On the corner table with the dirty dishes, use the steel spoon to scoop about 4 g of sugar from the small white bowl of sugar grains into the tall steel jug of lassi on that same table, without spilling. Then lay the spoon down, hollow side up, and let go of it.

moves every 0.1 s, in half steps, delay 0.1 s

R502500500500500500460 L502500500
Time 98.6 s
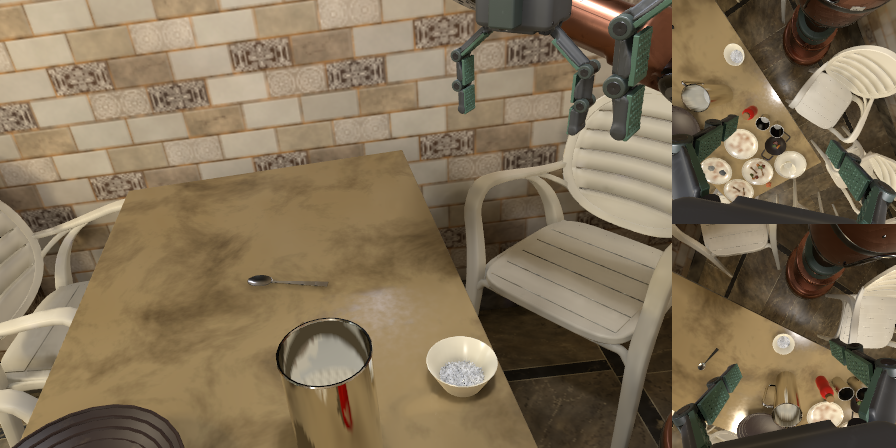C532 R550581428500600500573500432138e552549508 L561551336500600500574500432138e642520351

R492500506500506500460
R478502516502516498460
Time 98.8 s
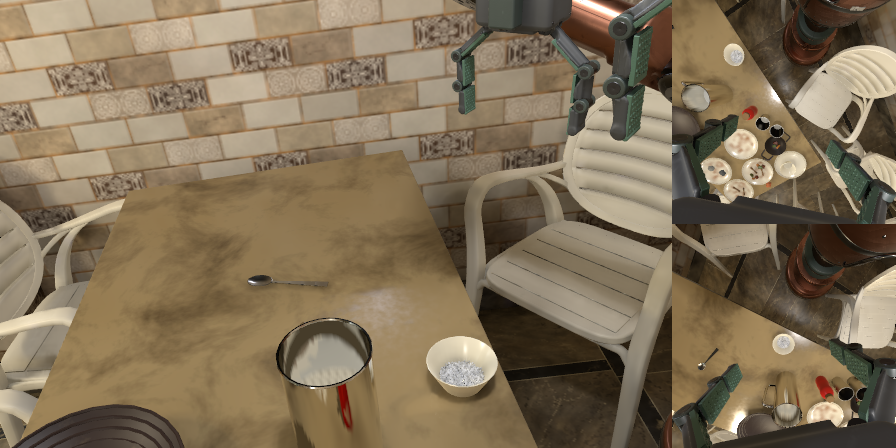C532 R550581428500600500573500432135e552549508 L561551336500600500574500432138e642520351

R457506531504534496460
R437514543506550492460
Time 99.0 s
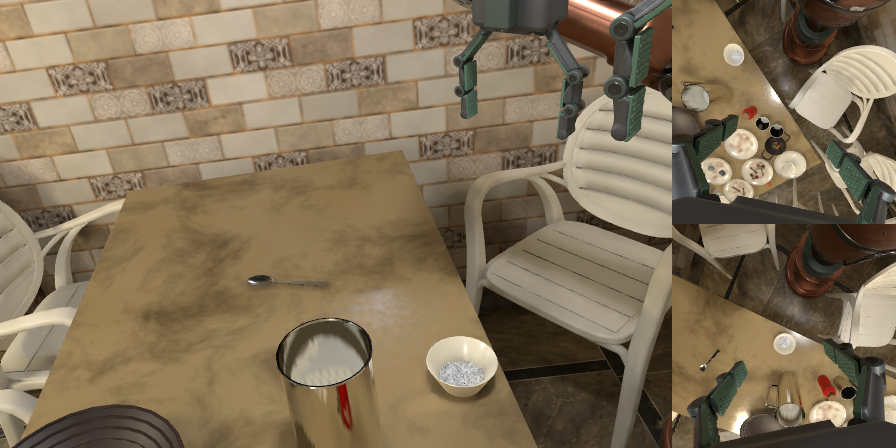C532 R549581429500600500572500431124e552550508 L562551336500600500574500432138e642520351

R427520552508564490460
R425526554508570488460
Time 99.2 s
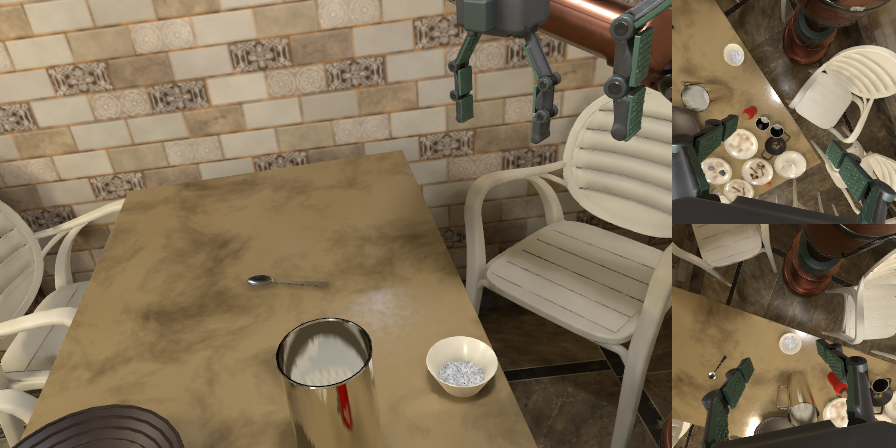C532 R544582433503600501561499421101e552551510 L562551336500600500574500432138e642520351

R427530552508574488460
R429532550506576488460
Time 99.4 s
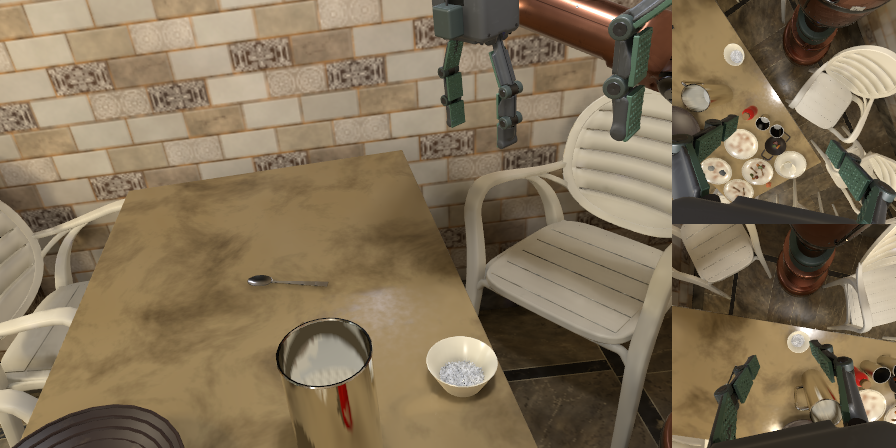C532 R538584437507600502546499411083e553554511 L561551336500600500574500432138e642520351

R431536549506580488461
R431538549504582486500
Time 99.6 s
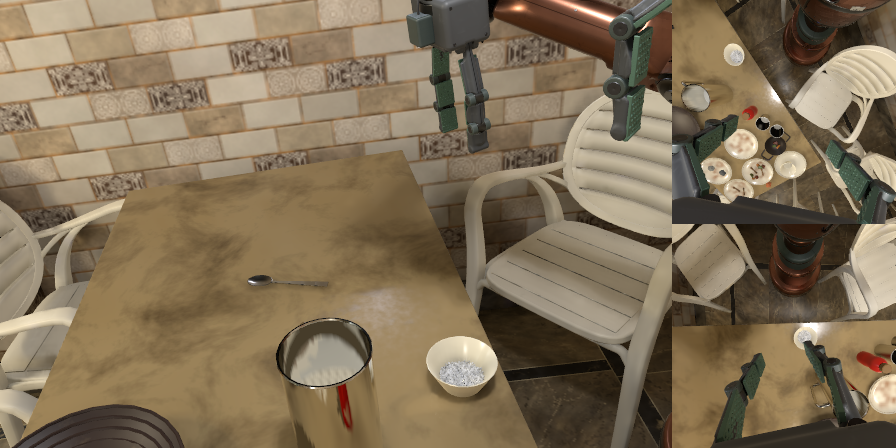C532 R533587440511599502528499404065e553555513 L562551336500600500574500432138e642520351

R433540547502586486500
R435542545500586486500
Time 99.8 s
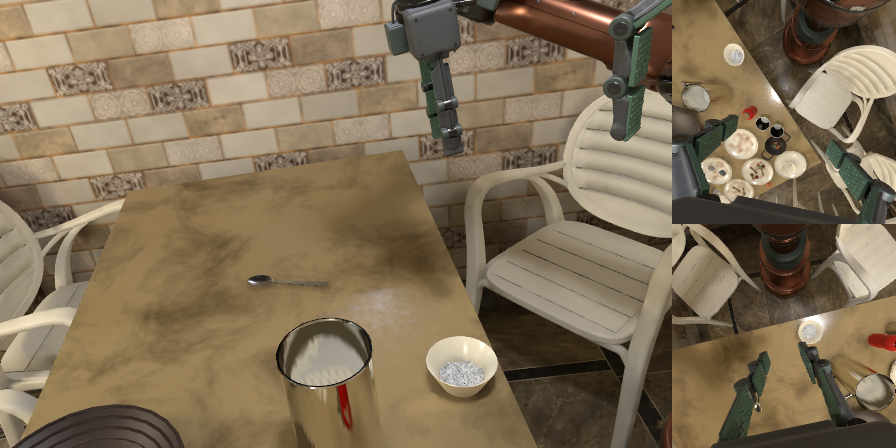C532 R528589444515599500507499400047e554557515 L561551336500600500574500432138e642520351

R439542543498586486500
R441542541496586486500
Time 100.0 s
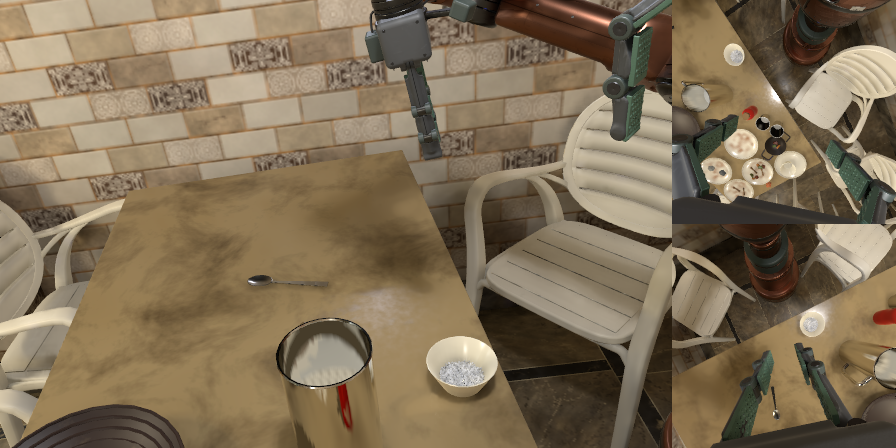C532 R524592447518598498490500401040e555559516 L561551336500600500574500432138e642520351

R443542539496586486500
R443544537494586486500
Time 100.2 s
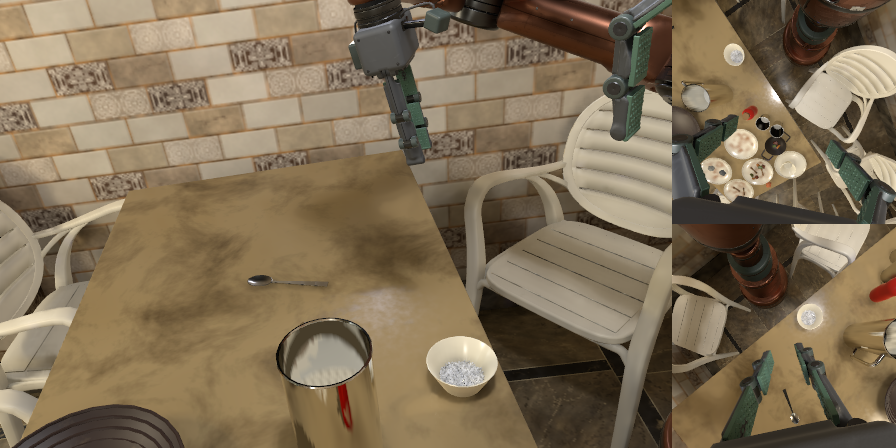C532 R518596451521597491463500407040e556561518 L561551336500600500574500432138e642520351

R445544537492586488500
R445544537490586488500e529534535
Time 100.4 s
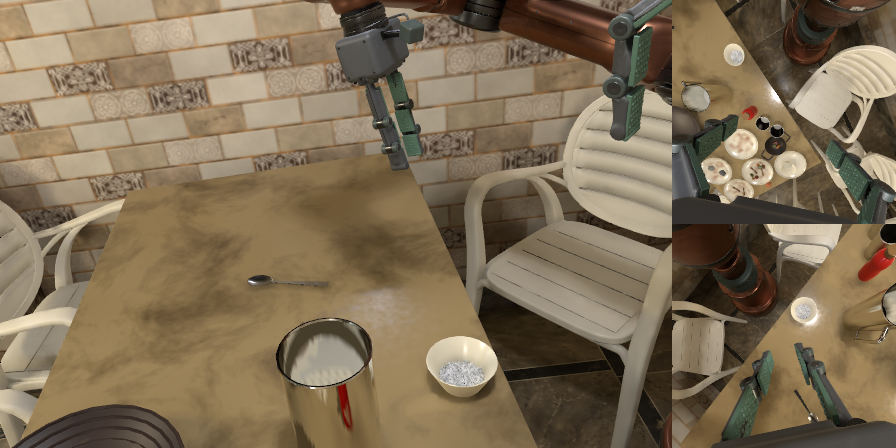C532 R514599453522596485443500418040e558562520 L561551336500600500574500432138e642520351

R447544535488586490500e531540537
R447544535486586492500
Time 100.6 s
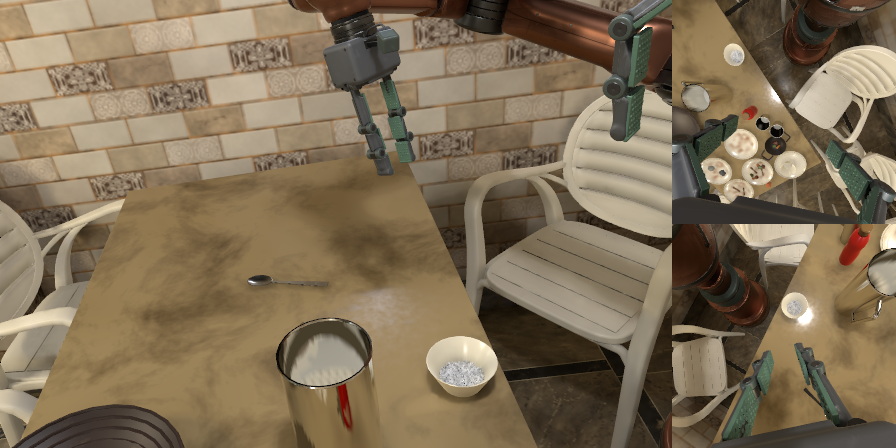C532 R510602456521595478427500432040e560564523 L561551336500600500574500432138e642520351

R449546533486586492500
R449548533486586494500
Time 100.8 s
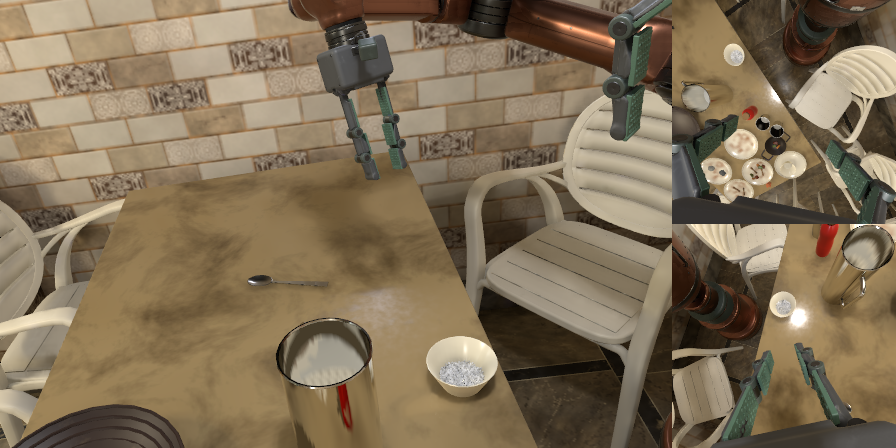C532 R506606459517594470413500450040e562567526 L561551336500600500574500432138e642520351

R449548533484586496500
R449550533484586498500e553546543
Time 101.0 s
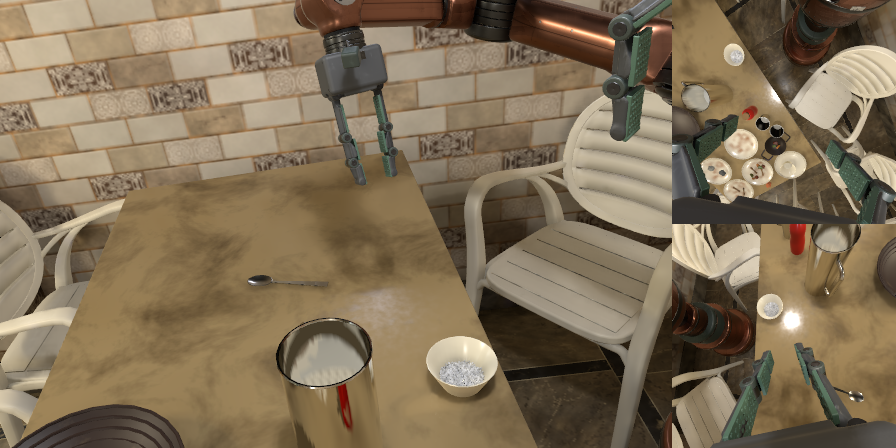C532 R502609461512592463405500470040e565570528 L561551336500600500574500432138e642520351

R449550533484586500500e557548543
R451552533484586502500e559548541
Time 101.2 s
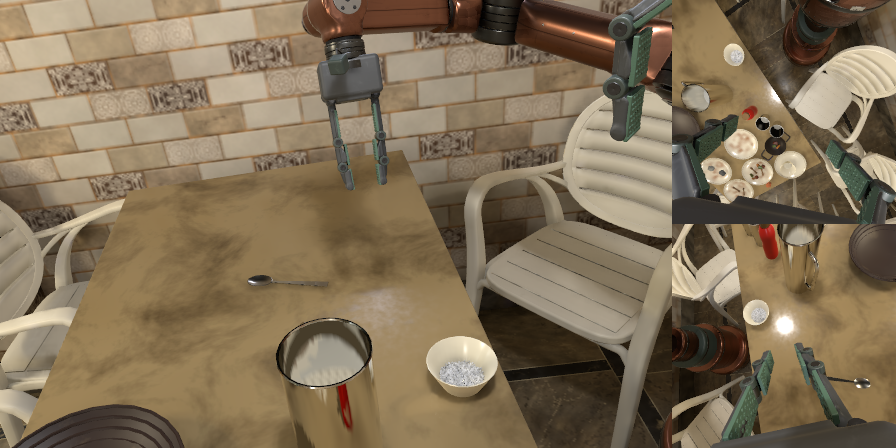C532 R498613464503591458400500492040e569573532 L561551336500600500574500432138e642520351

R451552531484586502500e561544539
R451554533484586504500e563540537
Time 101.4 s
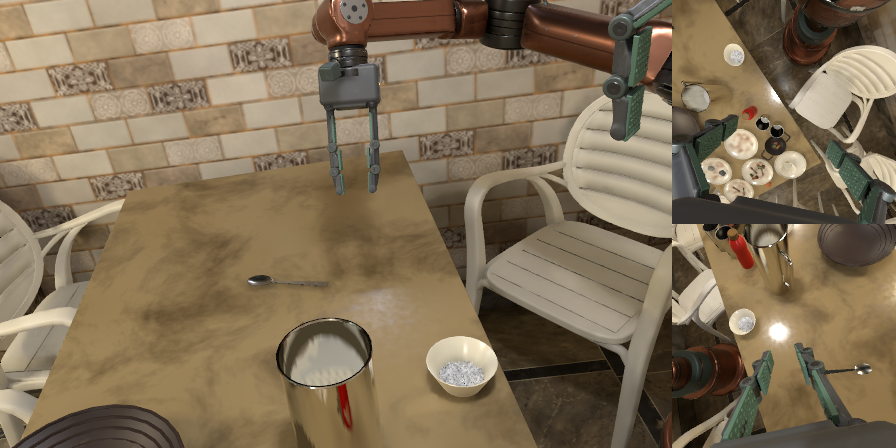C532 R494617466493589455401500514040e573576534 L561551336500600500574500432138e642520351

R451554533484586506500e561520533
R451558533484586508500e563492531
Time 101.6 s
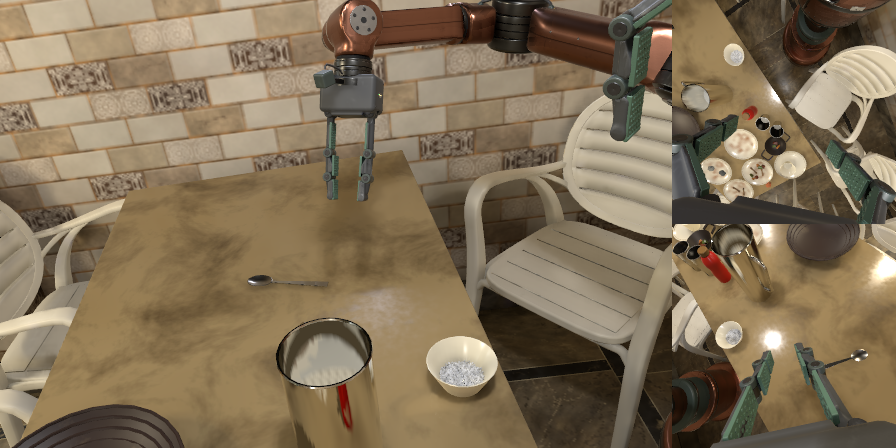C532 R491621469483587454407500535040e577579537 L562551336500600500574500432138e642520351

R451560533486586510500e557462525
R453562533488586512500e546448517
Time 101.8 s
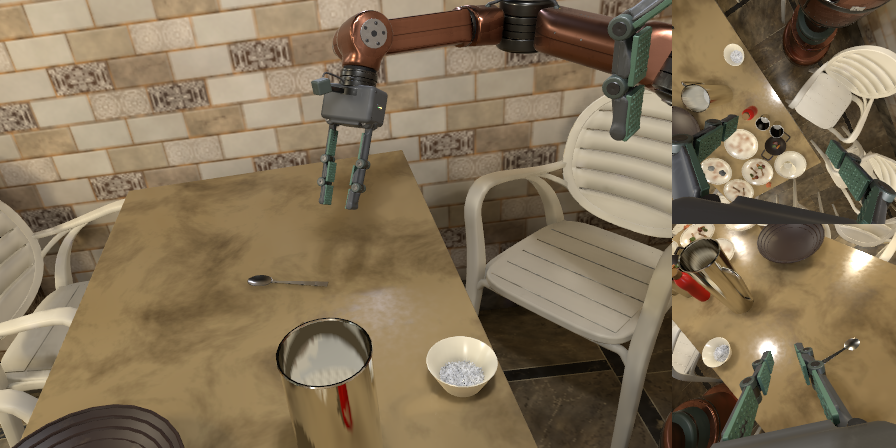C532 R487626471471585456417500555040e582580539 L561551336500600500574500432138e642520351

R453564533488586512500e528430505
R453568533490586514500e506422492
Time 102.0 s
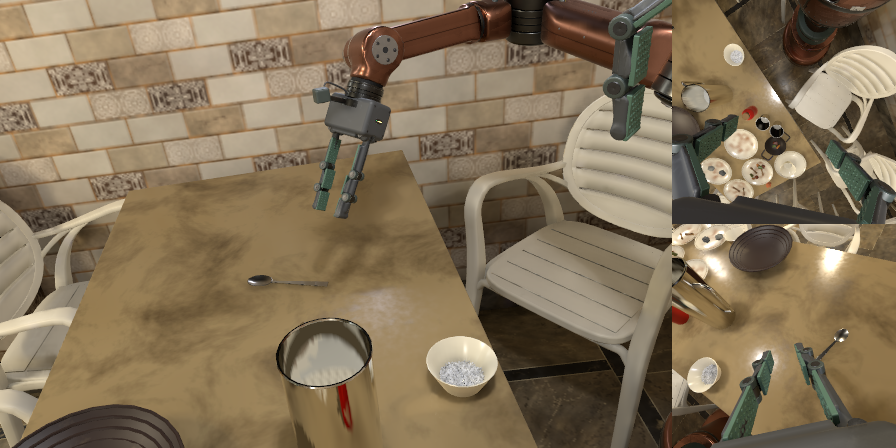C532 R483631474459583461431500572040e586577541 L562551336500600500574500432138e642520351

R455572533490584514500
R459574531492580514500
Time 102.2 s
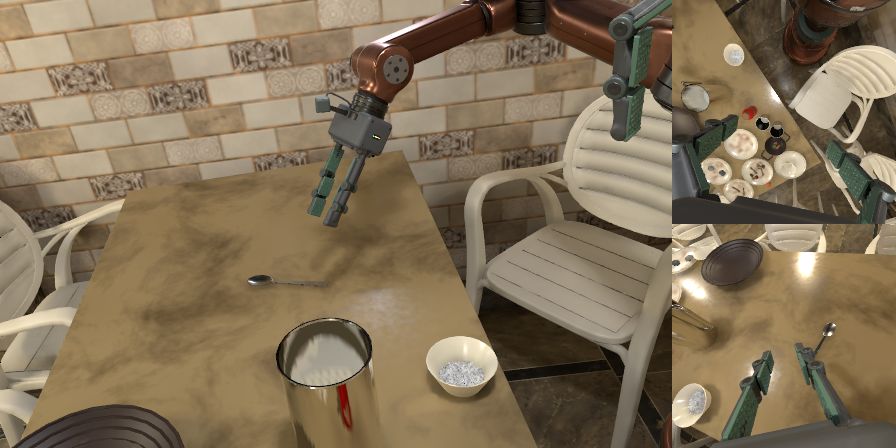C532 R479636477449580470449500586040e587572541 L562551336500600500574500432138e642520351

R463576529494576514500e447452465
R463580527496574514500e429472458
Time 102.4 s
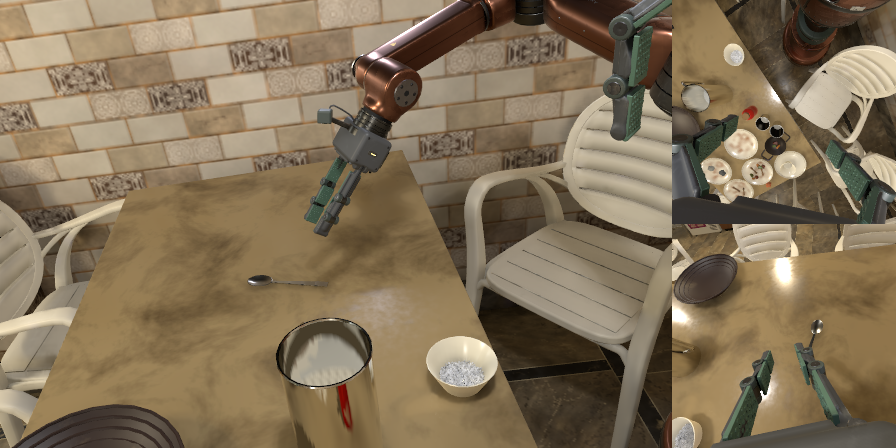C532 R476641479441578480468500595040e586566539 L562551336500600500574500432138e642520351

R463584527498574514500e413490450
R459594527498572514500e397500438
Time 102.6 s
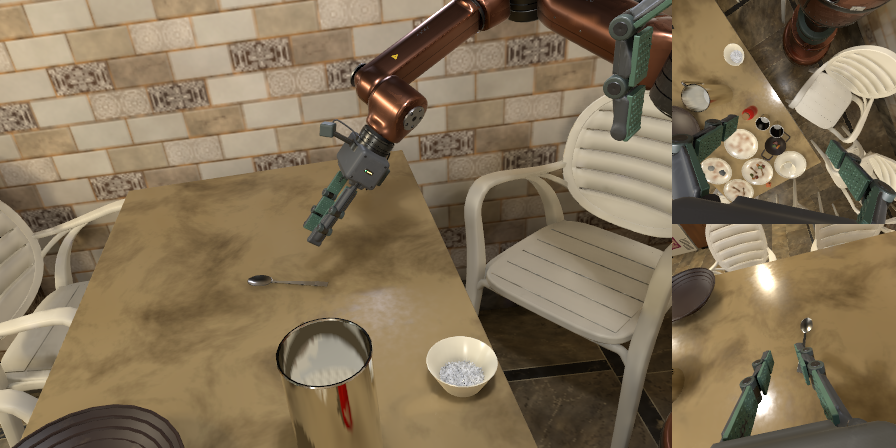C532 R474648481436576491485500599040e581563537 L562551336500600500574500432138e642520351

R457606529500566514500e378492415
R459608527502552512500e378490405
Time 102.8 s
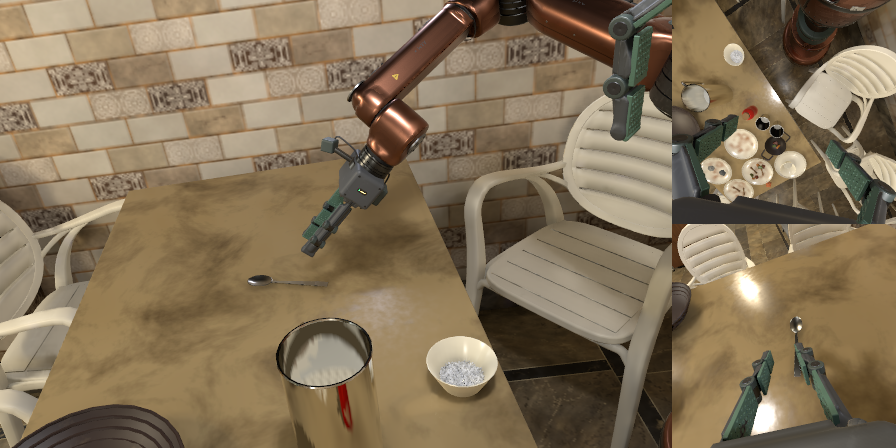C532 R471655483433574502504500600040e574563533 L562551336500600500574500432138e642520351

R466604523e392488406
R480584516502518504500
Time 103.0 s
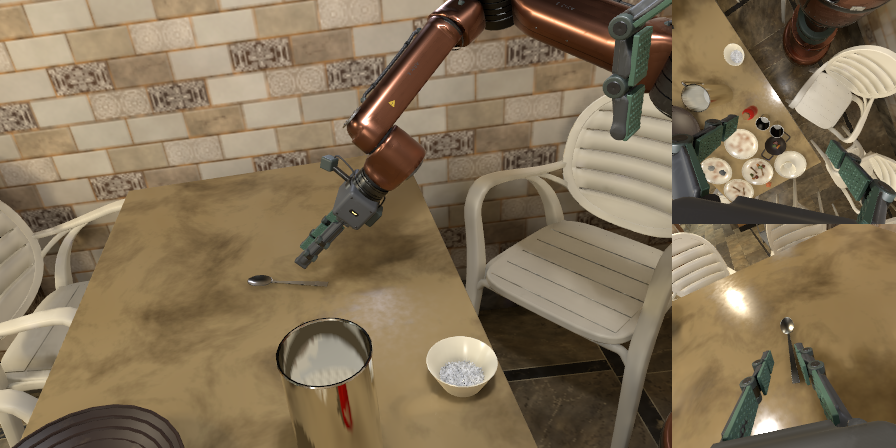C532 R468661485431572510515501599040e565562526 L562551336500600500574500432138e642520351

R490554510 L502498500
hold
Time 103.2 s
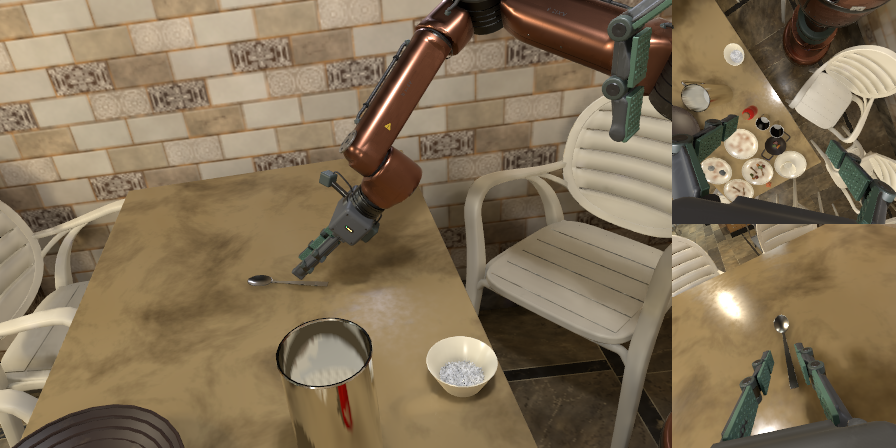C532 R466670486431571515521500598040e558561520 L561551336500600500574500432138e642520351

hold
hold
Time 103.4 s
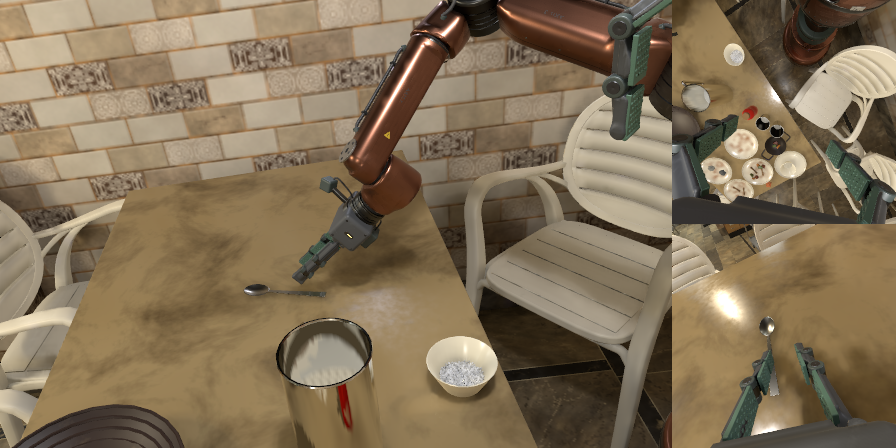C532 R466672487431571515522500598040e555561518 L561551336500600500574500432138e642520351

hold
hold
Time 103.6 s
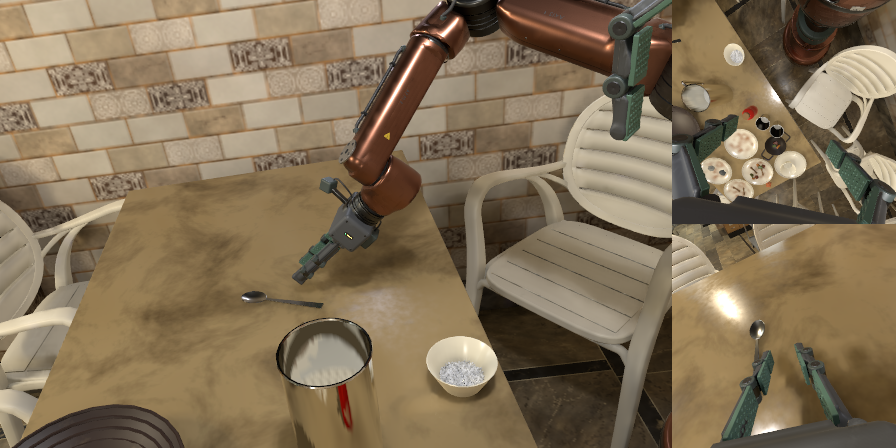C532 R466672487431571516522500597040e555561517 L561551336500600500574500432138e642520351

R500502482
R495504466500502500500
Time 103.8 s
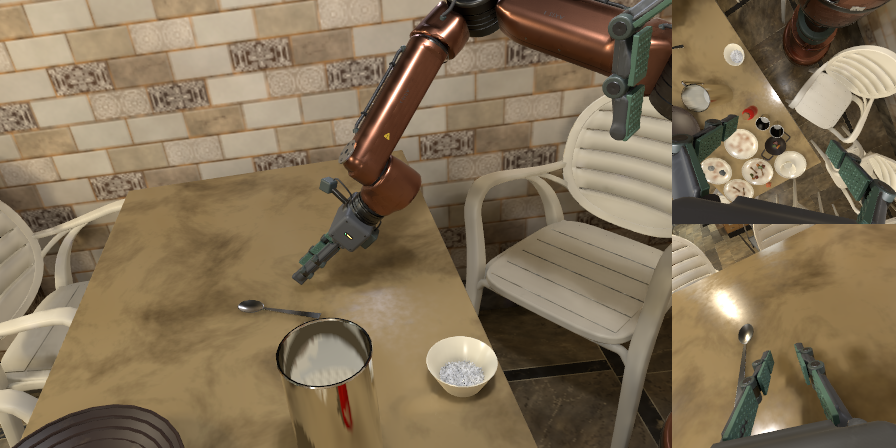C532 R466672487431571516522500597040e555561517 L561551336500600500574500432138e642520351

R493508448
R493508444500504500500
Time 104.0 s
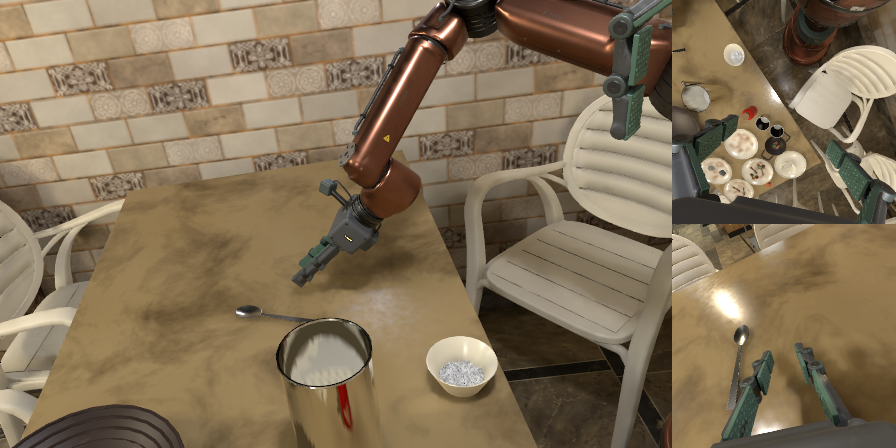C532 R465672485431571516522500597040e554562516 L562551336500600500574500432138e642520351

R495506458
R499502474
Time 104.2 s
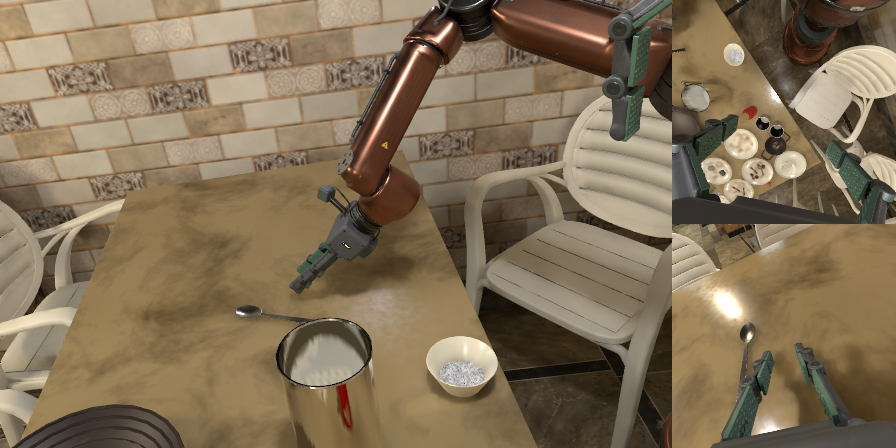C532 R464673480431571517523500597040e551562513 L561551336500600500574500432138e642520351

hold
hold
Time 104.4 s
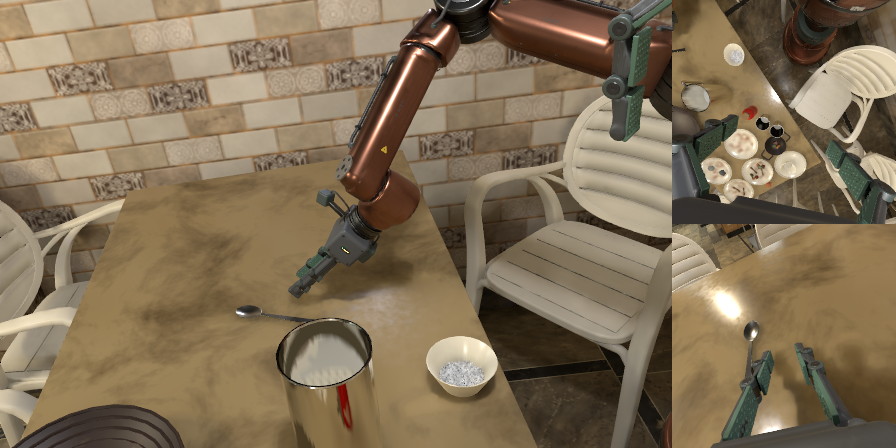C532 R464674478432571517524500597040e549562511 L561551336500600500574500432138e642520351

hold
hold
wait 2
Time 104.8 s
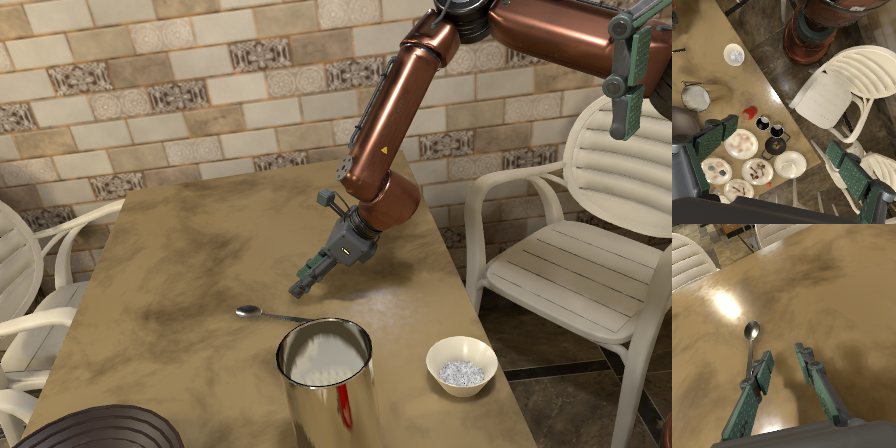C532 R464674478432571517524500597040e549562511 L561551336500600500574500432138e642520351

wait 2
R500498482500502502500
R495498462500506502500
R492500428500510500500
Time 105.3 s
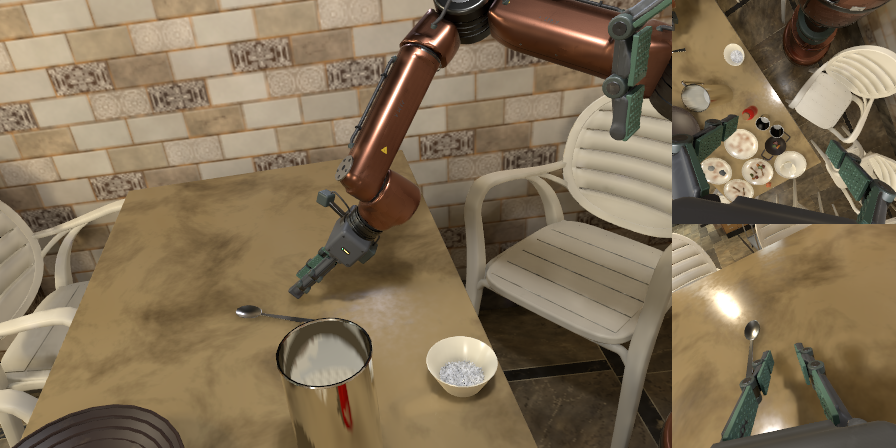C532 R464674478431571517524500597040e549562511 L561551336500600500574500432138e642520351

R488500406500516500500
R488502404500514500500
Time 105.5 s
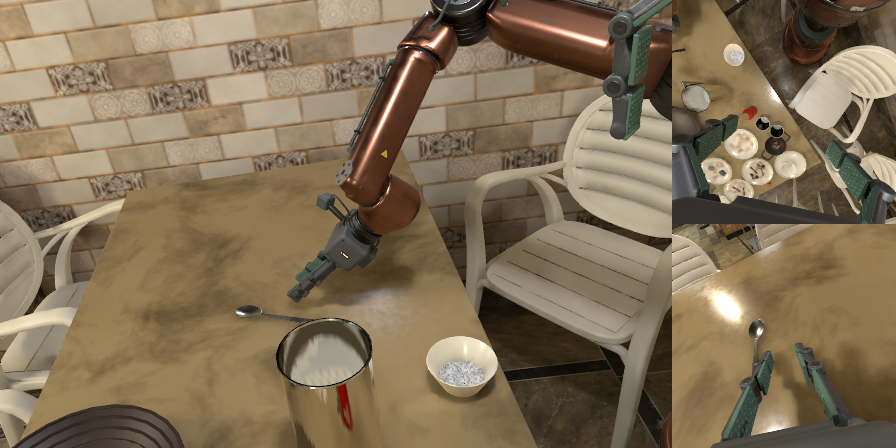C532 R464674474431570518526500597040e546562508 L561551336500600500574500432138e642520351

R490500418500512500500
R495500448
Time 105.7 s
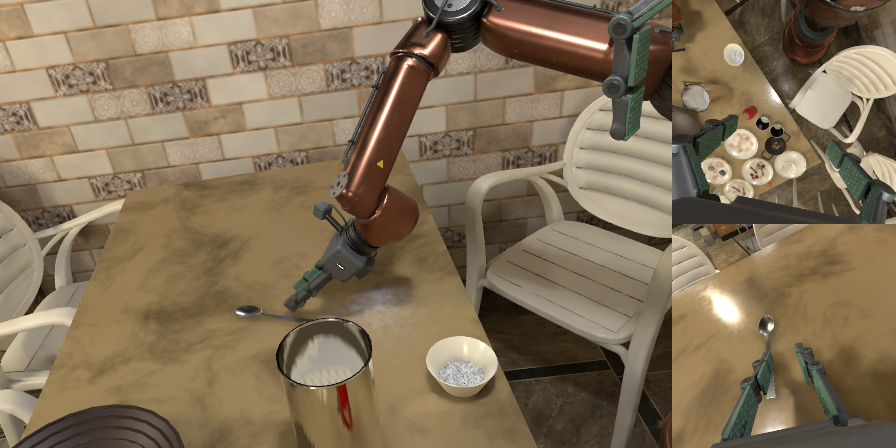C532 R462674466432571521530500595040e542563501 L561551336500600500574500432138e642520351

hold
hold
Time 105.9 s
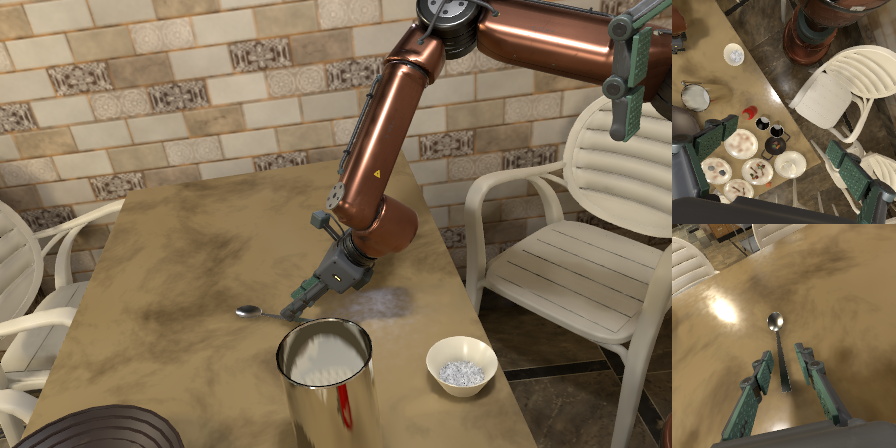C532 R462674461433571523532500595040e539564497 L561551336500600500574500432138e642520351

hold
hold
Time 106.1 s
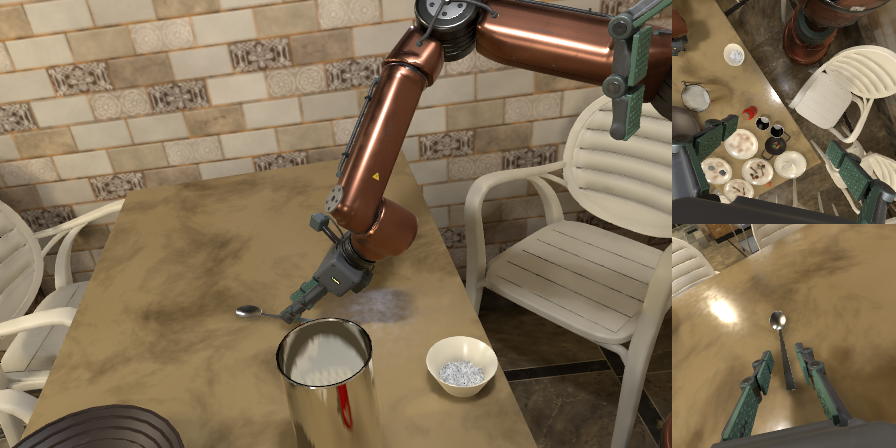C532 R462674460433571523533500594040e539564496 L561551336500600500574500432138e642520351

hold
R500502498
R500506498
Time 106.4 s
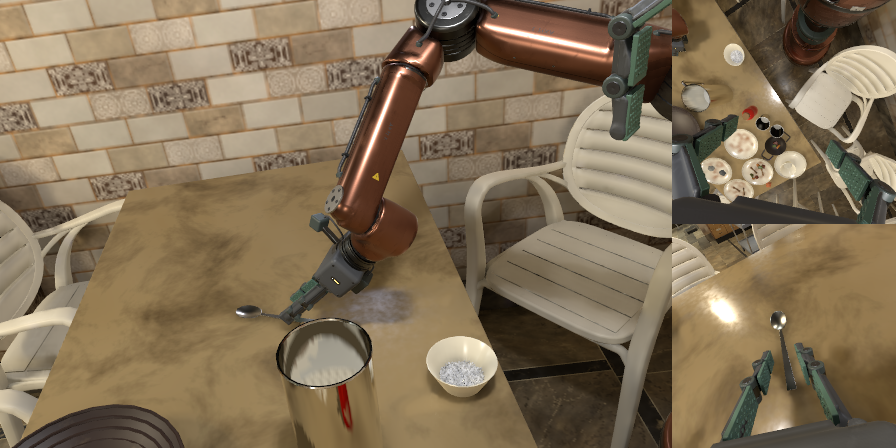C532 R462674460433571523533500594040e539564496 L561551336500600500574500432138e642520351

R500512498
R502514498
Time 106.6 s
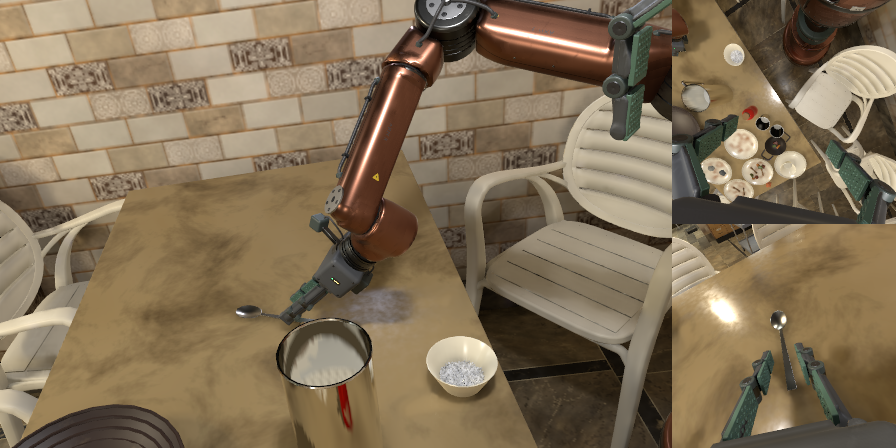C532 R462674460433571523533500594040e539564495 L561551336500600500574500432138e642520351

R502514498
R502514498500502500500
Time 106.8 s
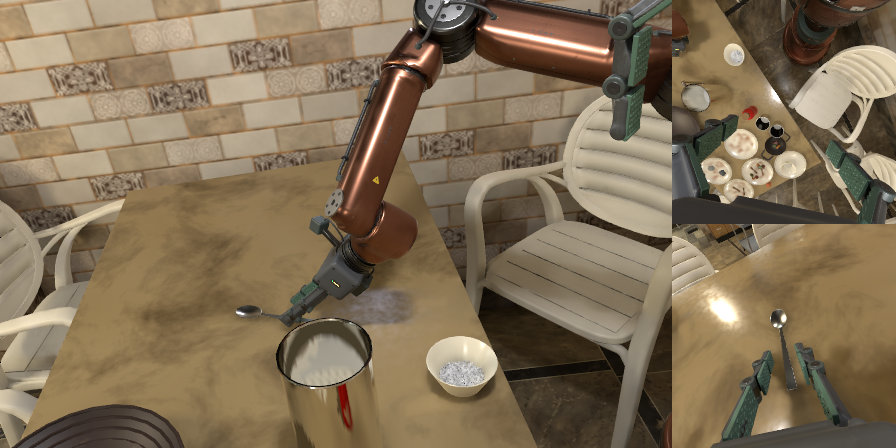C532 R462675460433571523533500595040e538565495 L561551336500600500574500432138e642520351

R500514498
R500512498
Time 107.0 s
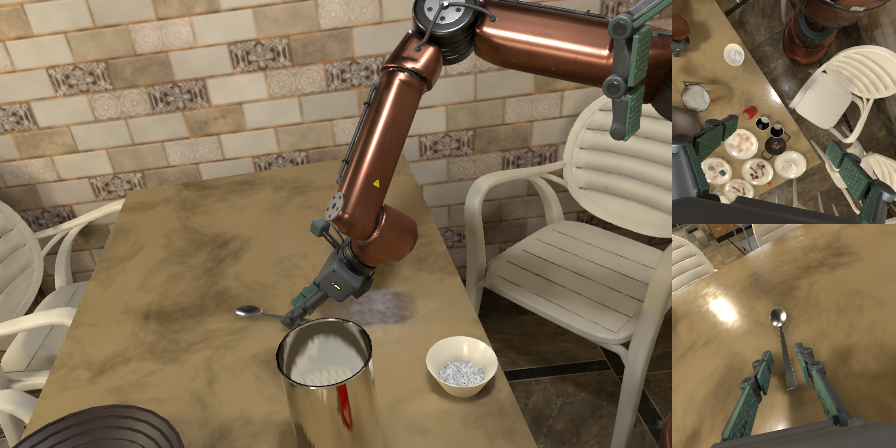C532 R462676459433571523533500594040e538565494 L561551336500600500574500432138e642520351

R500510500
R500508500
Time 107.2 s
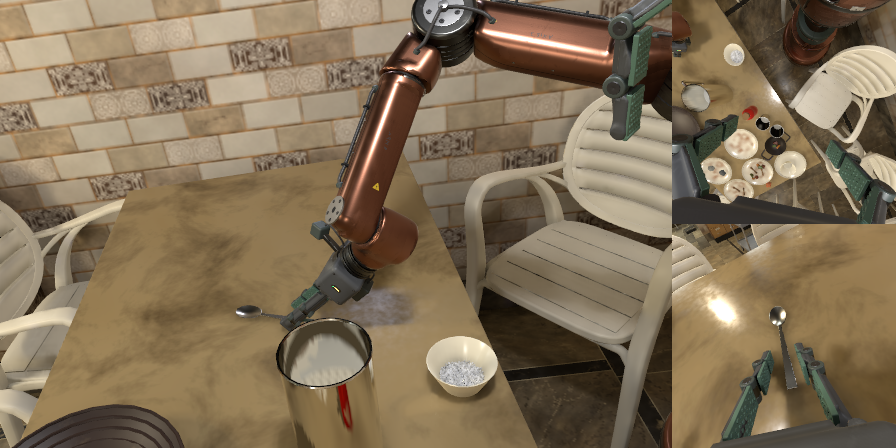C532 R462678459433571523533500594040e537566493 L561551336500600500574500432138e642520351

R502506500
R502498500
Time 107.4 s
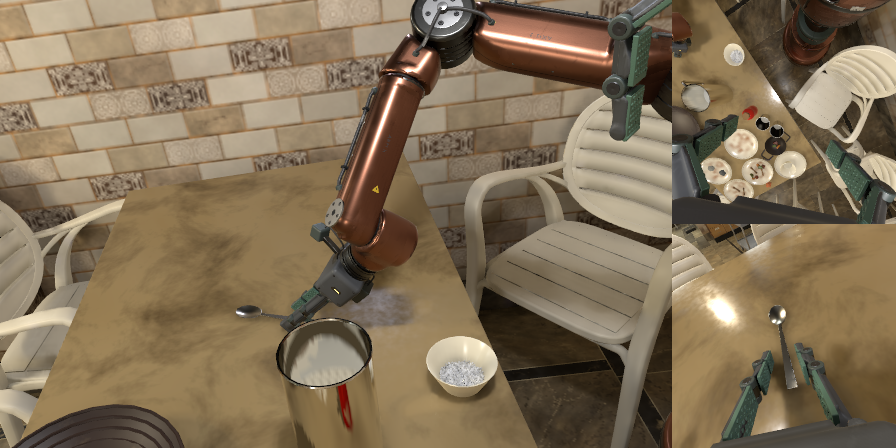C532 R461678459433571524533500594040e537566492 L561551336500600500574500432138e642520351

hold
hold
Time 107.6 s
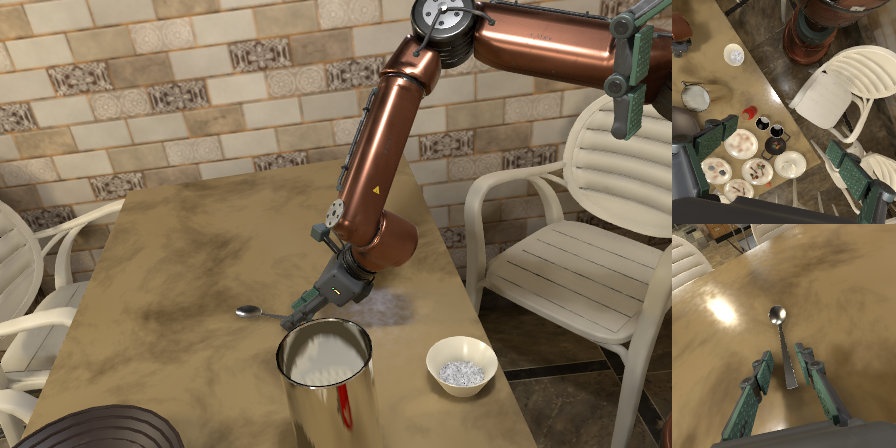C532 R461678459433570524533500594040e537566492 L562551336500600500574500432138e642520351

hold
hold
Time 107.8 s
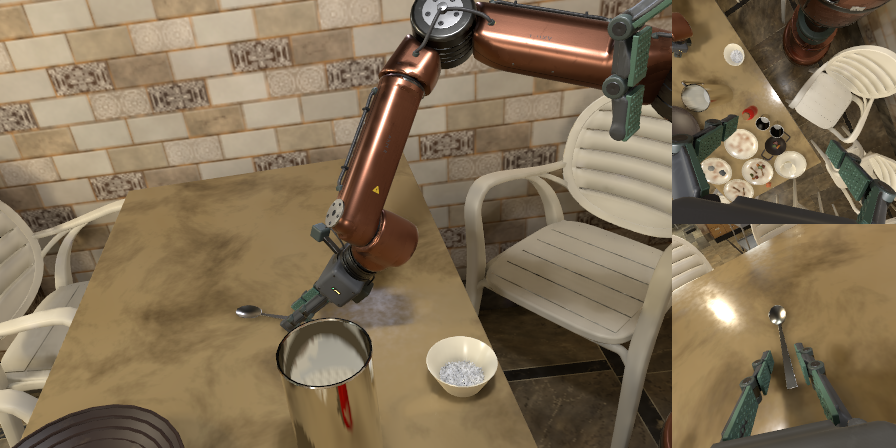C532 R461678459433571524533500594040e537566492 L561551336500600500574500432138e642520351

hold
R500498500500500500460
hold
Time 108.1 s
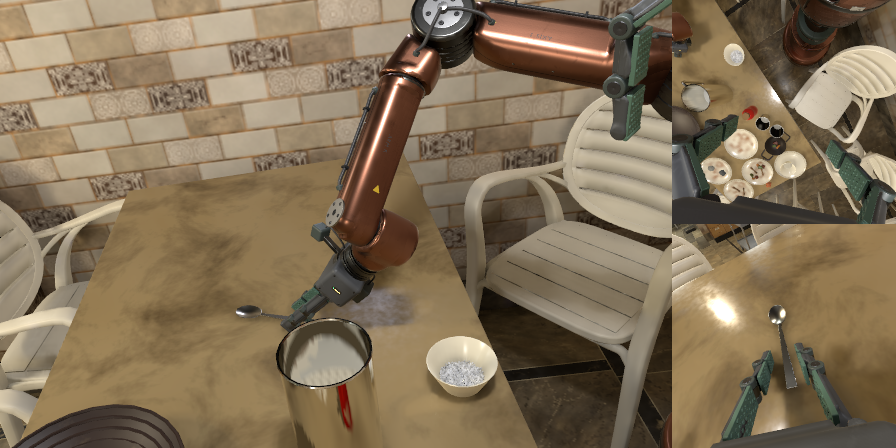C532 R462678459433571524533500594040e537566493 L561551336500600500574500432138e642520351

hold
hold
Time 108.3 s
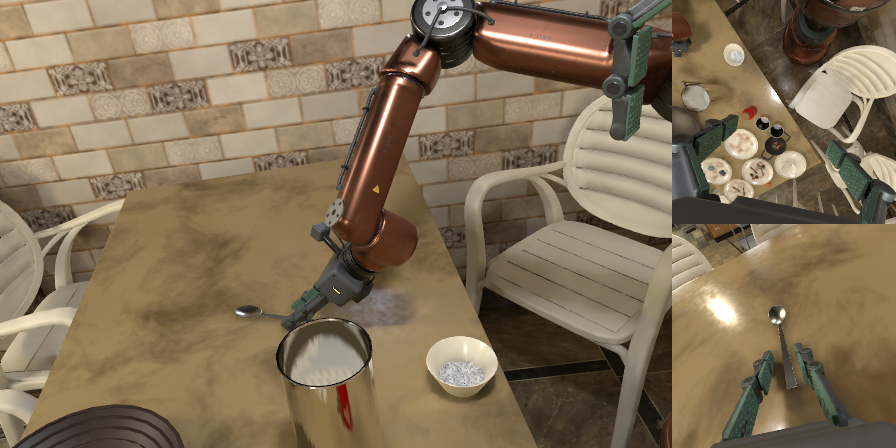C532 R462678459433571524533500594034e537566493 L561551336500600500574500432138e642520351

hold
hold
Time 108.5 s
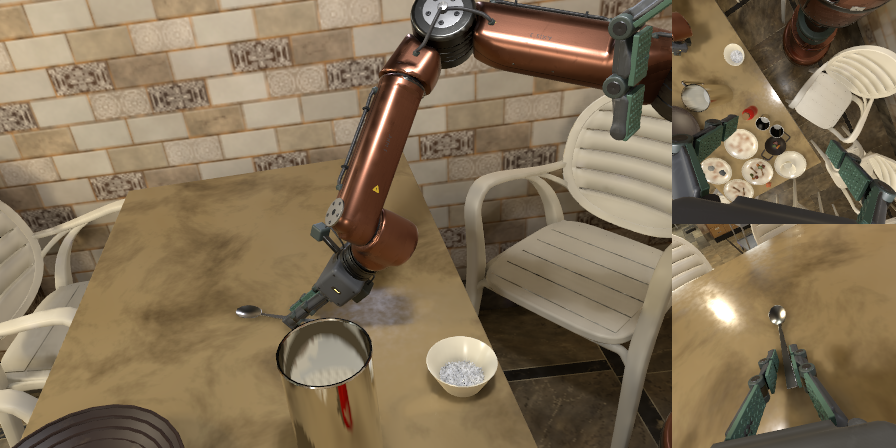C532 R462678459433571524533500594022e537566493 L561551336500600500574500432138e642520351

hold
hold
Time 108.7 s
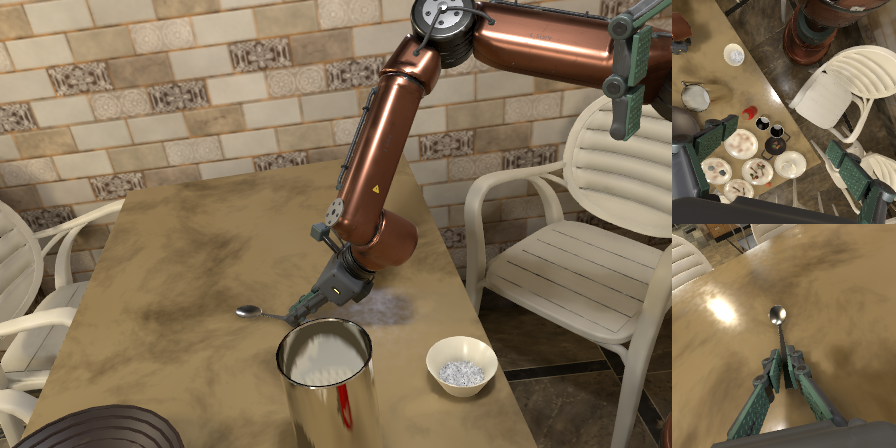C532 R462678459433571524533500594012e537566493 L561551336500600500574500432138e642520351

R502498500
R506482498500498500500
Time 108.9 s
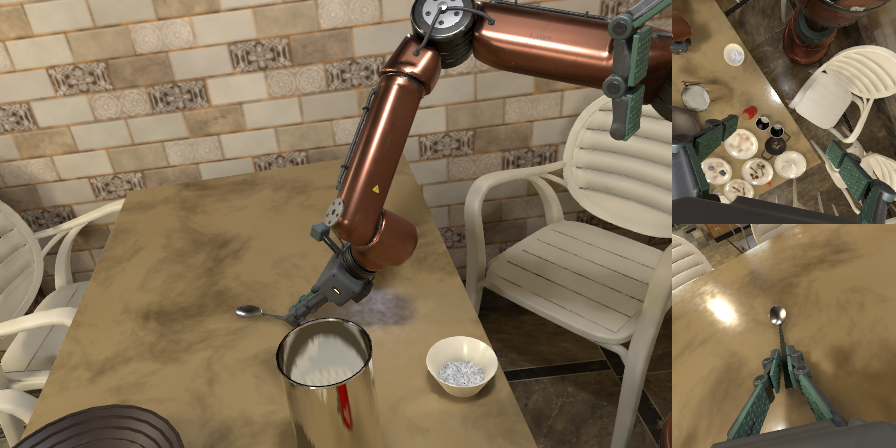C532 R462678459433571524533500594012e537566493 L561551336500600500574500432138e642520351

R514460494500494498500
R524436487500478494500
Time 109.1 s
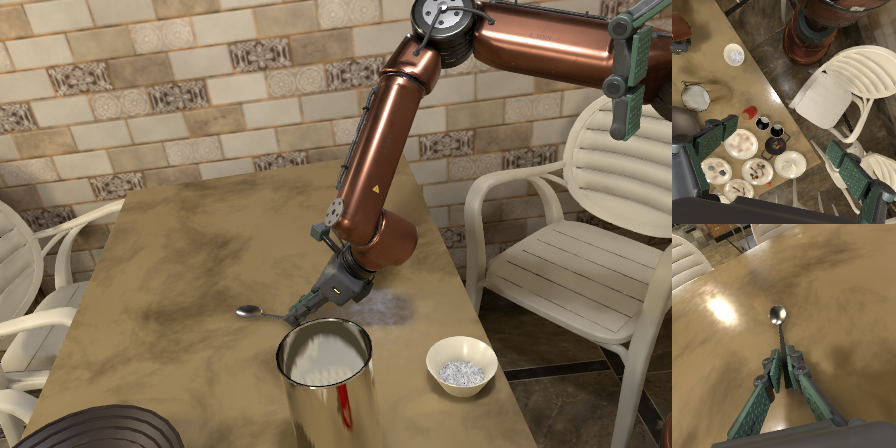C532 R462678459433571524533500594011e537566493 L561551336500600500574500432138e642520351

R536420481498460486500
R546414477498442478500
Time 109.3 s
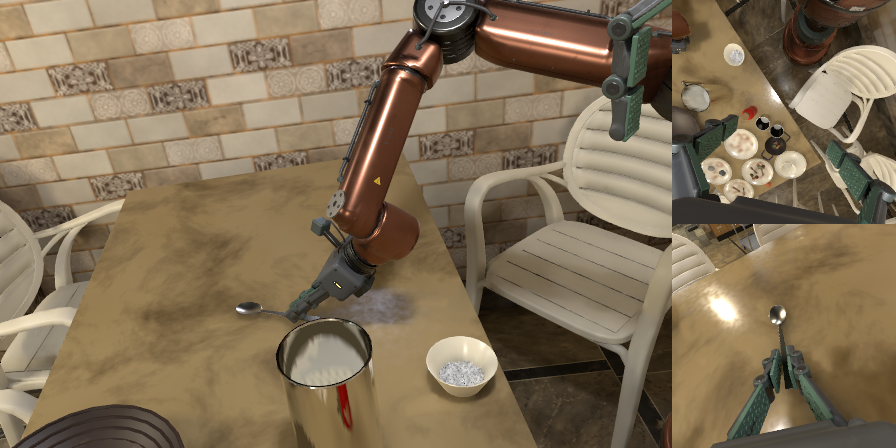C532 R463674459433571522531500595011e539564496 L561551336500600500574500432138e642520351

R551414475497430474500
R553420473499424472500
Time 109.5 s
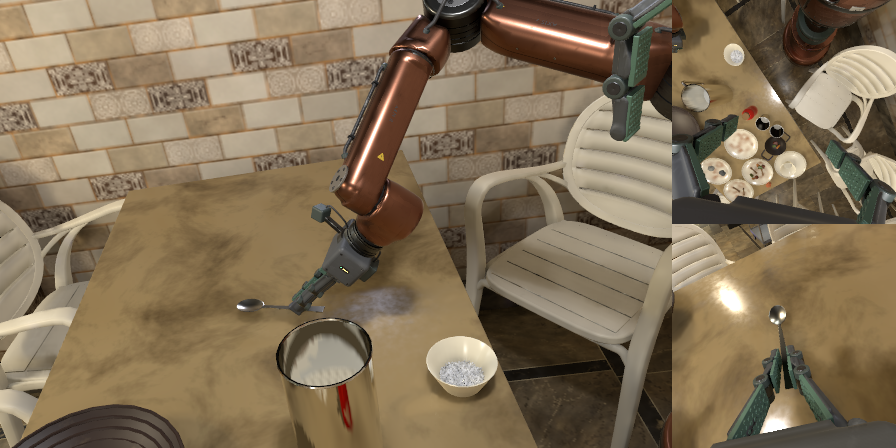C532 R466668457435575513519499598011e544562504 L561551336500600500574500432138e642520351

R553424469501420472500
R551430469503418472500
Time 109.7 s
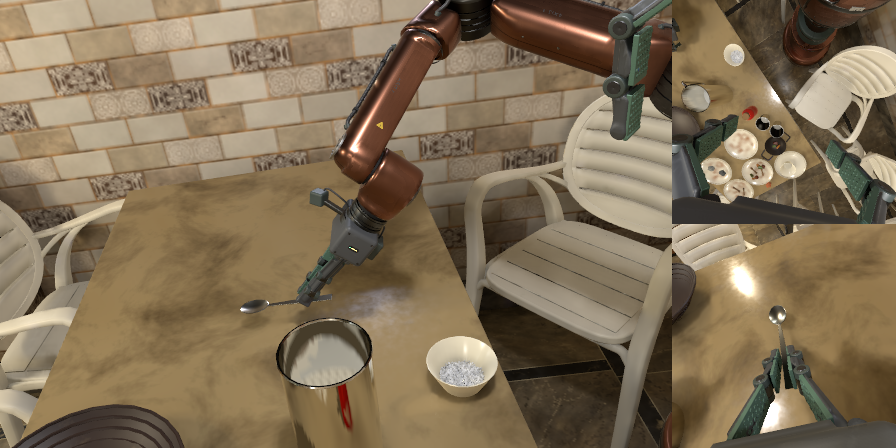C532 R470662455439579502500498600011e551560513 L561551336500600500574500432138e642520351

R551434469505418472500
R551438471507418472500e537508537
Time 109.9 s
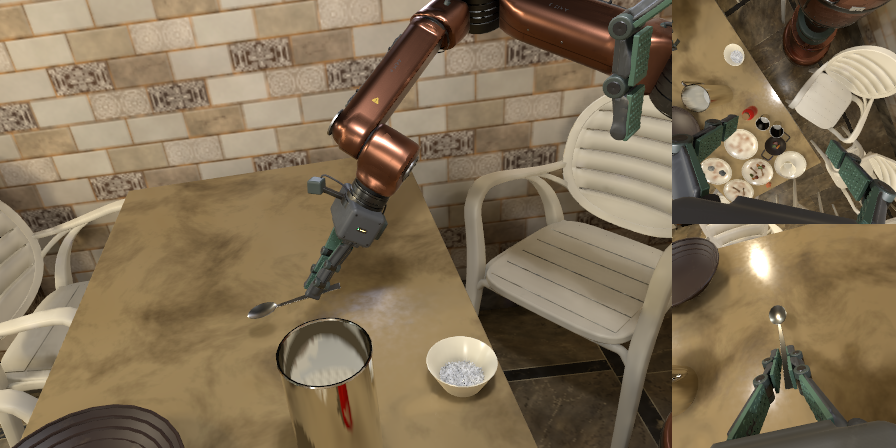C532 R474657453446584491480498598011e557560519 L561551336500600500574500432138e642520351

R551444471511418474500
R553448471513418476500
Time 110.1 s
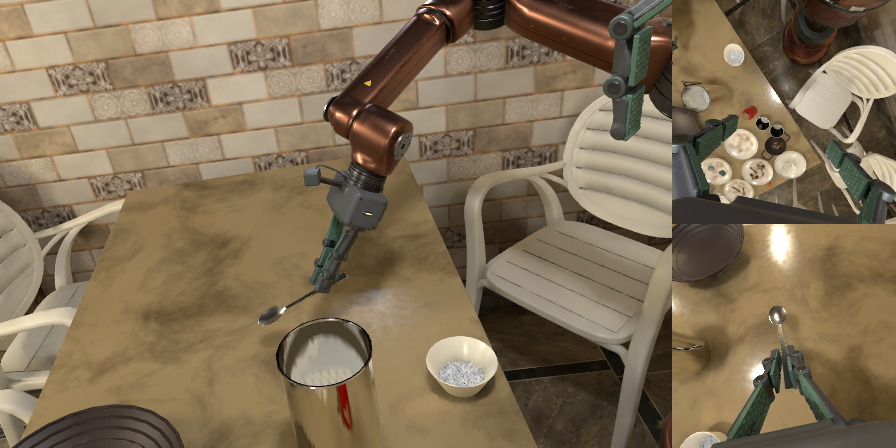C532 R477654452453587484465498594011e560560522 L561551336500600500574500432138e642520351

R555452473518418478500
R557456473520418480500
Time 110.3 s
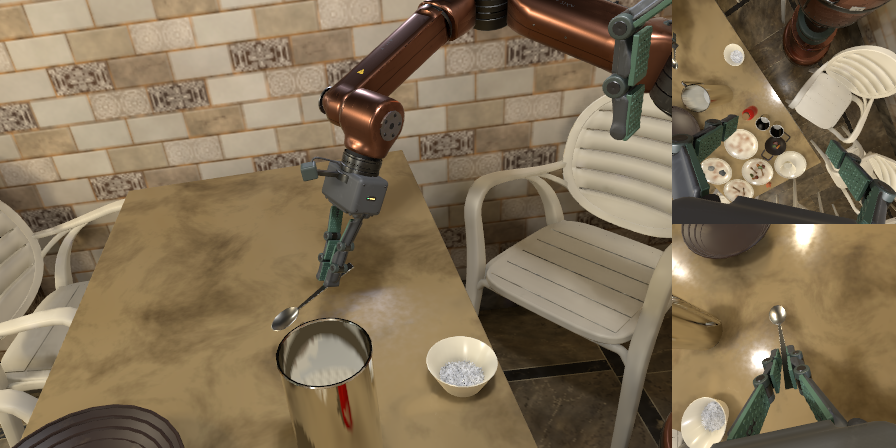C532 R481649449466591477442499582011e561561523 L561551336500600500574500432138e642520351

R557458473524418481500
R557462473526418483500
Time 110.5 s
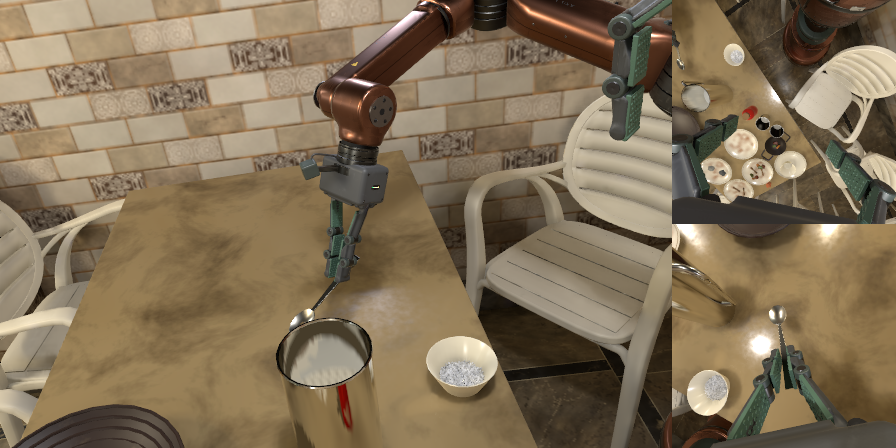C532 R485645447476594476427499568011e561561523 L561551336500600500574500432138e642520351

R557464473528420485500
R559466473530420487500
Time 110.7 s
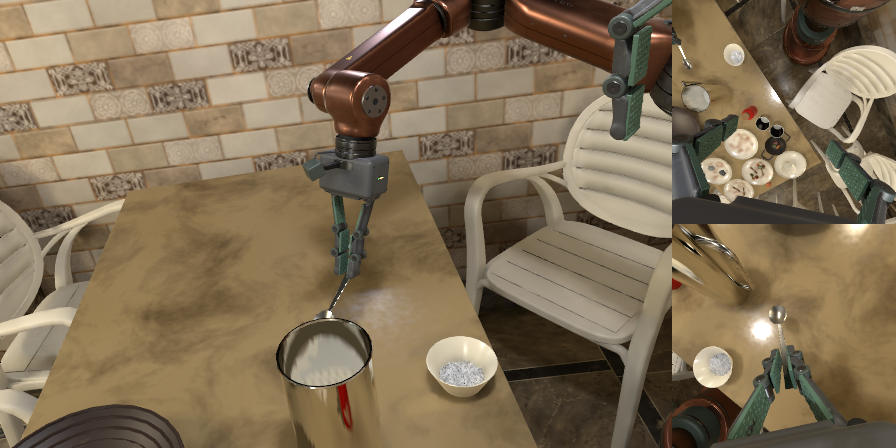C532 R490643445485596477414499551011e559560521 L561551336500600500574500432138e642520351

R561468473530420491500
R563472473530420495500
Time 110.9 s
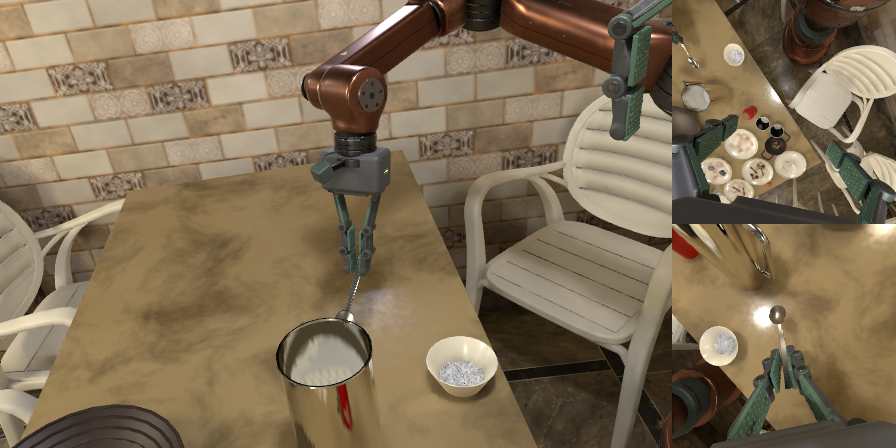C532 R494640443493598482405499532011e556560518 L561551336500600500574500432138e642520351

R565476471530420497500
R571482468530420501500
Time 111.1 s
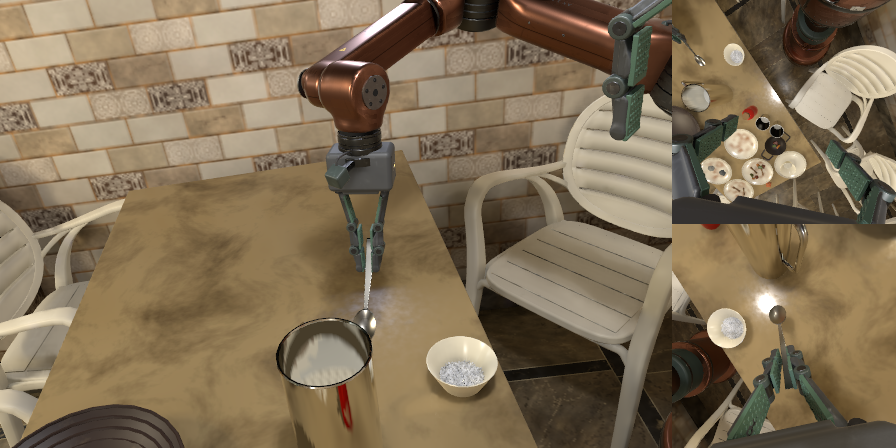C532 R498638441498599489401499512011e554559515 L561551336500600500574500432138e642520351

R573486468530420503500
R579494464528424505500
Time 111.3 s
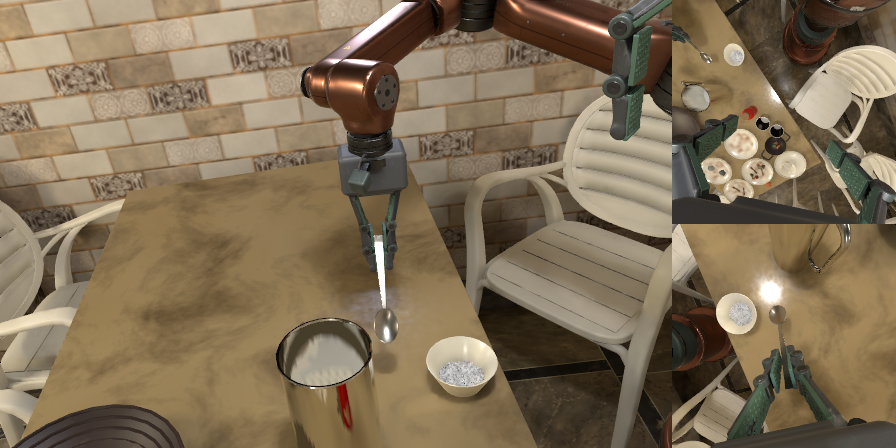C532 R503636439499600496400499491011e552558513 L561551336500600500574500432138e642520351

R581502464526430507500
R573516466520448506500
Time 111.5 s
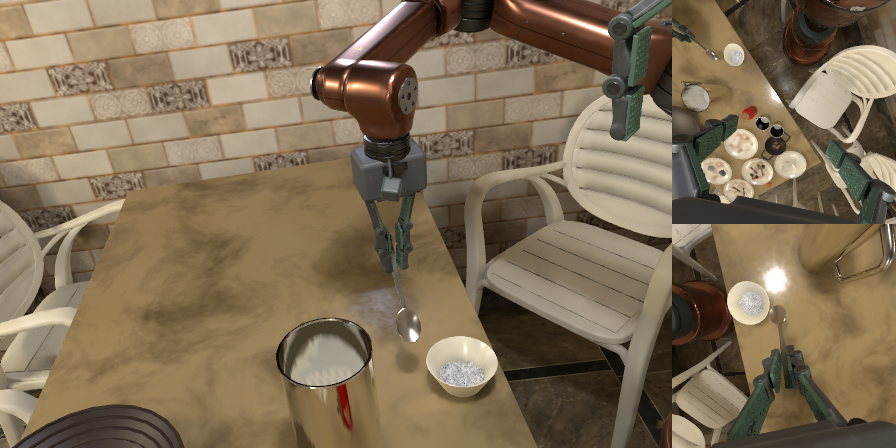C532 R509636436498600503404499471011e550558510 L561551336500600500574500432138e642520351

R561524471512466504500
R542524481
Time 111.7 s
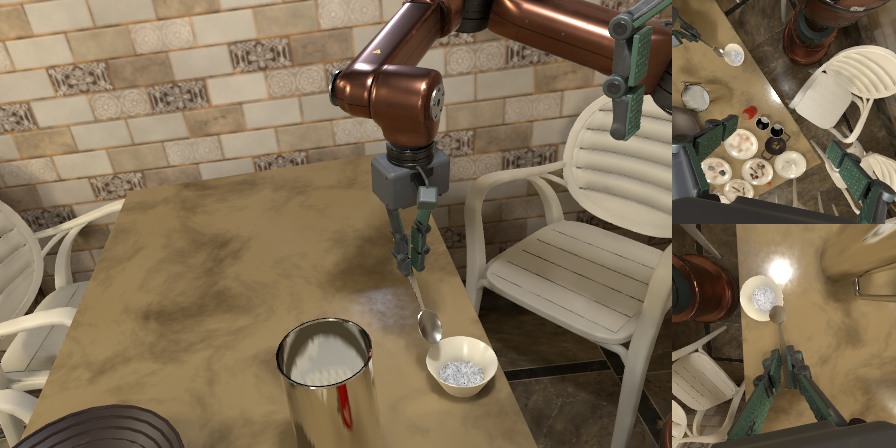C532 R515636433495599509410499456011e548557508 L561551336500600500574500432138e642520351

hold
R512508496
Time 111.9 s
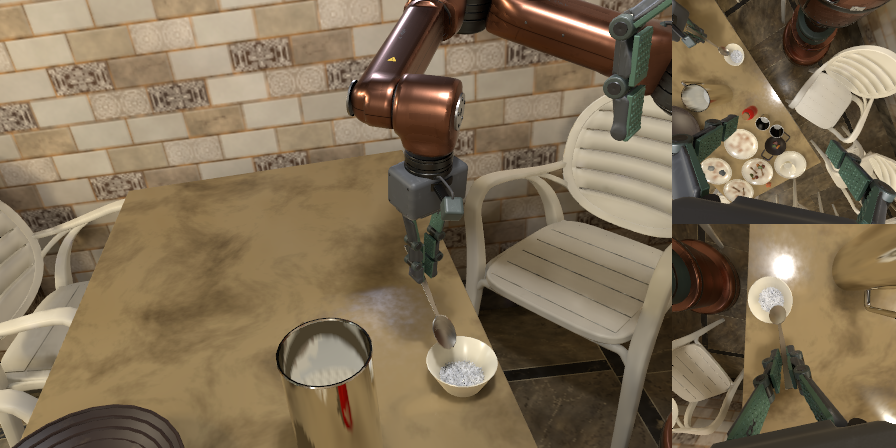C532 R518638431494599511413500450011e547557506 L561551336500600500574500432138e642520351

hold
hold
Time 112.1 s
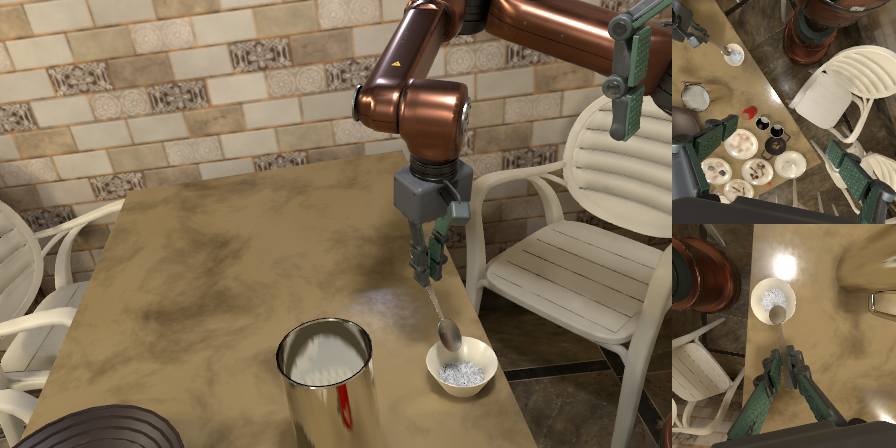C532 R520639431494599511414500449011e547557506 L561551336500600500574500432138e642520351

hold
hold
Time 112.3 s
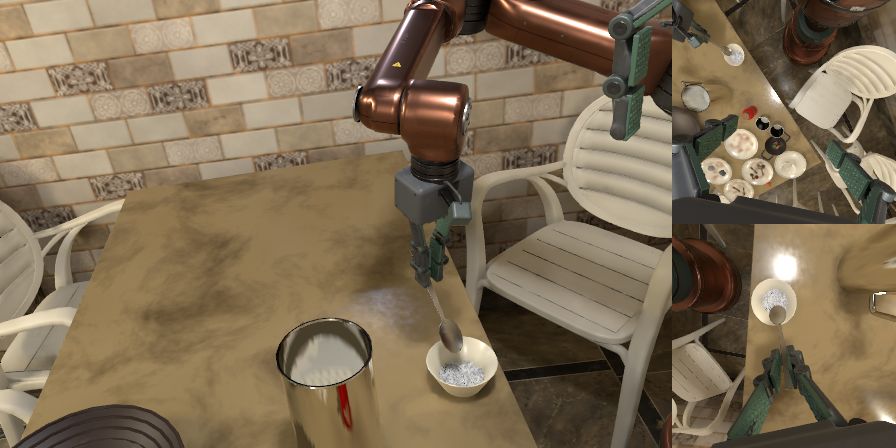C532 R520639431494599511414500449011e547557506 L561551336500600500574500432138e642520351

R504504496510500506500e490488478
R506510492518500510500
R510516488528498515500
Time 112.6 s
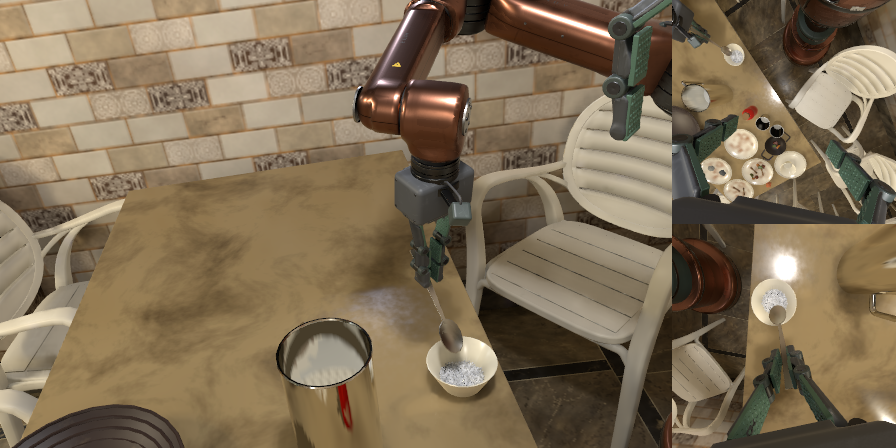C532 R520639431494599511414500449011e547557505 L561551336500600500574500432138e642520351

R510518488532498515500
R506532496524498511500
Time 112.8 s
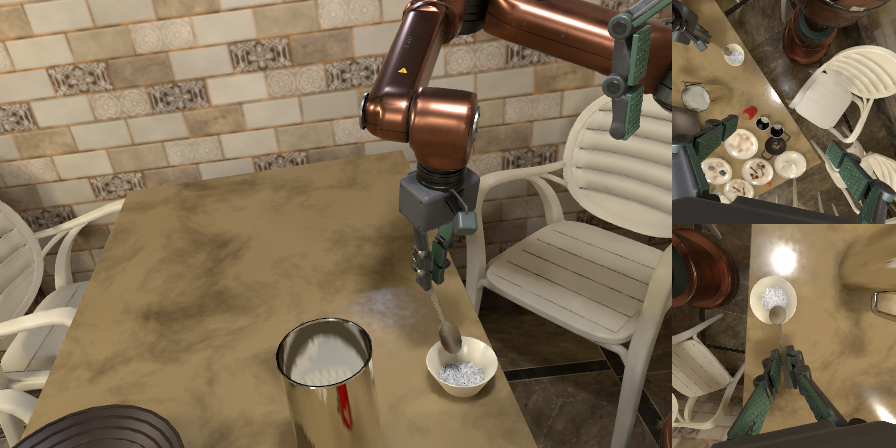C532 R520641430491598517414501449011e544556501 L561551336500600500574500432138e642520351

R502544502
R502548504
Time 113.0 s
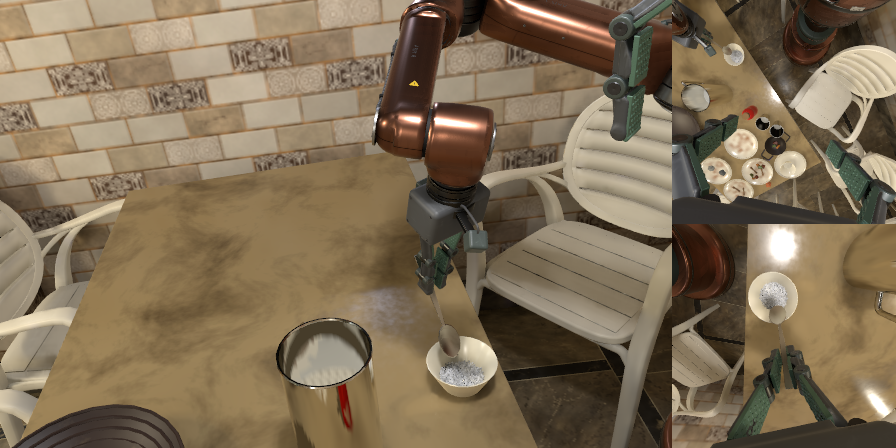C532 R521642429487596526414502449011e541555495 L561551336500600500574500432138e642520351

R502542498
R506532492
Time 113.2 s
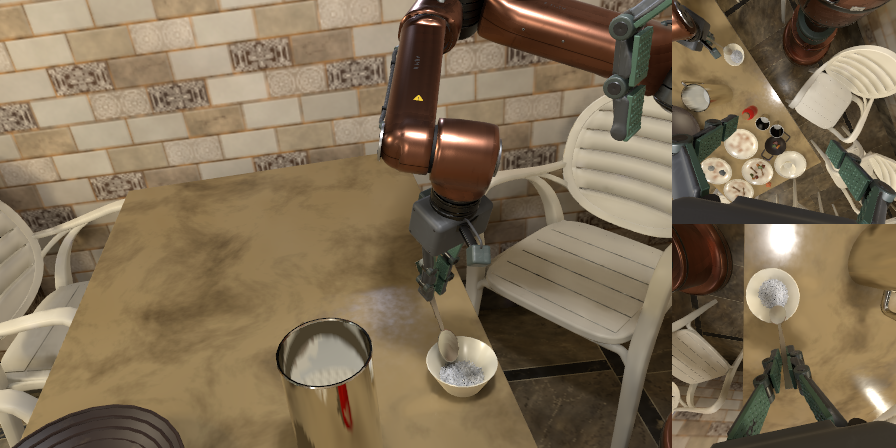C532 R521646430486595528414502449011e540555493 L561551336500600500574500432138e642520351

R508524488
R510518486
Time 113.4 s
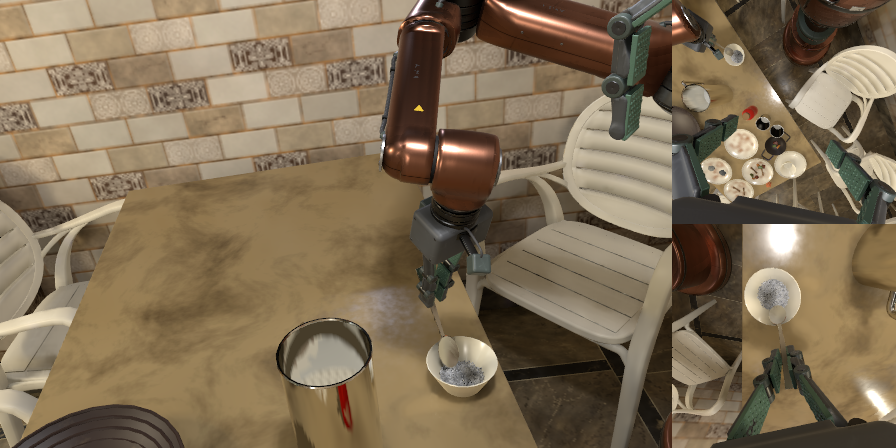C532 R521649429486595528414502449011e539556492 L561551336500600500574500432138e642520351

R512512484
R514506480
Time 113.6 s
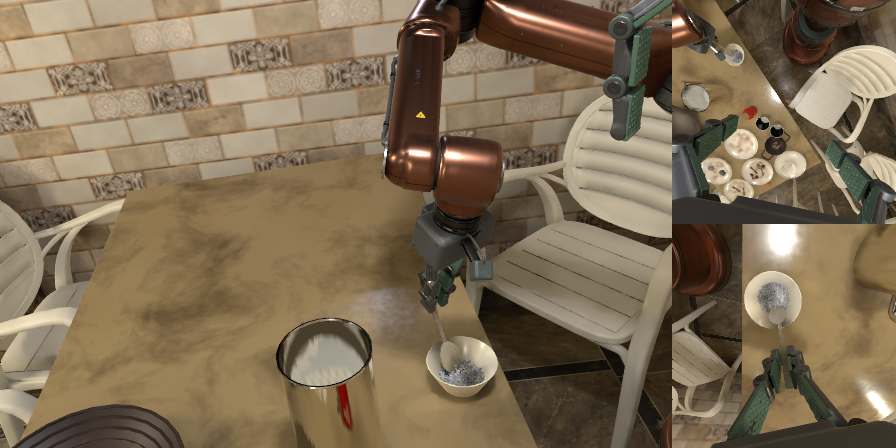C532 R522651428486595528414502448011e539556490 L561551336500600500574500432138e642520351

R514504478
R514504478
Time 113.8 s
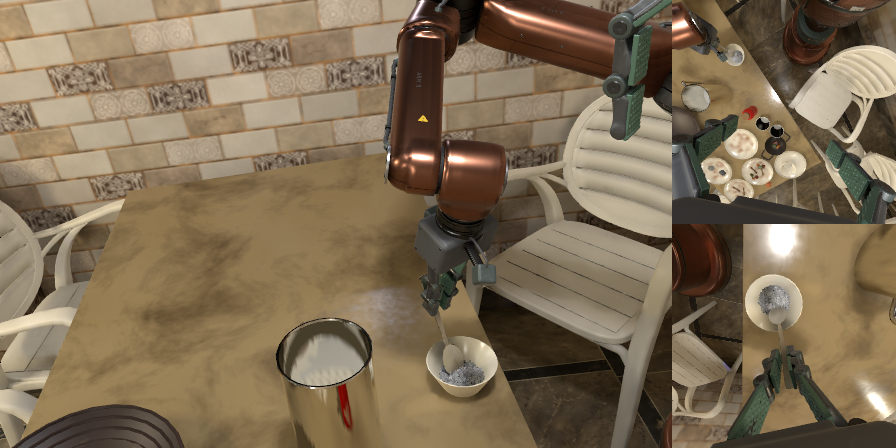C532 R522651427486595528414502448011e538556489 L561551336500600500574500432138e642520351

R514504478500500500500
R516504478
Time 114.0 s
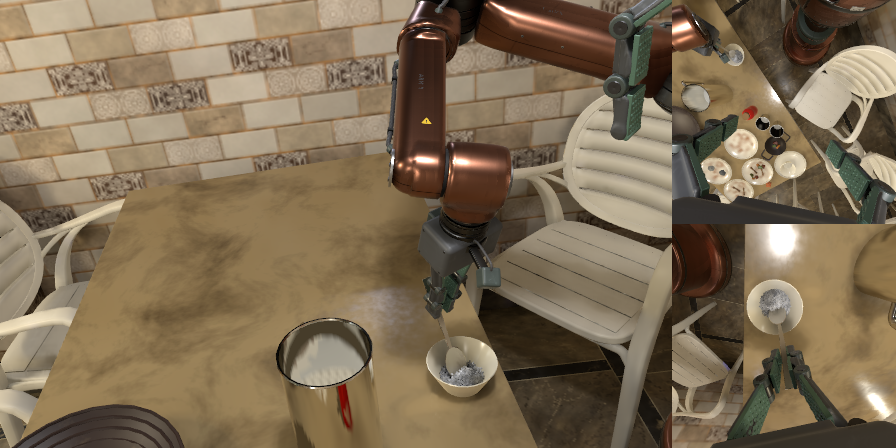C532 R523651425486595528414502449011e537556487 L562551336500600500574500432138e642520351

R516502478
R516502478
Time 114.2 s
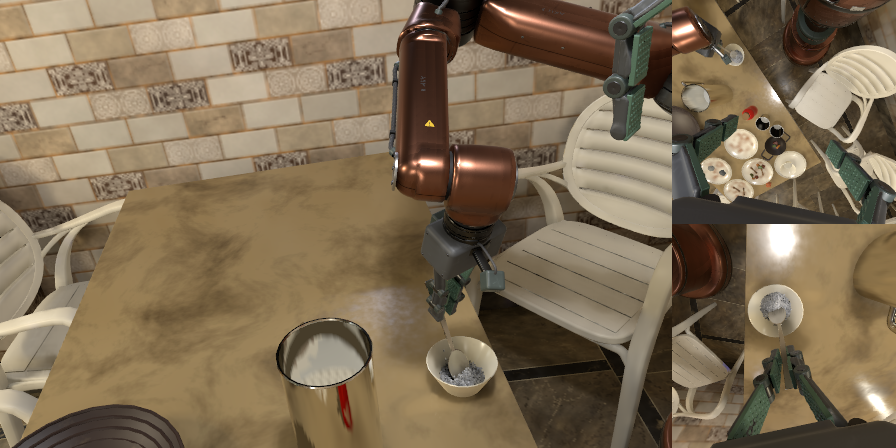C532 R524651424485595528414502448011e537556486 L562551336500600500574500432138e642520351

R514504480498500498500
R504508496488500492500
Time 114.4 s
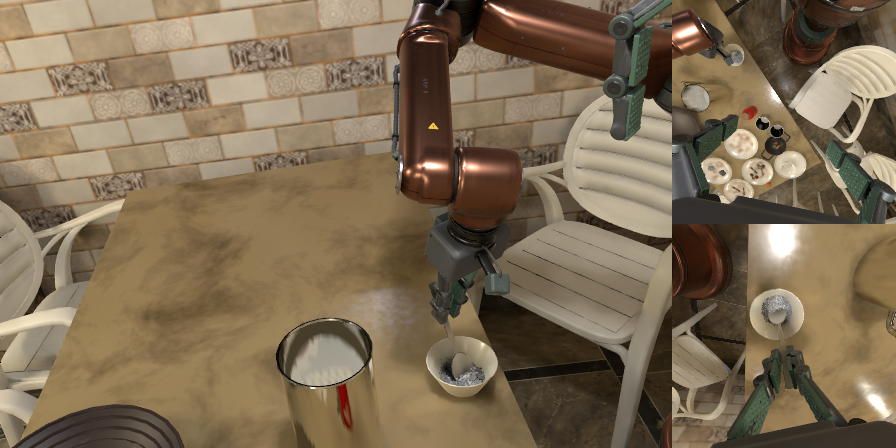C532 R525651422485595528414502449011e536556484 L562551336500600500574500432138e642520351

R492514516476500485500
R481520532463500477500
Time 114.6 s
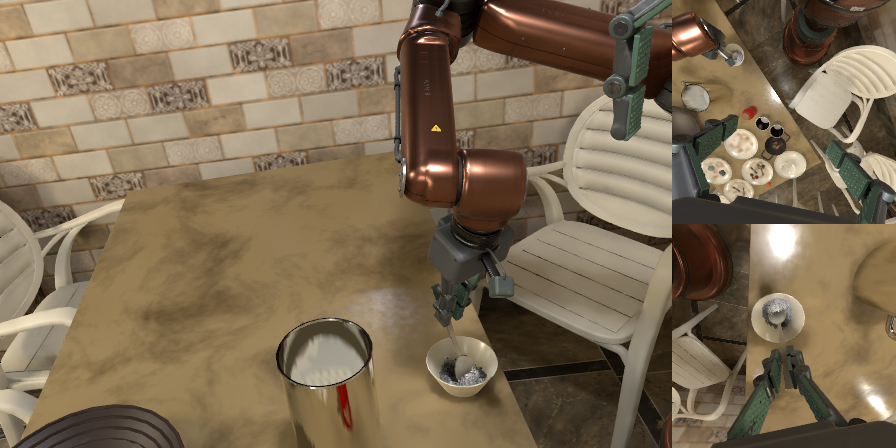C532 R526651421486595527414502448011e536556483 L562551336500600500574500432138e642520351

R477524541457500475500
R475526543455500473500
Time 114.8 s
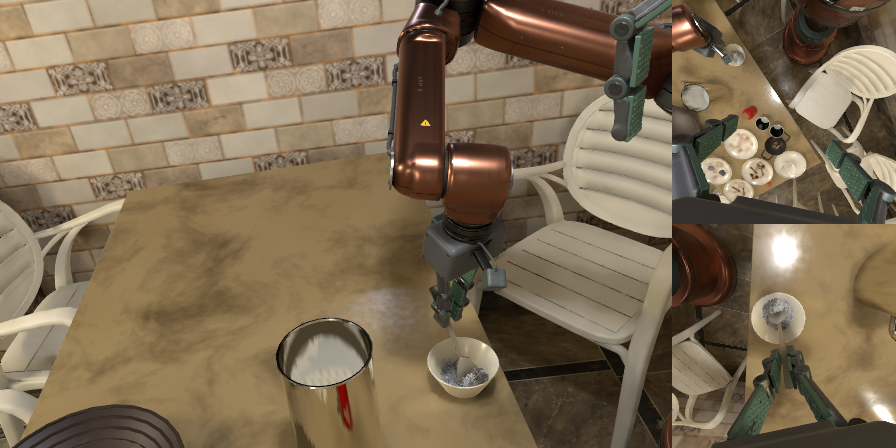C532 R525653423491598520415502448011e538557490 L562551336500600500574500432138e642520351

R477528541455500475500
R477530539455500475500
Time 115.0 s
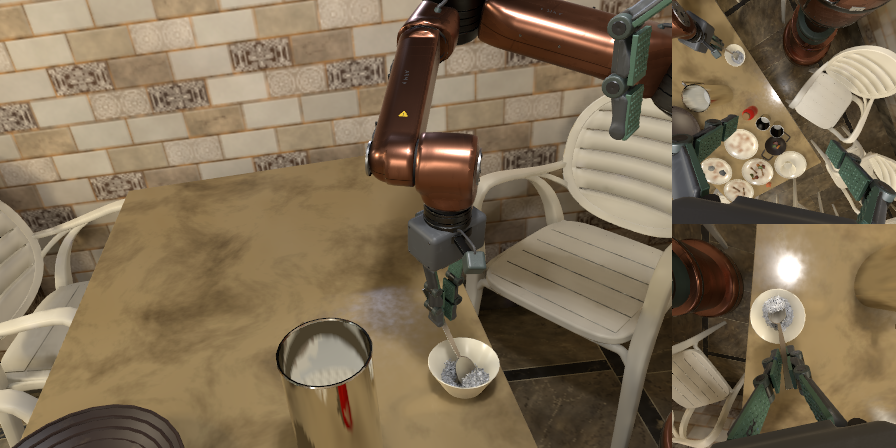C532 R524654425496599512415503448011e543558499 L561551336500600500574500432138e642520351

R479532534457500477500
R483526526462500481500
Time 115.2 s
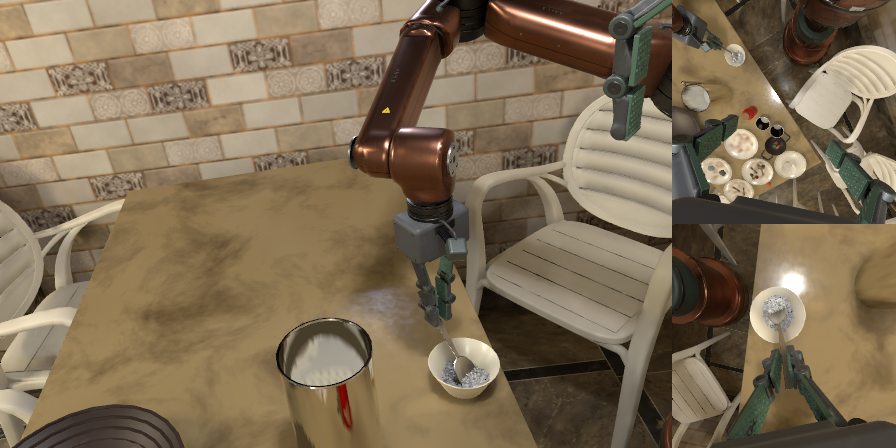C532 R522657429505600498415503447011e547560506 L562551336500600500574500432138e642520351

R488516516470500485500
R494508508474500487500
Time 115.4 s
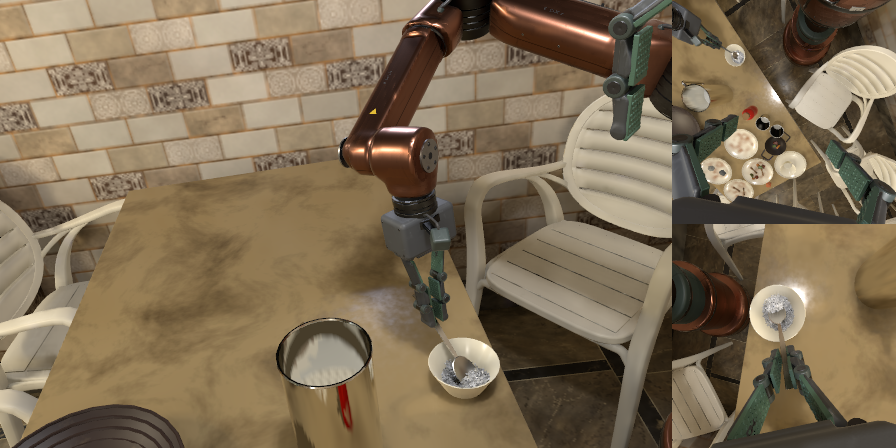C532 R520660431511599487415502447011e550560511 L561551336500600500574500432138e642520351

R496506504476500487500
R498506504474500485500
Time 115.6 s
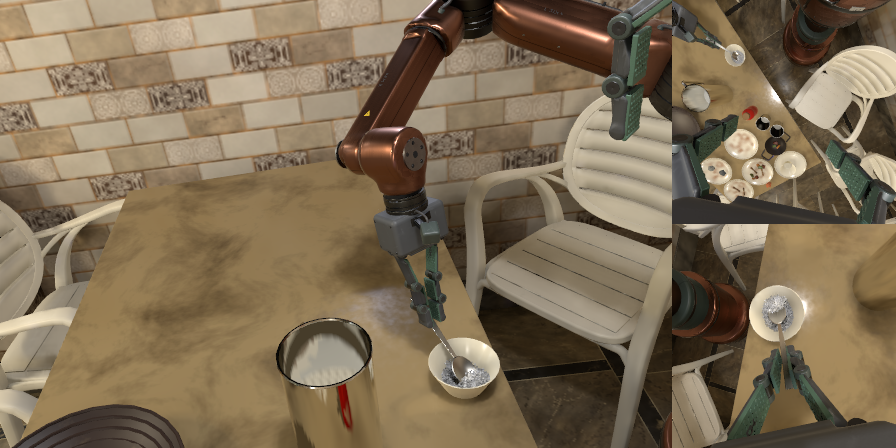C532 R520661432514597480415501447011e552560513 L561551336500600500574500432138e642520351

R498508506472500485500
R496510510468500481500
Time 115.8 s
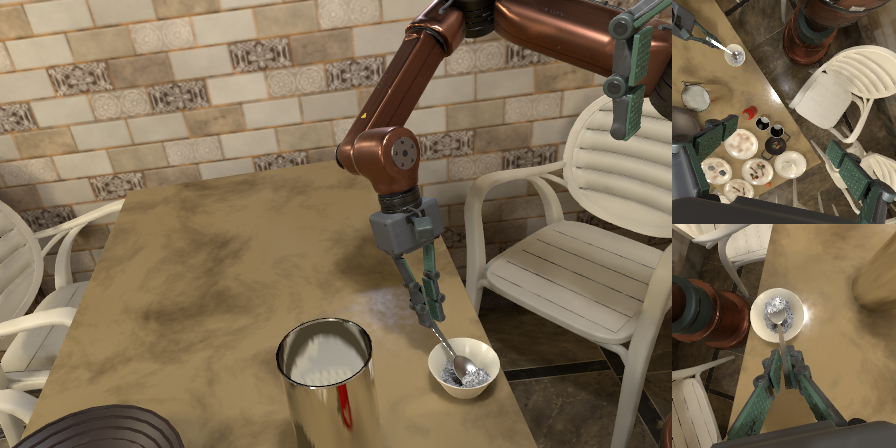C532 R519661432518595474415501447011e552561514 L561551336500600500574500432138e642520351

R494512512464500479500
R490514516457500475500
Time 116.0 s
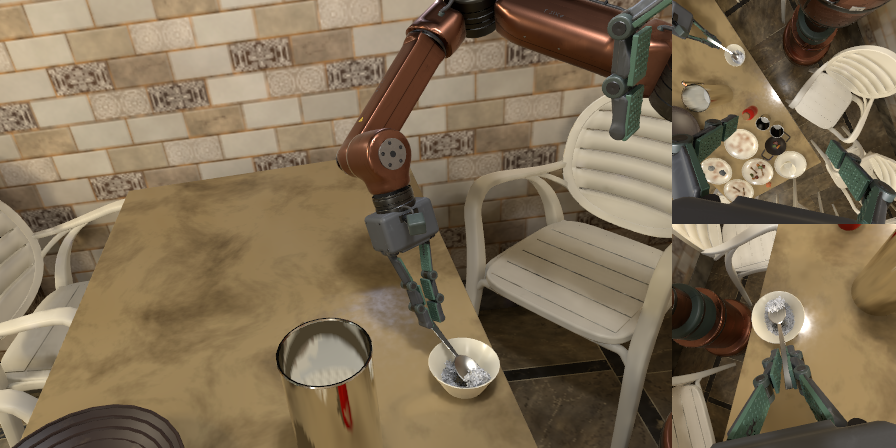C532 R519662433522592467415501447011e553561515 L561551336500600500574500432138e642520351

R488516520455500473500
R486516522453502473500
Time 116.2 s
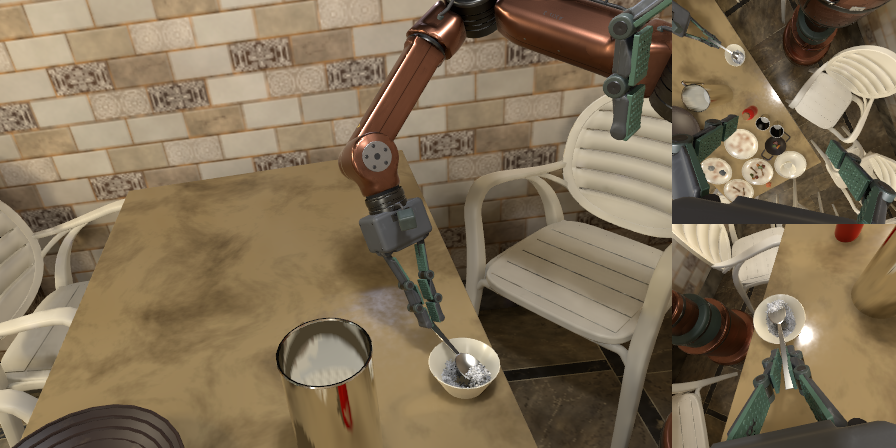C532 R519663434528586458416501446011e553561516 L561551336500600500574500432138e642520351

R484514520453502475500
R486506518460502479500
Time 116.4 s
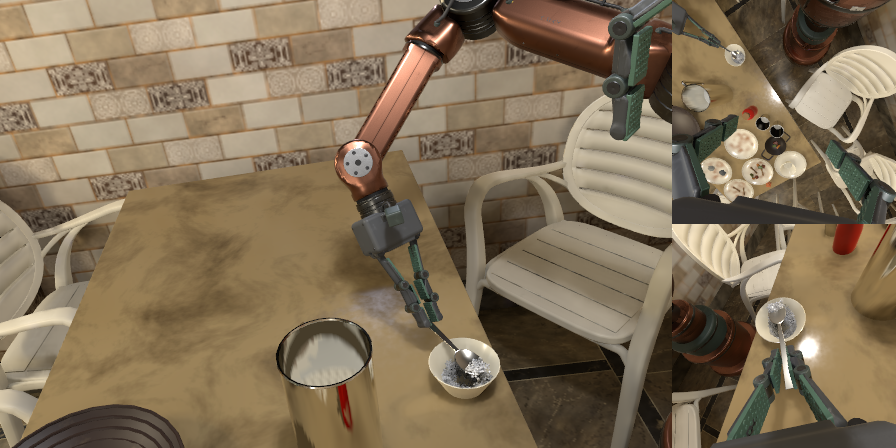C532 R518664435534579448416501446011e552562515 L561551336500600500574500432138e642520351

R486500514468502485500
R492496510480502490500
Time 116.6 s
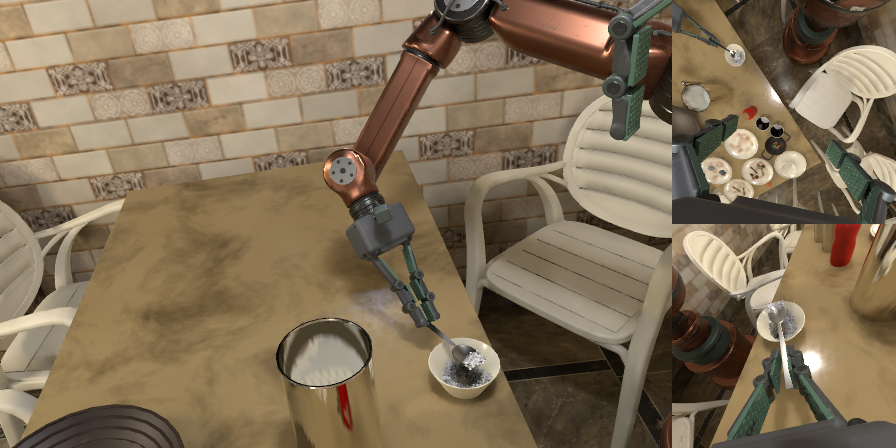C532 R517665437539570439416500447011e550564513 L561551336500600500574500432138e642520351

R496494504
R500496502496500498500
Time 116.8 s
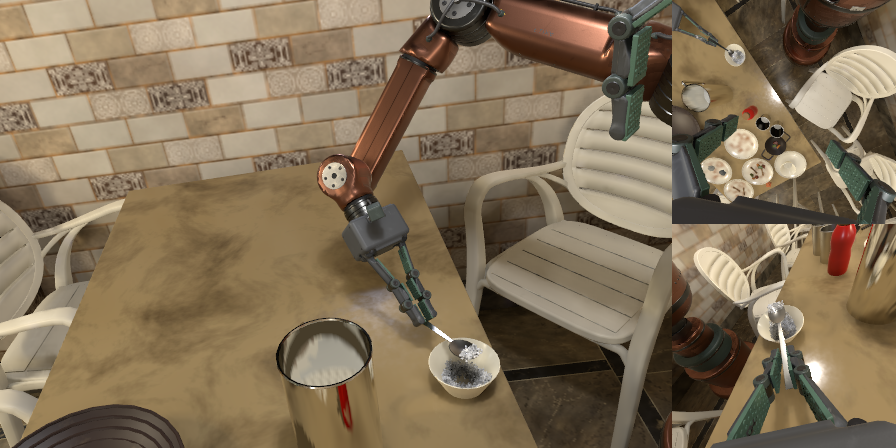C532 R516665438540564434415499447011e549565512 L561551336500600500574500432138e642520351

hold
hold
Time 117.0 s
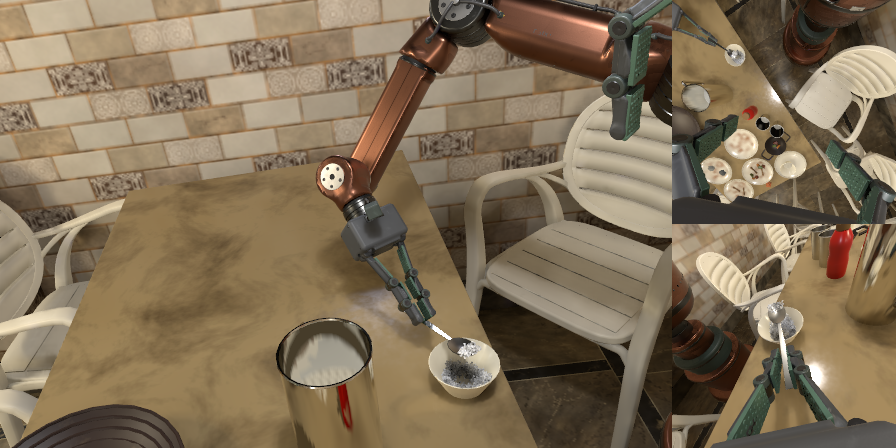C532 R516665438541562433415499447011e549565512 L561551336500600500574500432138e642520351

hold
hold
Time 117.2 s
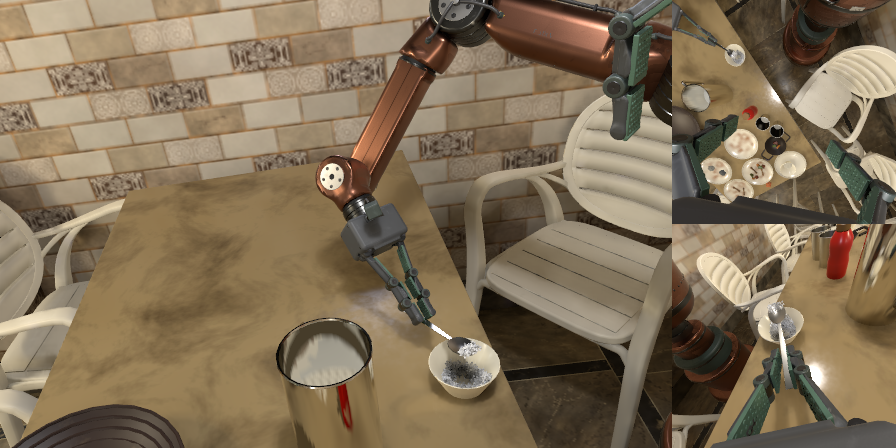C532 R516665438541562433415499447011e549565512 L561551336500600500574500432138e642520351

R500484498
R498466498
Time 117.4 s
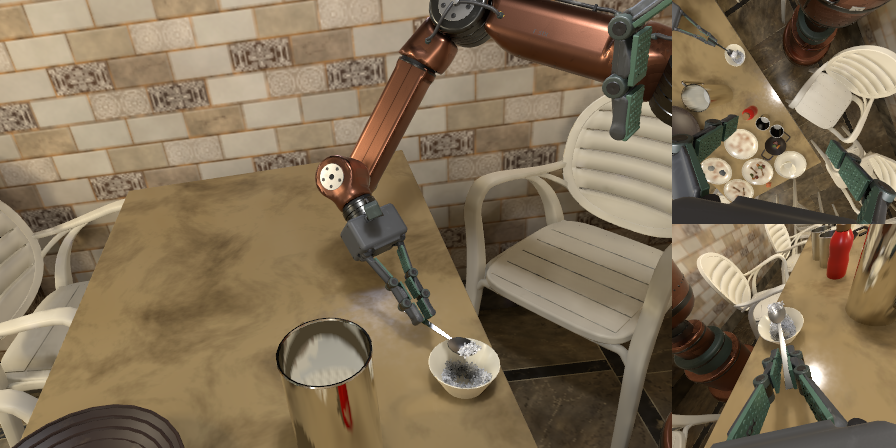C532 R516665438541562433415499447011e549565512 L561551336500600500574500432138e642520351

R496440496500504500500
R494418494500508500500
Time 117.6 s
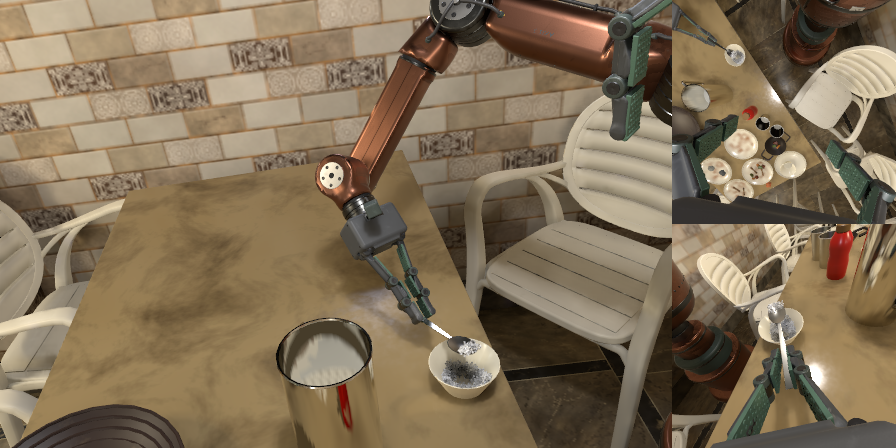C532 R516663438541562433415499447011e549565512 L561551336500600500574500432138e642520351

R488396492500514500500
R482378488498520498500
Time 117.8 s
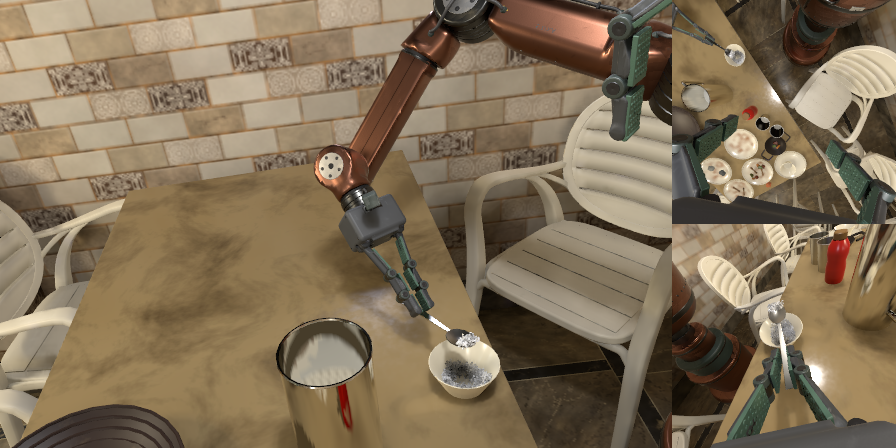C532 R515658438540563433414499448011e552563514 L561551336500600500574500432138e642520351

R472368483498526498500
R465364477498528498500
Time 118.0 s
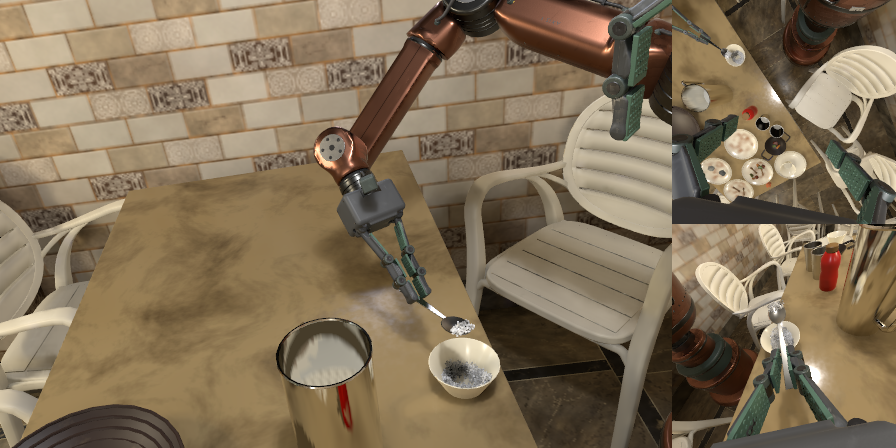C532 R514650437537563431412499452011e556561518 L561551336500600500574500432138e642520351

R451368471500530500500
R441376463500530500500
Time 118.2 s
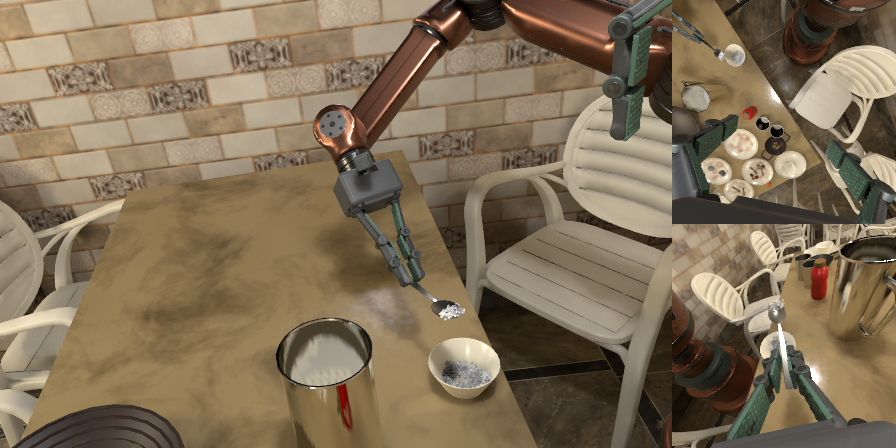C532 R512640436532562429409499458011e560560521 L561551336500600500574500432138e642520351

R425390454498530498500
R411408446498530498500
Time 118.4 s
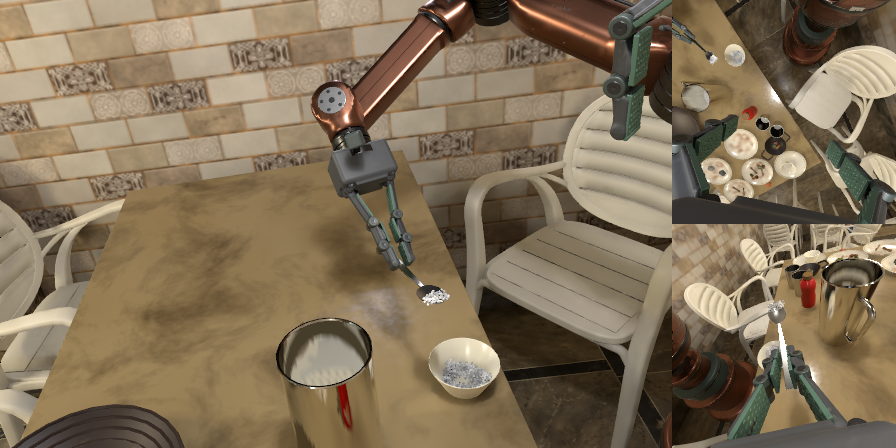C532 R508631434526563427406499466011e562559523 L562551336500600500574500432138e642520351

R399432438498528498500
R393454434498526500500
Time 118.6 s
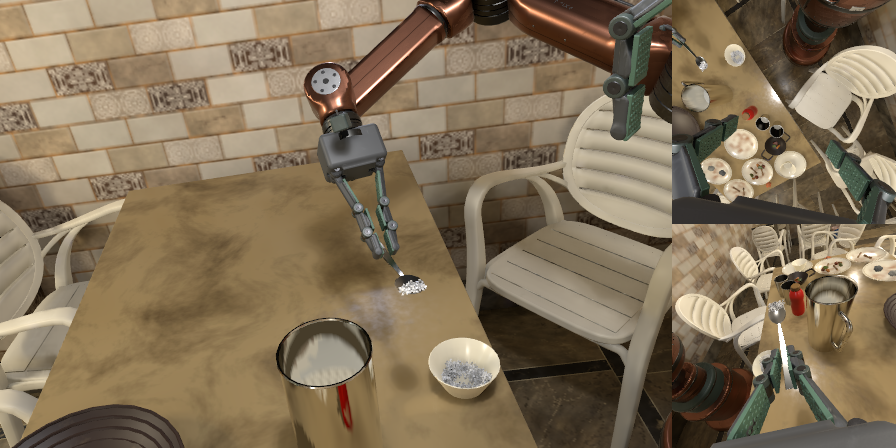C532 R502623430521562425404500473011e561558522 L562551336500600500574500432138e642520351

R399474436500522500500
R409490444500518502500
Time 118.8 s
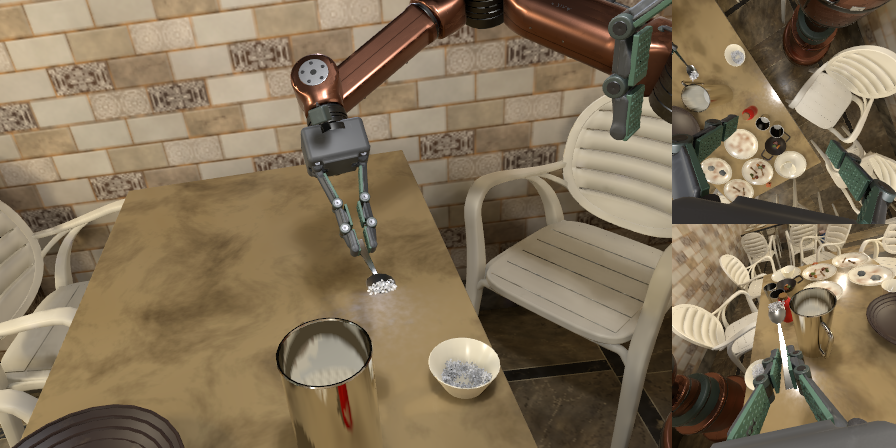C532 R494619425517562423402500479011e557559519 L561551336500600500574500432138e642520351

R429496456
R449498467502508502500
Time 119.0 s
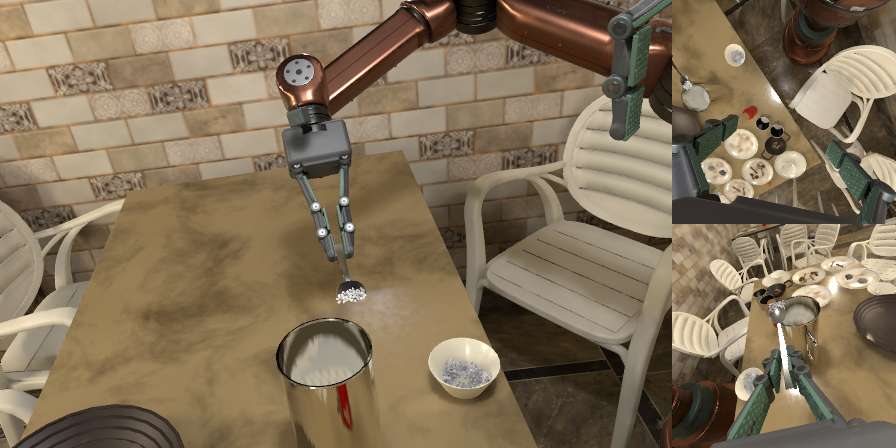C532 R486617421513562423401501484011e553560515 L561551336500600500574500432138e642520351

R471490475514504504500
R488480478530502505500
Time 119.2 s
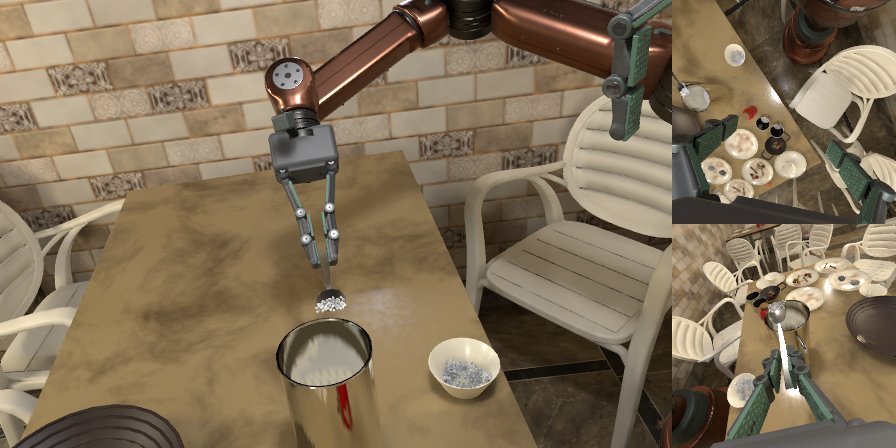C532 R481618418511562423401500486011e550561512 L561551336500600500574500432138e642520351

R497474476544500505500
R501472476552500507500
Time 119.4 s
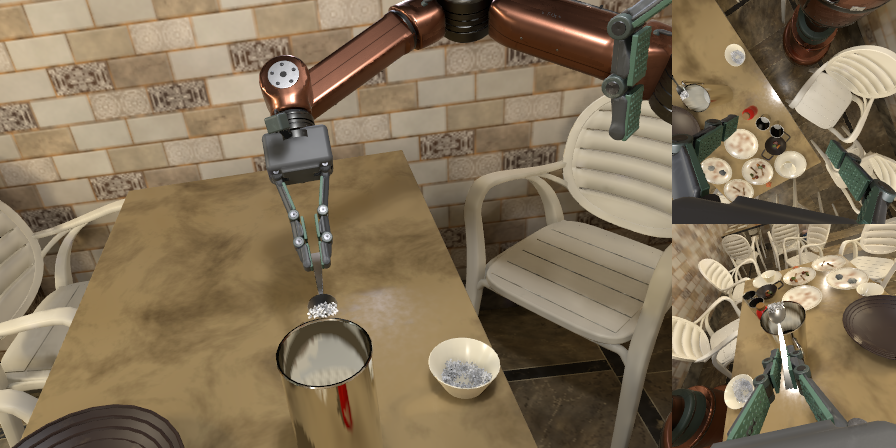C532 R480617417510566426401500487011e549561510 L561551336500600500574500432138e642520351

R501476472556500505500
R501476468556500507500
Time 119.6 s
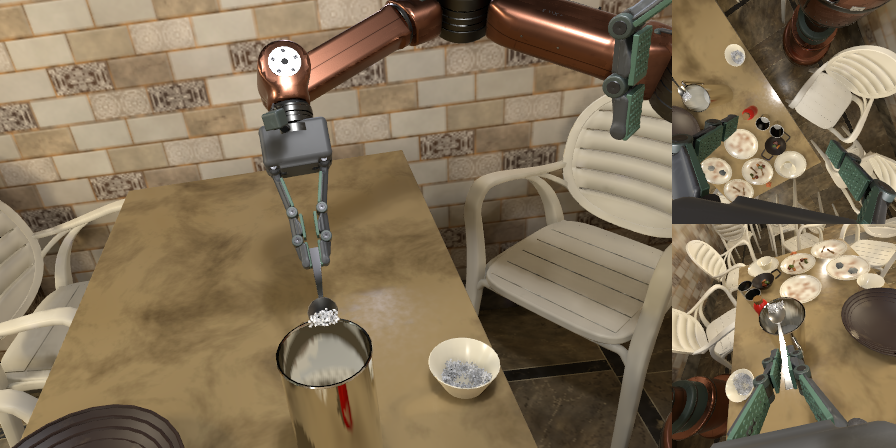C532 R480615415509575435401500487011e547560507 L562551336500600500574500432138e642520351

R503478464558500507500
R503476460558500507500
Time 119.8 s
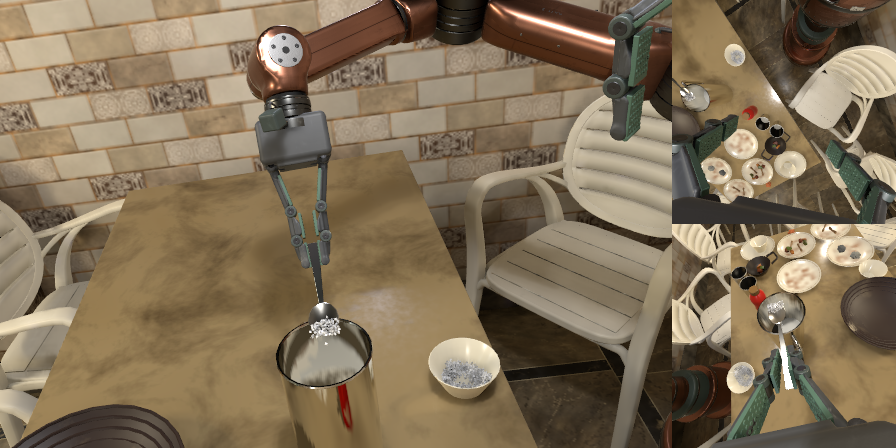C532 R480613413508584446401501487011e544560502 L561551336500600500574500432138e642520351

R505476456558502507500
R505474452556502507500
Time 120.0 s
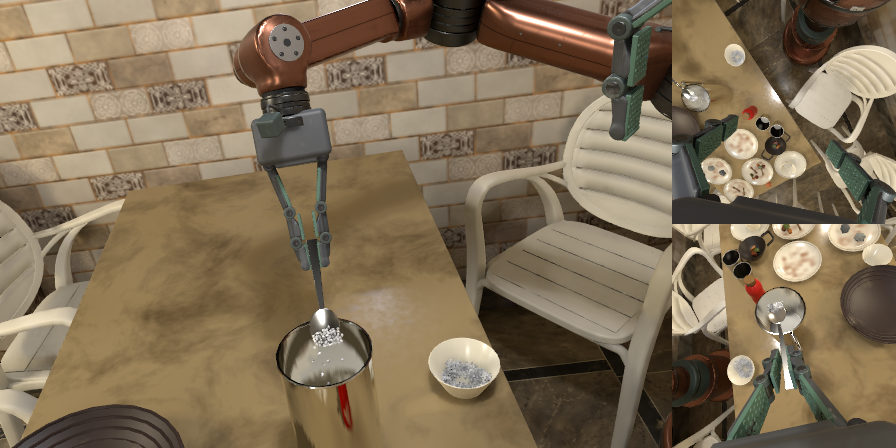C532 R480612410507591459401502487011e540558495 L561551336500600500574500432138e642520351

R507472452554500507500
R507472456550500507500
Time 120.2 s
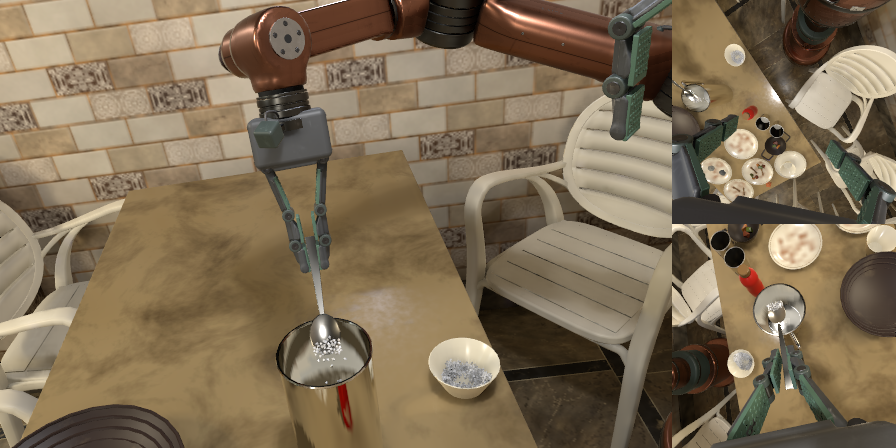C532 R480610406506596472401502488011e537557487 L561551336500600500574500432138e642520351

R505476468538500505500
hold
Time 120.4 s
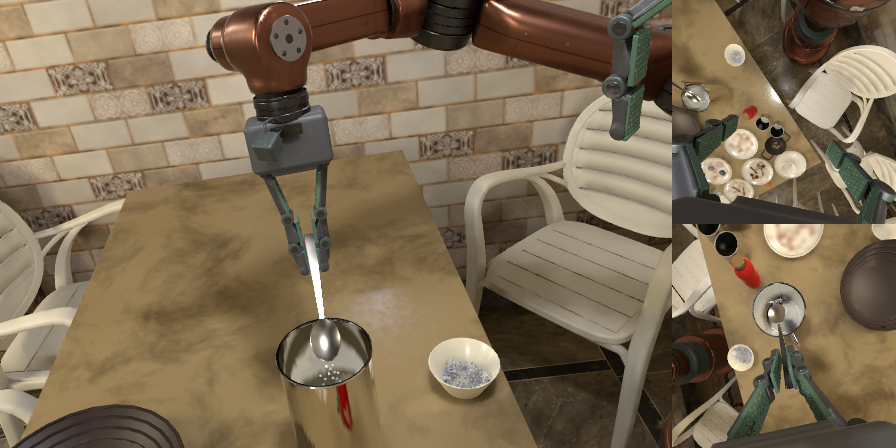C532 R480608403504599486401503488011e535554477 L561551336500600500574500432138e642520351

R502492492
hold
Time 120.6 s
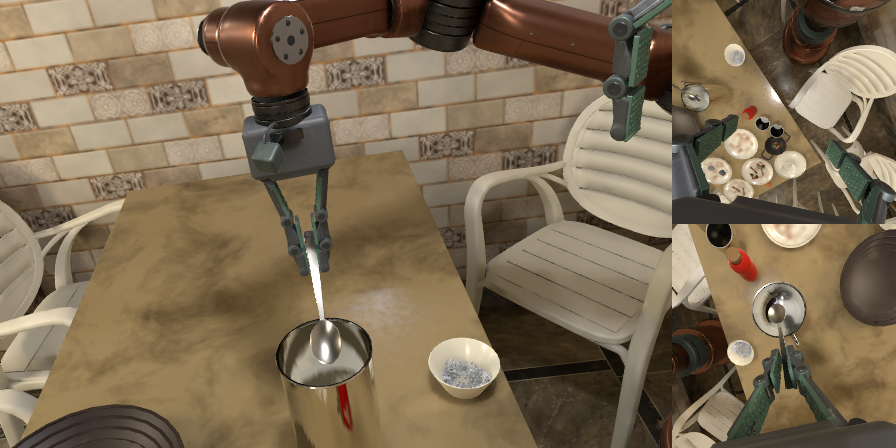C532 R481607401503600494401503488011e534553471 L561551336500600500574500432138e642520351

hold
hold
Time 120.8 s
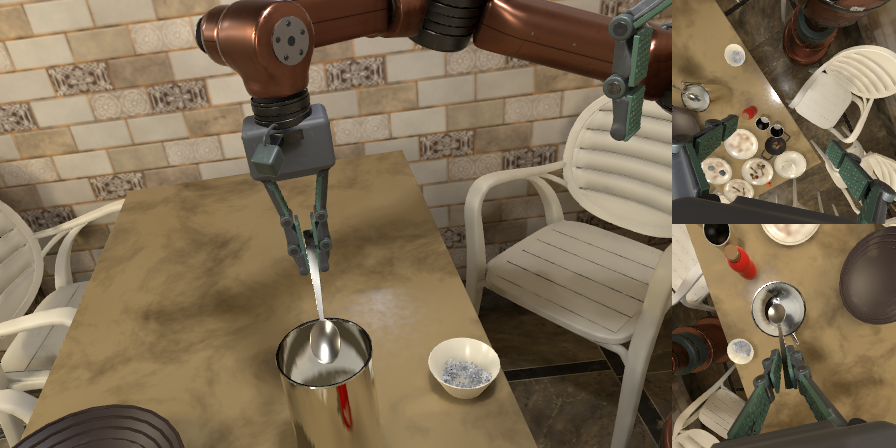C532 R481606401503600496401503488011e534553470 L561551336500600500574500432138e642520351

hold
hold
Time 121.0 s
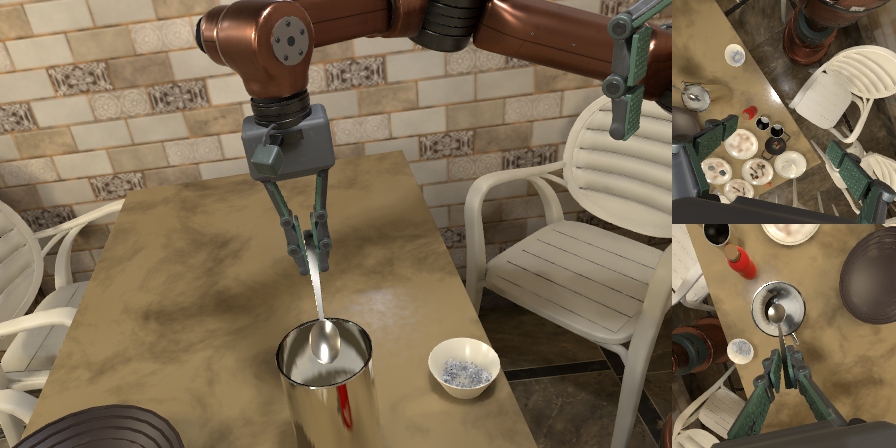C532 R481606401503600496401503488011e534553470 L561551336500600500574500432138e642520351

hold
hold
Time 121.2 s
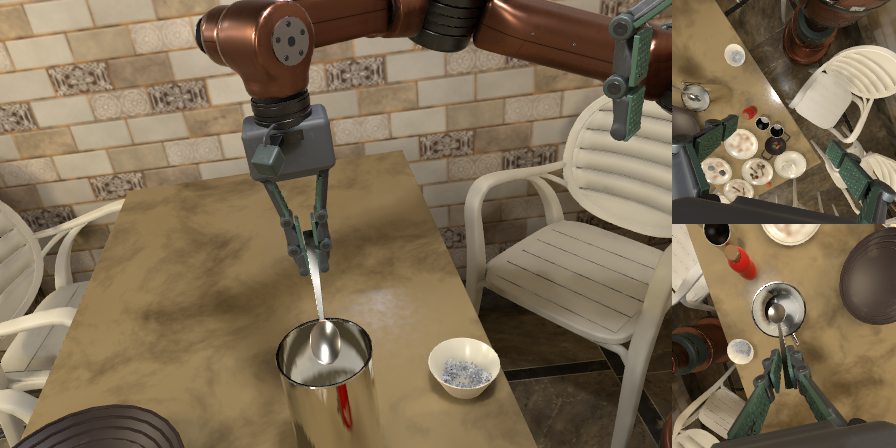C532 R481606400503600496401503488011e534553470 L561551336500600500574500432138e642520351

R500468500510498504500
R500440504520498506500e507466456
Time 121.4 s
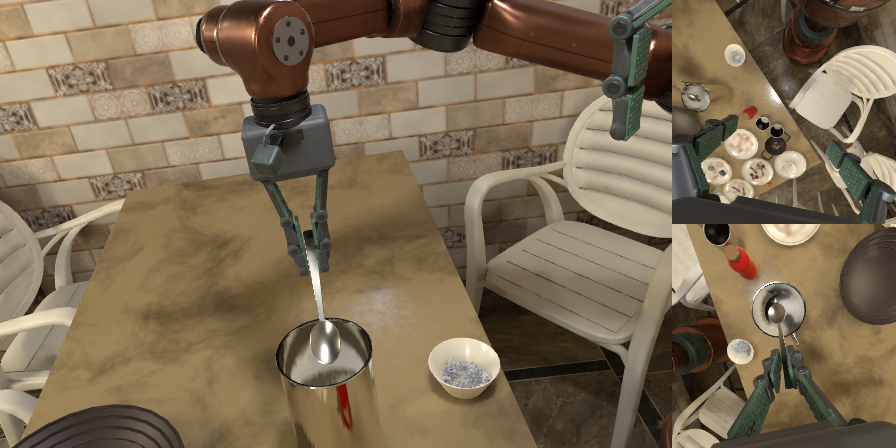C532 R481606400503600496401503488011e534553470 L561551336500600500574500432138e642520351

R516416516522494506500e513454468
R541416533518490504500
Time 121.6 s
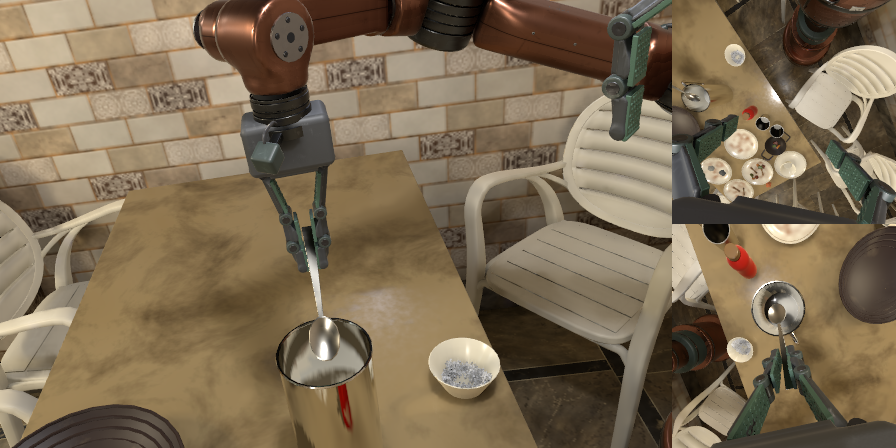C532 R480604401502600499401502488011e534551468 L561551336500600500574500432138e642520351

R575436558512484502500
R606468586508478502500
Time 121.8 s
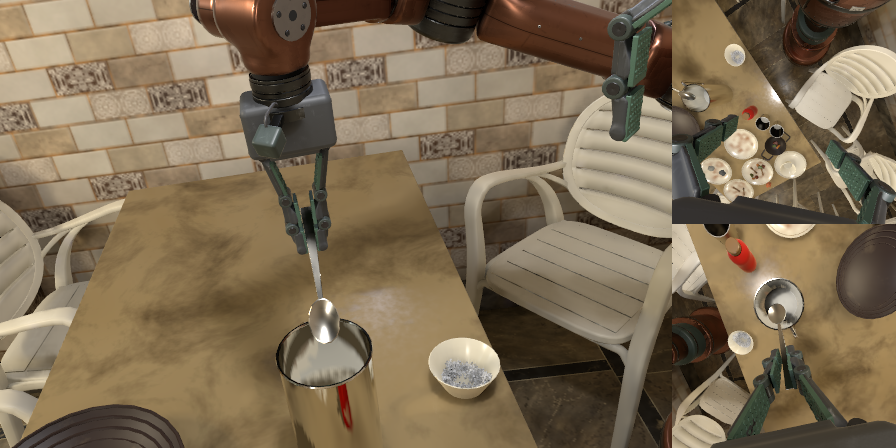C532 R482597402501600505401502486011e535548466 L561551336500600500574500432138e642520351

R622510599508472500500
R630548603508468500500
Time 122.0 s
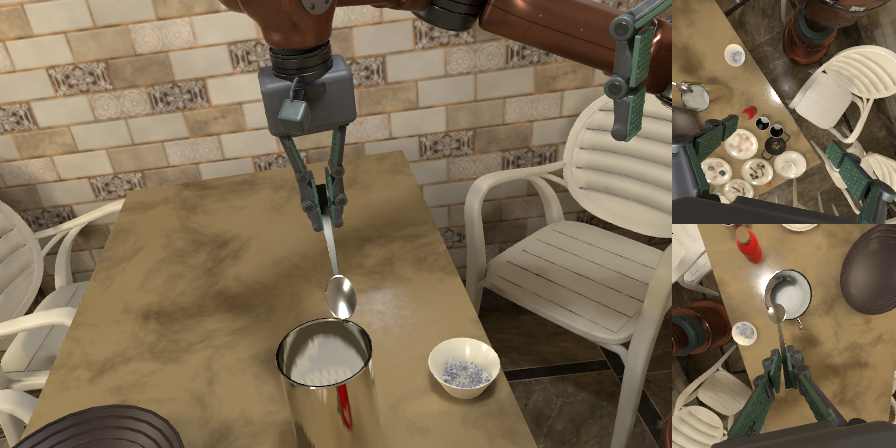C532 R488593407499600507402501481011e537546472 L562551336500600500574500432138e642520351

R624584597508466500500
R614612588508466500500
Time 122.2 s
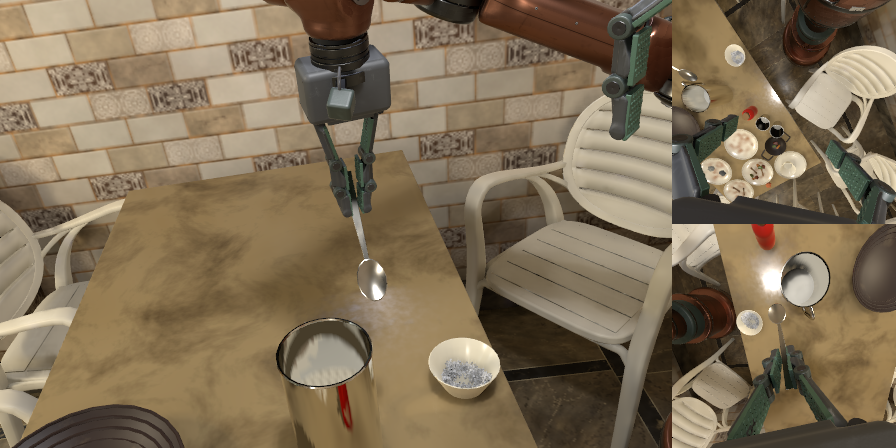C532 R498595415498600509403500474011e540547484 L561551336500600500574500432138e642520351

R598638576508466500500
R581652564508468500500
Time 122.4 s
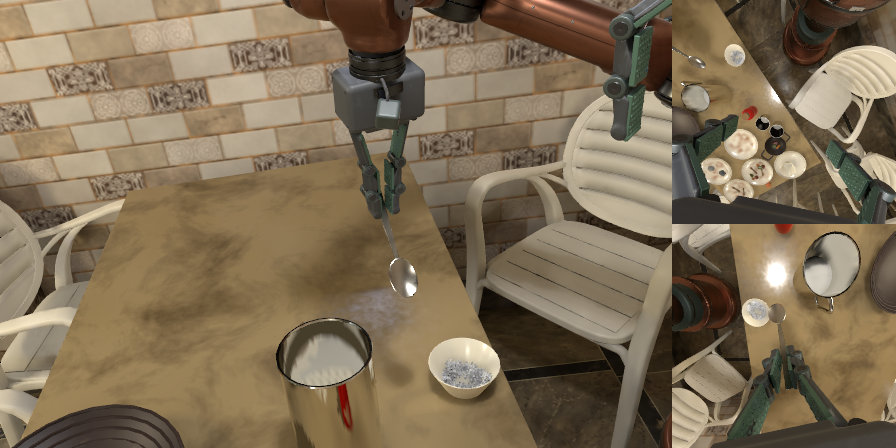C532 R507602421496599511406500465011e542550493 L562551336500600500574500432138e642520351

R565660549508470500500
R549656537506476500500
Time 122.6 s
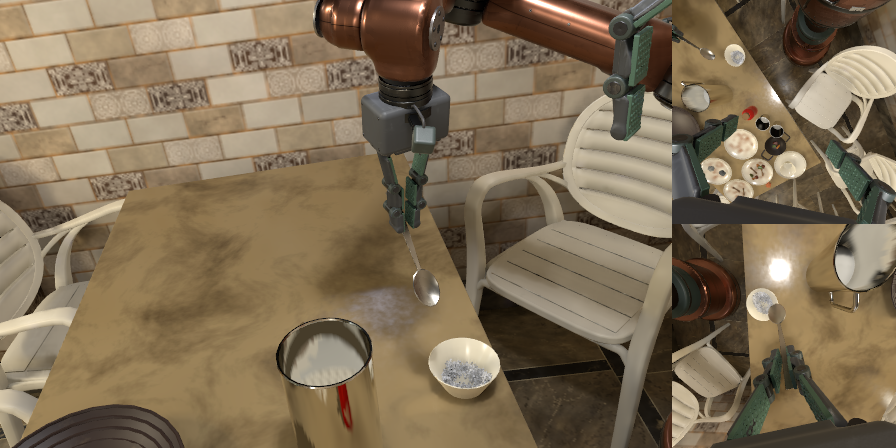C532 R513613426495599512409501457011e545553500 L562551336500600500574500432138e642520351

R535636523
R522608516500490498500
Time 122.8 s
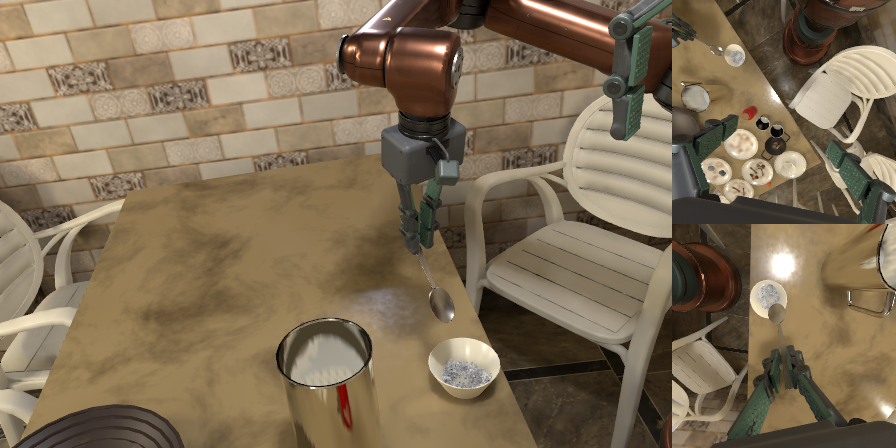C532 R517625429494599514413501451011e546555503 L561551336500600500574500432138e642520351

R512570510
R506538504
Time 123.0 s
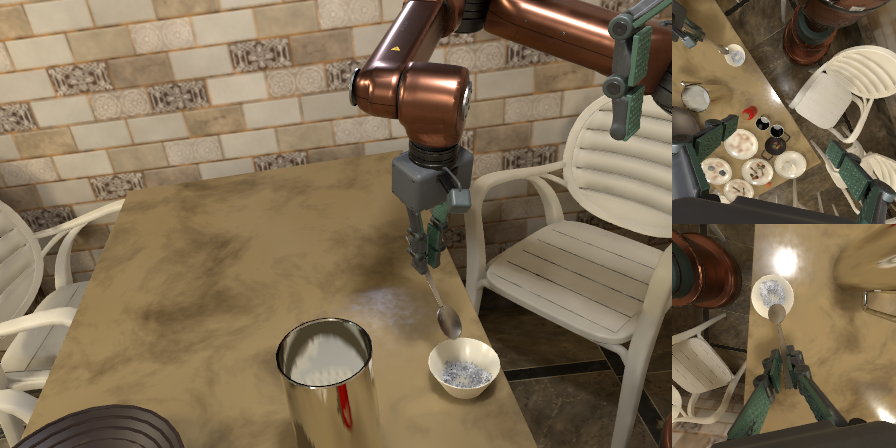C532 R519635431493599515414502448011e546556504 L561551336500600500574500432138e642520351

hold
R502504500
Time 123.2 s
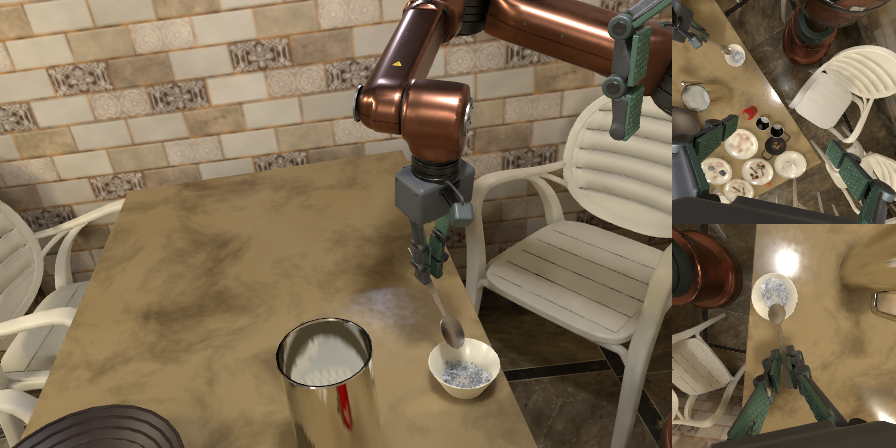C532 R520639431494599514415502447011e546557504 L561551336500600500574500432138e642520351

hold
hold
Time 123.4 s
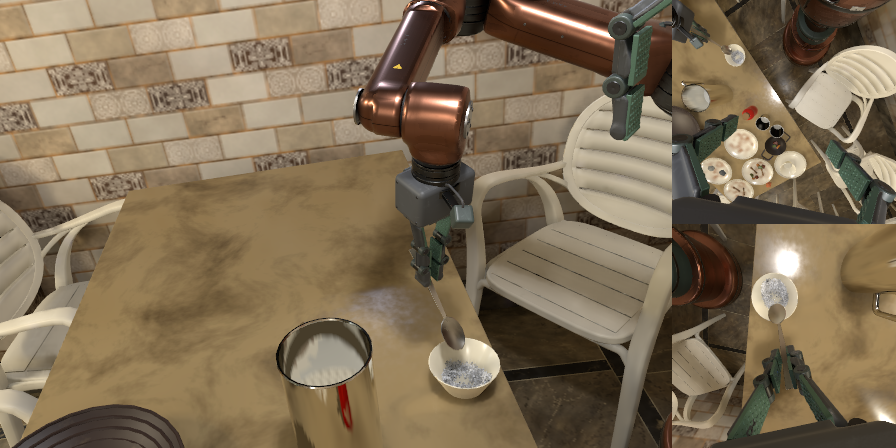C532 R520640432494599514415502447011e546557504 L561551336500600500574500432138e642520351

R506522492504502504500e492492484
R510544486506502506500
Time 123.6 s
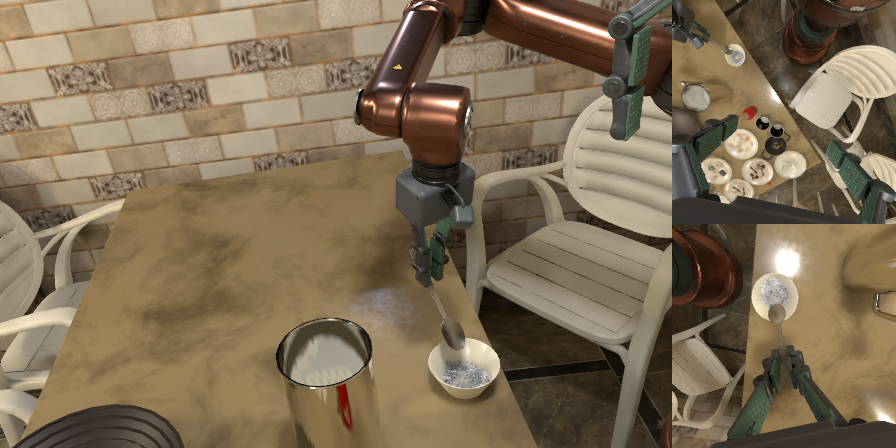C532 R520640431494599514415502447011e546557504 L561551336500600500574500432138e642520351

R512562486
R508566488
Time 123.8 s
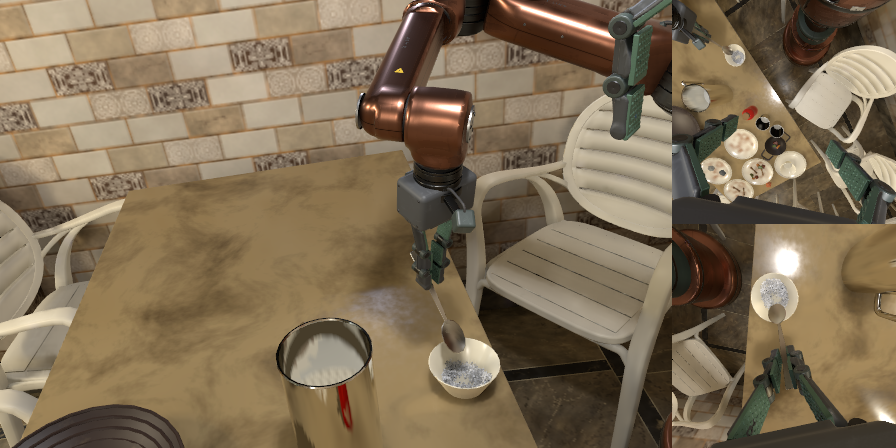C532 R520642431493599515415502448011e545557503 L562551336500600500574500432138e642520351

R506558494
R506548494
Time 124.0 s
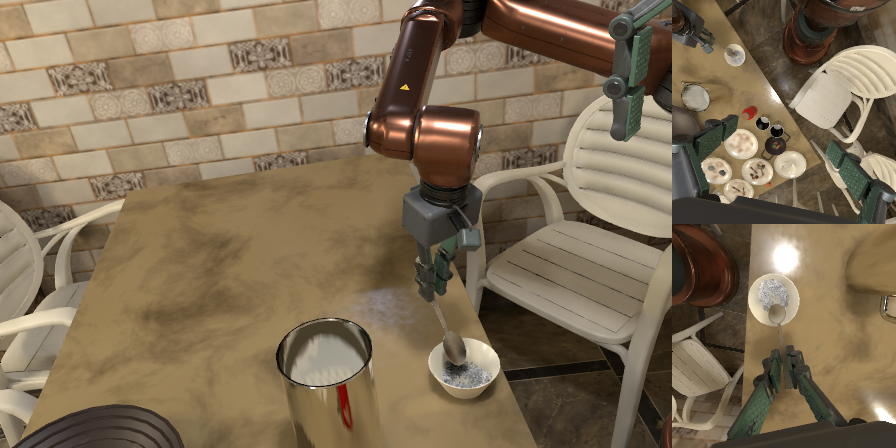C532 R521647430492598517415502448011e543557500 L561551336500600500574500432138e642520351

R508532490
R512520484500500500500
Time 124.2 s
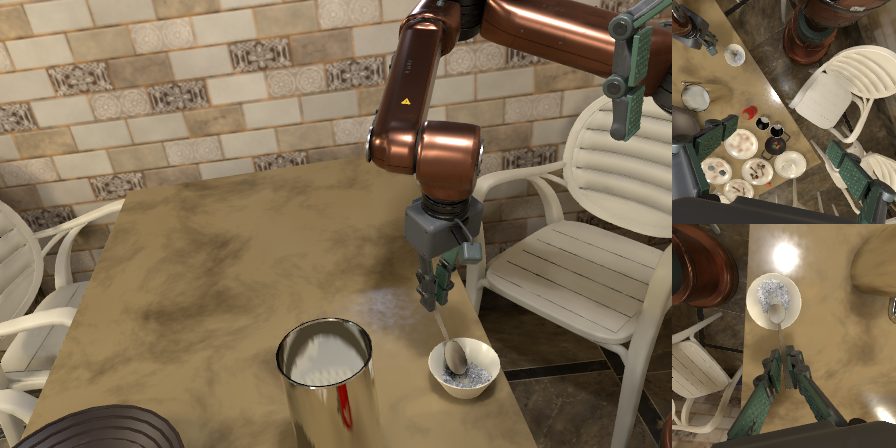C532 R521651429492598517414502448011e542557498 L561551336500600500574500432138e642520351

R514510480
R514504478
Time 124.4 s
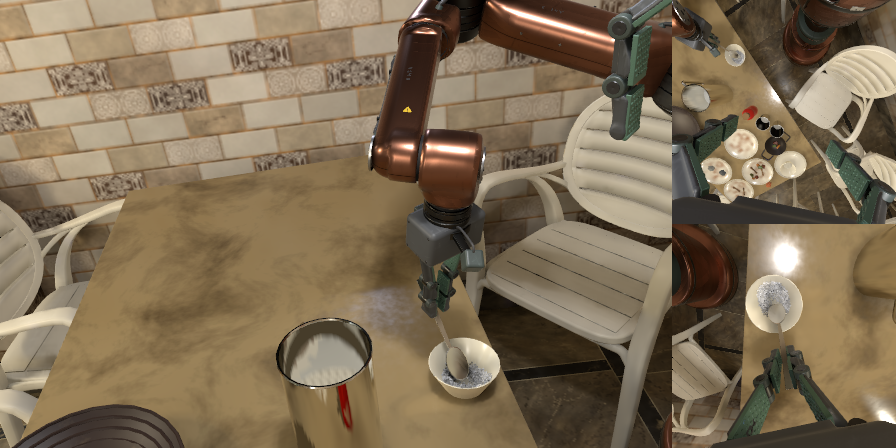C532 R522653428492598517414502448011e542557497 L561551336500600500574500432138e642520351

R514502478
R512504480498500498500
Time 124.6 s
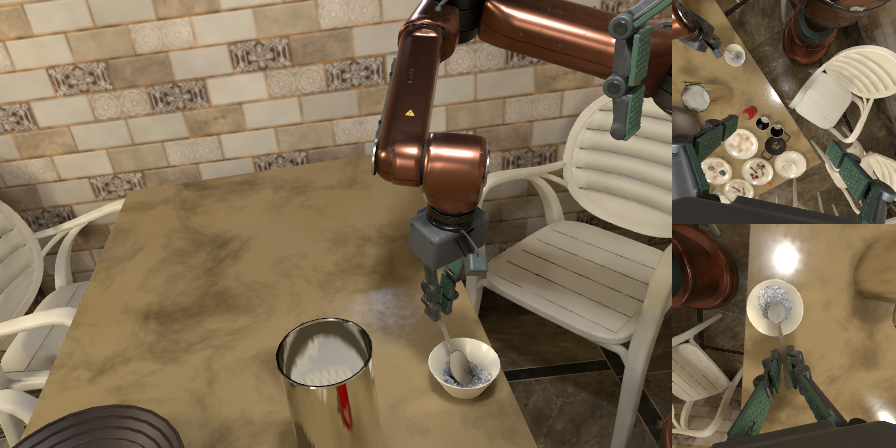C532 R523653427492598517414502448011e541557496 L562551336500600500574500432138e642520351

R504508494490500492500
R496516510478500486500
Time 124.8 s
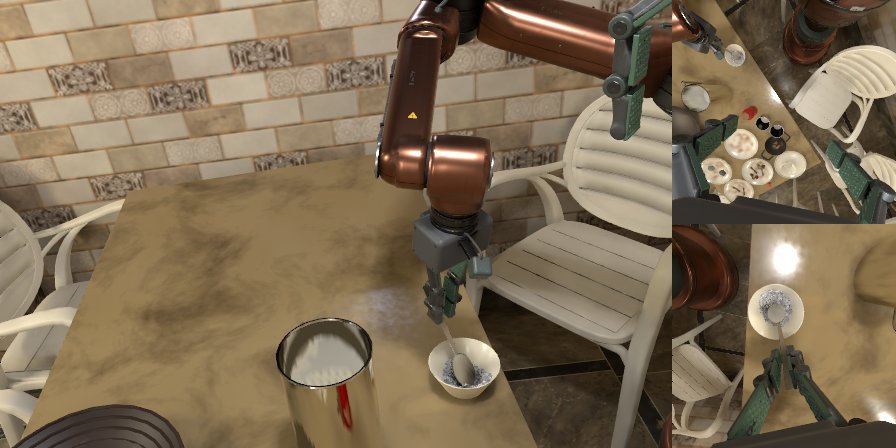C532 R524654425492598517414502448011e540557494 L561551336500600500574500432138e642520351

R487522526470500481500
R483528532464500479500
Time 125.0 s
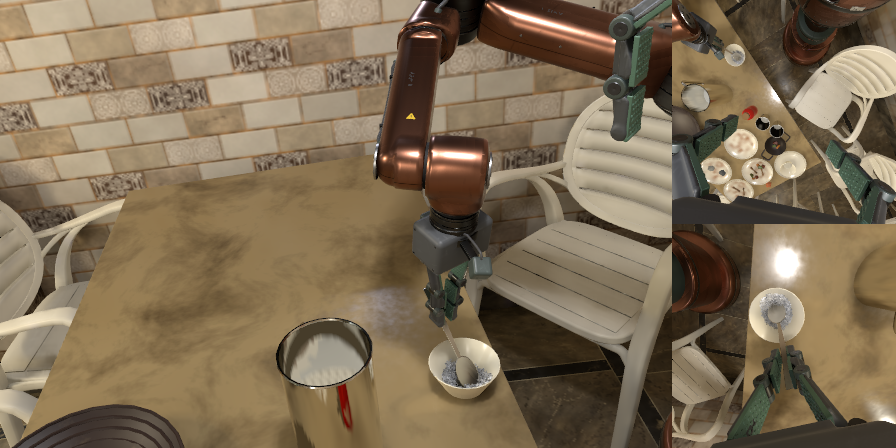C532 R524654425494599514415502448011e541558496 L562551336500600500574500432138e642520351

R481528532461500477500
R481528528462500479500
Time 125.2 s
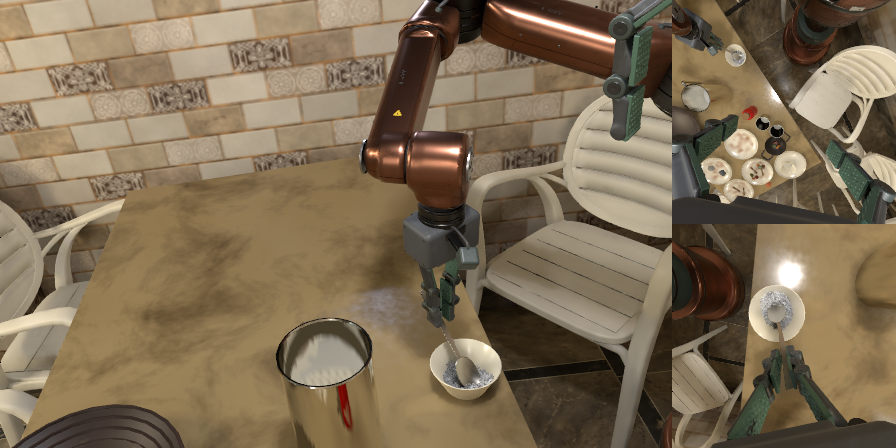C532 R523656427500600505415502448011e544559502 L561551336500600500574500432138e642520351

R486522522466500481500
R490514514470500485500
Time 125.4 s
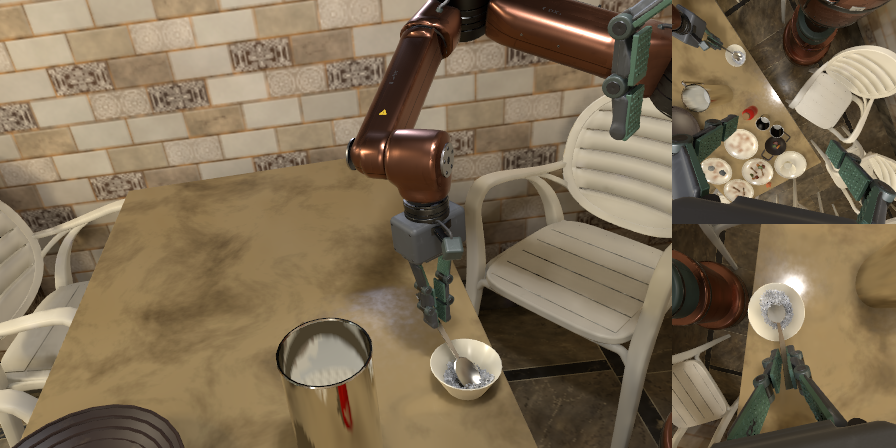C532 R521659429506600495415502448011e547560508 L561551336500600500574500432138e642520351

R496508506474500487500
R498506504476500487500
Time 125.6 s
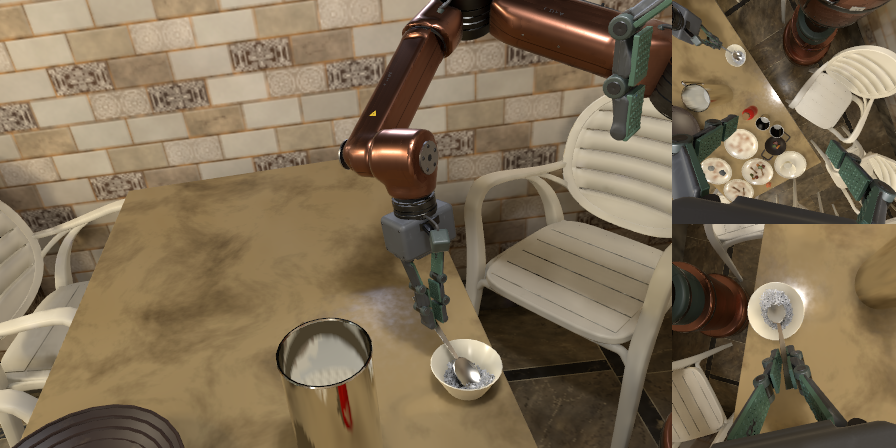C532 R520660431510599487415502447011e550560511 L561551336500600500574500432138e642520351

R498506504476500487500
R496506506474502485500
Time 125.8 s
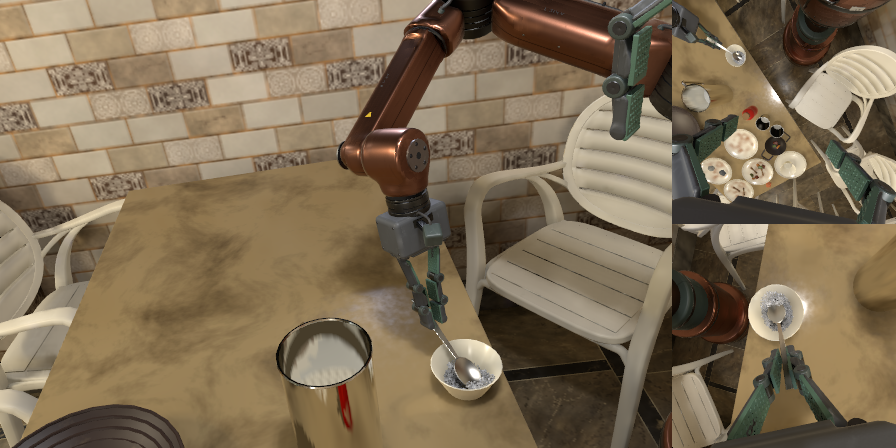C532 R520661431514597480415501447011e551560513 L561551336500600500574500432138e642520351

R494510510468502481500
R494512512463500477500
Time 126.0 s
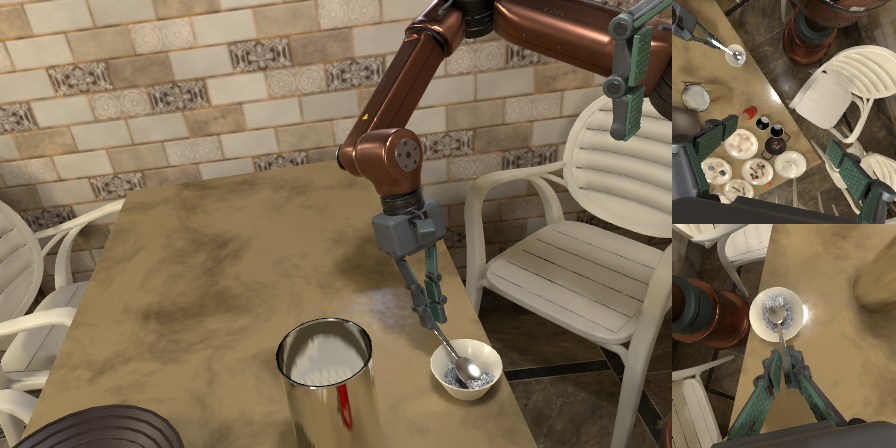C532 R520661432517595474415501447011e552561514 L561551336500600500574500432138e642520351

R490514516457500475500
R488514518453500475500
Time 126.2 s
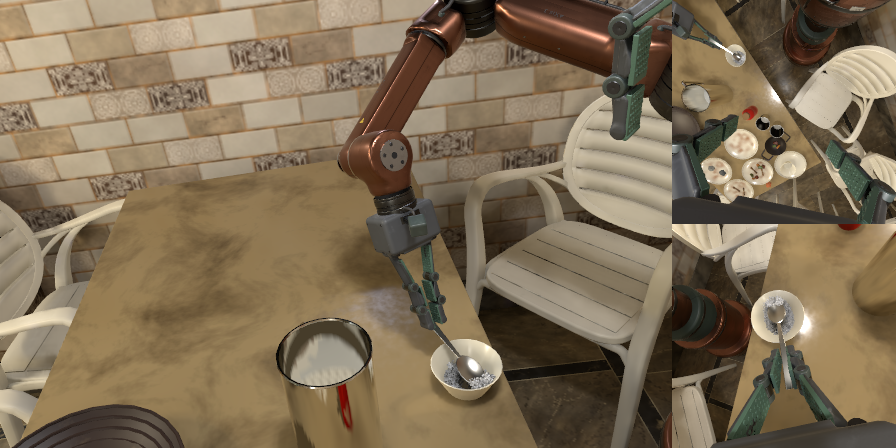C532 R520662432522591466415501447011e553561515 L561551336500600500574500432138e642520351

R486516522451502473500
R486514520453502475500
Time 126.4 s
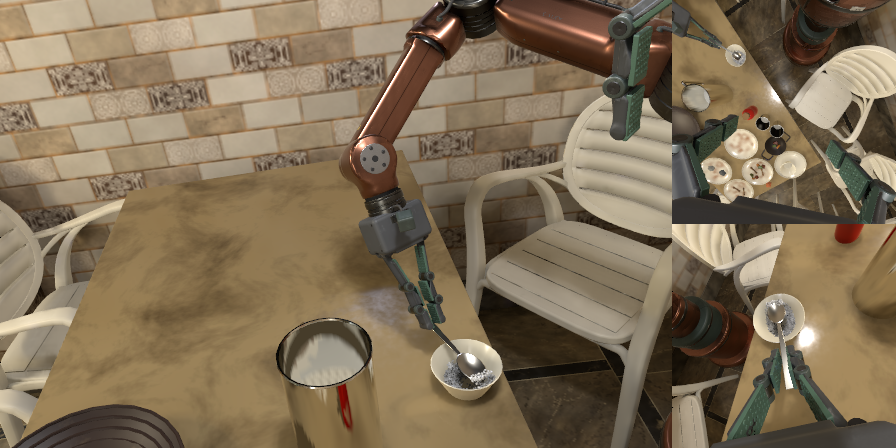C532 R519663433527587459415502447011e553562515 L561551336500600500574500432138e642520351

R486506518460502479500
R486500514468502485500
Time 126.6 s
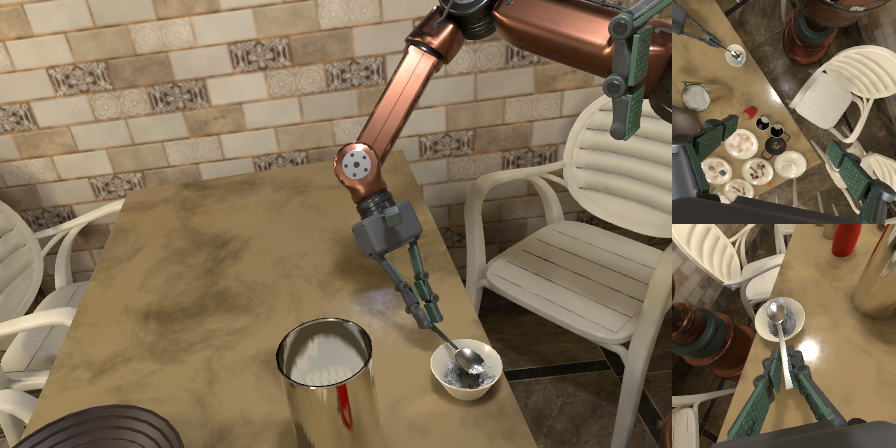C532 R519664435533579449415501447011e552563515 L561551336500600500574500432138e642520351

R490494510
hold
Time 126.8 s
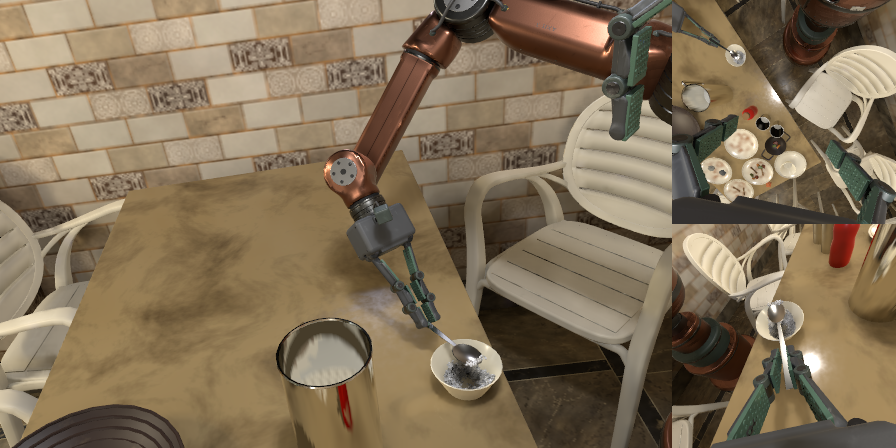C532 R517665437538569439415500447011e551564513 L561551336500600500574500432138e642520351

R498496502496500498500
hold
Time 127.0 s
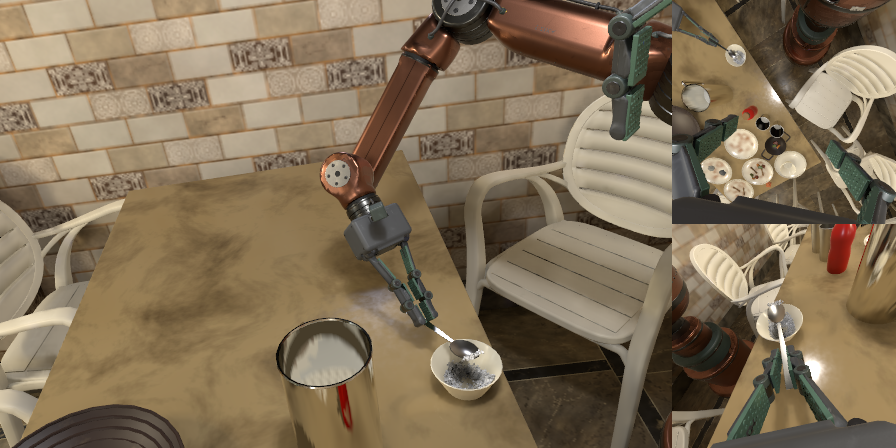C532 R517665437539566436415499448011e550564513 L561551336500600500574500432138e642520351

hold
hold
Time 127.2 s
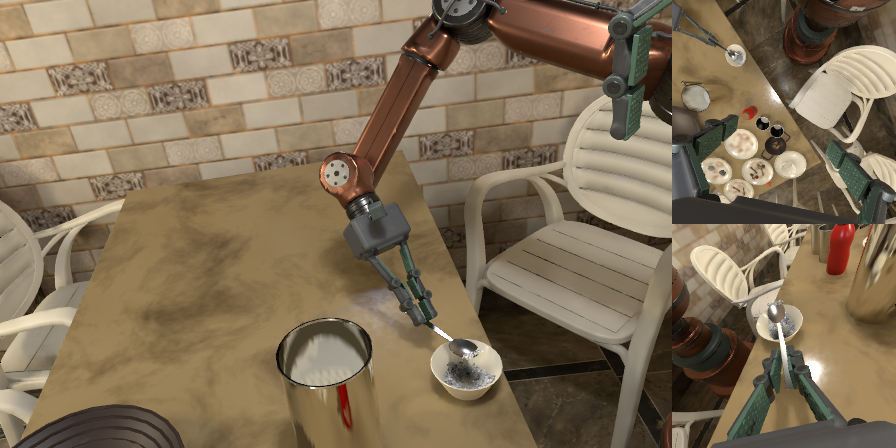C532 R516665437539566436415499448011e550564513 L561551336500600500574500432138e642520351

R502484500
R500466498
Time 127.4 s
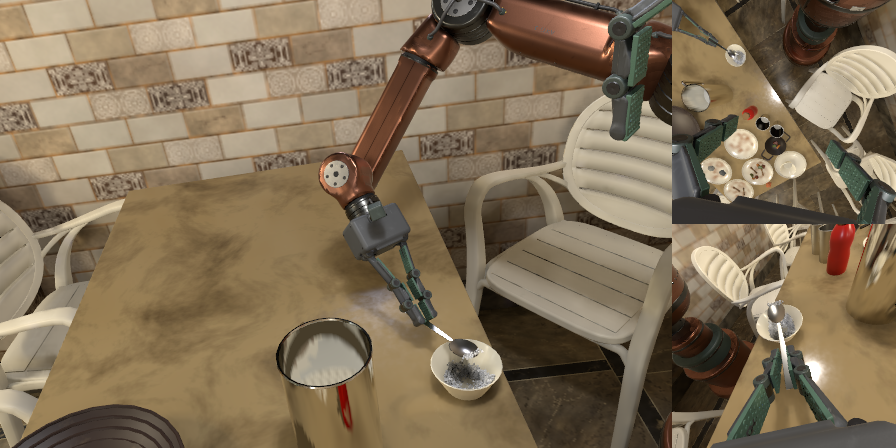C532 R516665437539566436415500447011e550564513 L561551336500600500574500432138e642520351

R496438496500504500500
R492416494500508500500
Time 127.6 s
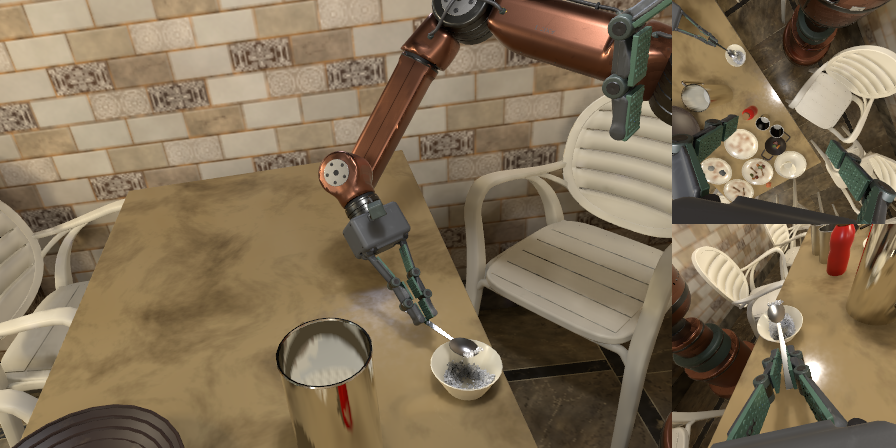C532 R516663437539566436415500447011e550564513 L561551336500600500574500432138e642520351

R488394492500514500500
R480378488498520500500
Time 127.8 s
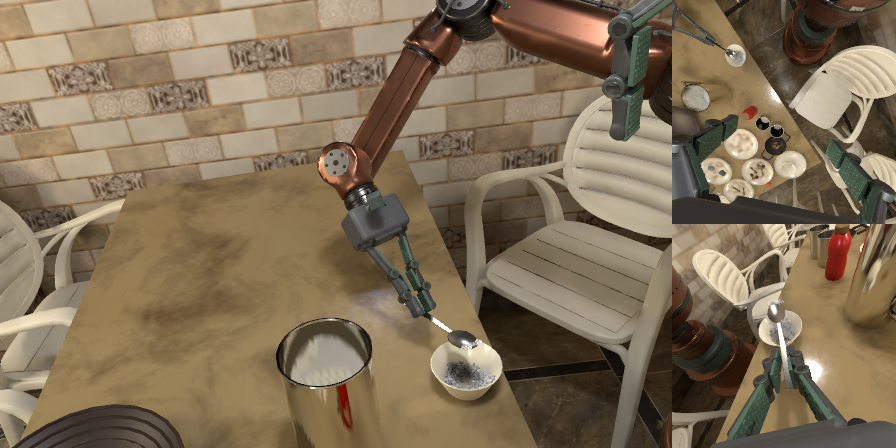C532 R516658437538566435414500449011e553563515 L561551336500600500574500432138e642520351

R472368483498524498500
R463364477498528498500
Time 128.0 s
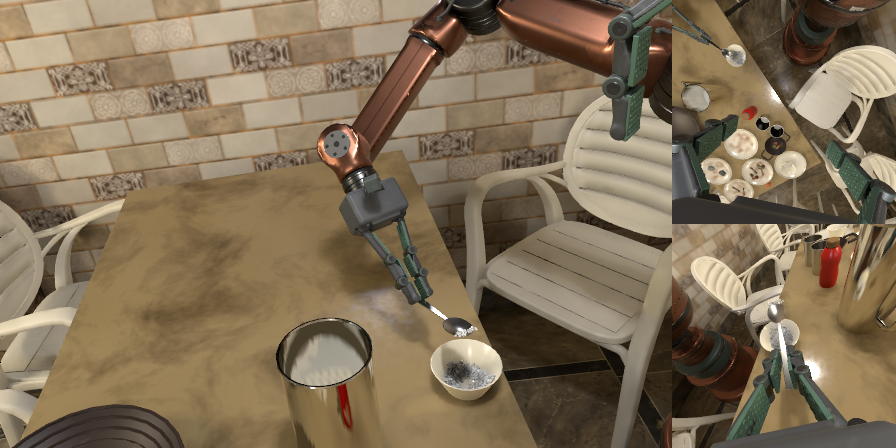C532 R515650436535566434412499452011e557561519 L561551336500600500574500432138e642520351

R449370471498530498500
R437376463498532498500
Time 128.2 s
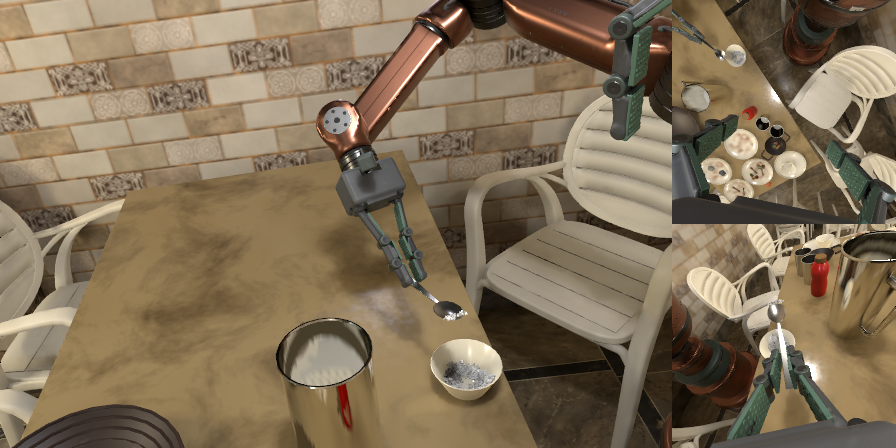C532 R512640435531566431409500459011e560559522 L562551336500600500574500432138e642520351

R421392456498532500500
R409408448498530500500
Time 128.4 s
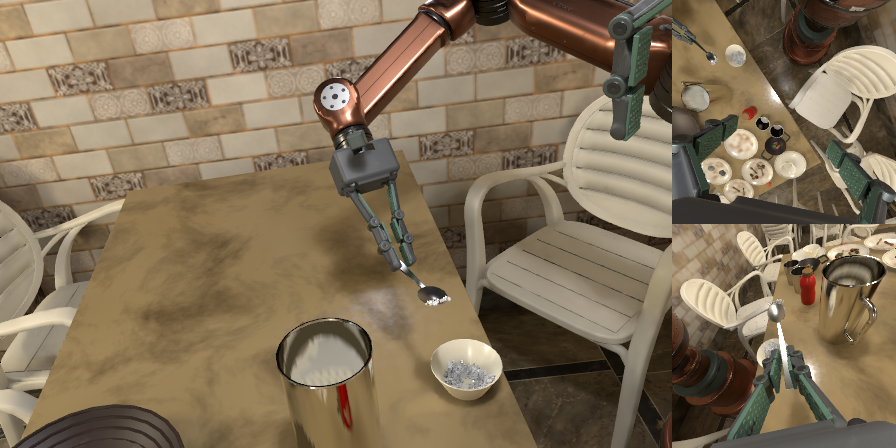C532 R508630433526566429406500466011e562559523 L562551336500600500574500432138e642520351

R397432440500528500500
R391454436500526500500
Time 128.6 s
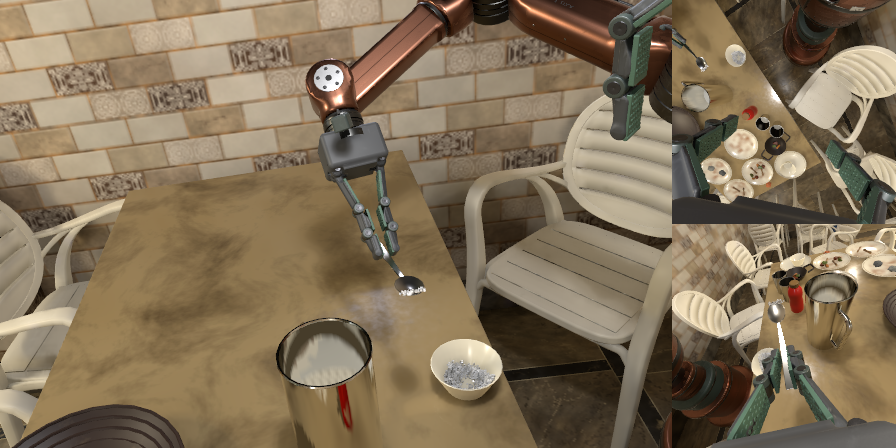C532 R502623429520565427404500474011e561558522 L562551336500600500574500432138e642520351

R397476438500522500500
R409490444498518500500
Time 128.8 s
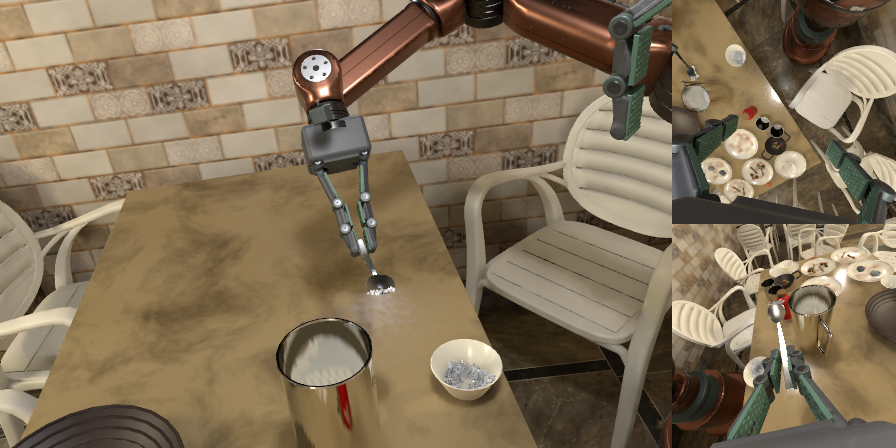C532 R494619425515566426402500480011e557559519 L561551336500600500574500432138e642520351

R429496458
R447498467502506502500
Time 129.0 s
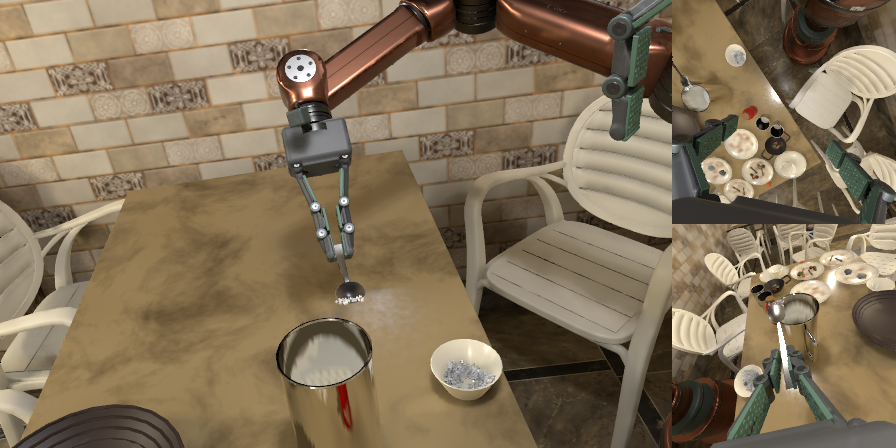C532 R486617421512566425401501485011e553560514 L561551336500600500574500432138e642520351

R469490477516502504500
R486482478532500505500
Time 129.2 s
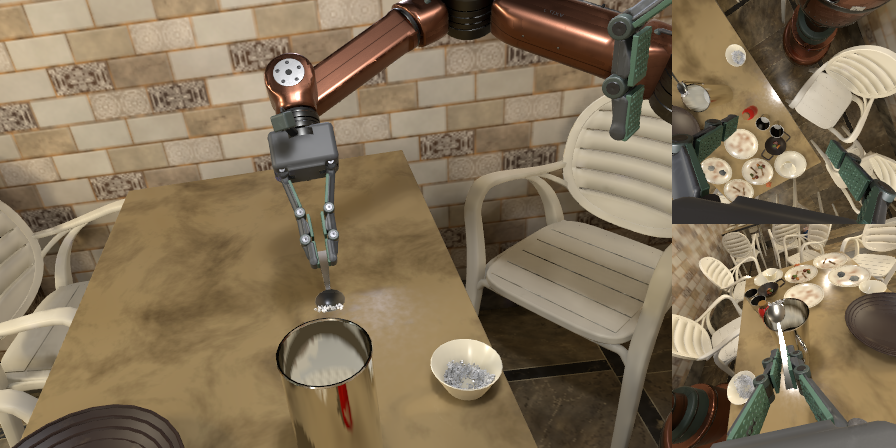C532 R482617418511565425401501487011e550561511 L561551336500600500574500432138e642520351

R496474478544500505500
R501472474552500507500
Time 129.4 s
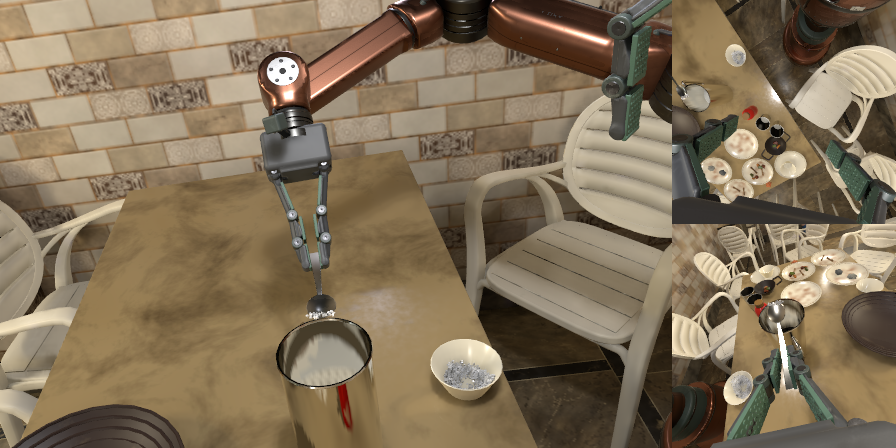C532 R479617416510569428401500487011e548561509 L561551336500600500574500432138e642520351

R501474472556502507500
R503476468556502507500
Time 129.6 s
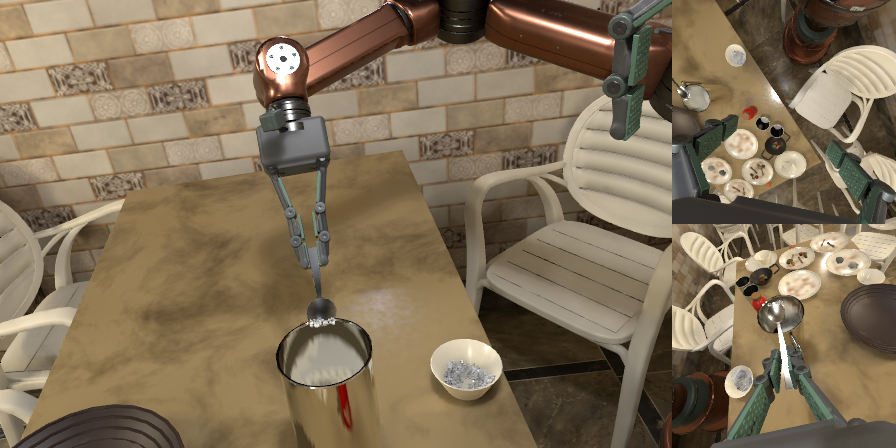C532 R479615414509578438401501487011e546560505 L561551336500600500574500432138e642520351

R503478464556502507500
R505476460556500507500e460470395
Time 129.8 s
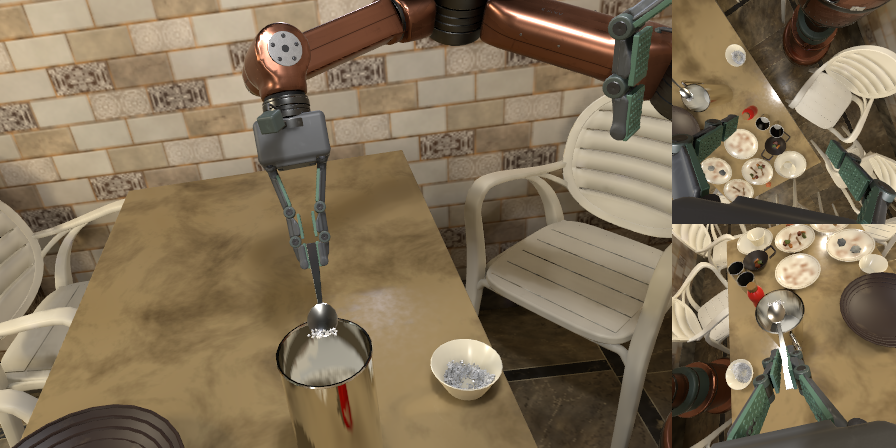C532 R479613412508586450401501487011e543559500 L561551336500600500574500432138e642520351

R505476456556500507500
R505474452556500507500
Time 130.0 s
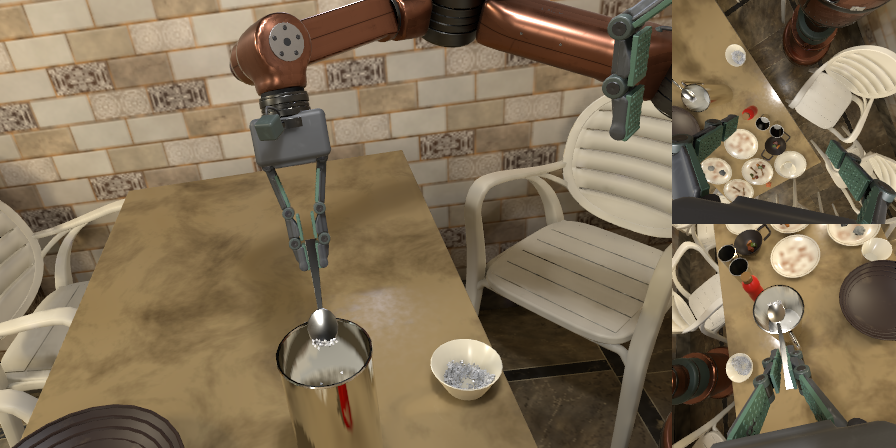C532 R480612410506592462401502488011e539558493 L561551336500600500574500432138e642520351

R505472452556500507500
R505472456552500507500
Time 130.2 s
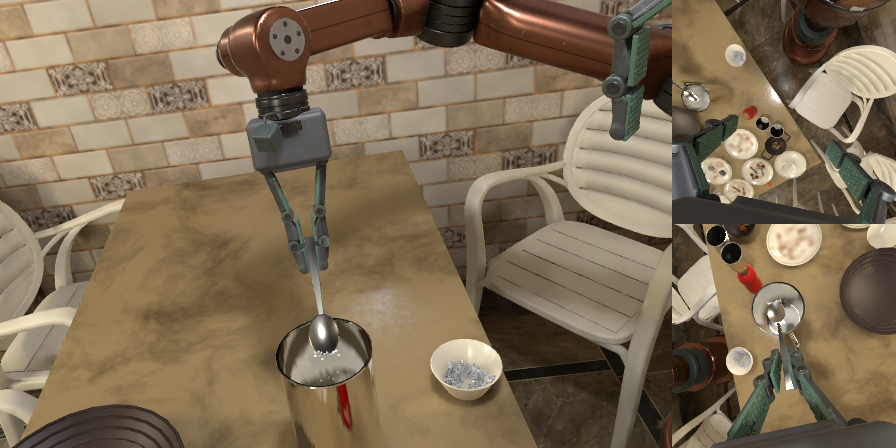C532 R480610406505597476401502488011e537555485 L561551336500600500574500432138e642520351

R505476468538500505500
hold
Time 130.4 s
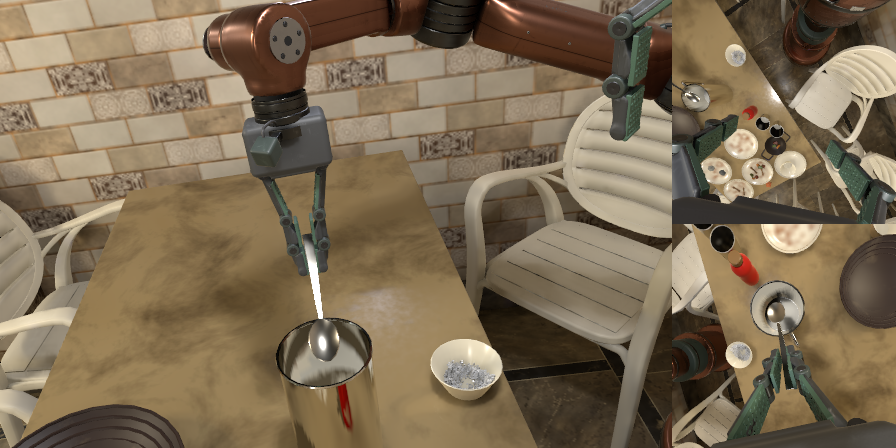C532 R480608403504599490401503488011e535553475 L561551336500600500574500432138e642520351

hold
hold
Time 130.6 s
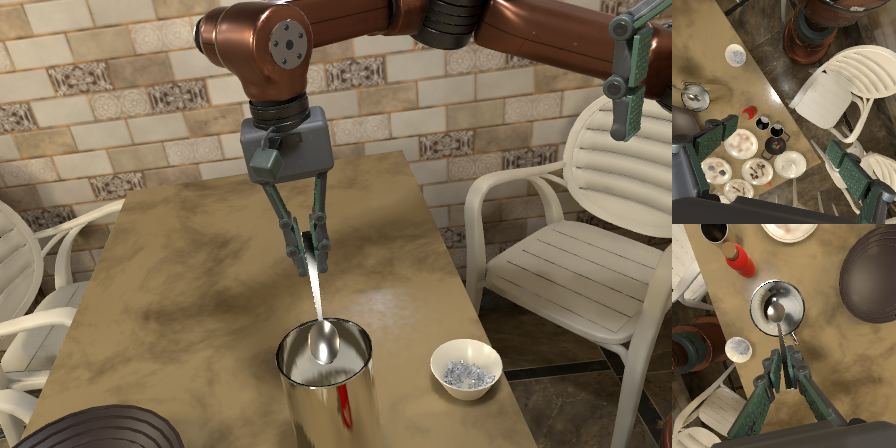C532 R480607400503600498401502488011e534551468 L561551336500600500574500432138e642520351

hold
hold
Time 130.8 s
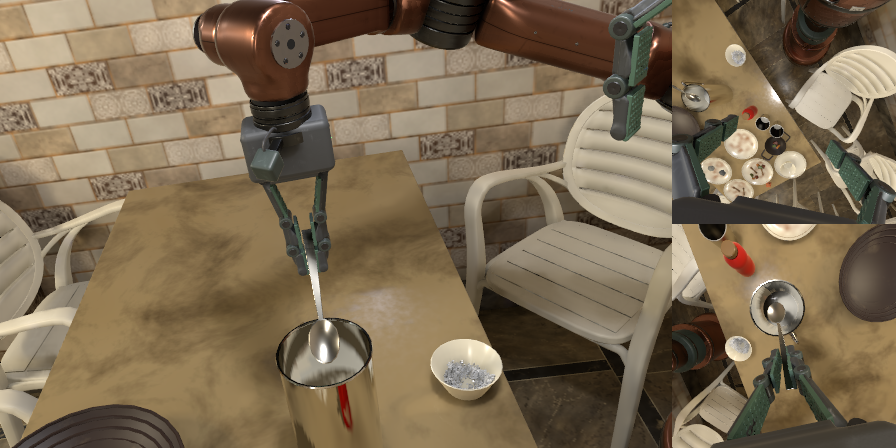C532 R480606401502600499401502489011e534551467 L561551336500600500574500432138e642520351

hold
hold
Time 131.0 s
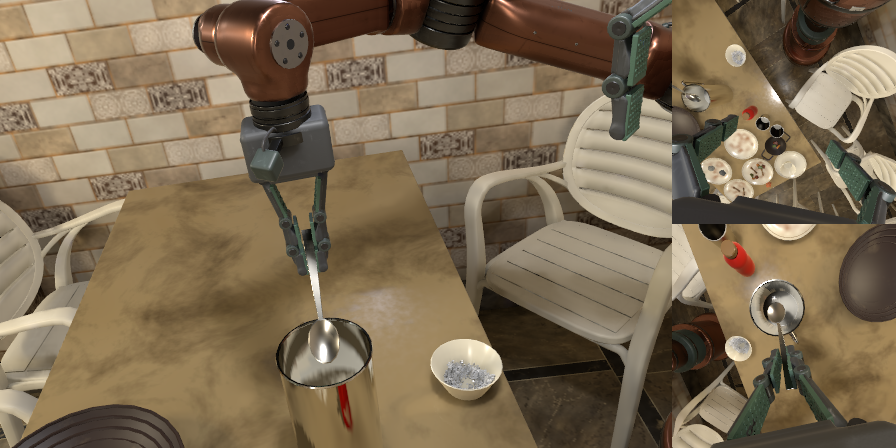C532 R480606400503600499401502489011e534551467 L561551336500600500574500432138e642520351

R500470500512498504500
R498442502520498506500
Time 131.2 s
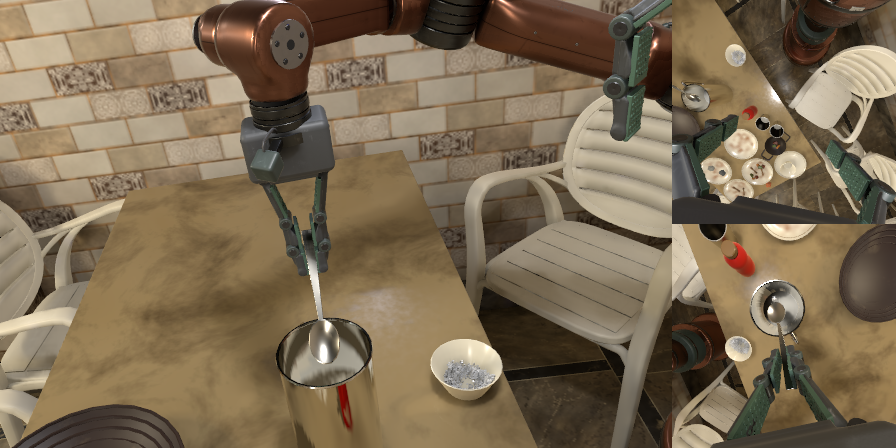C532 R480606400503600499401502488011e534551467 L561551336500600500574500432138e642520351

R494416520
R493410546510500504500
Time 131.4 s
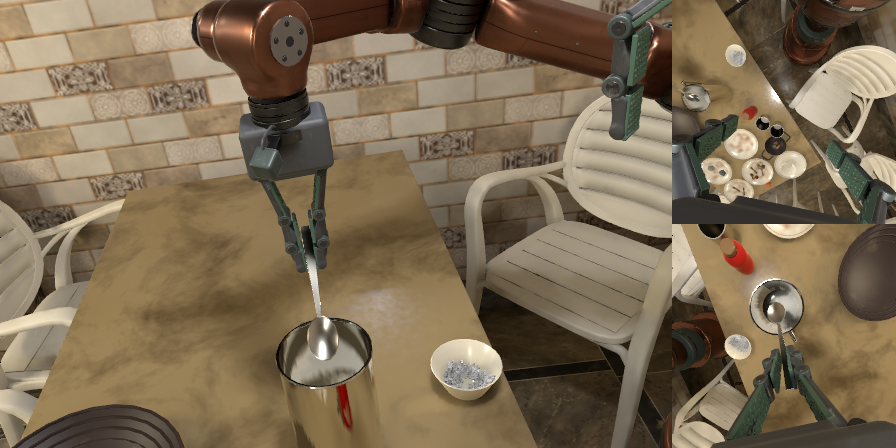C532 R480604401502600503401502488011e534550465 L561551336500600500574500432138e642520351

R488422592494500500500
R481444634480500498500
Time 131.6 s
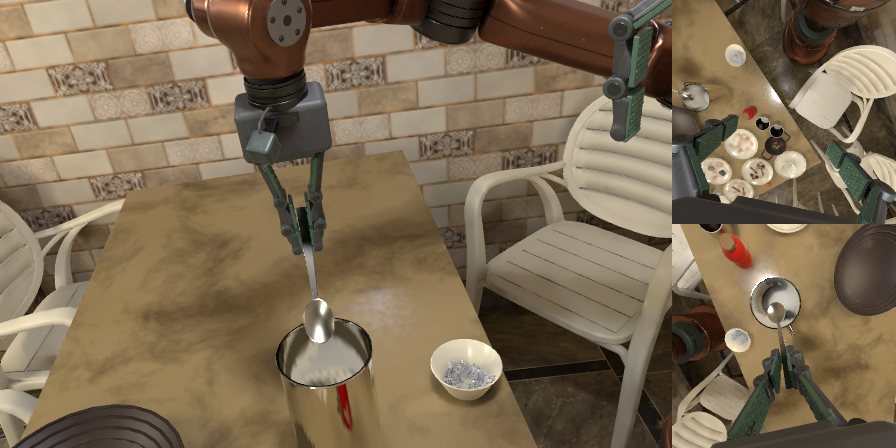C532 R480597402500600507401501488011e535547463 L562551336500600500574500432138e642520351

R475484661468500495500
R476522669460500495500
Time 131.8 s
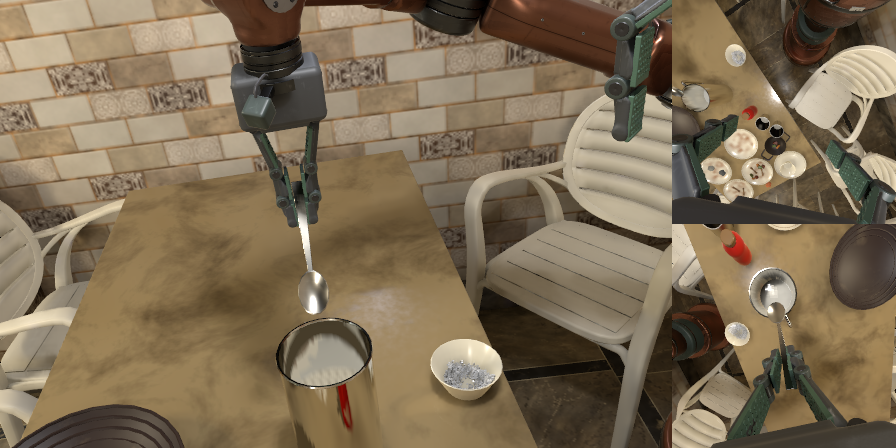C532 R478592410500600504401501488011e536546469 L562551336500600500574500432138e642520351

R477564659454500493500
R479596644450500493500
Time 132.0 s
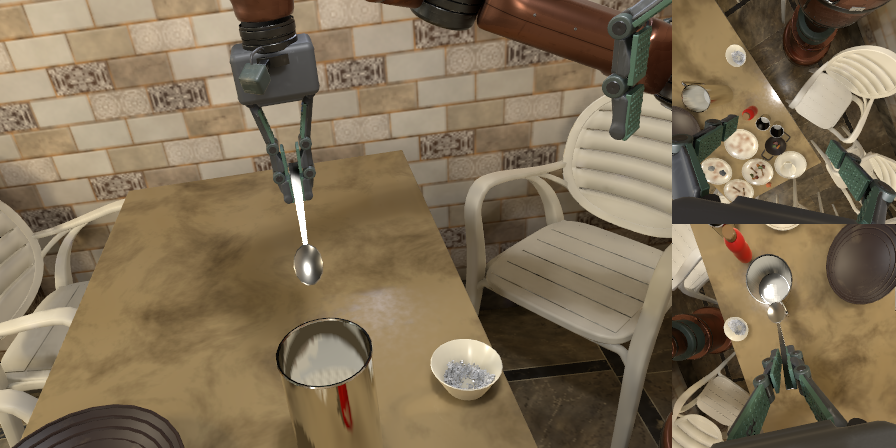C532 R477592423502600495401501488011e538549482 L561551336500600500574500432138e642520351

R483624626450500493500
R484642610450500495500
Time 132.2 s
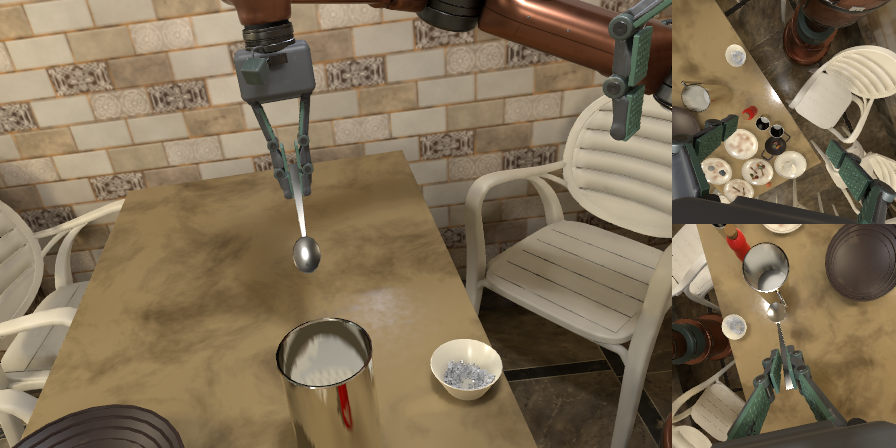C532 R475598434503598483401501487011e542553495 L561551336500600500574500432138e642520351

R486654594450500495500
R488662580452500495500
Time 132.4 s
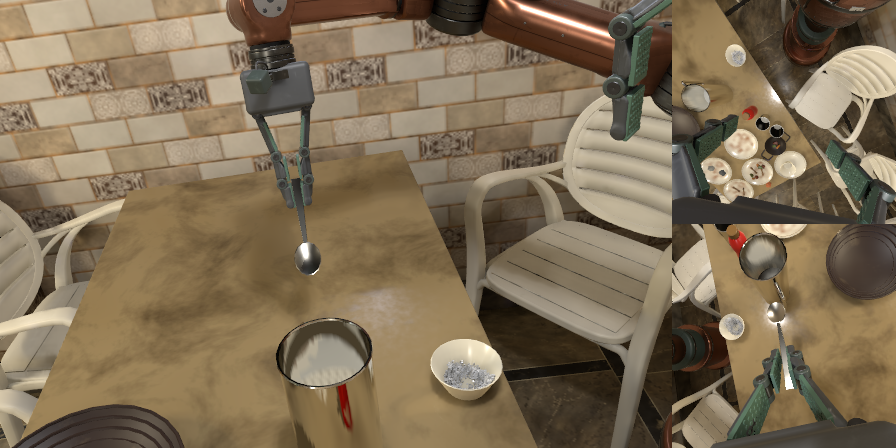C532 R474608443505595470401501487011e546557504 L561551336500600500574500432138e642520351

R489670568456502495500
R489676558460502497500
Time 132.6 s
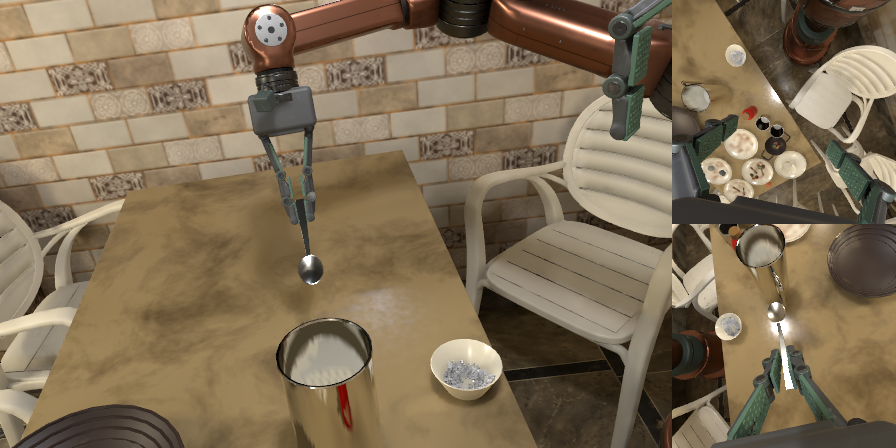C532 R473620449507591458401501486011e549560510 L561551336500600500574500432138e642520351

R491682550464504497500
R491684544468502499500e465542471
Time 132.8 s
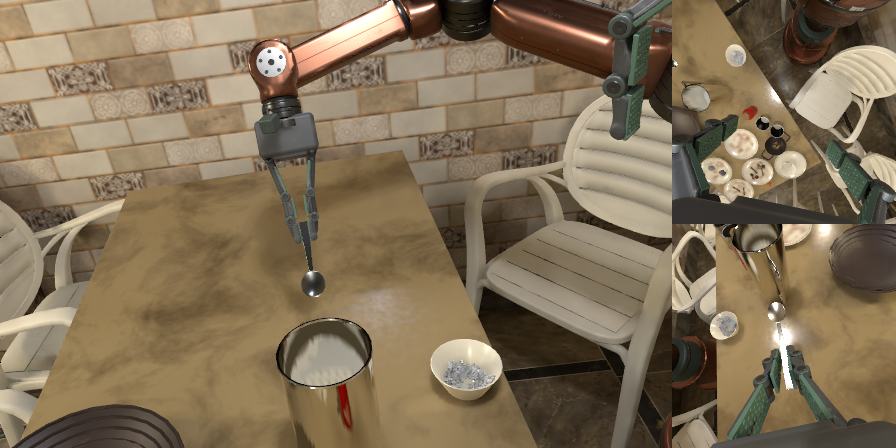C532 R472632454509585448401501486011e550561512 L561551336500600500574500432138e642520351

R493684538476502499500e455552455
R493678532
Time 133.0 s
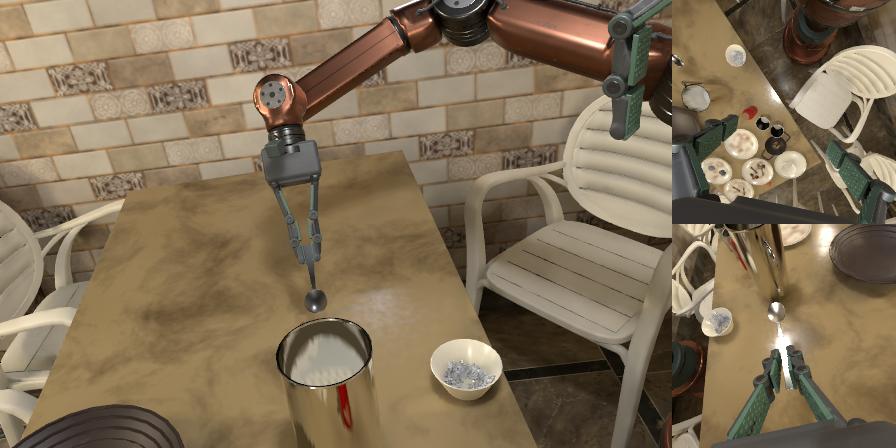C532 R472646457509580440401501486011e548564510 L561551336500600500574500432138e642520351

R496656522494502502500
R498630514e469566471
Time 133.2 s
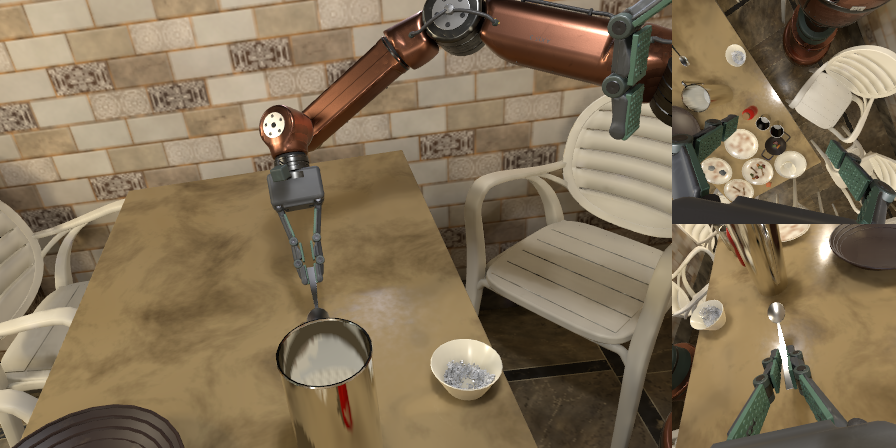C532 R471659460509576436401501486011e544569507 L561551336500600500574500432138e642520351

R500592506e482554484
R502558502e492538494
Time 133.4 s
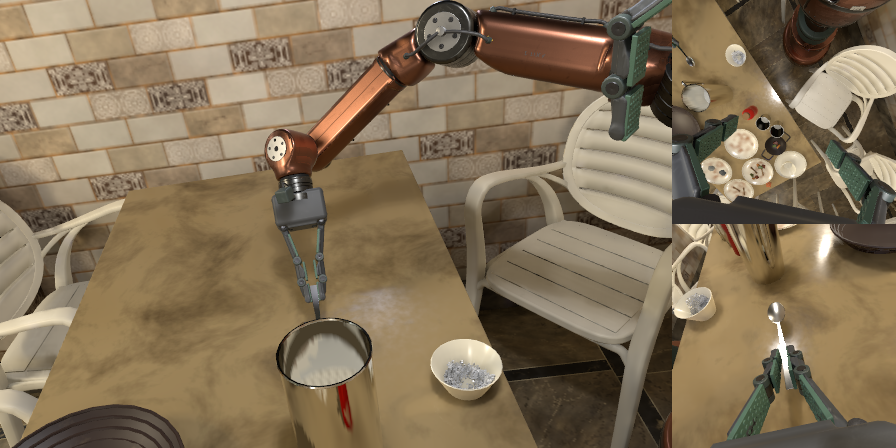C532 R471670462509576435401500487011e541574504 L561551336500600500574500432138e642520351

R502530500
R502516498
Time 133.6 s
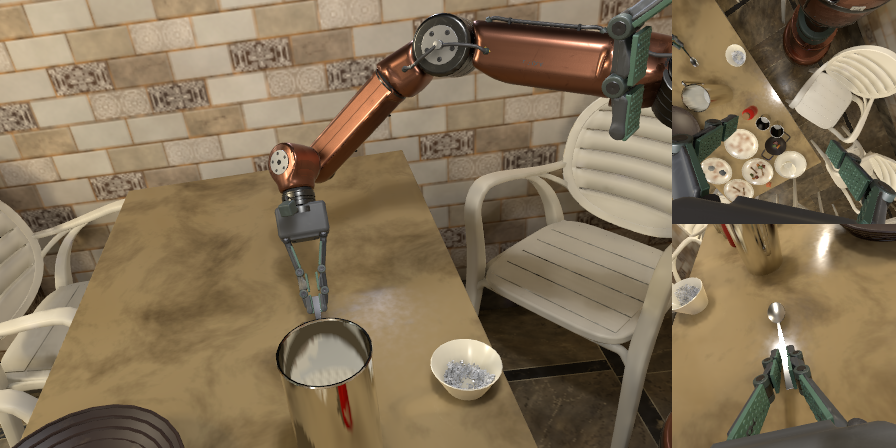C532 R471676462508576435401500487011e540577503 L561551336500600500574500432138e642520351

hold
hold
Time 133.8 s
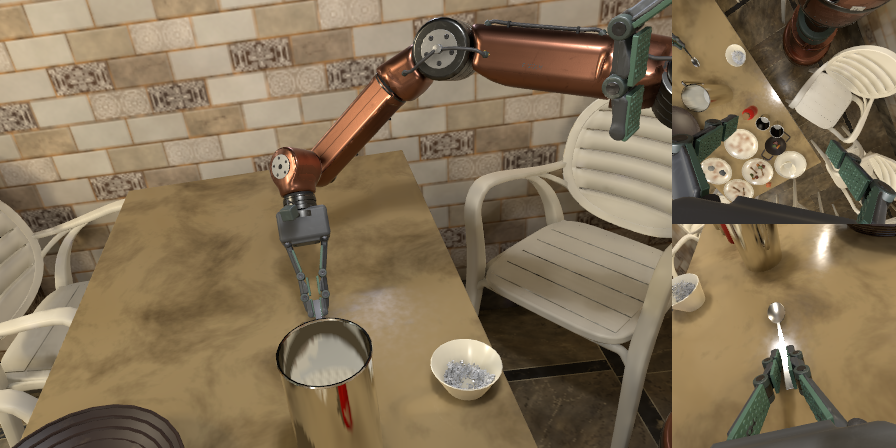C532 R471677462508576435401500487011e540578503 L561551336500600500574500432138e642520351

hold
hold
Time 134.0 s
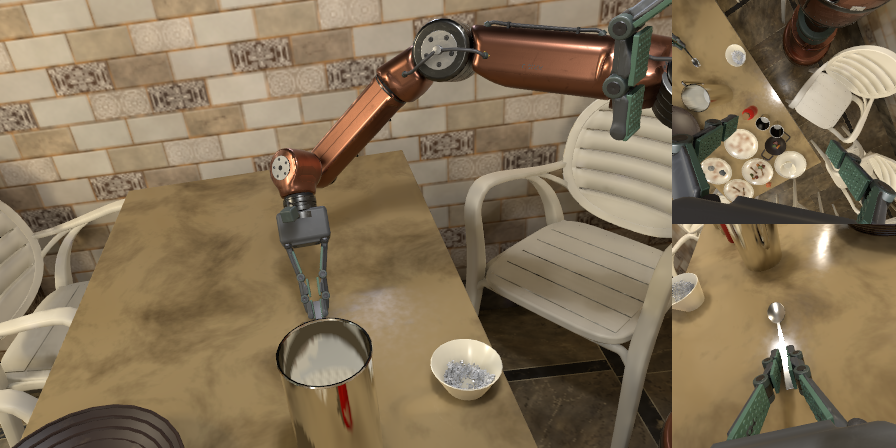C532 R471678462508576435401500487011e540579503 L561551336500600500574500432138e642520351

hold
R502498500500500500529
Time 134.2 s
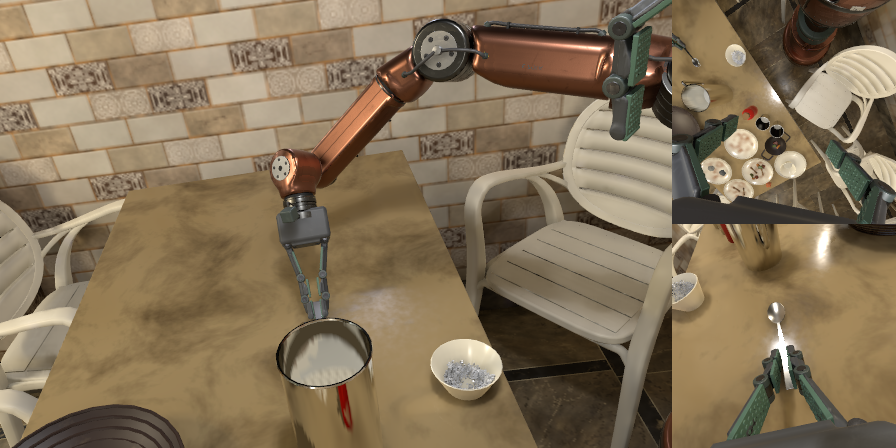C532 R471678462508576435401500487011e540579503 L561551336500600500574500432138e642520351

hold
hold
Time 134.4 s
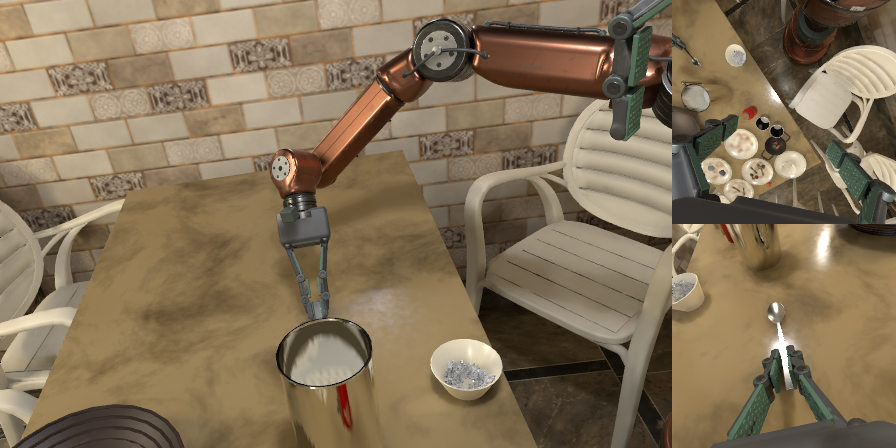C532 R471678462508576435401500487012e540579503 L561551336500600500574500432138e642520351

hold
hold
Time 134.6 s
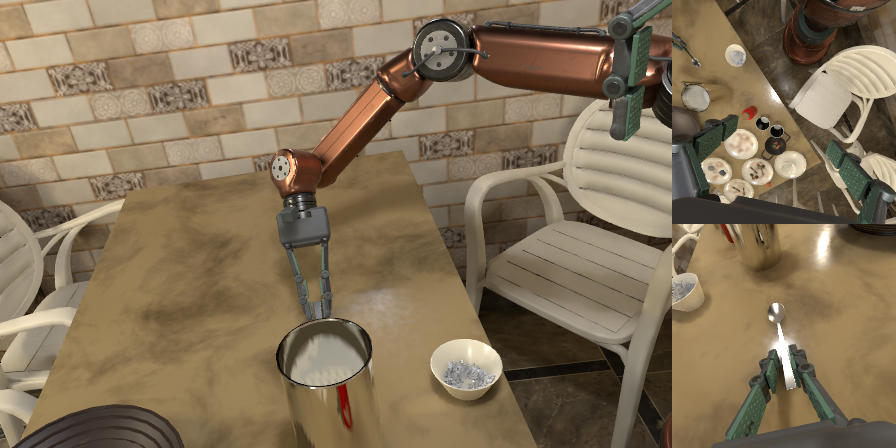C532 R471678462508576435401500487024e540579503 L561551336500600500574500432138e642520351

hold
hold
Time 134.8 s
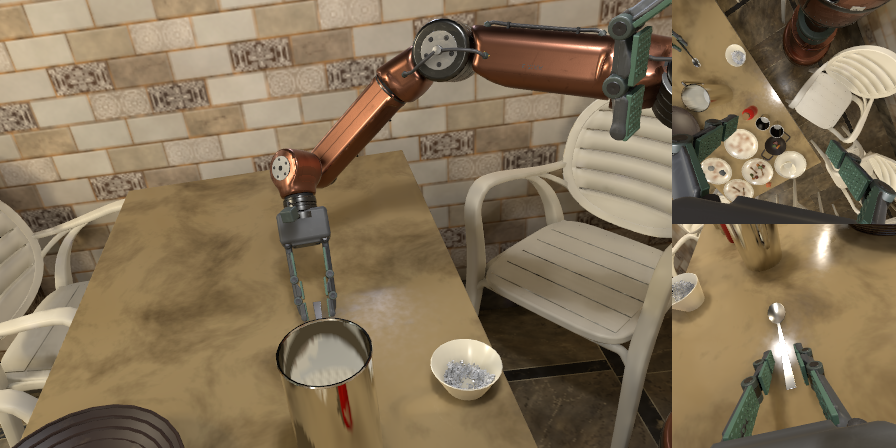C532 R471678462508576435401500487040e540579503 L561551336500600500574500432138e642520351

hold
R500488502
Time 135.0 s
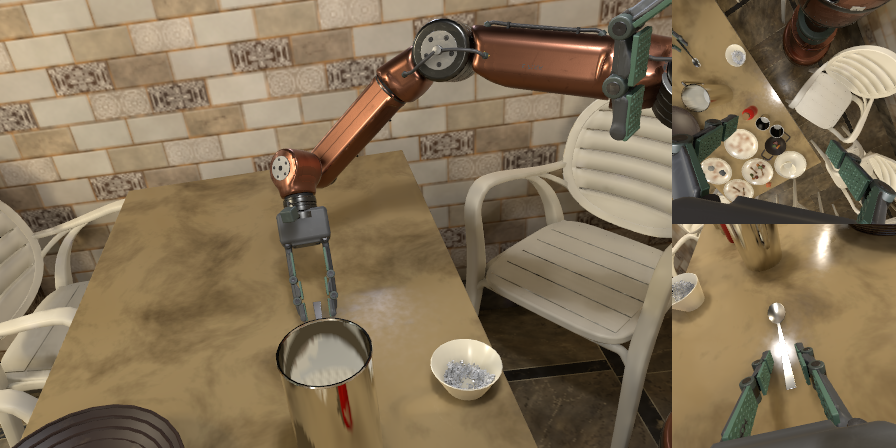C532 R471678462508576435401500487041e540579503 L561551336500600500574500432138e642520351

R500472504
R498440510
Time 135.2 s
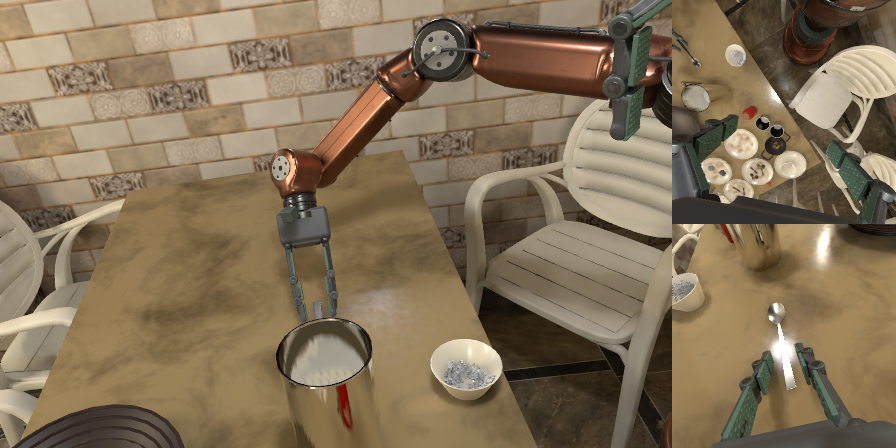C532 R471678462508576435401500487041e540579503 L561551336500600500574500432138e642520351

R498406522
R497378536
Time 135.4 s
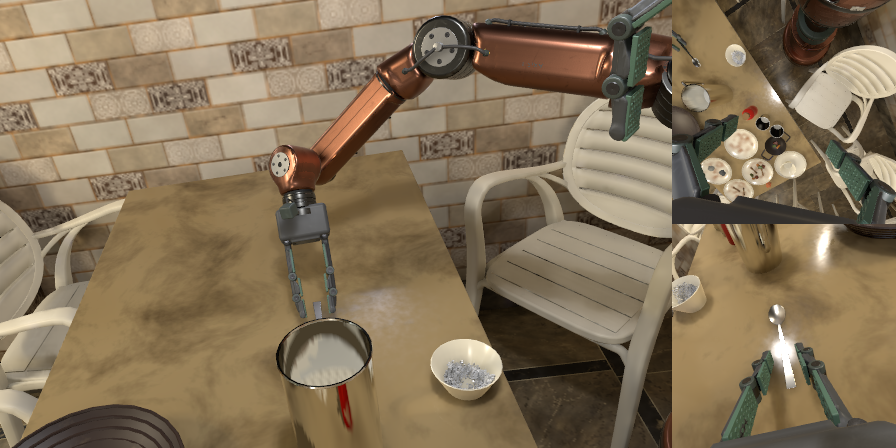C532 R471675462508576435401500487041e540577504 L561551336500600500574500432138e642520351

R495368552
R493382558
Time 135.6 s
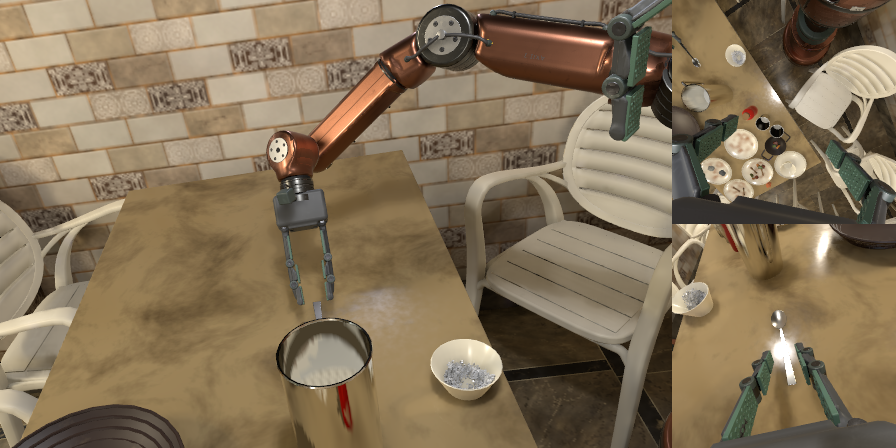C532 R470667464508576435401499487041e543573506 L561551336500600500574500432138e642520351

R495412558
R497444544
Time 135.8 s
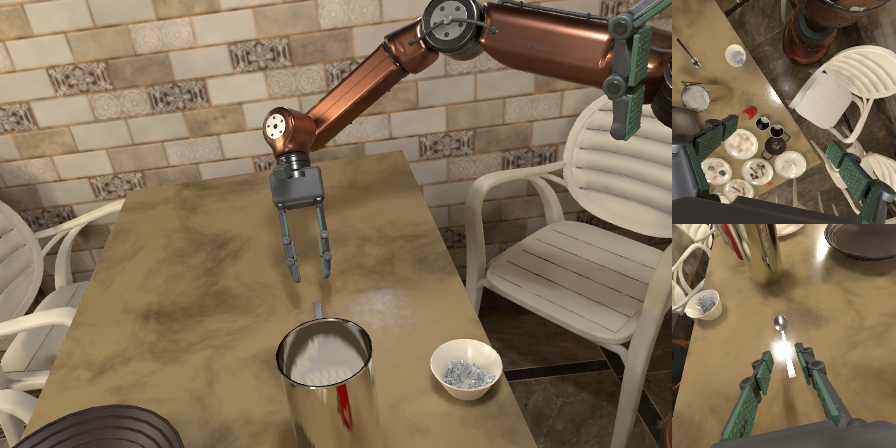C532 R470657469508576436401499487041e545570509 L562551336500600500574500432138e642520351

R499472528
hold
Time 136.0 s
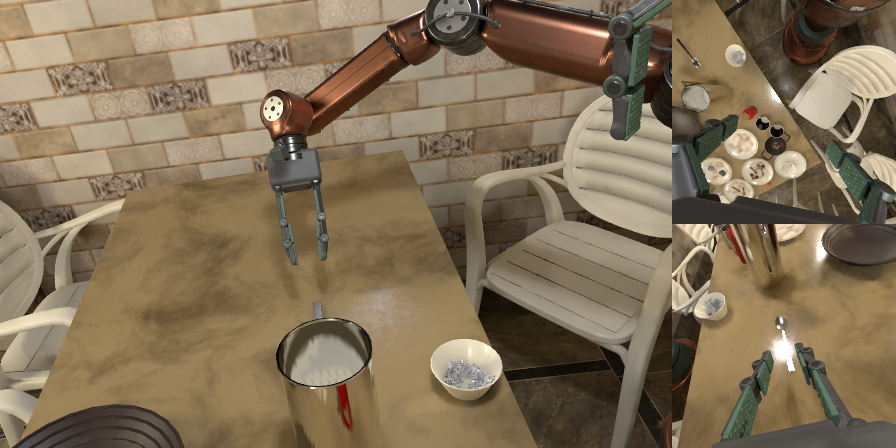C532 R470652472508576435401499487041e546568510 L561551336500600500574500432138e642520351

hold
hold
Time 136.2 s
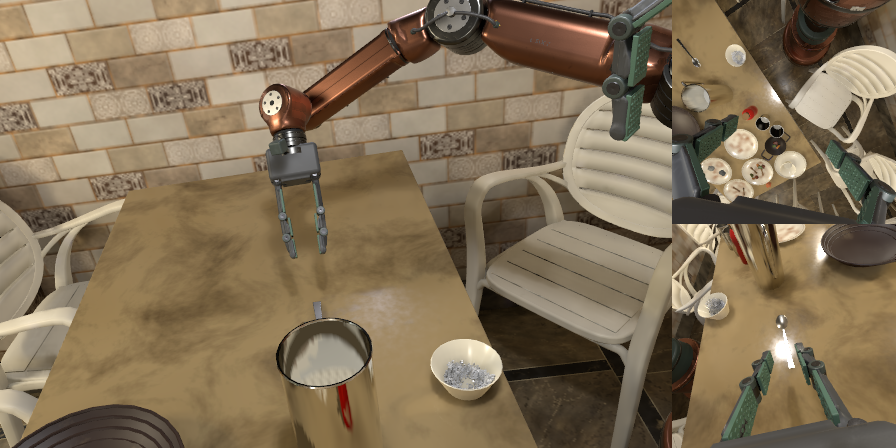C532 R469650474508576435401500487041e547568510 L561551336500600500574500432138e642520351

R500498500
hold
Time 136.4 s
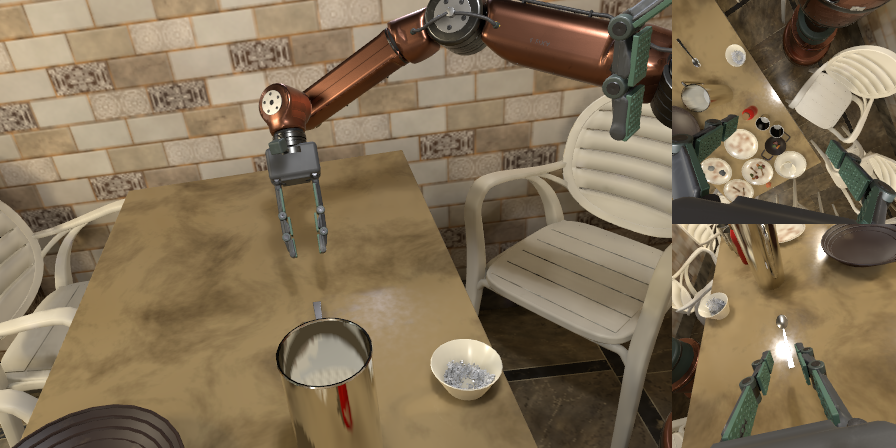C532 R469650474508576435401500487041e547569510 L561551336500600500574500432138e642520351

hold
hold
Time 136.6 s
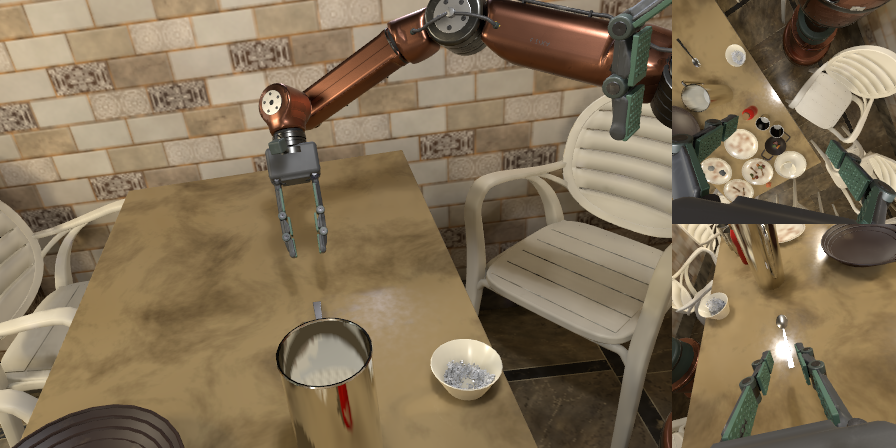C532 R469650474508576435401500487041e546569510 L561551336500600500574500432138e642520351

hold
hold
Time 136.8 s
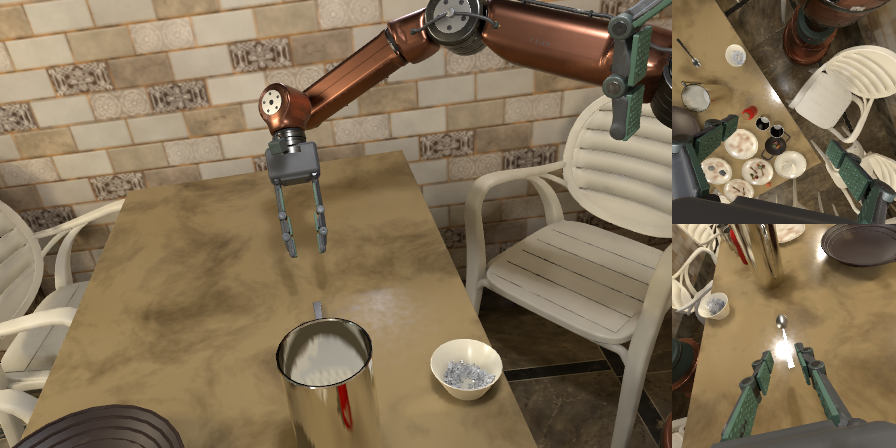C532 R469650474508576435401500487041e546569510 L561551336500600500574500432138e642520351

hold
hold
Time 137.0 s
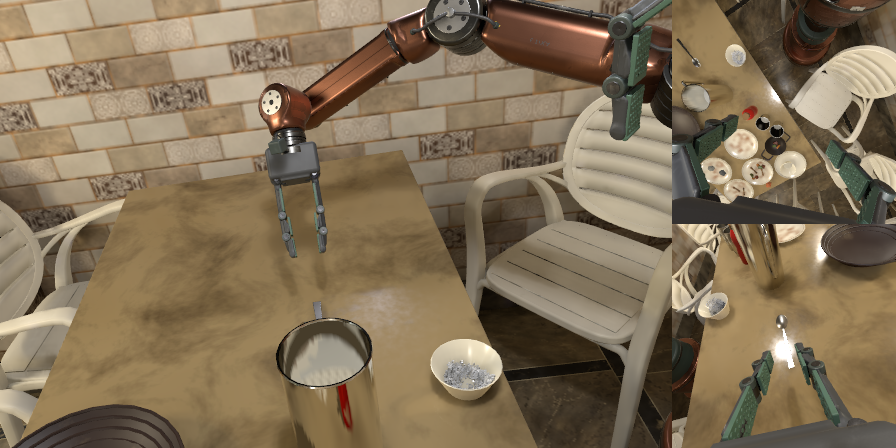C532 R469650474508576435401500487041e546569510 L561551336500600500574500432138e642520351

hold
hold
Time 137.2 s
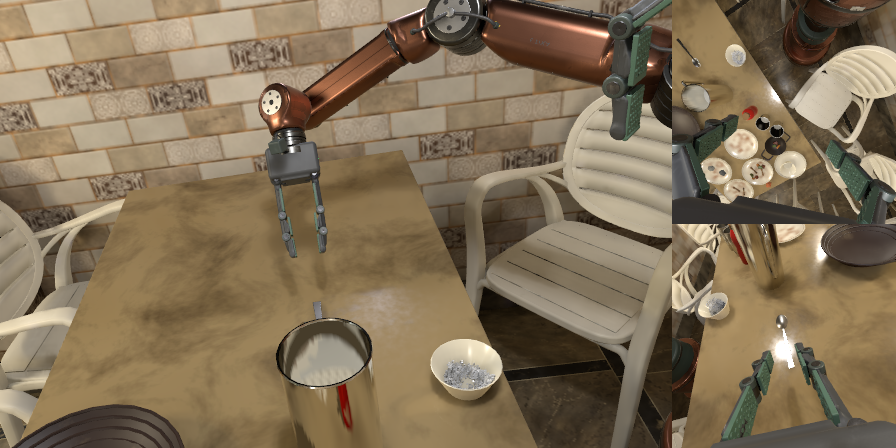C532 R469650474508576435401500487041e546569510 L561551336500600500574500432138e642520351

hold
hold
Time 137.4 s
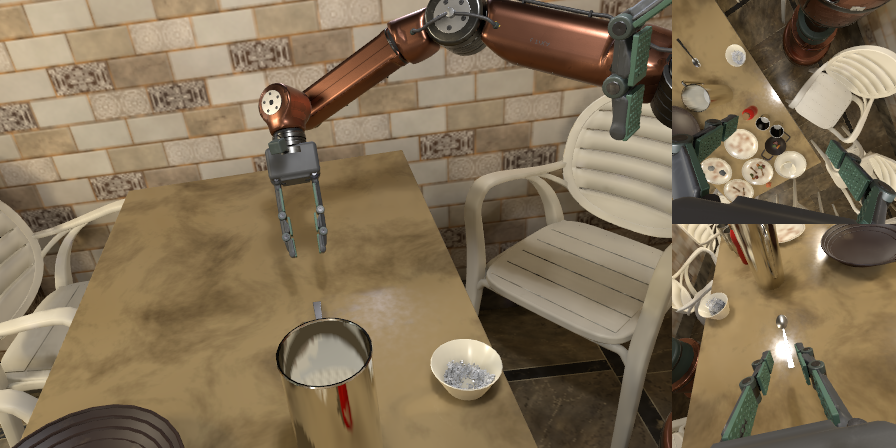C532 R469650474508576435401500487041e546569510 L561551336500600500574500432138e642520351

hold
hold
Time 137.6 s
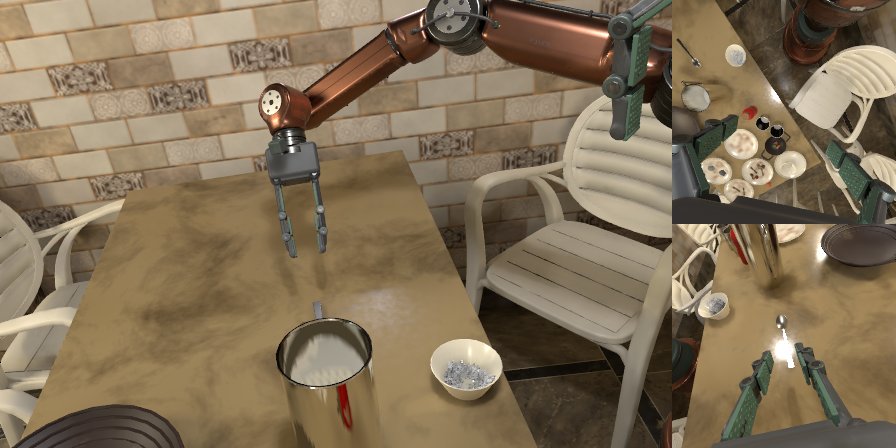C532 R469650474508576435401500487041e546569510 L561551336500600500574500432138e642520351

done
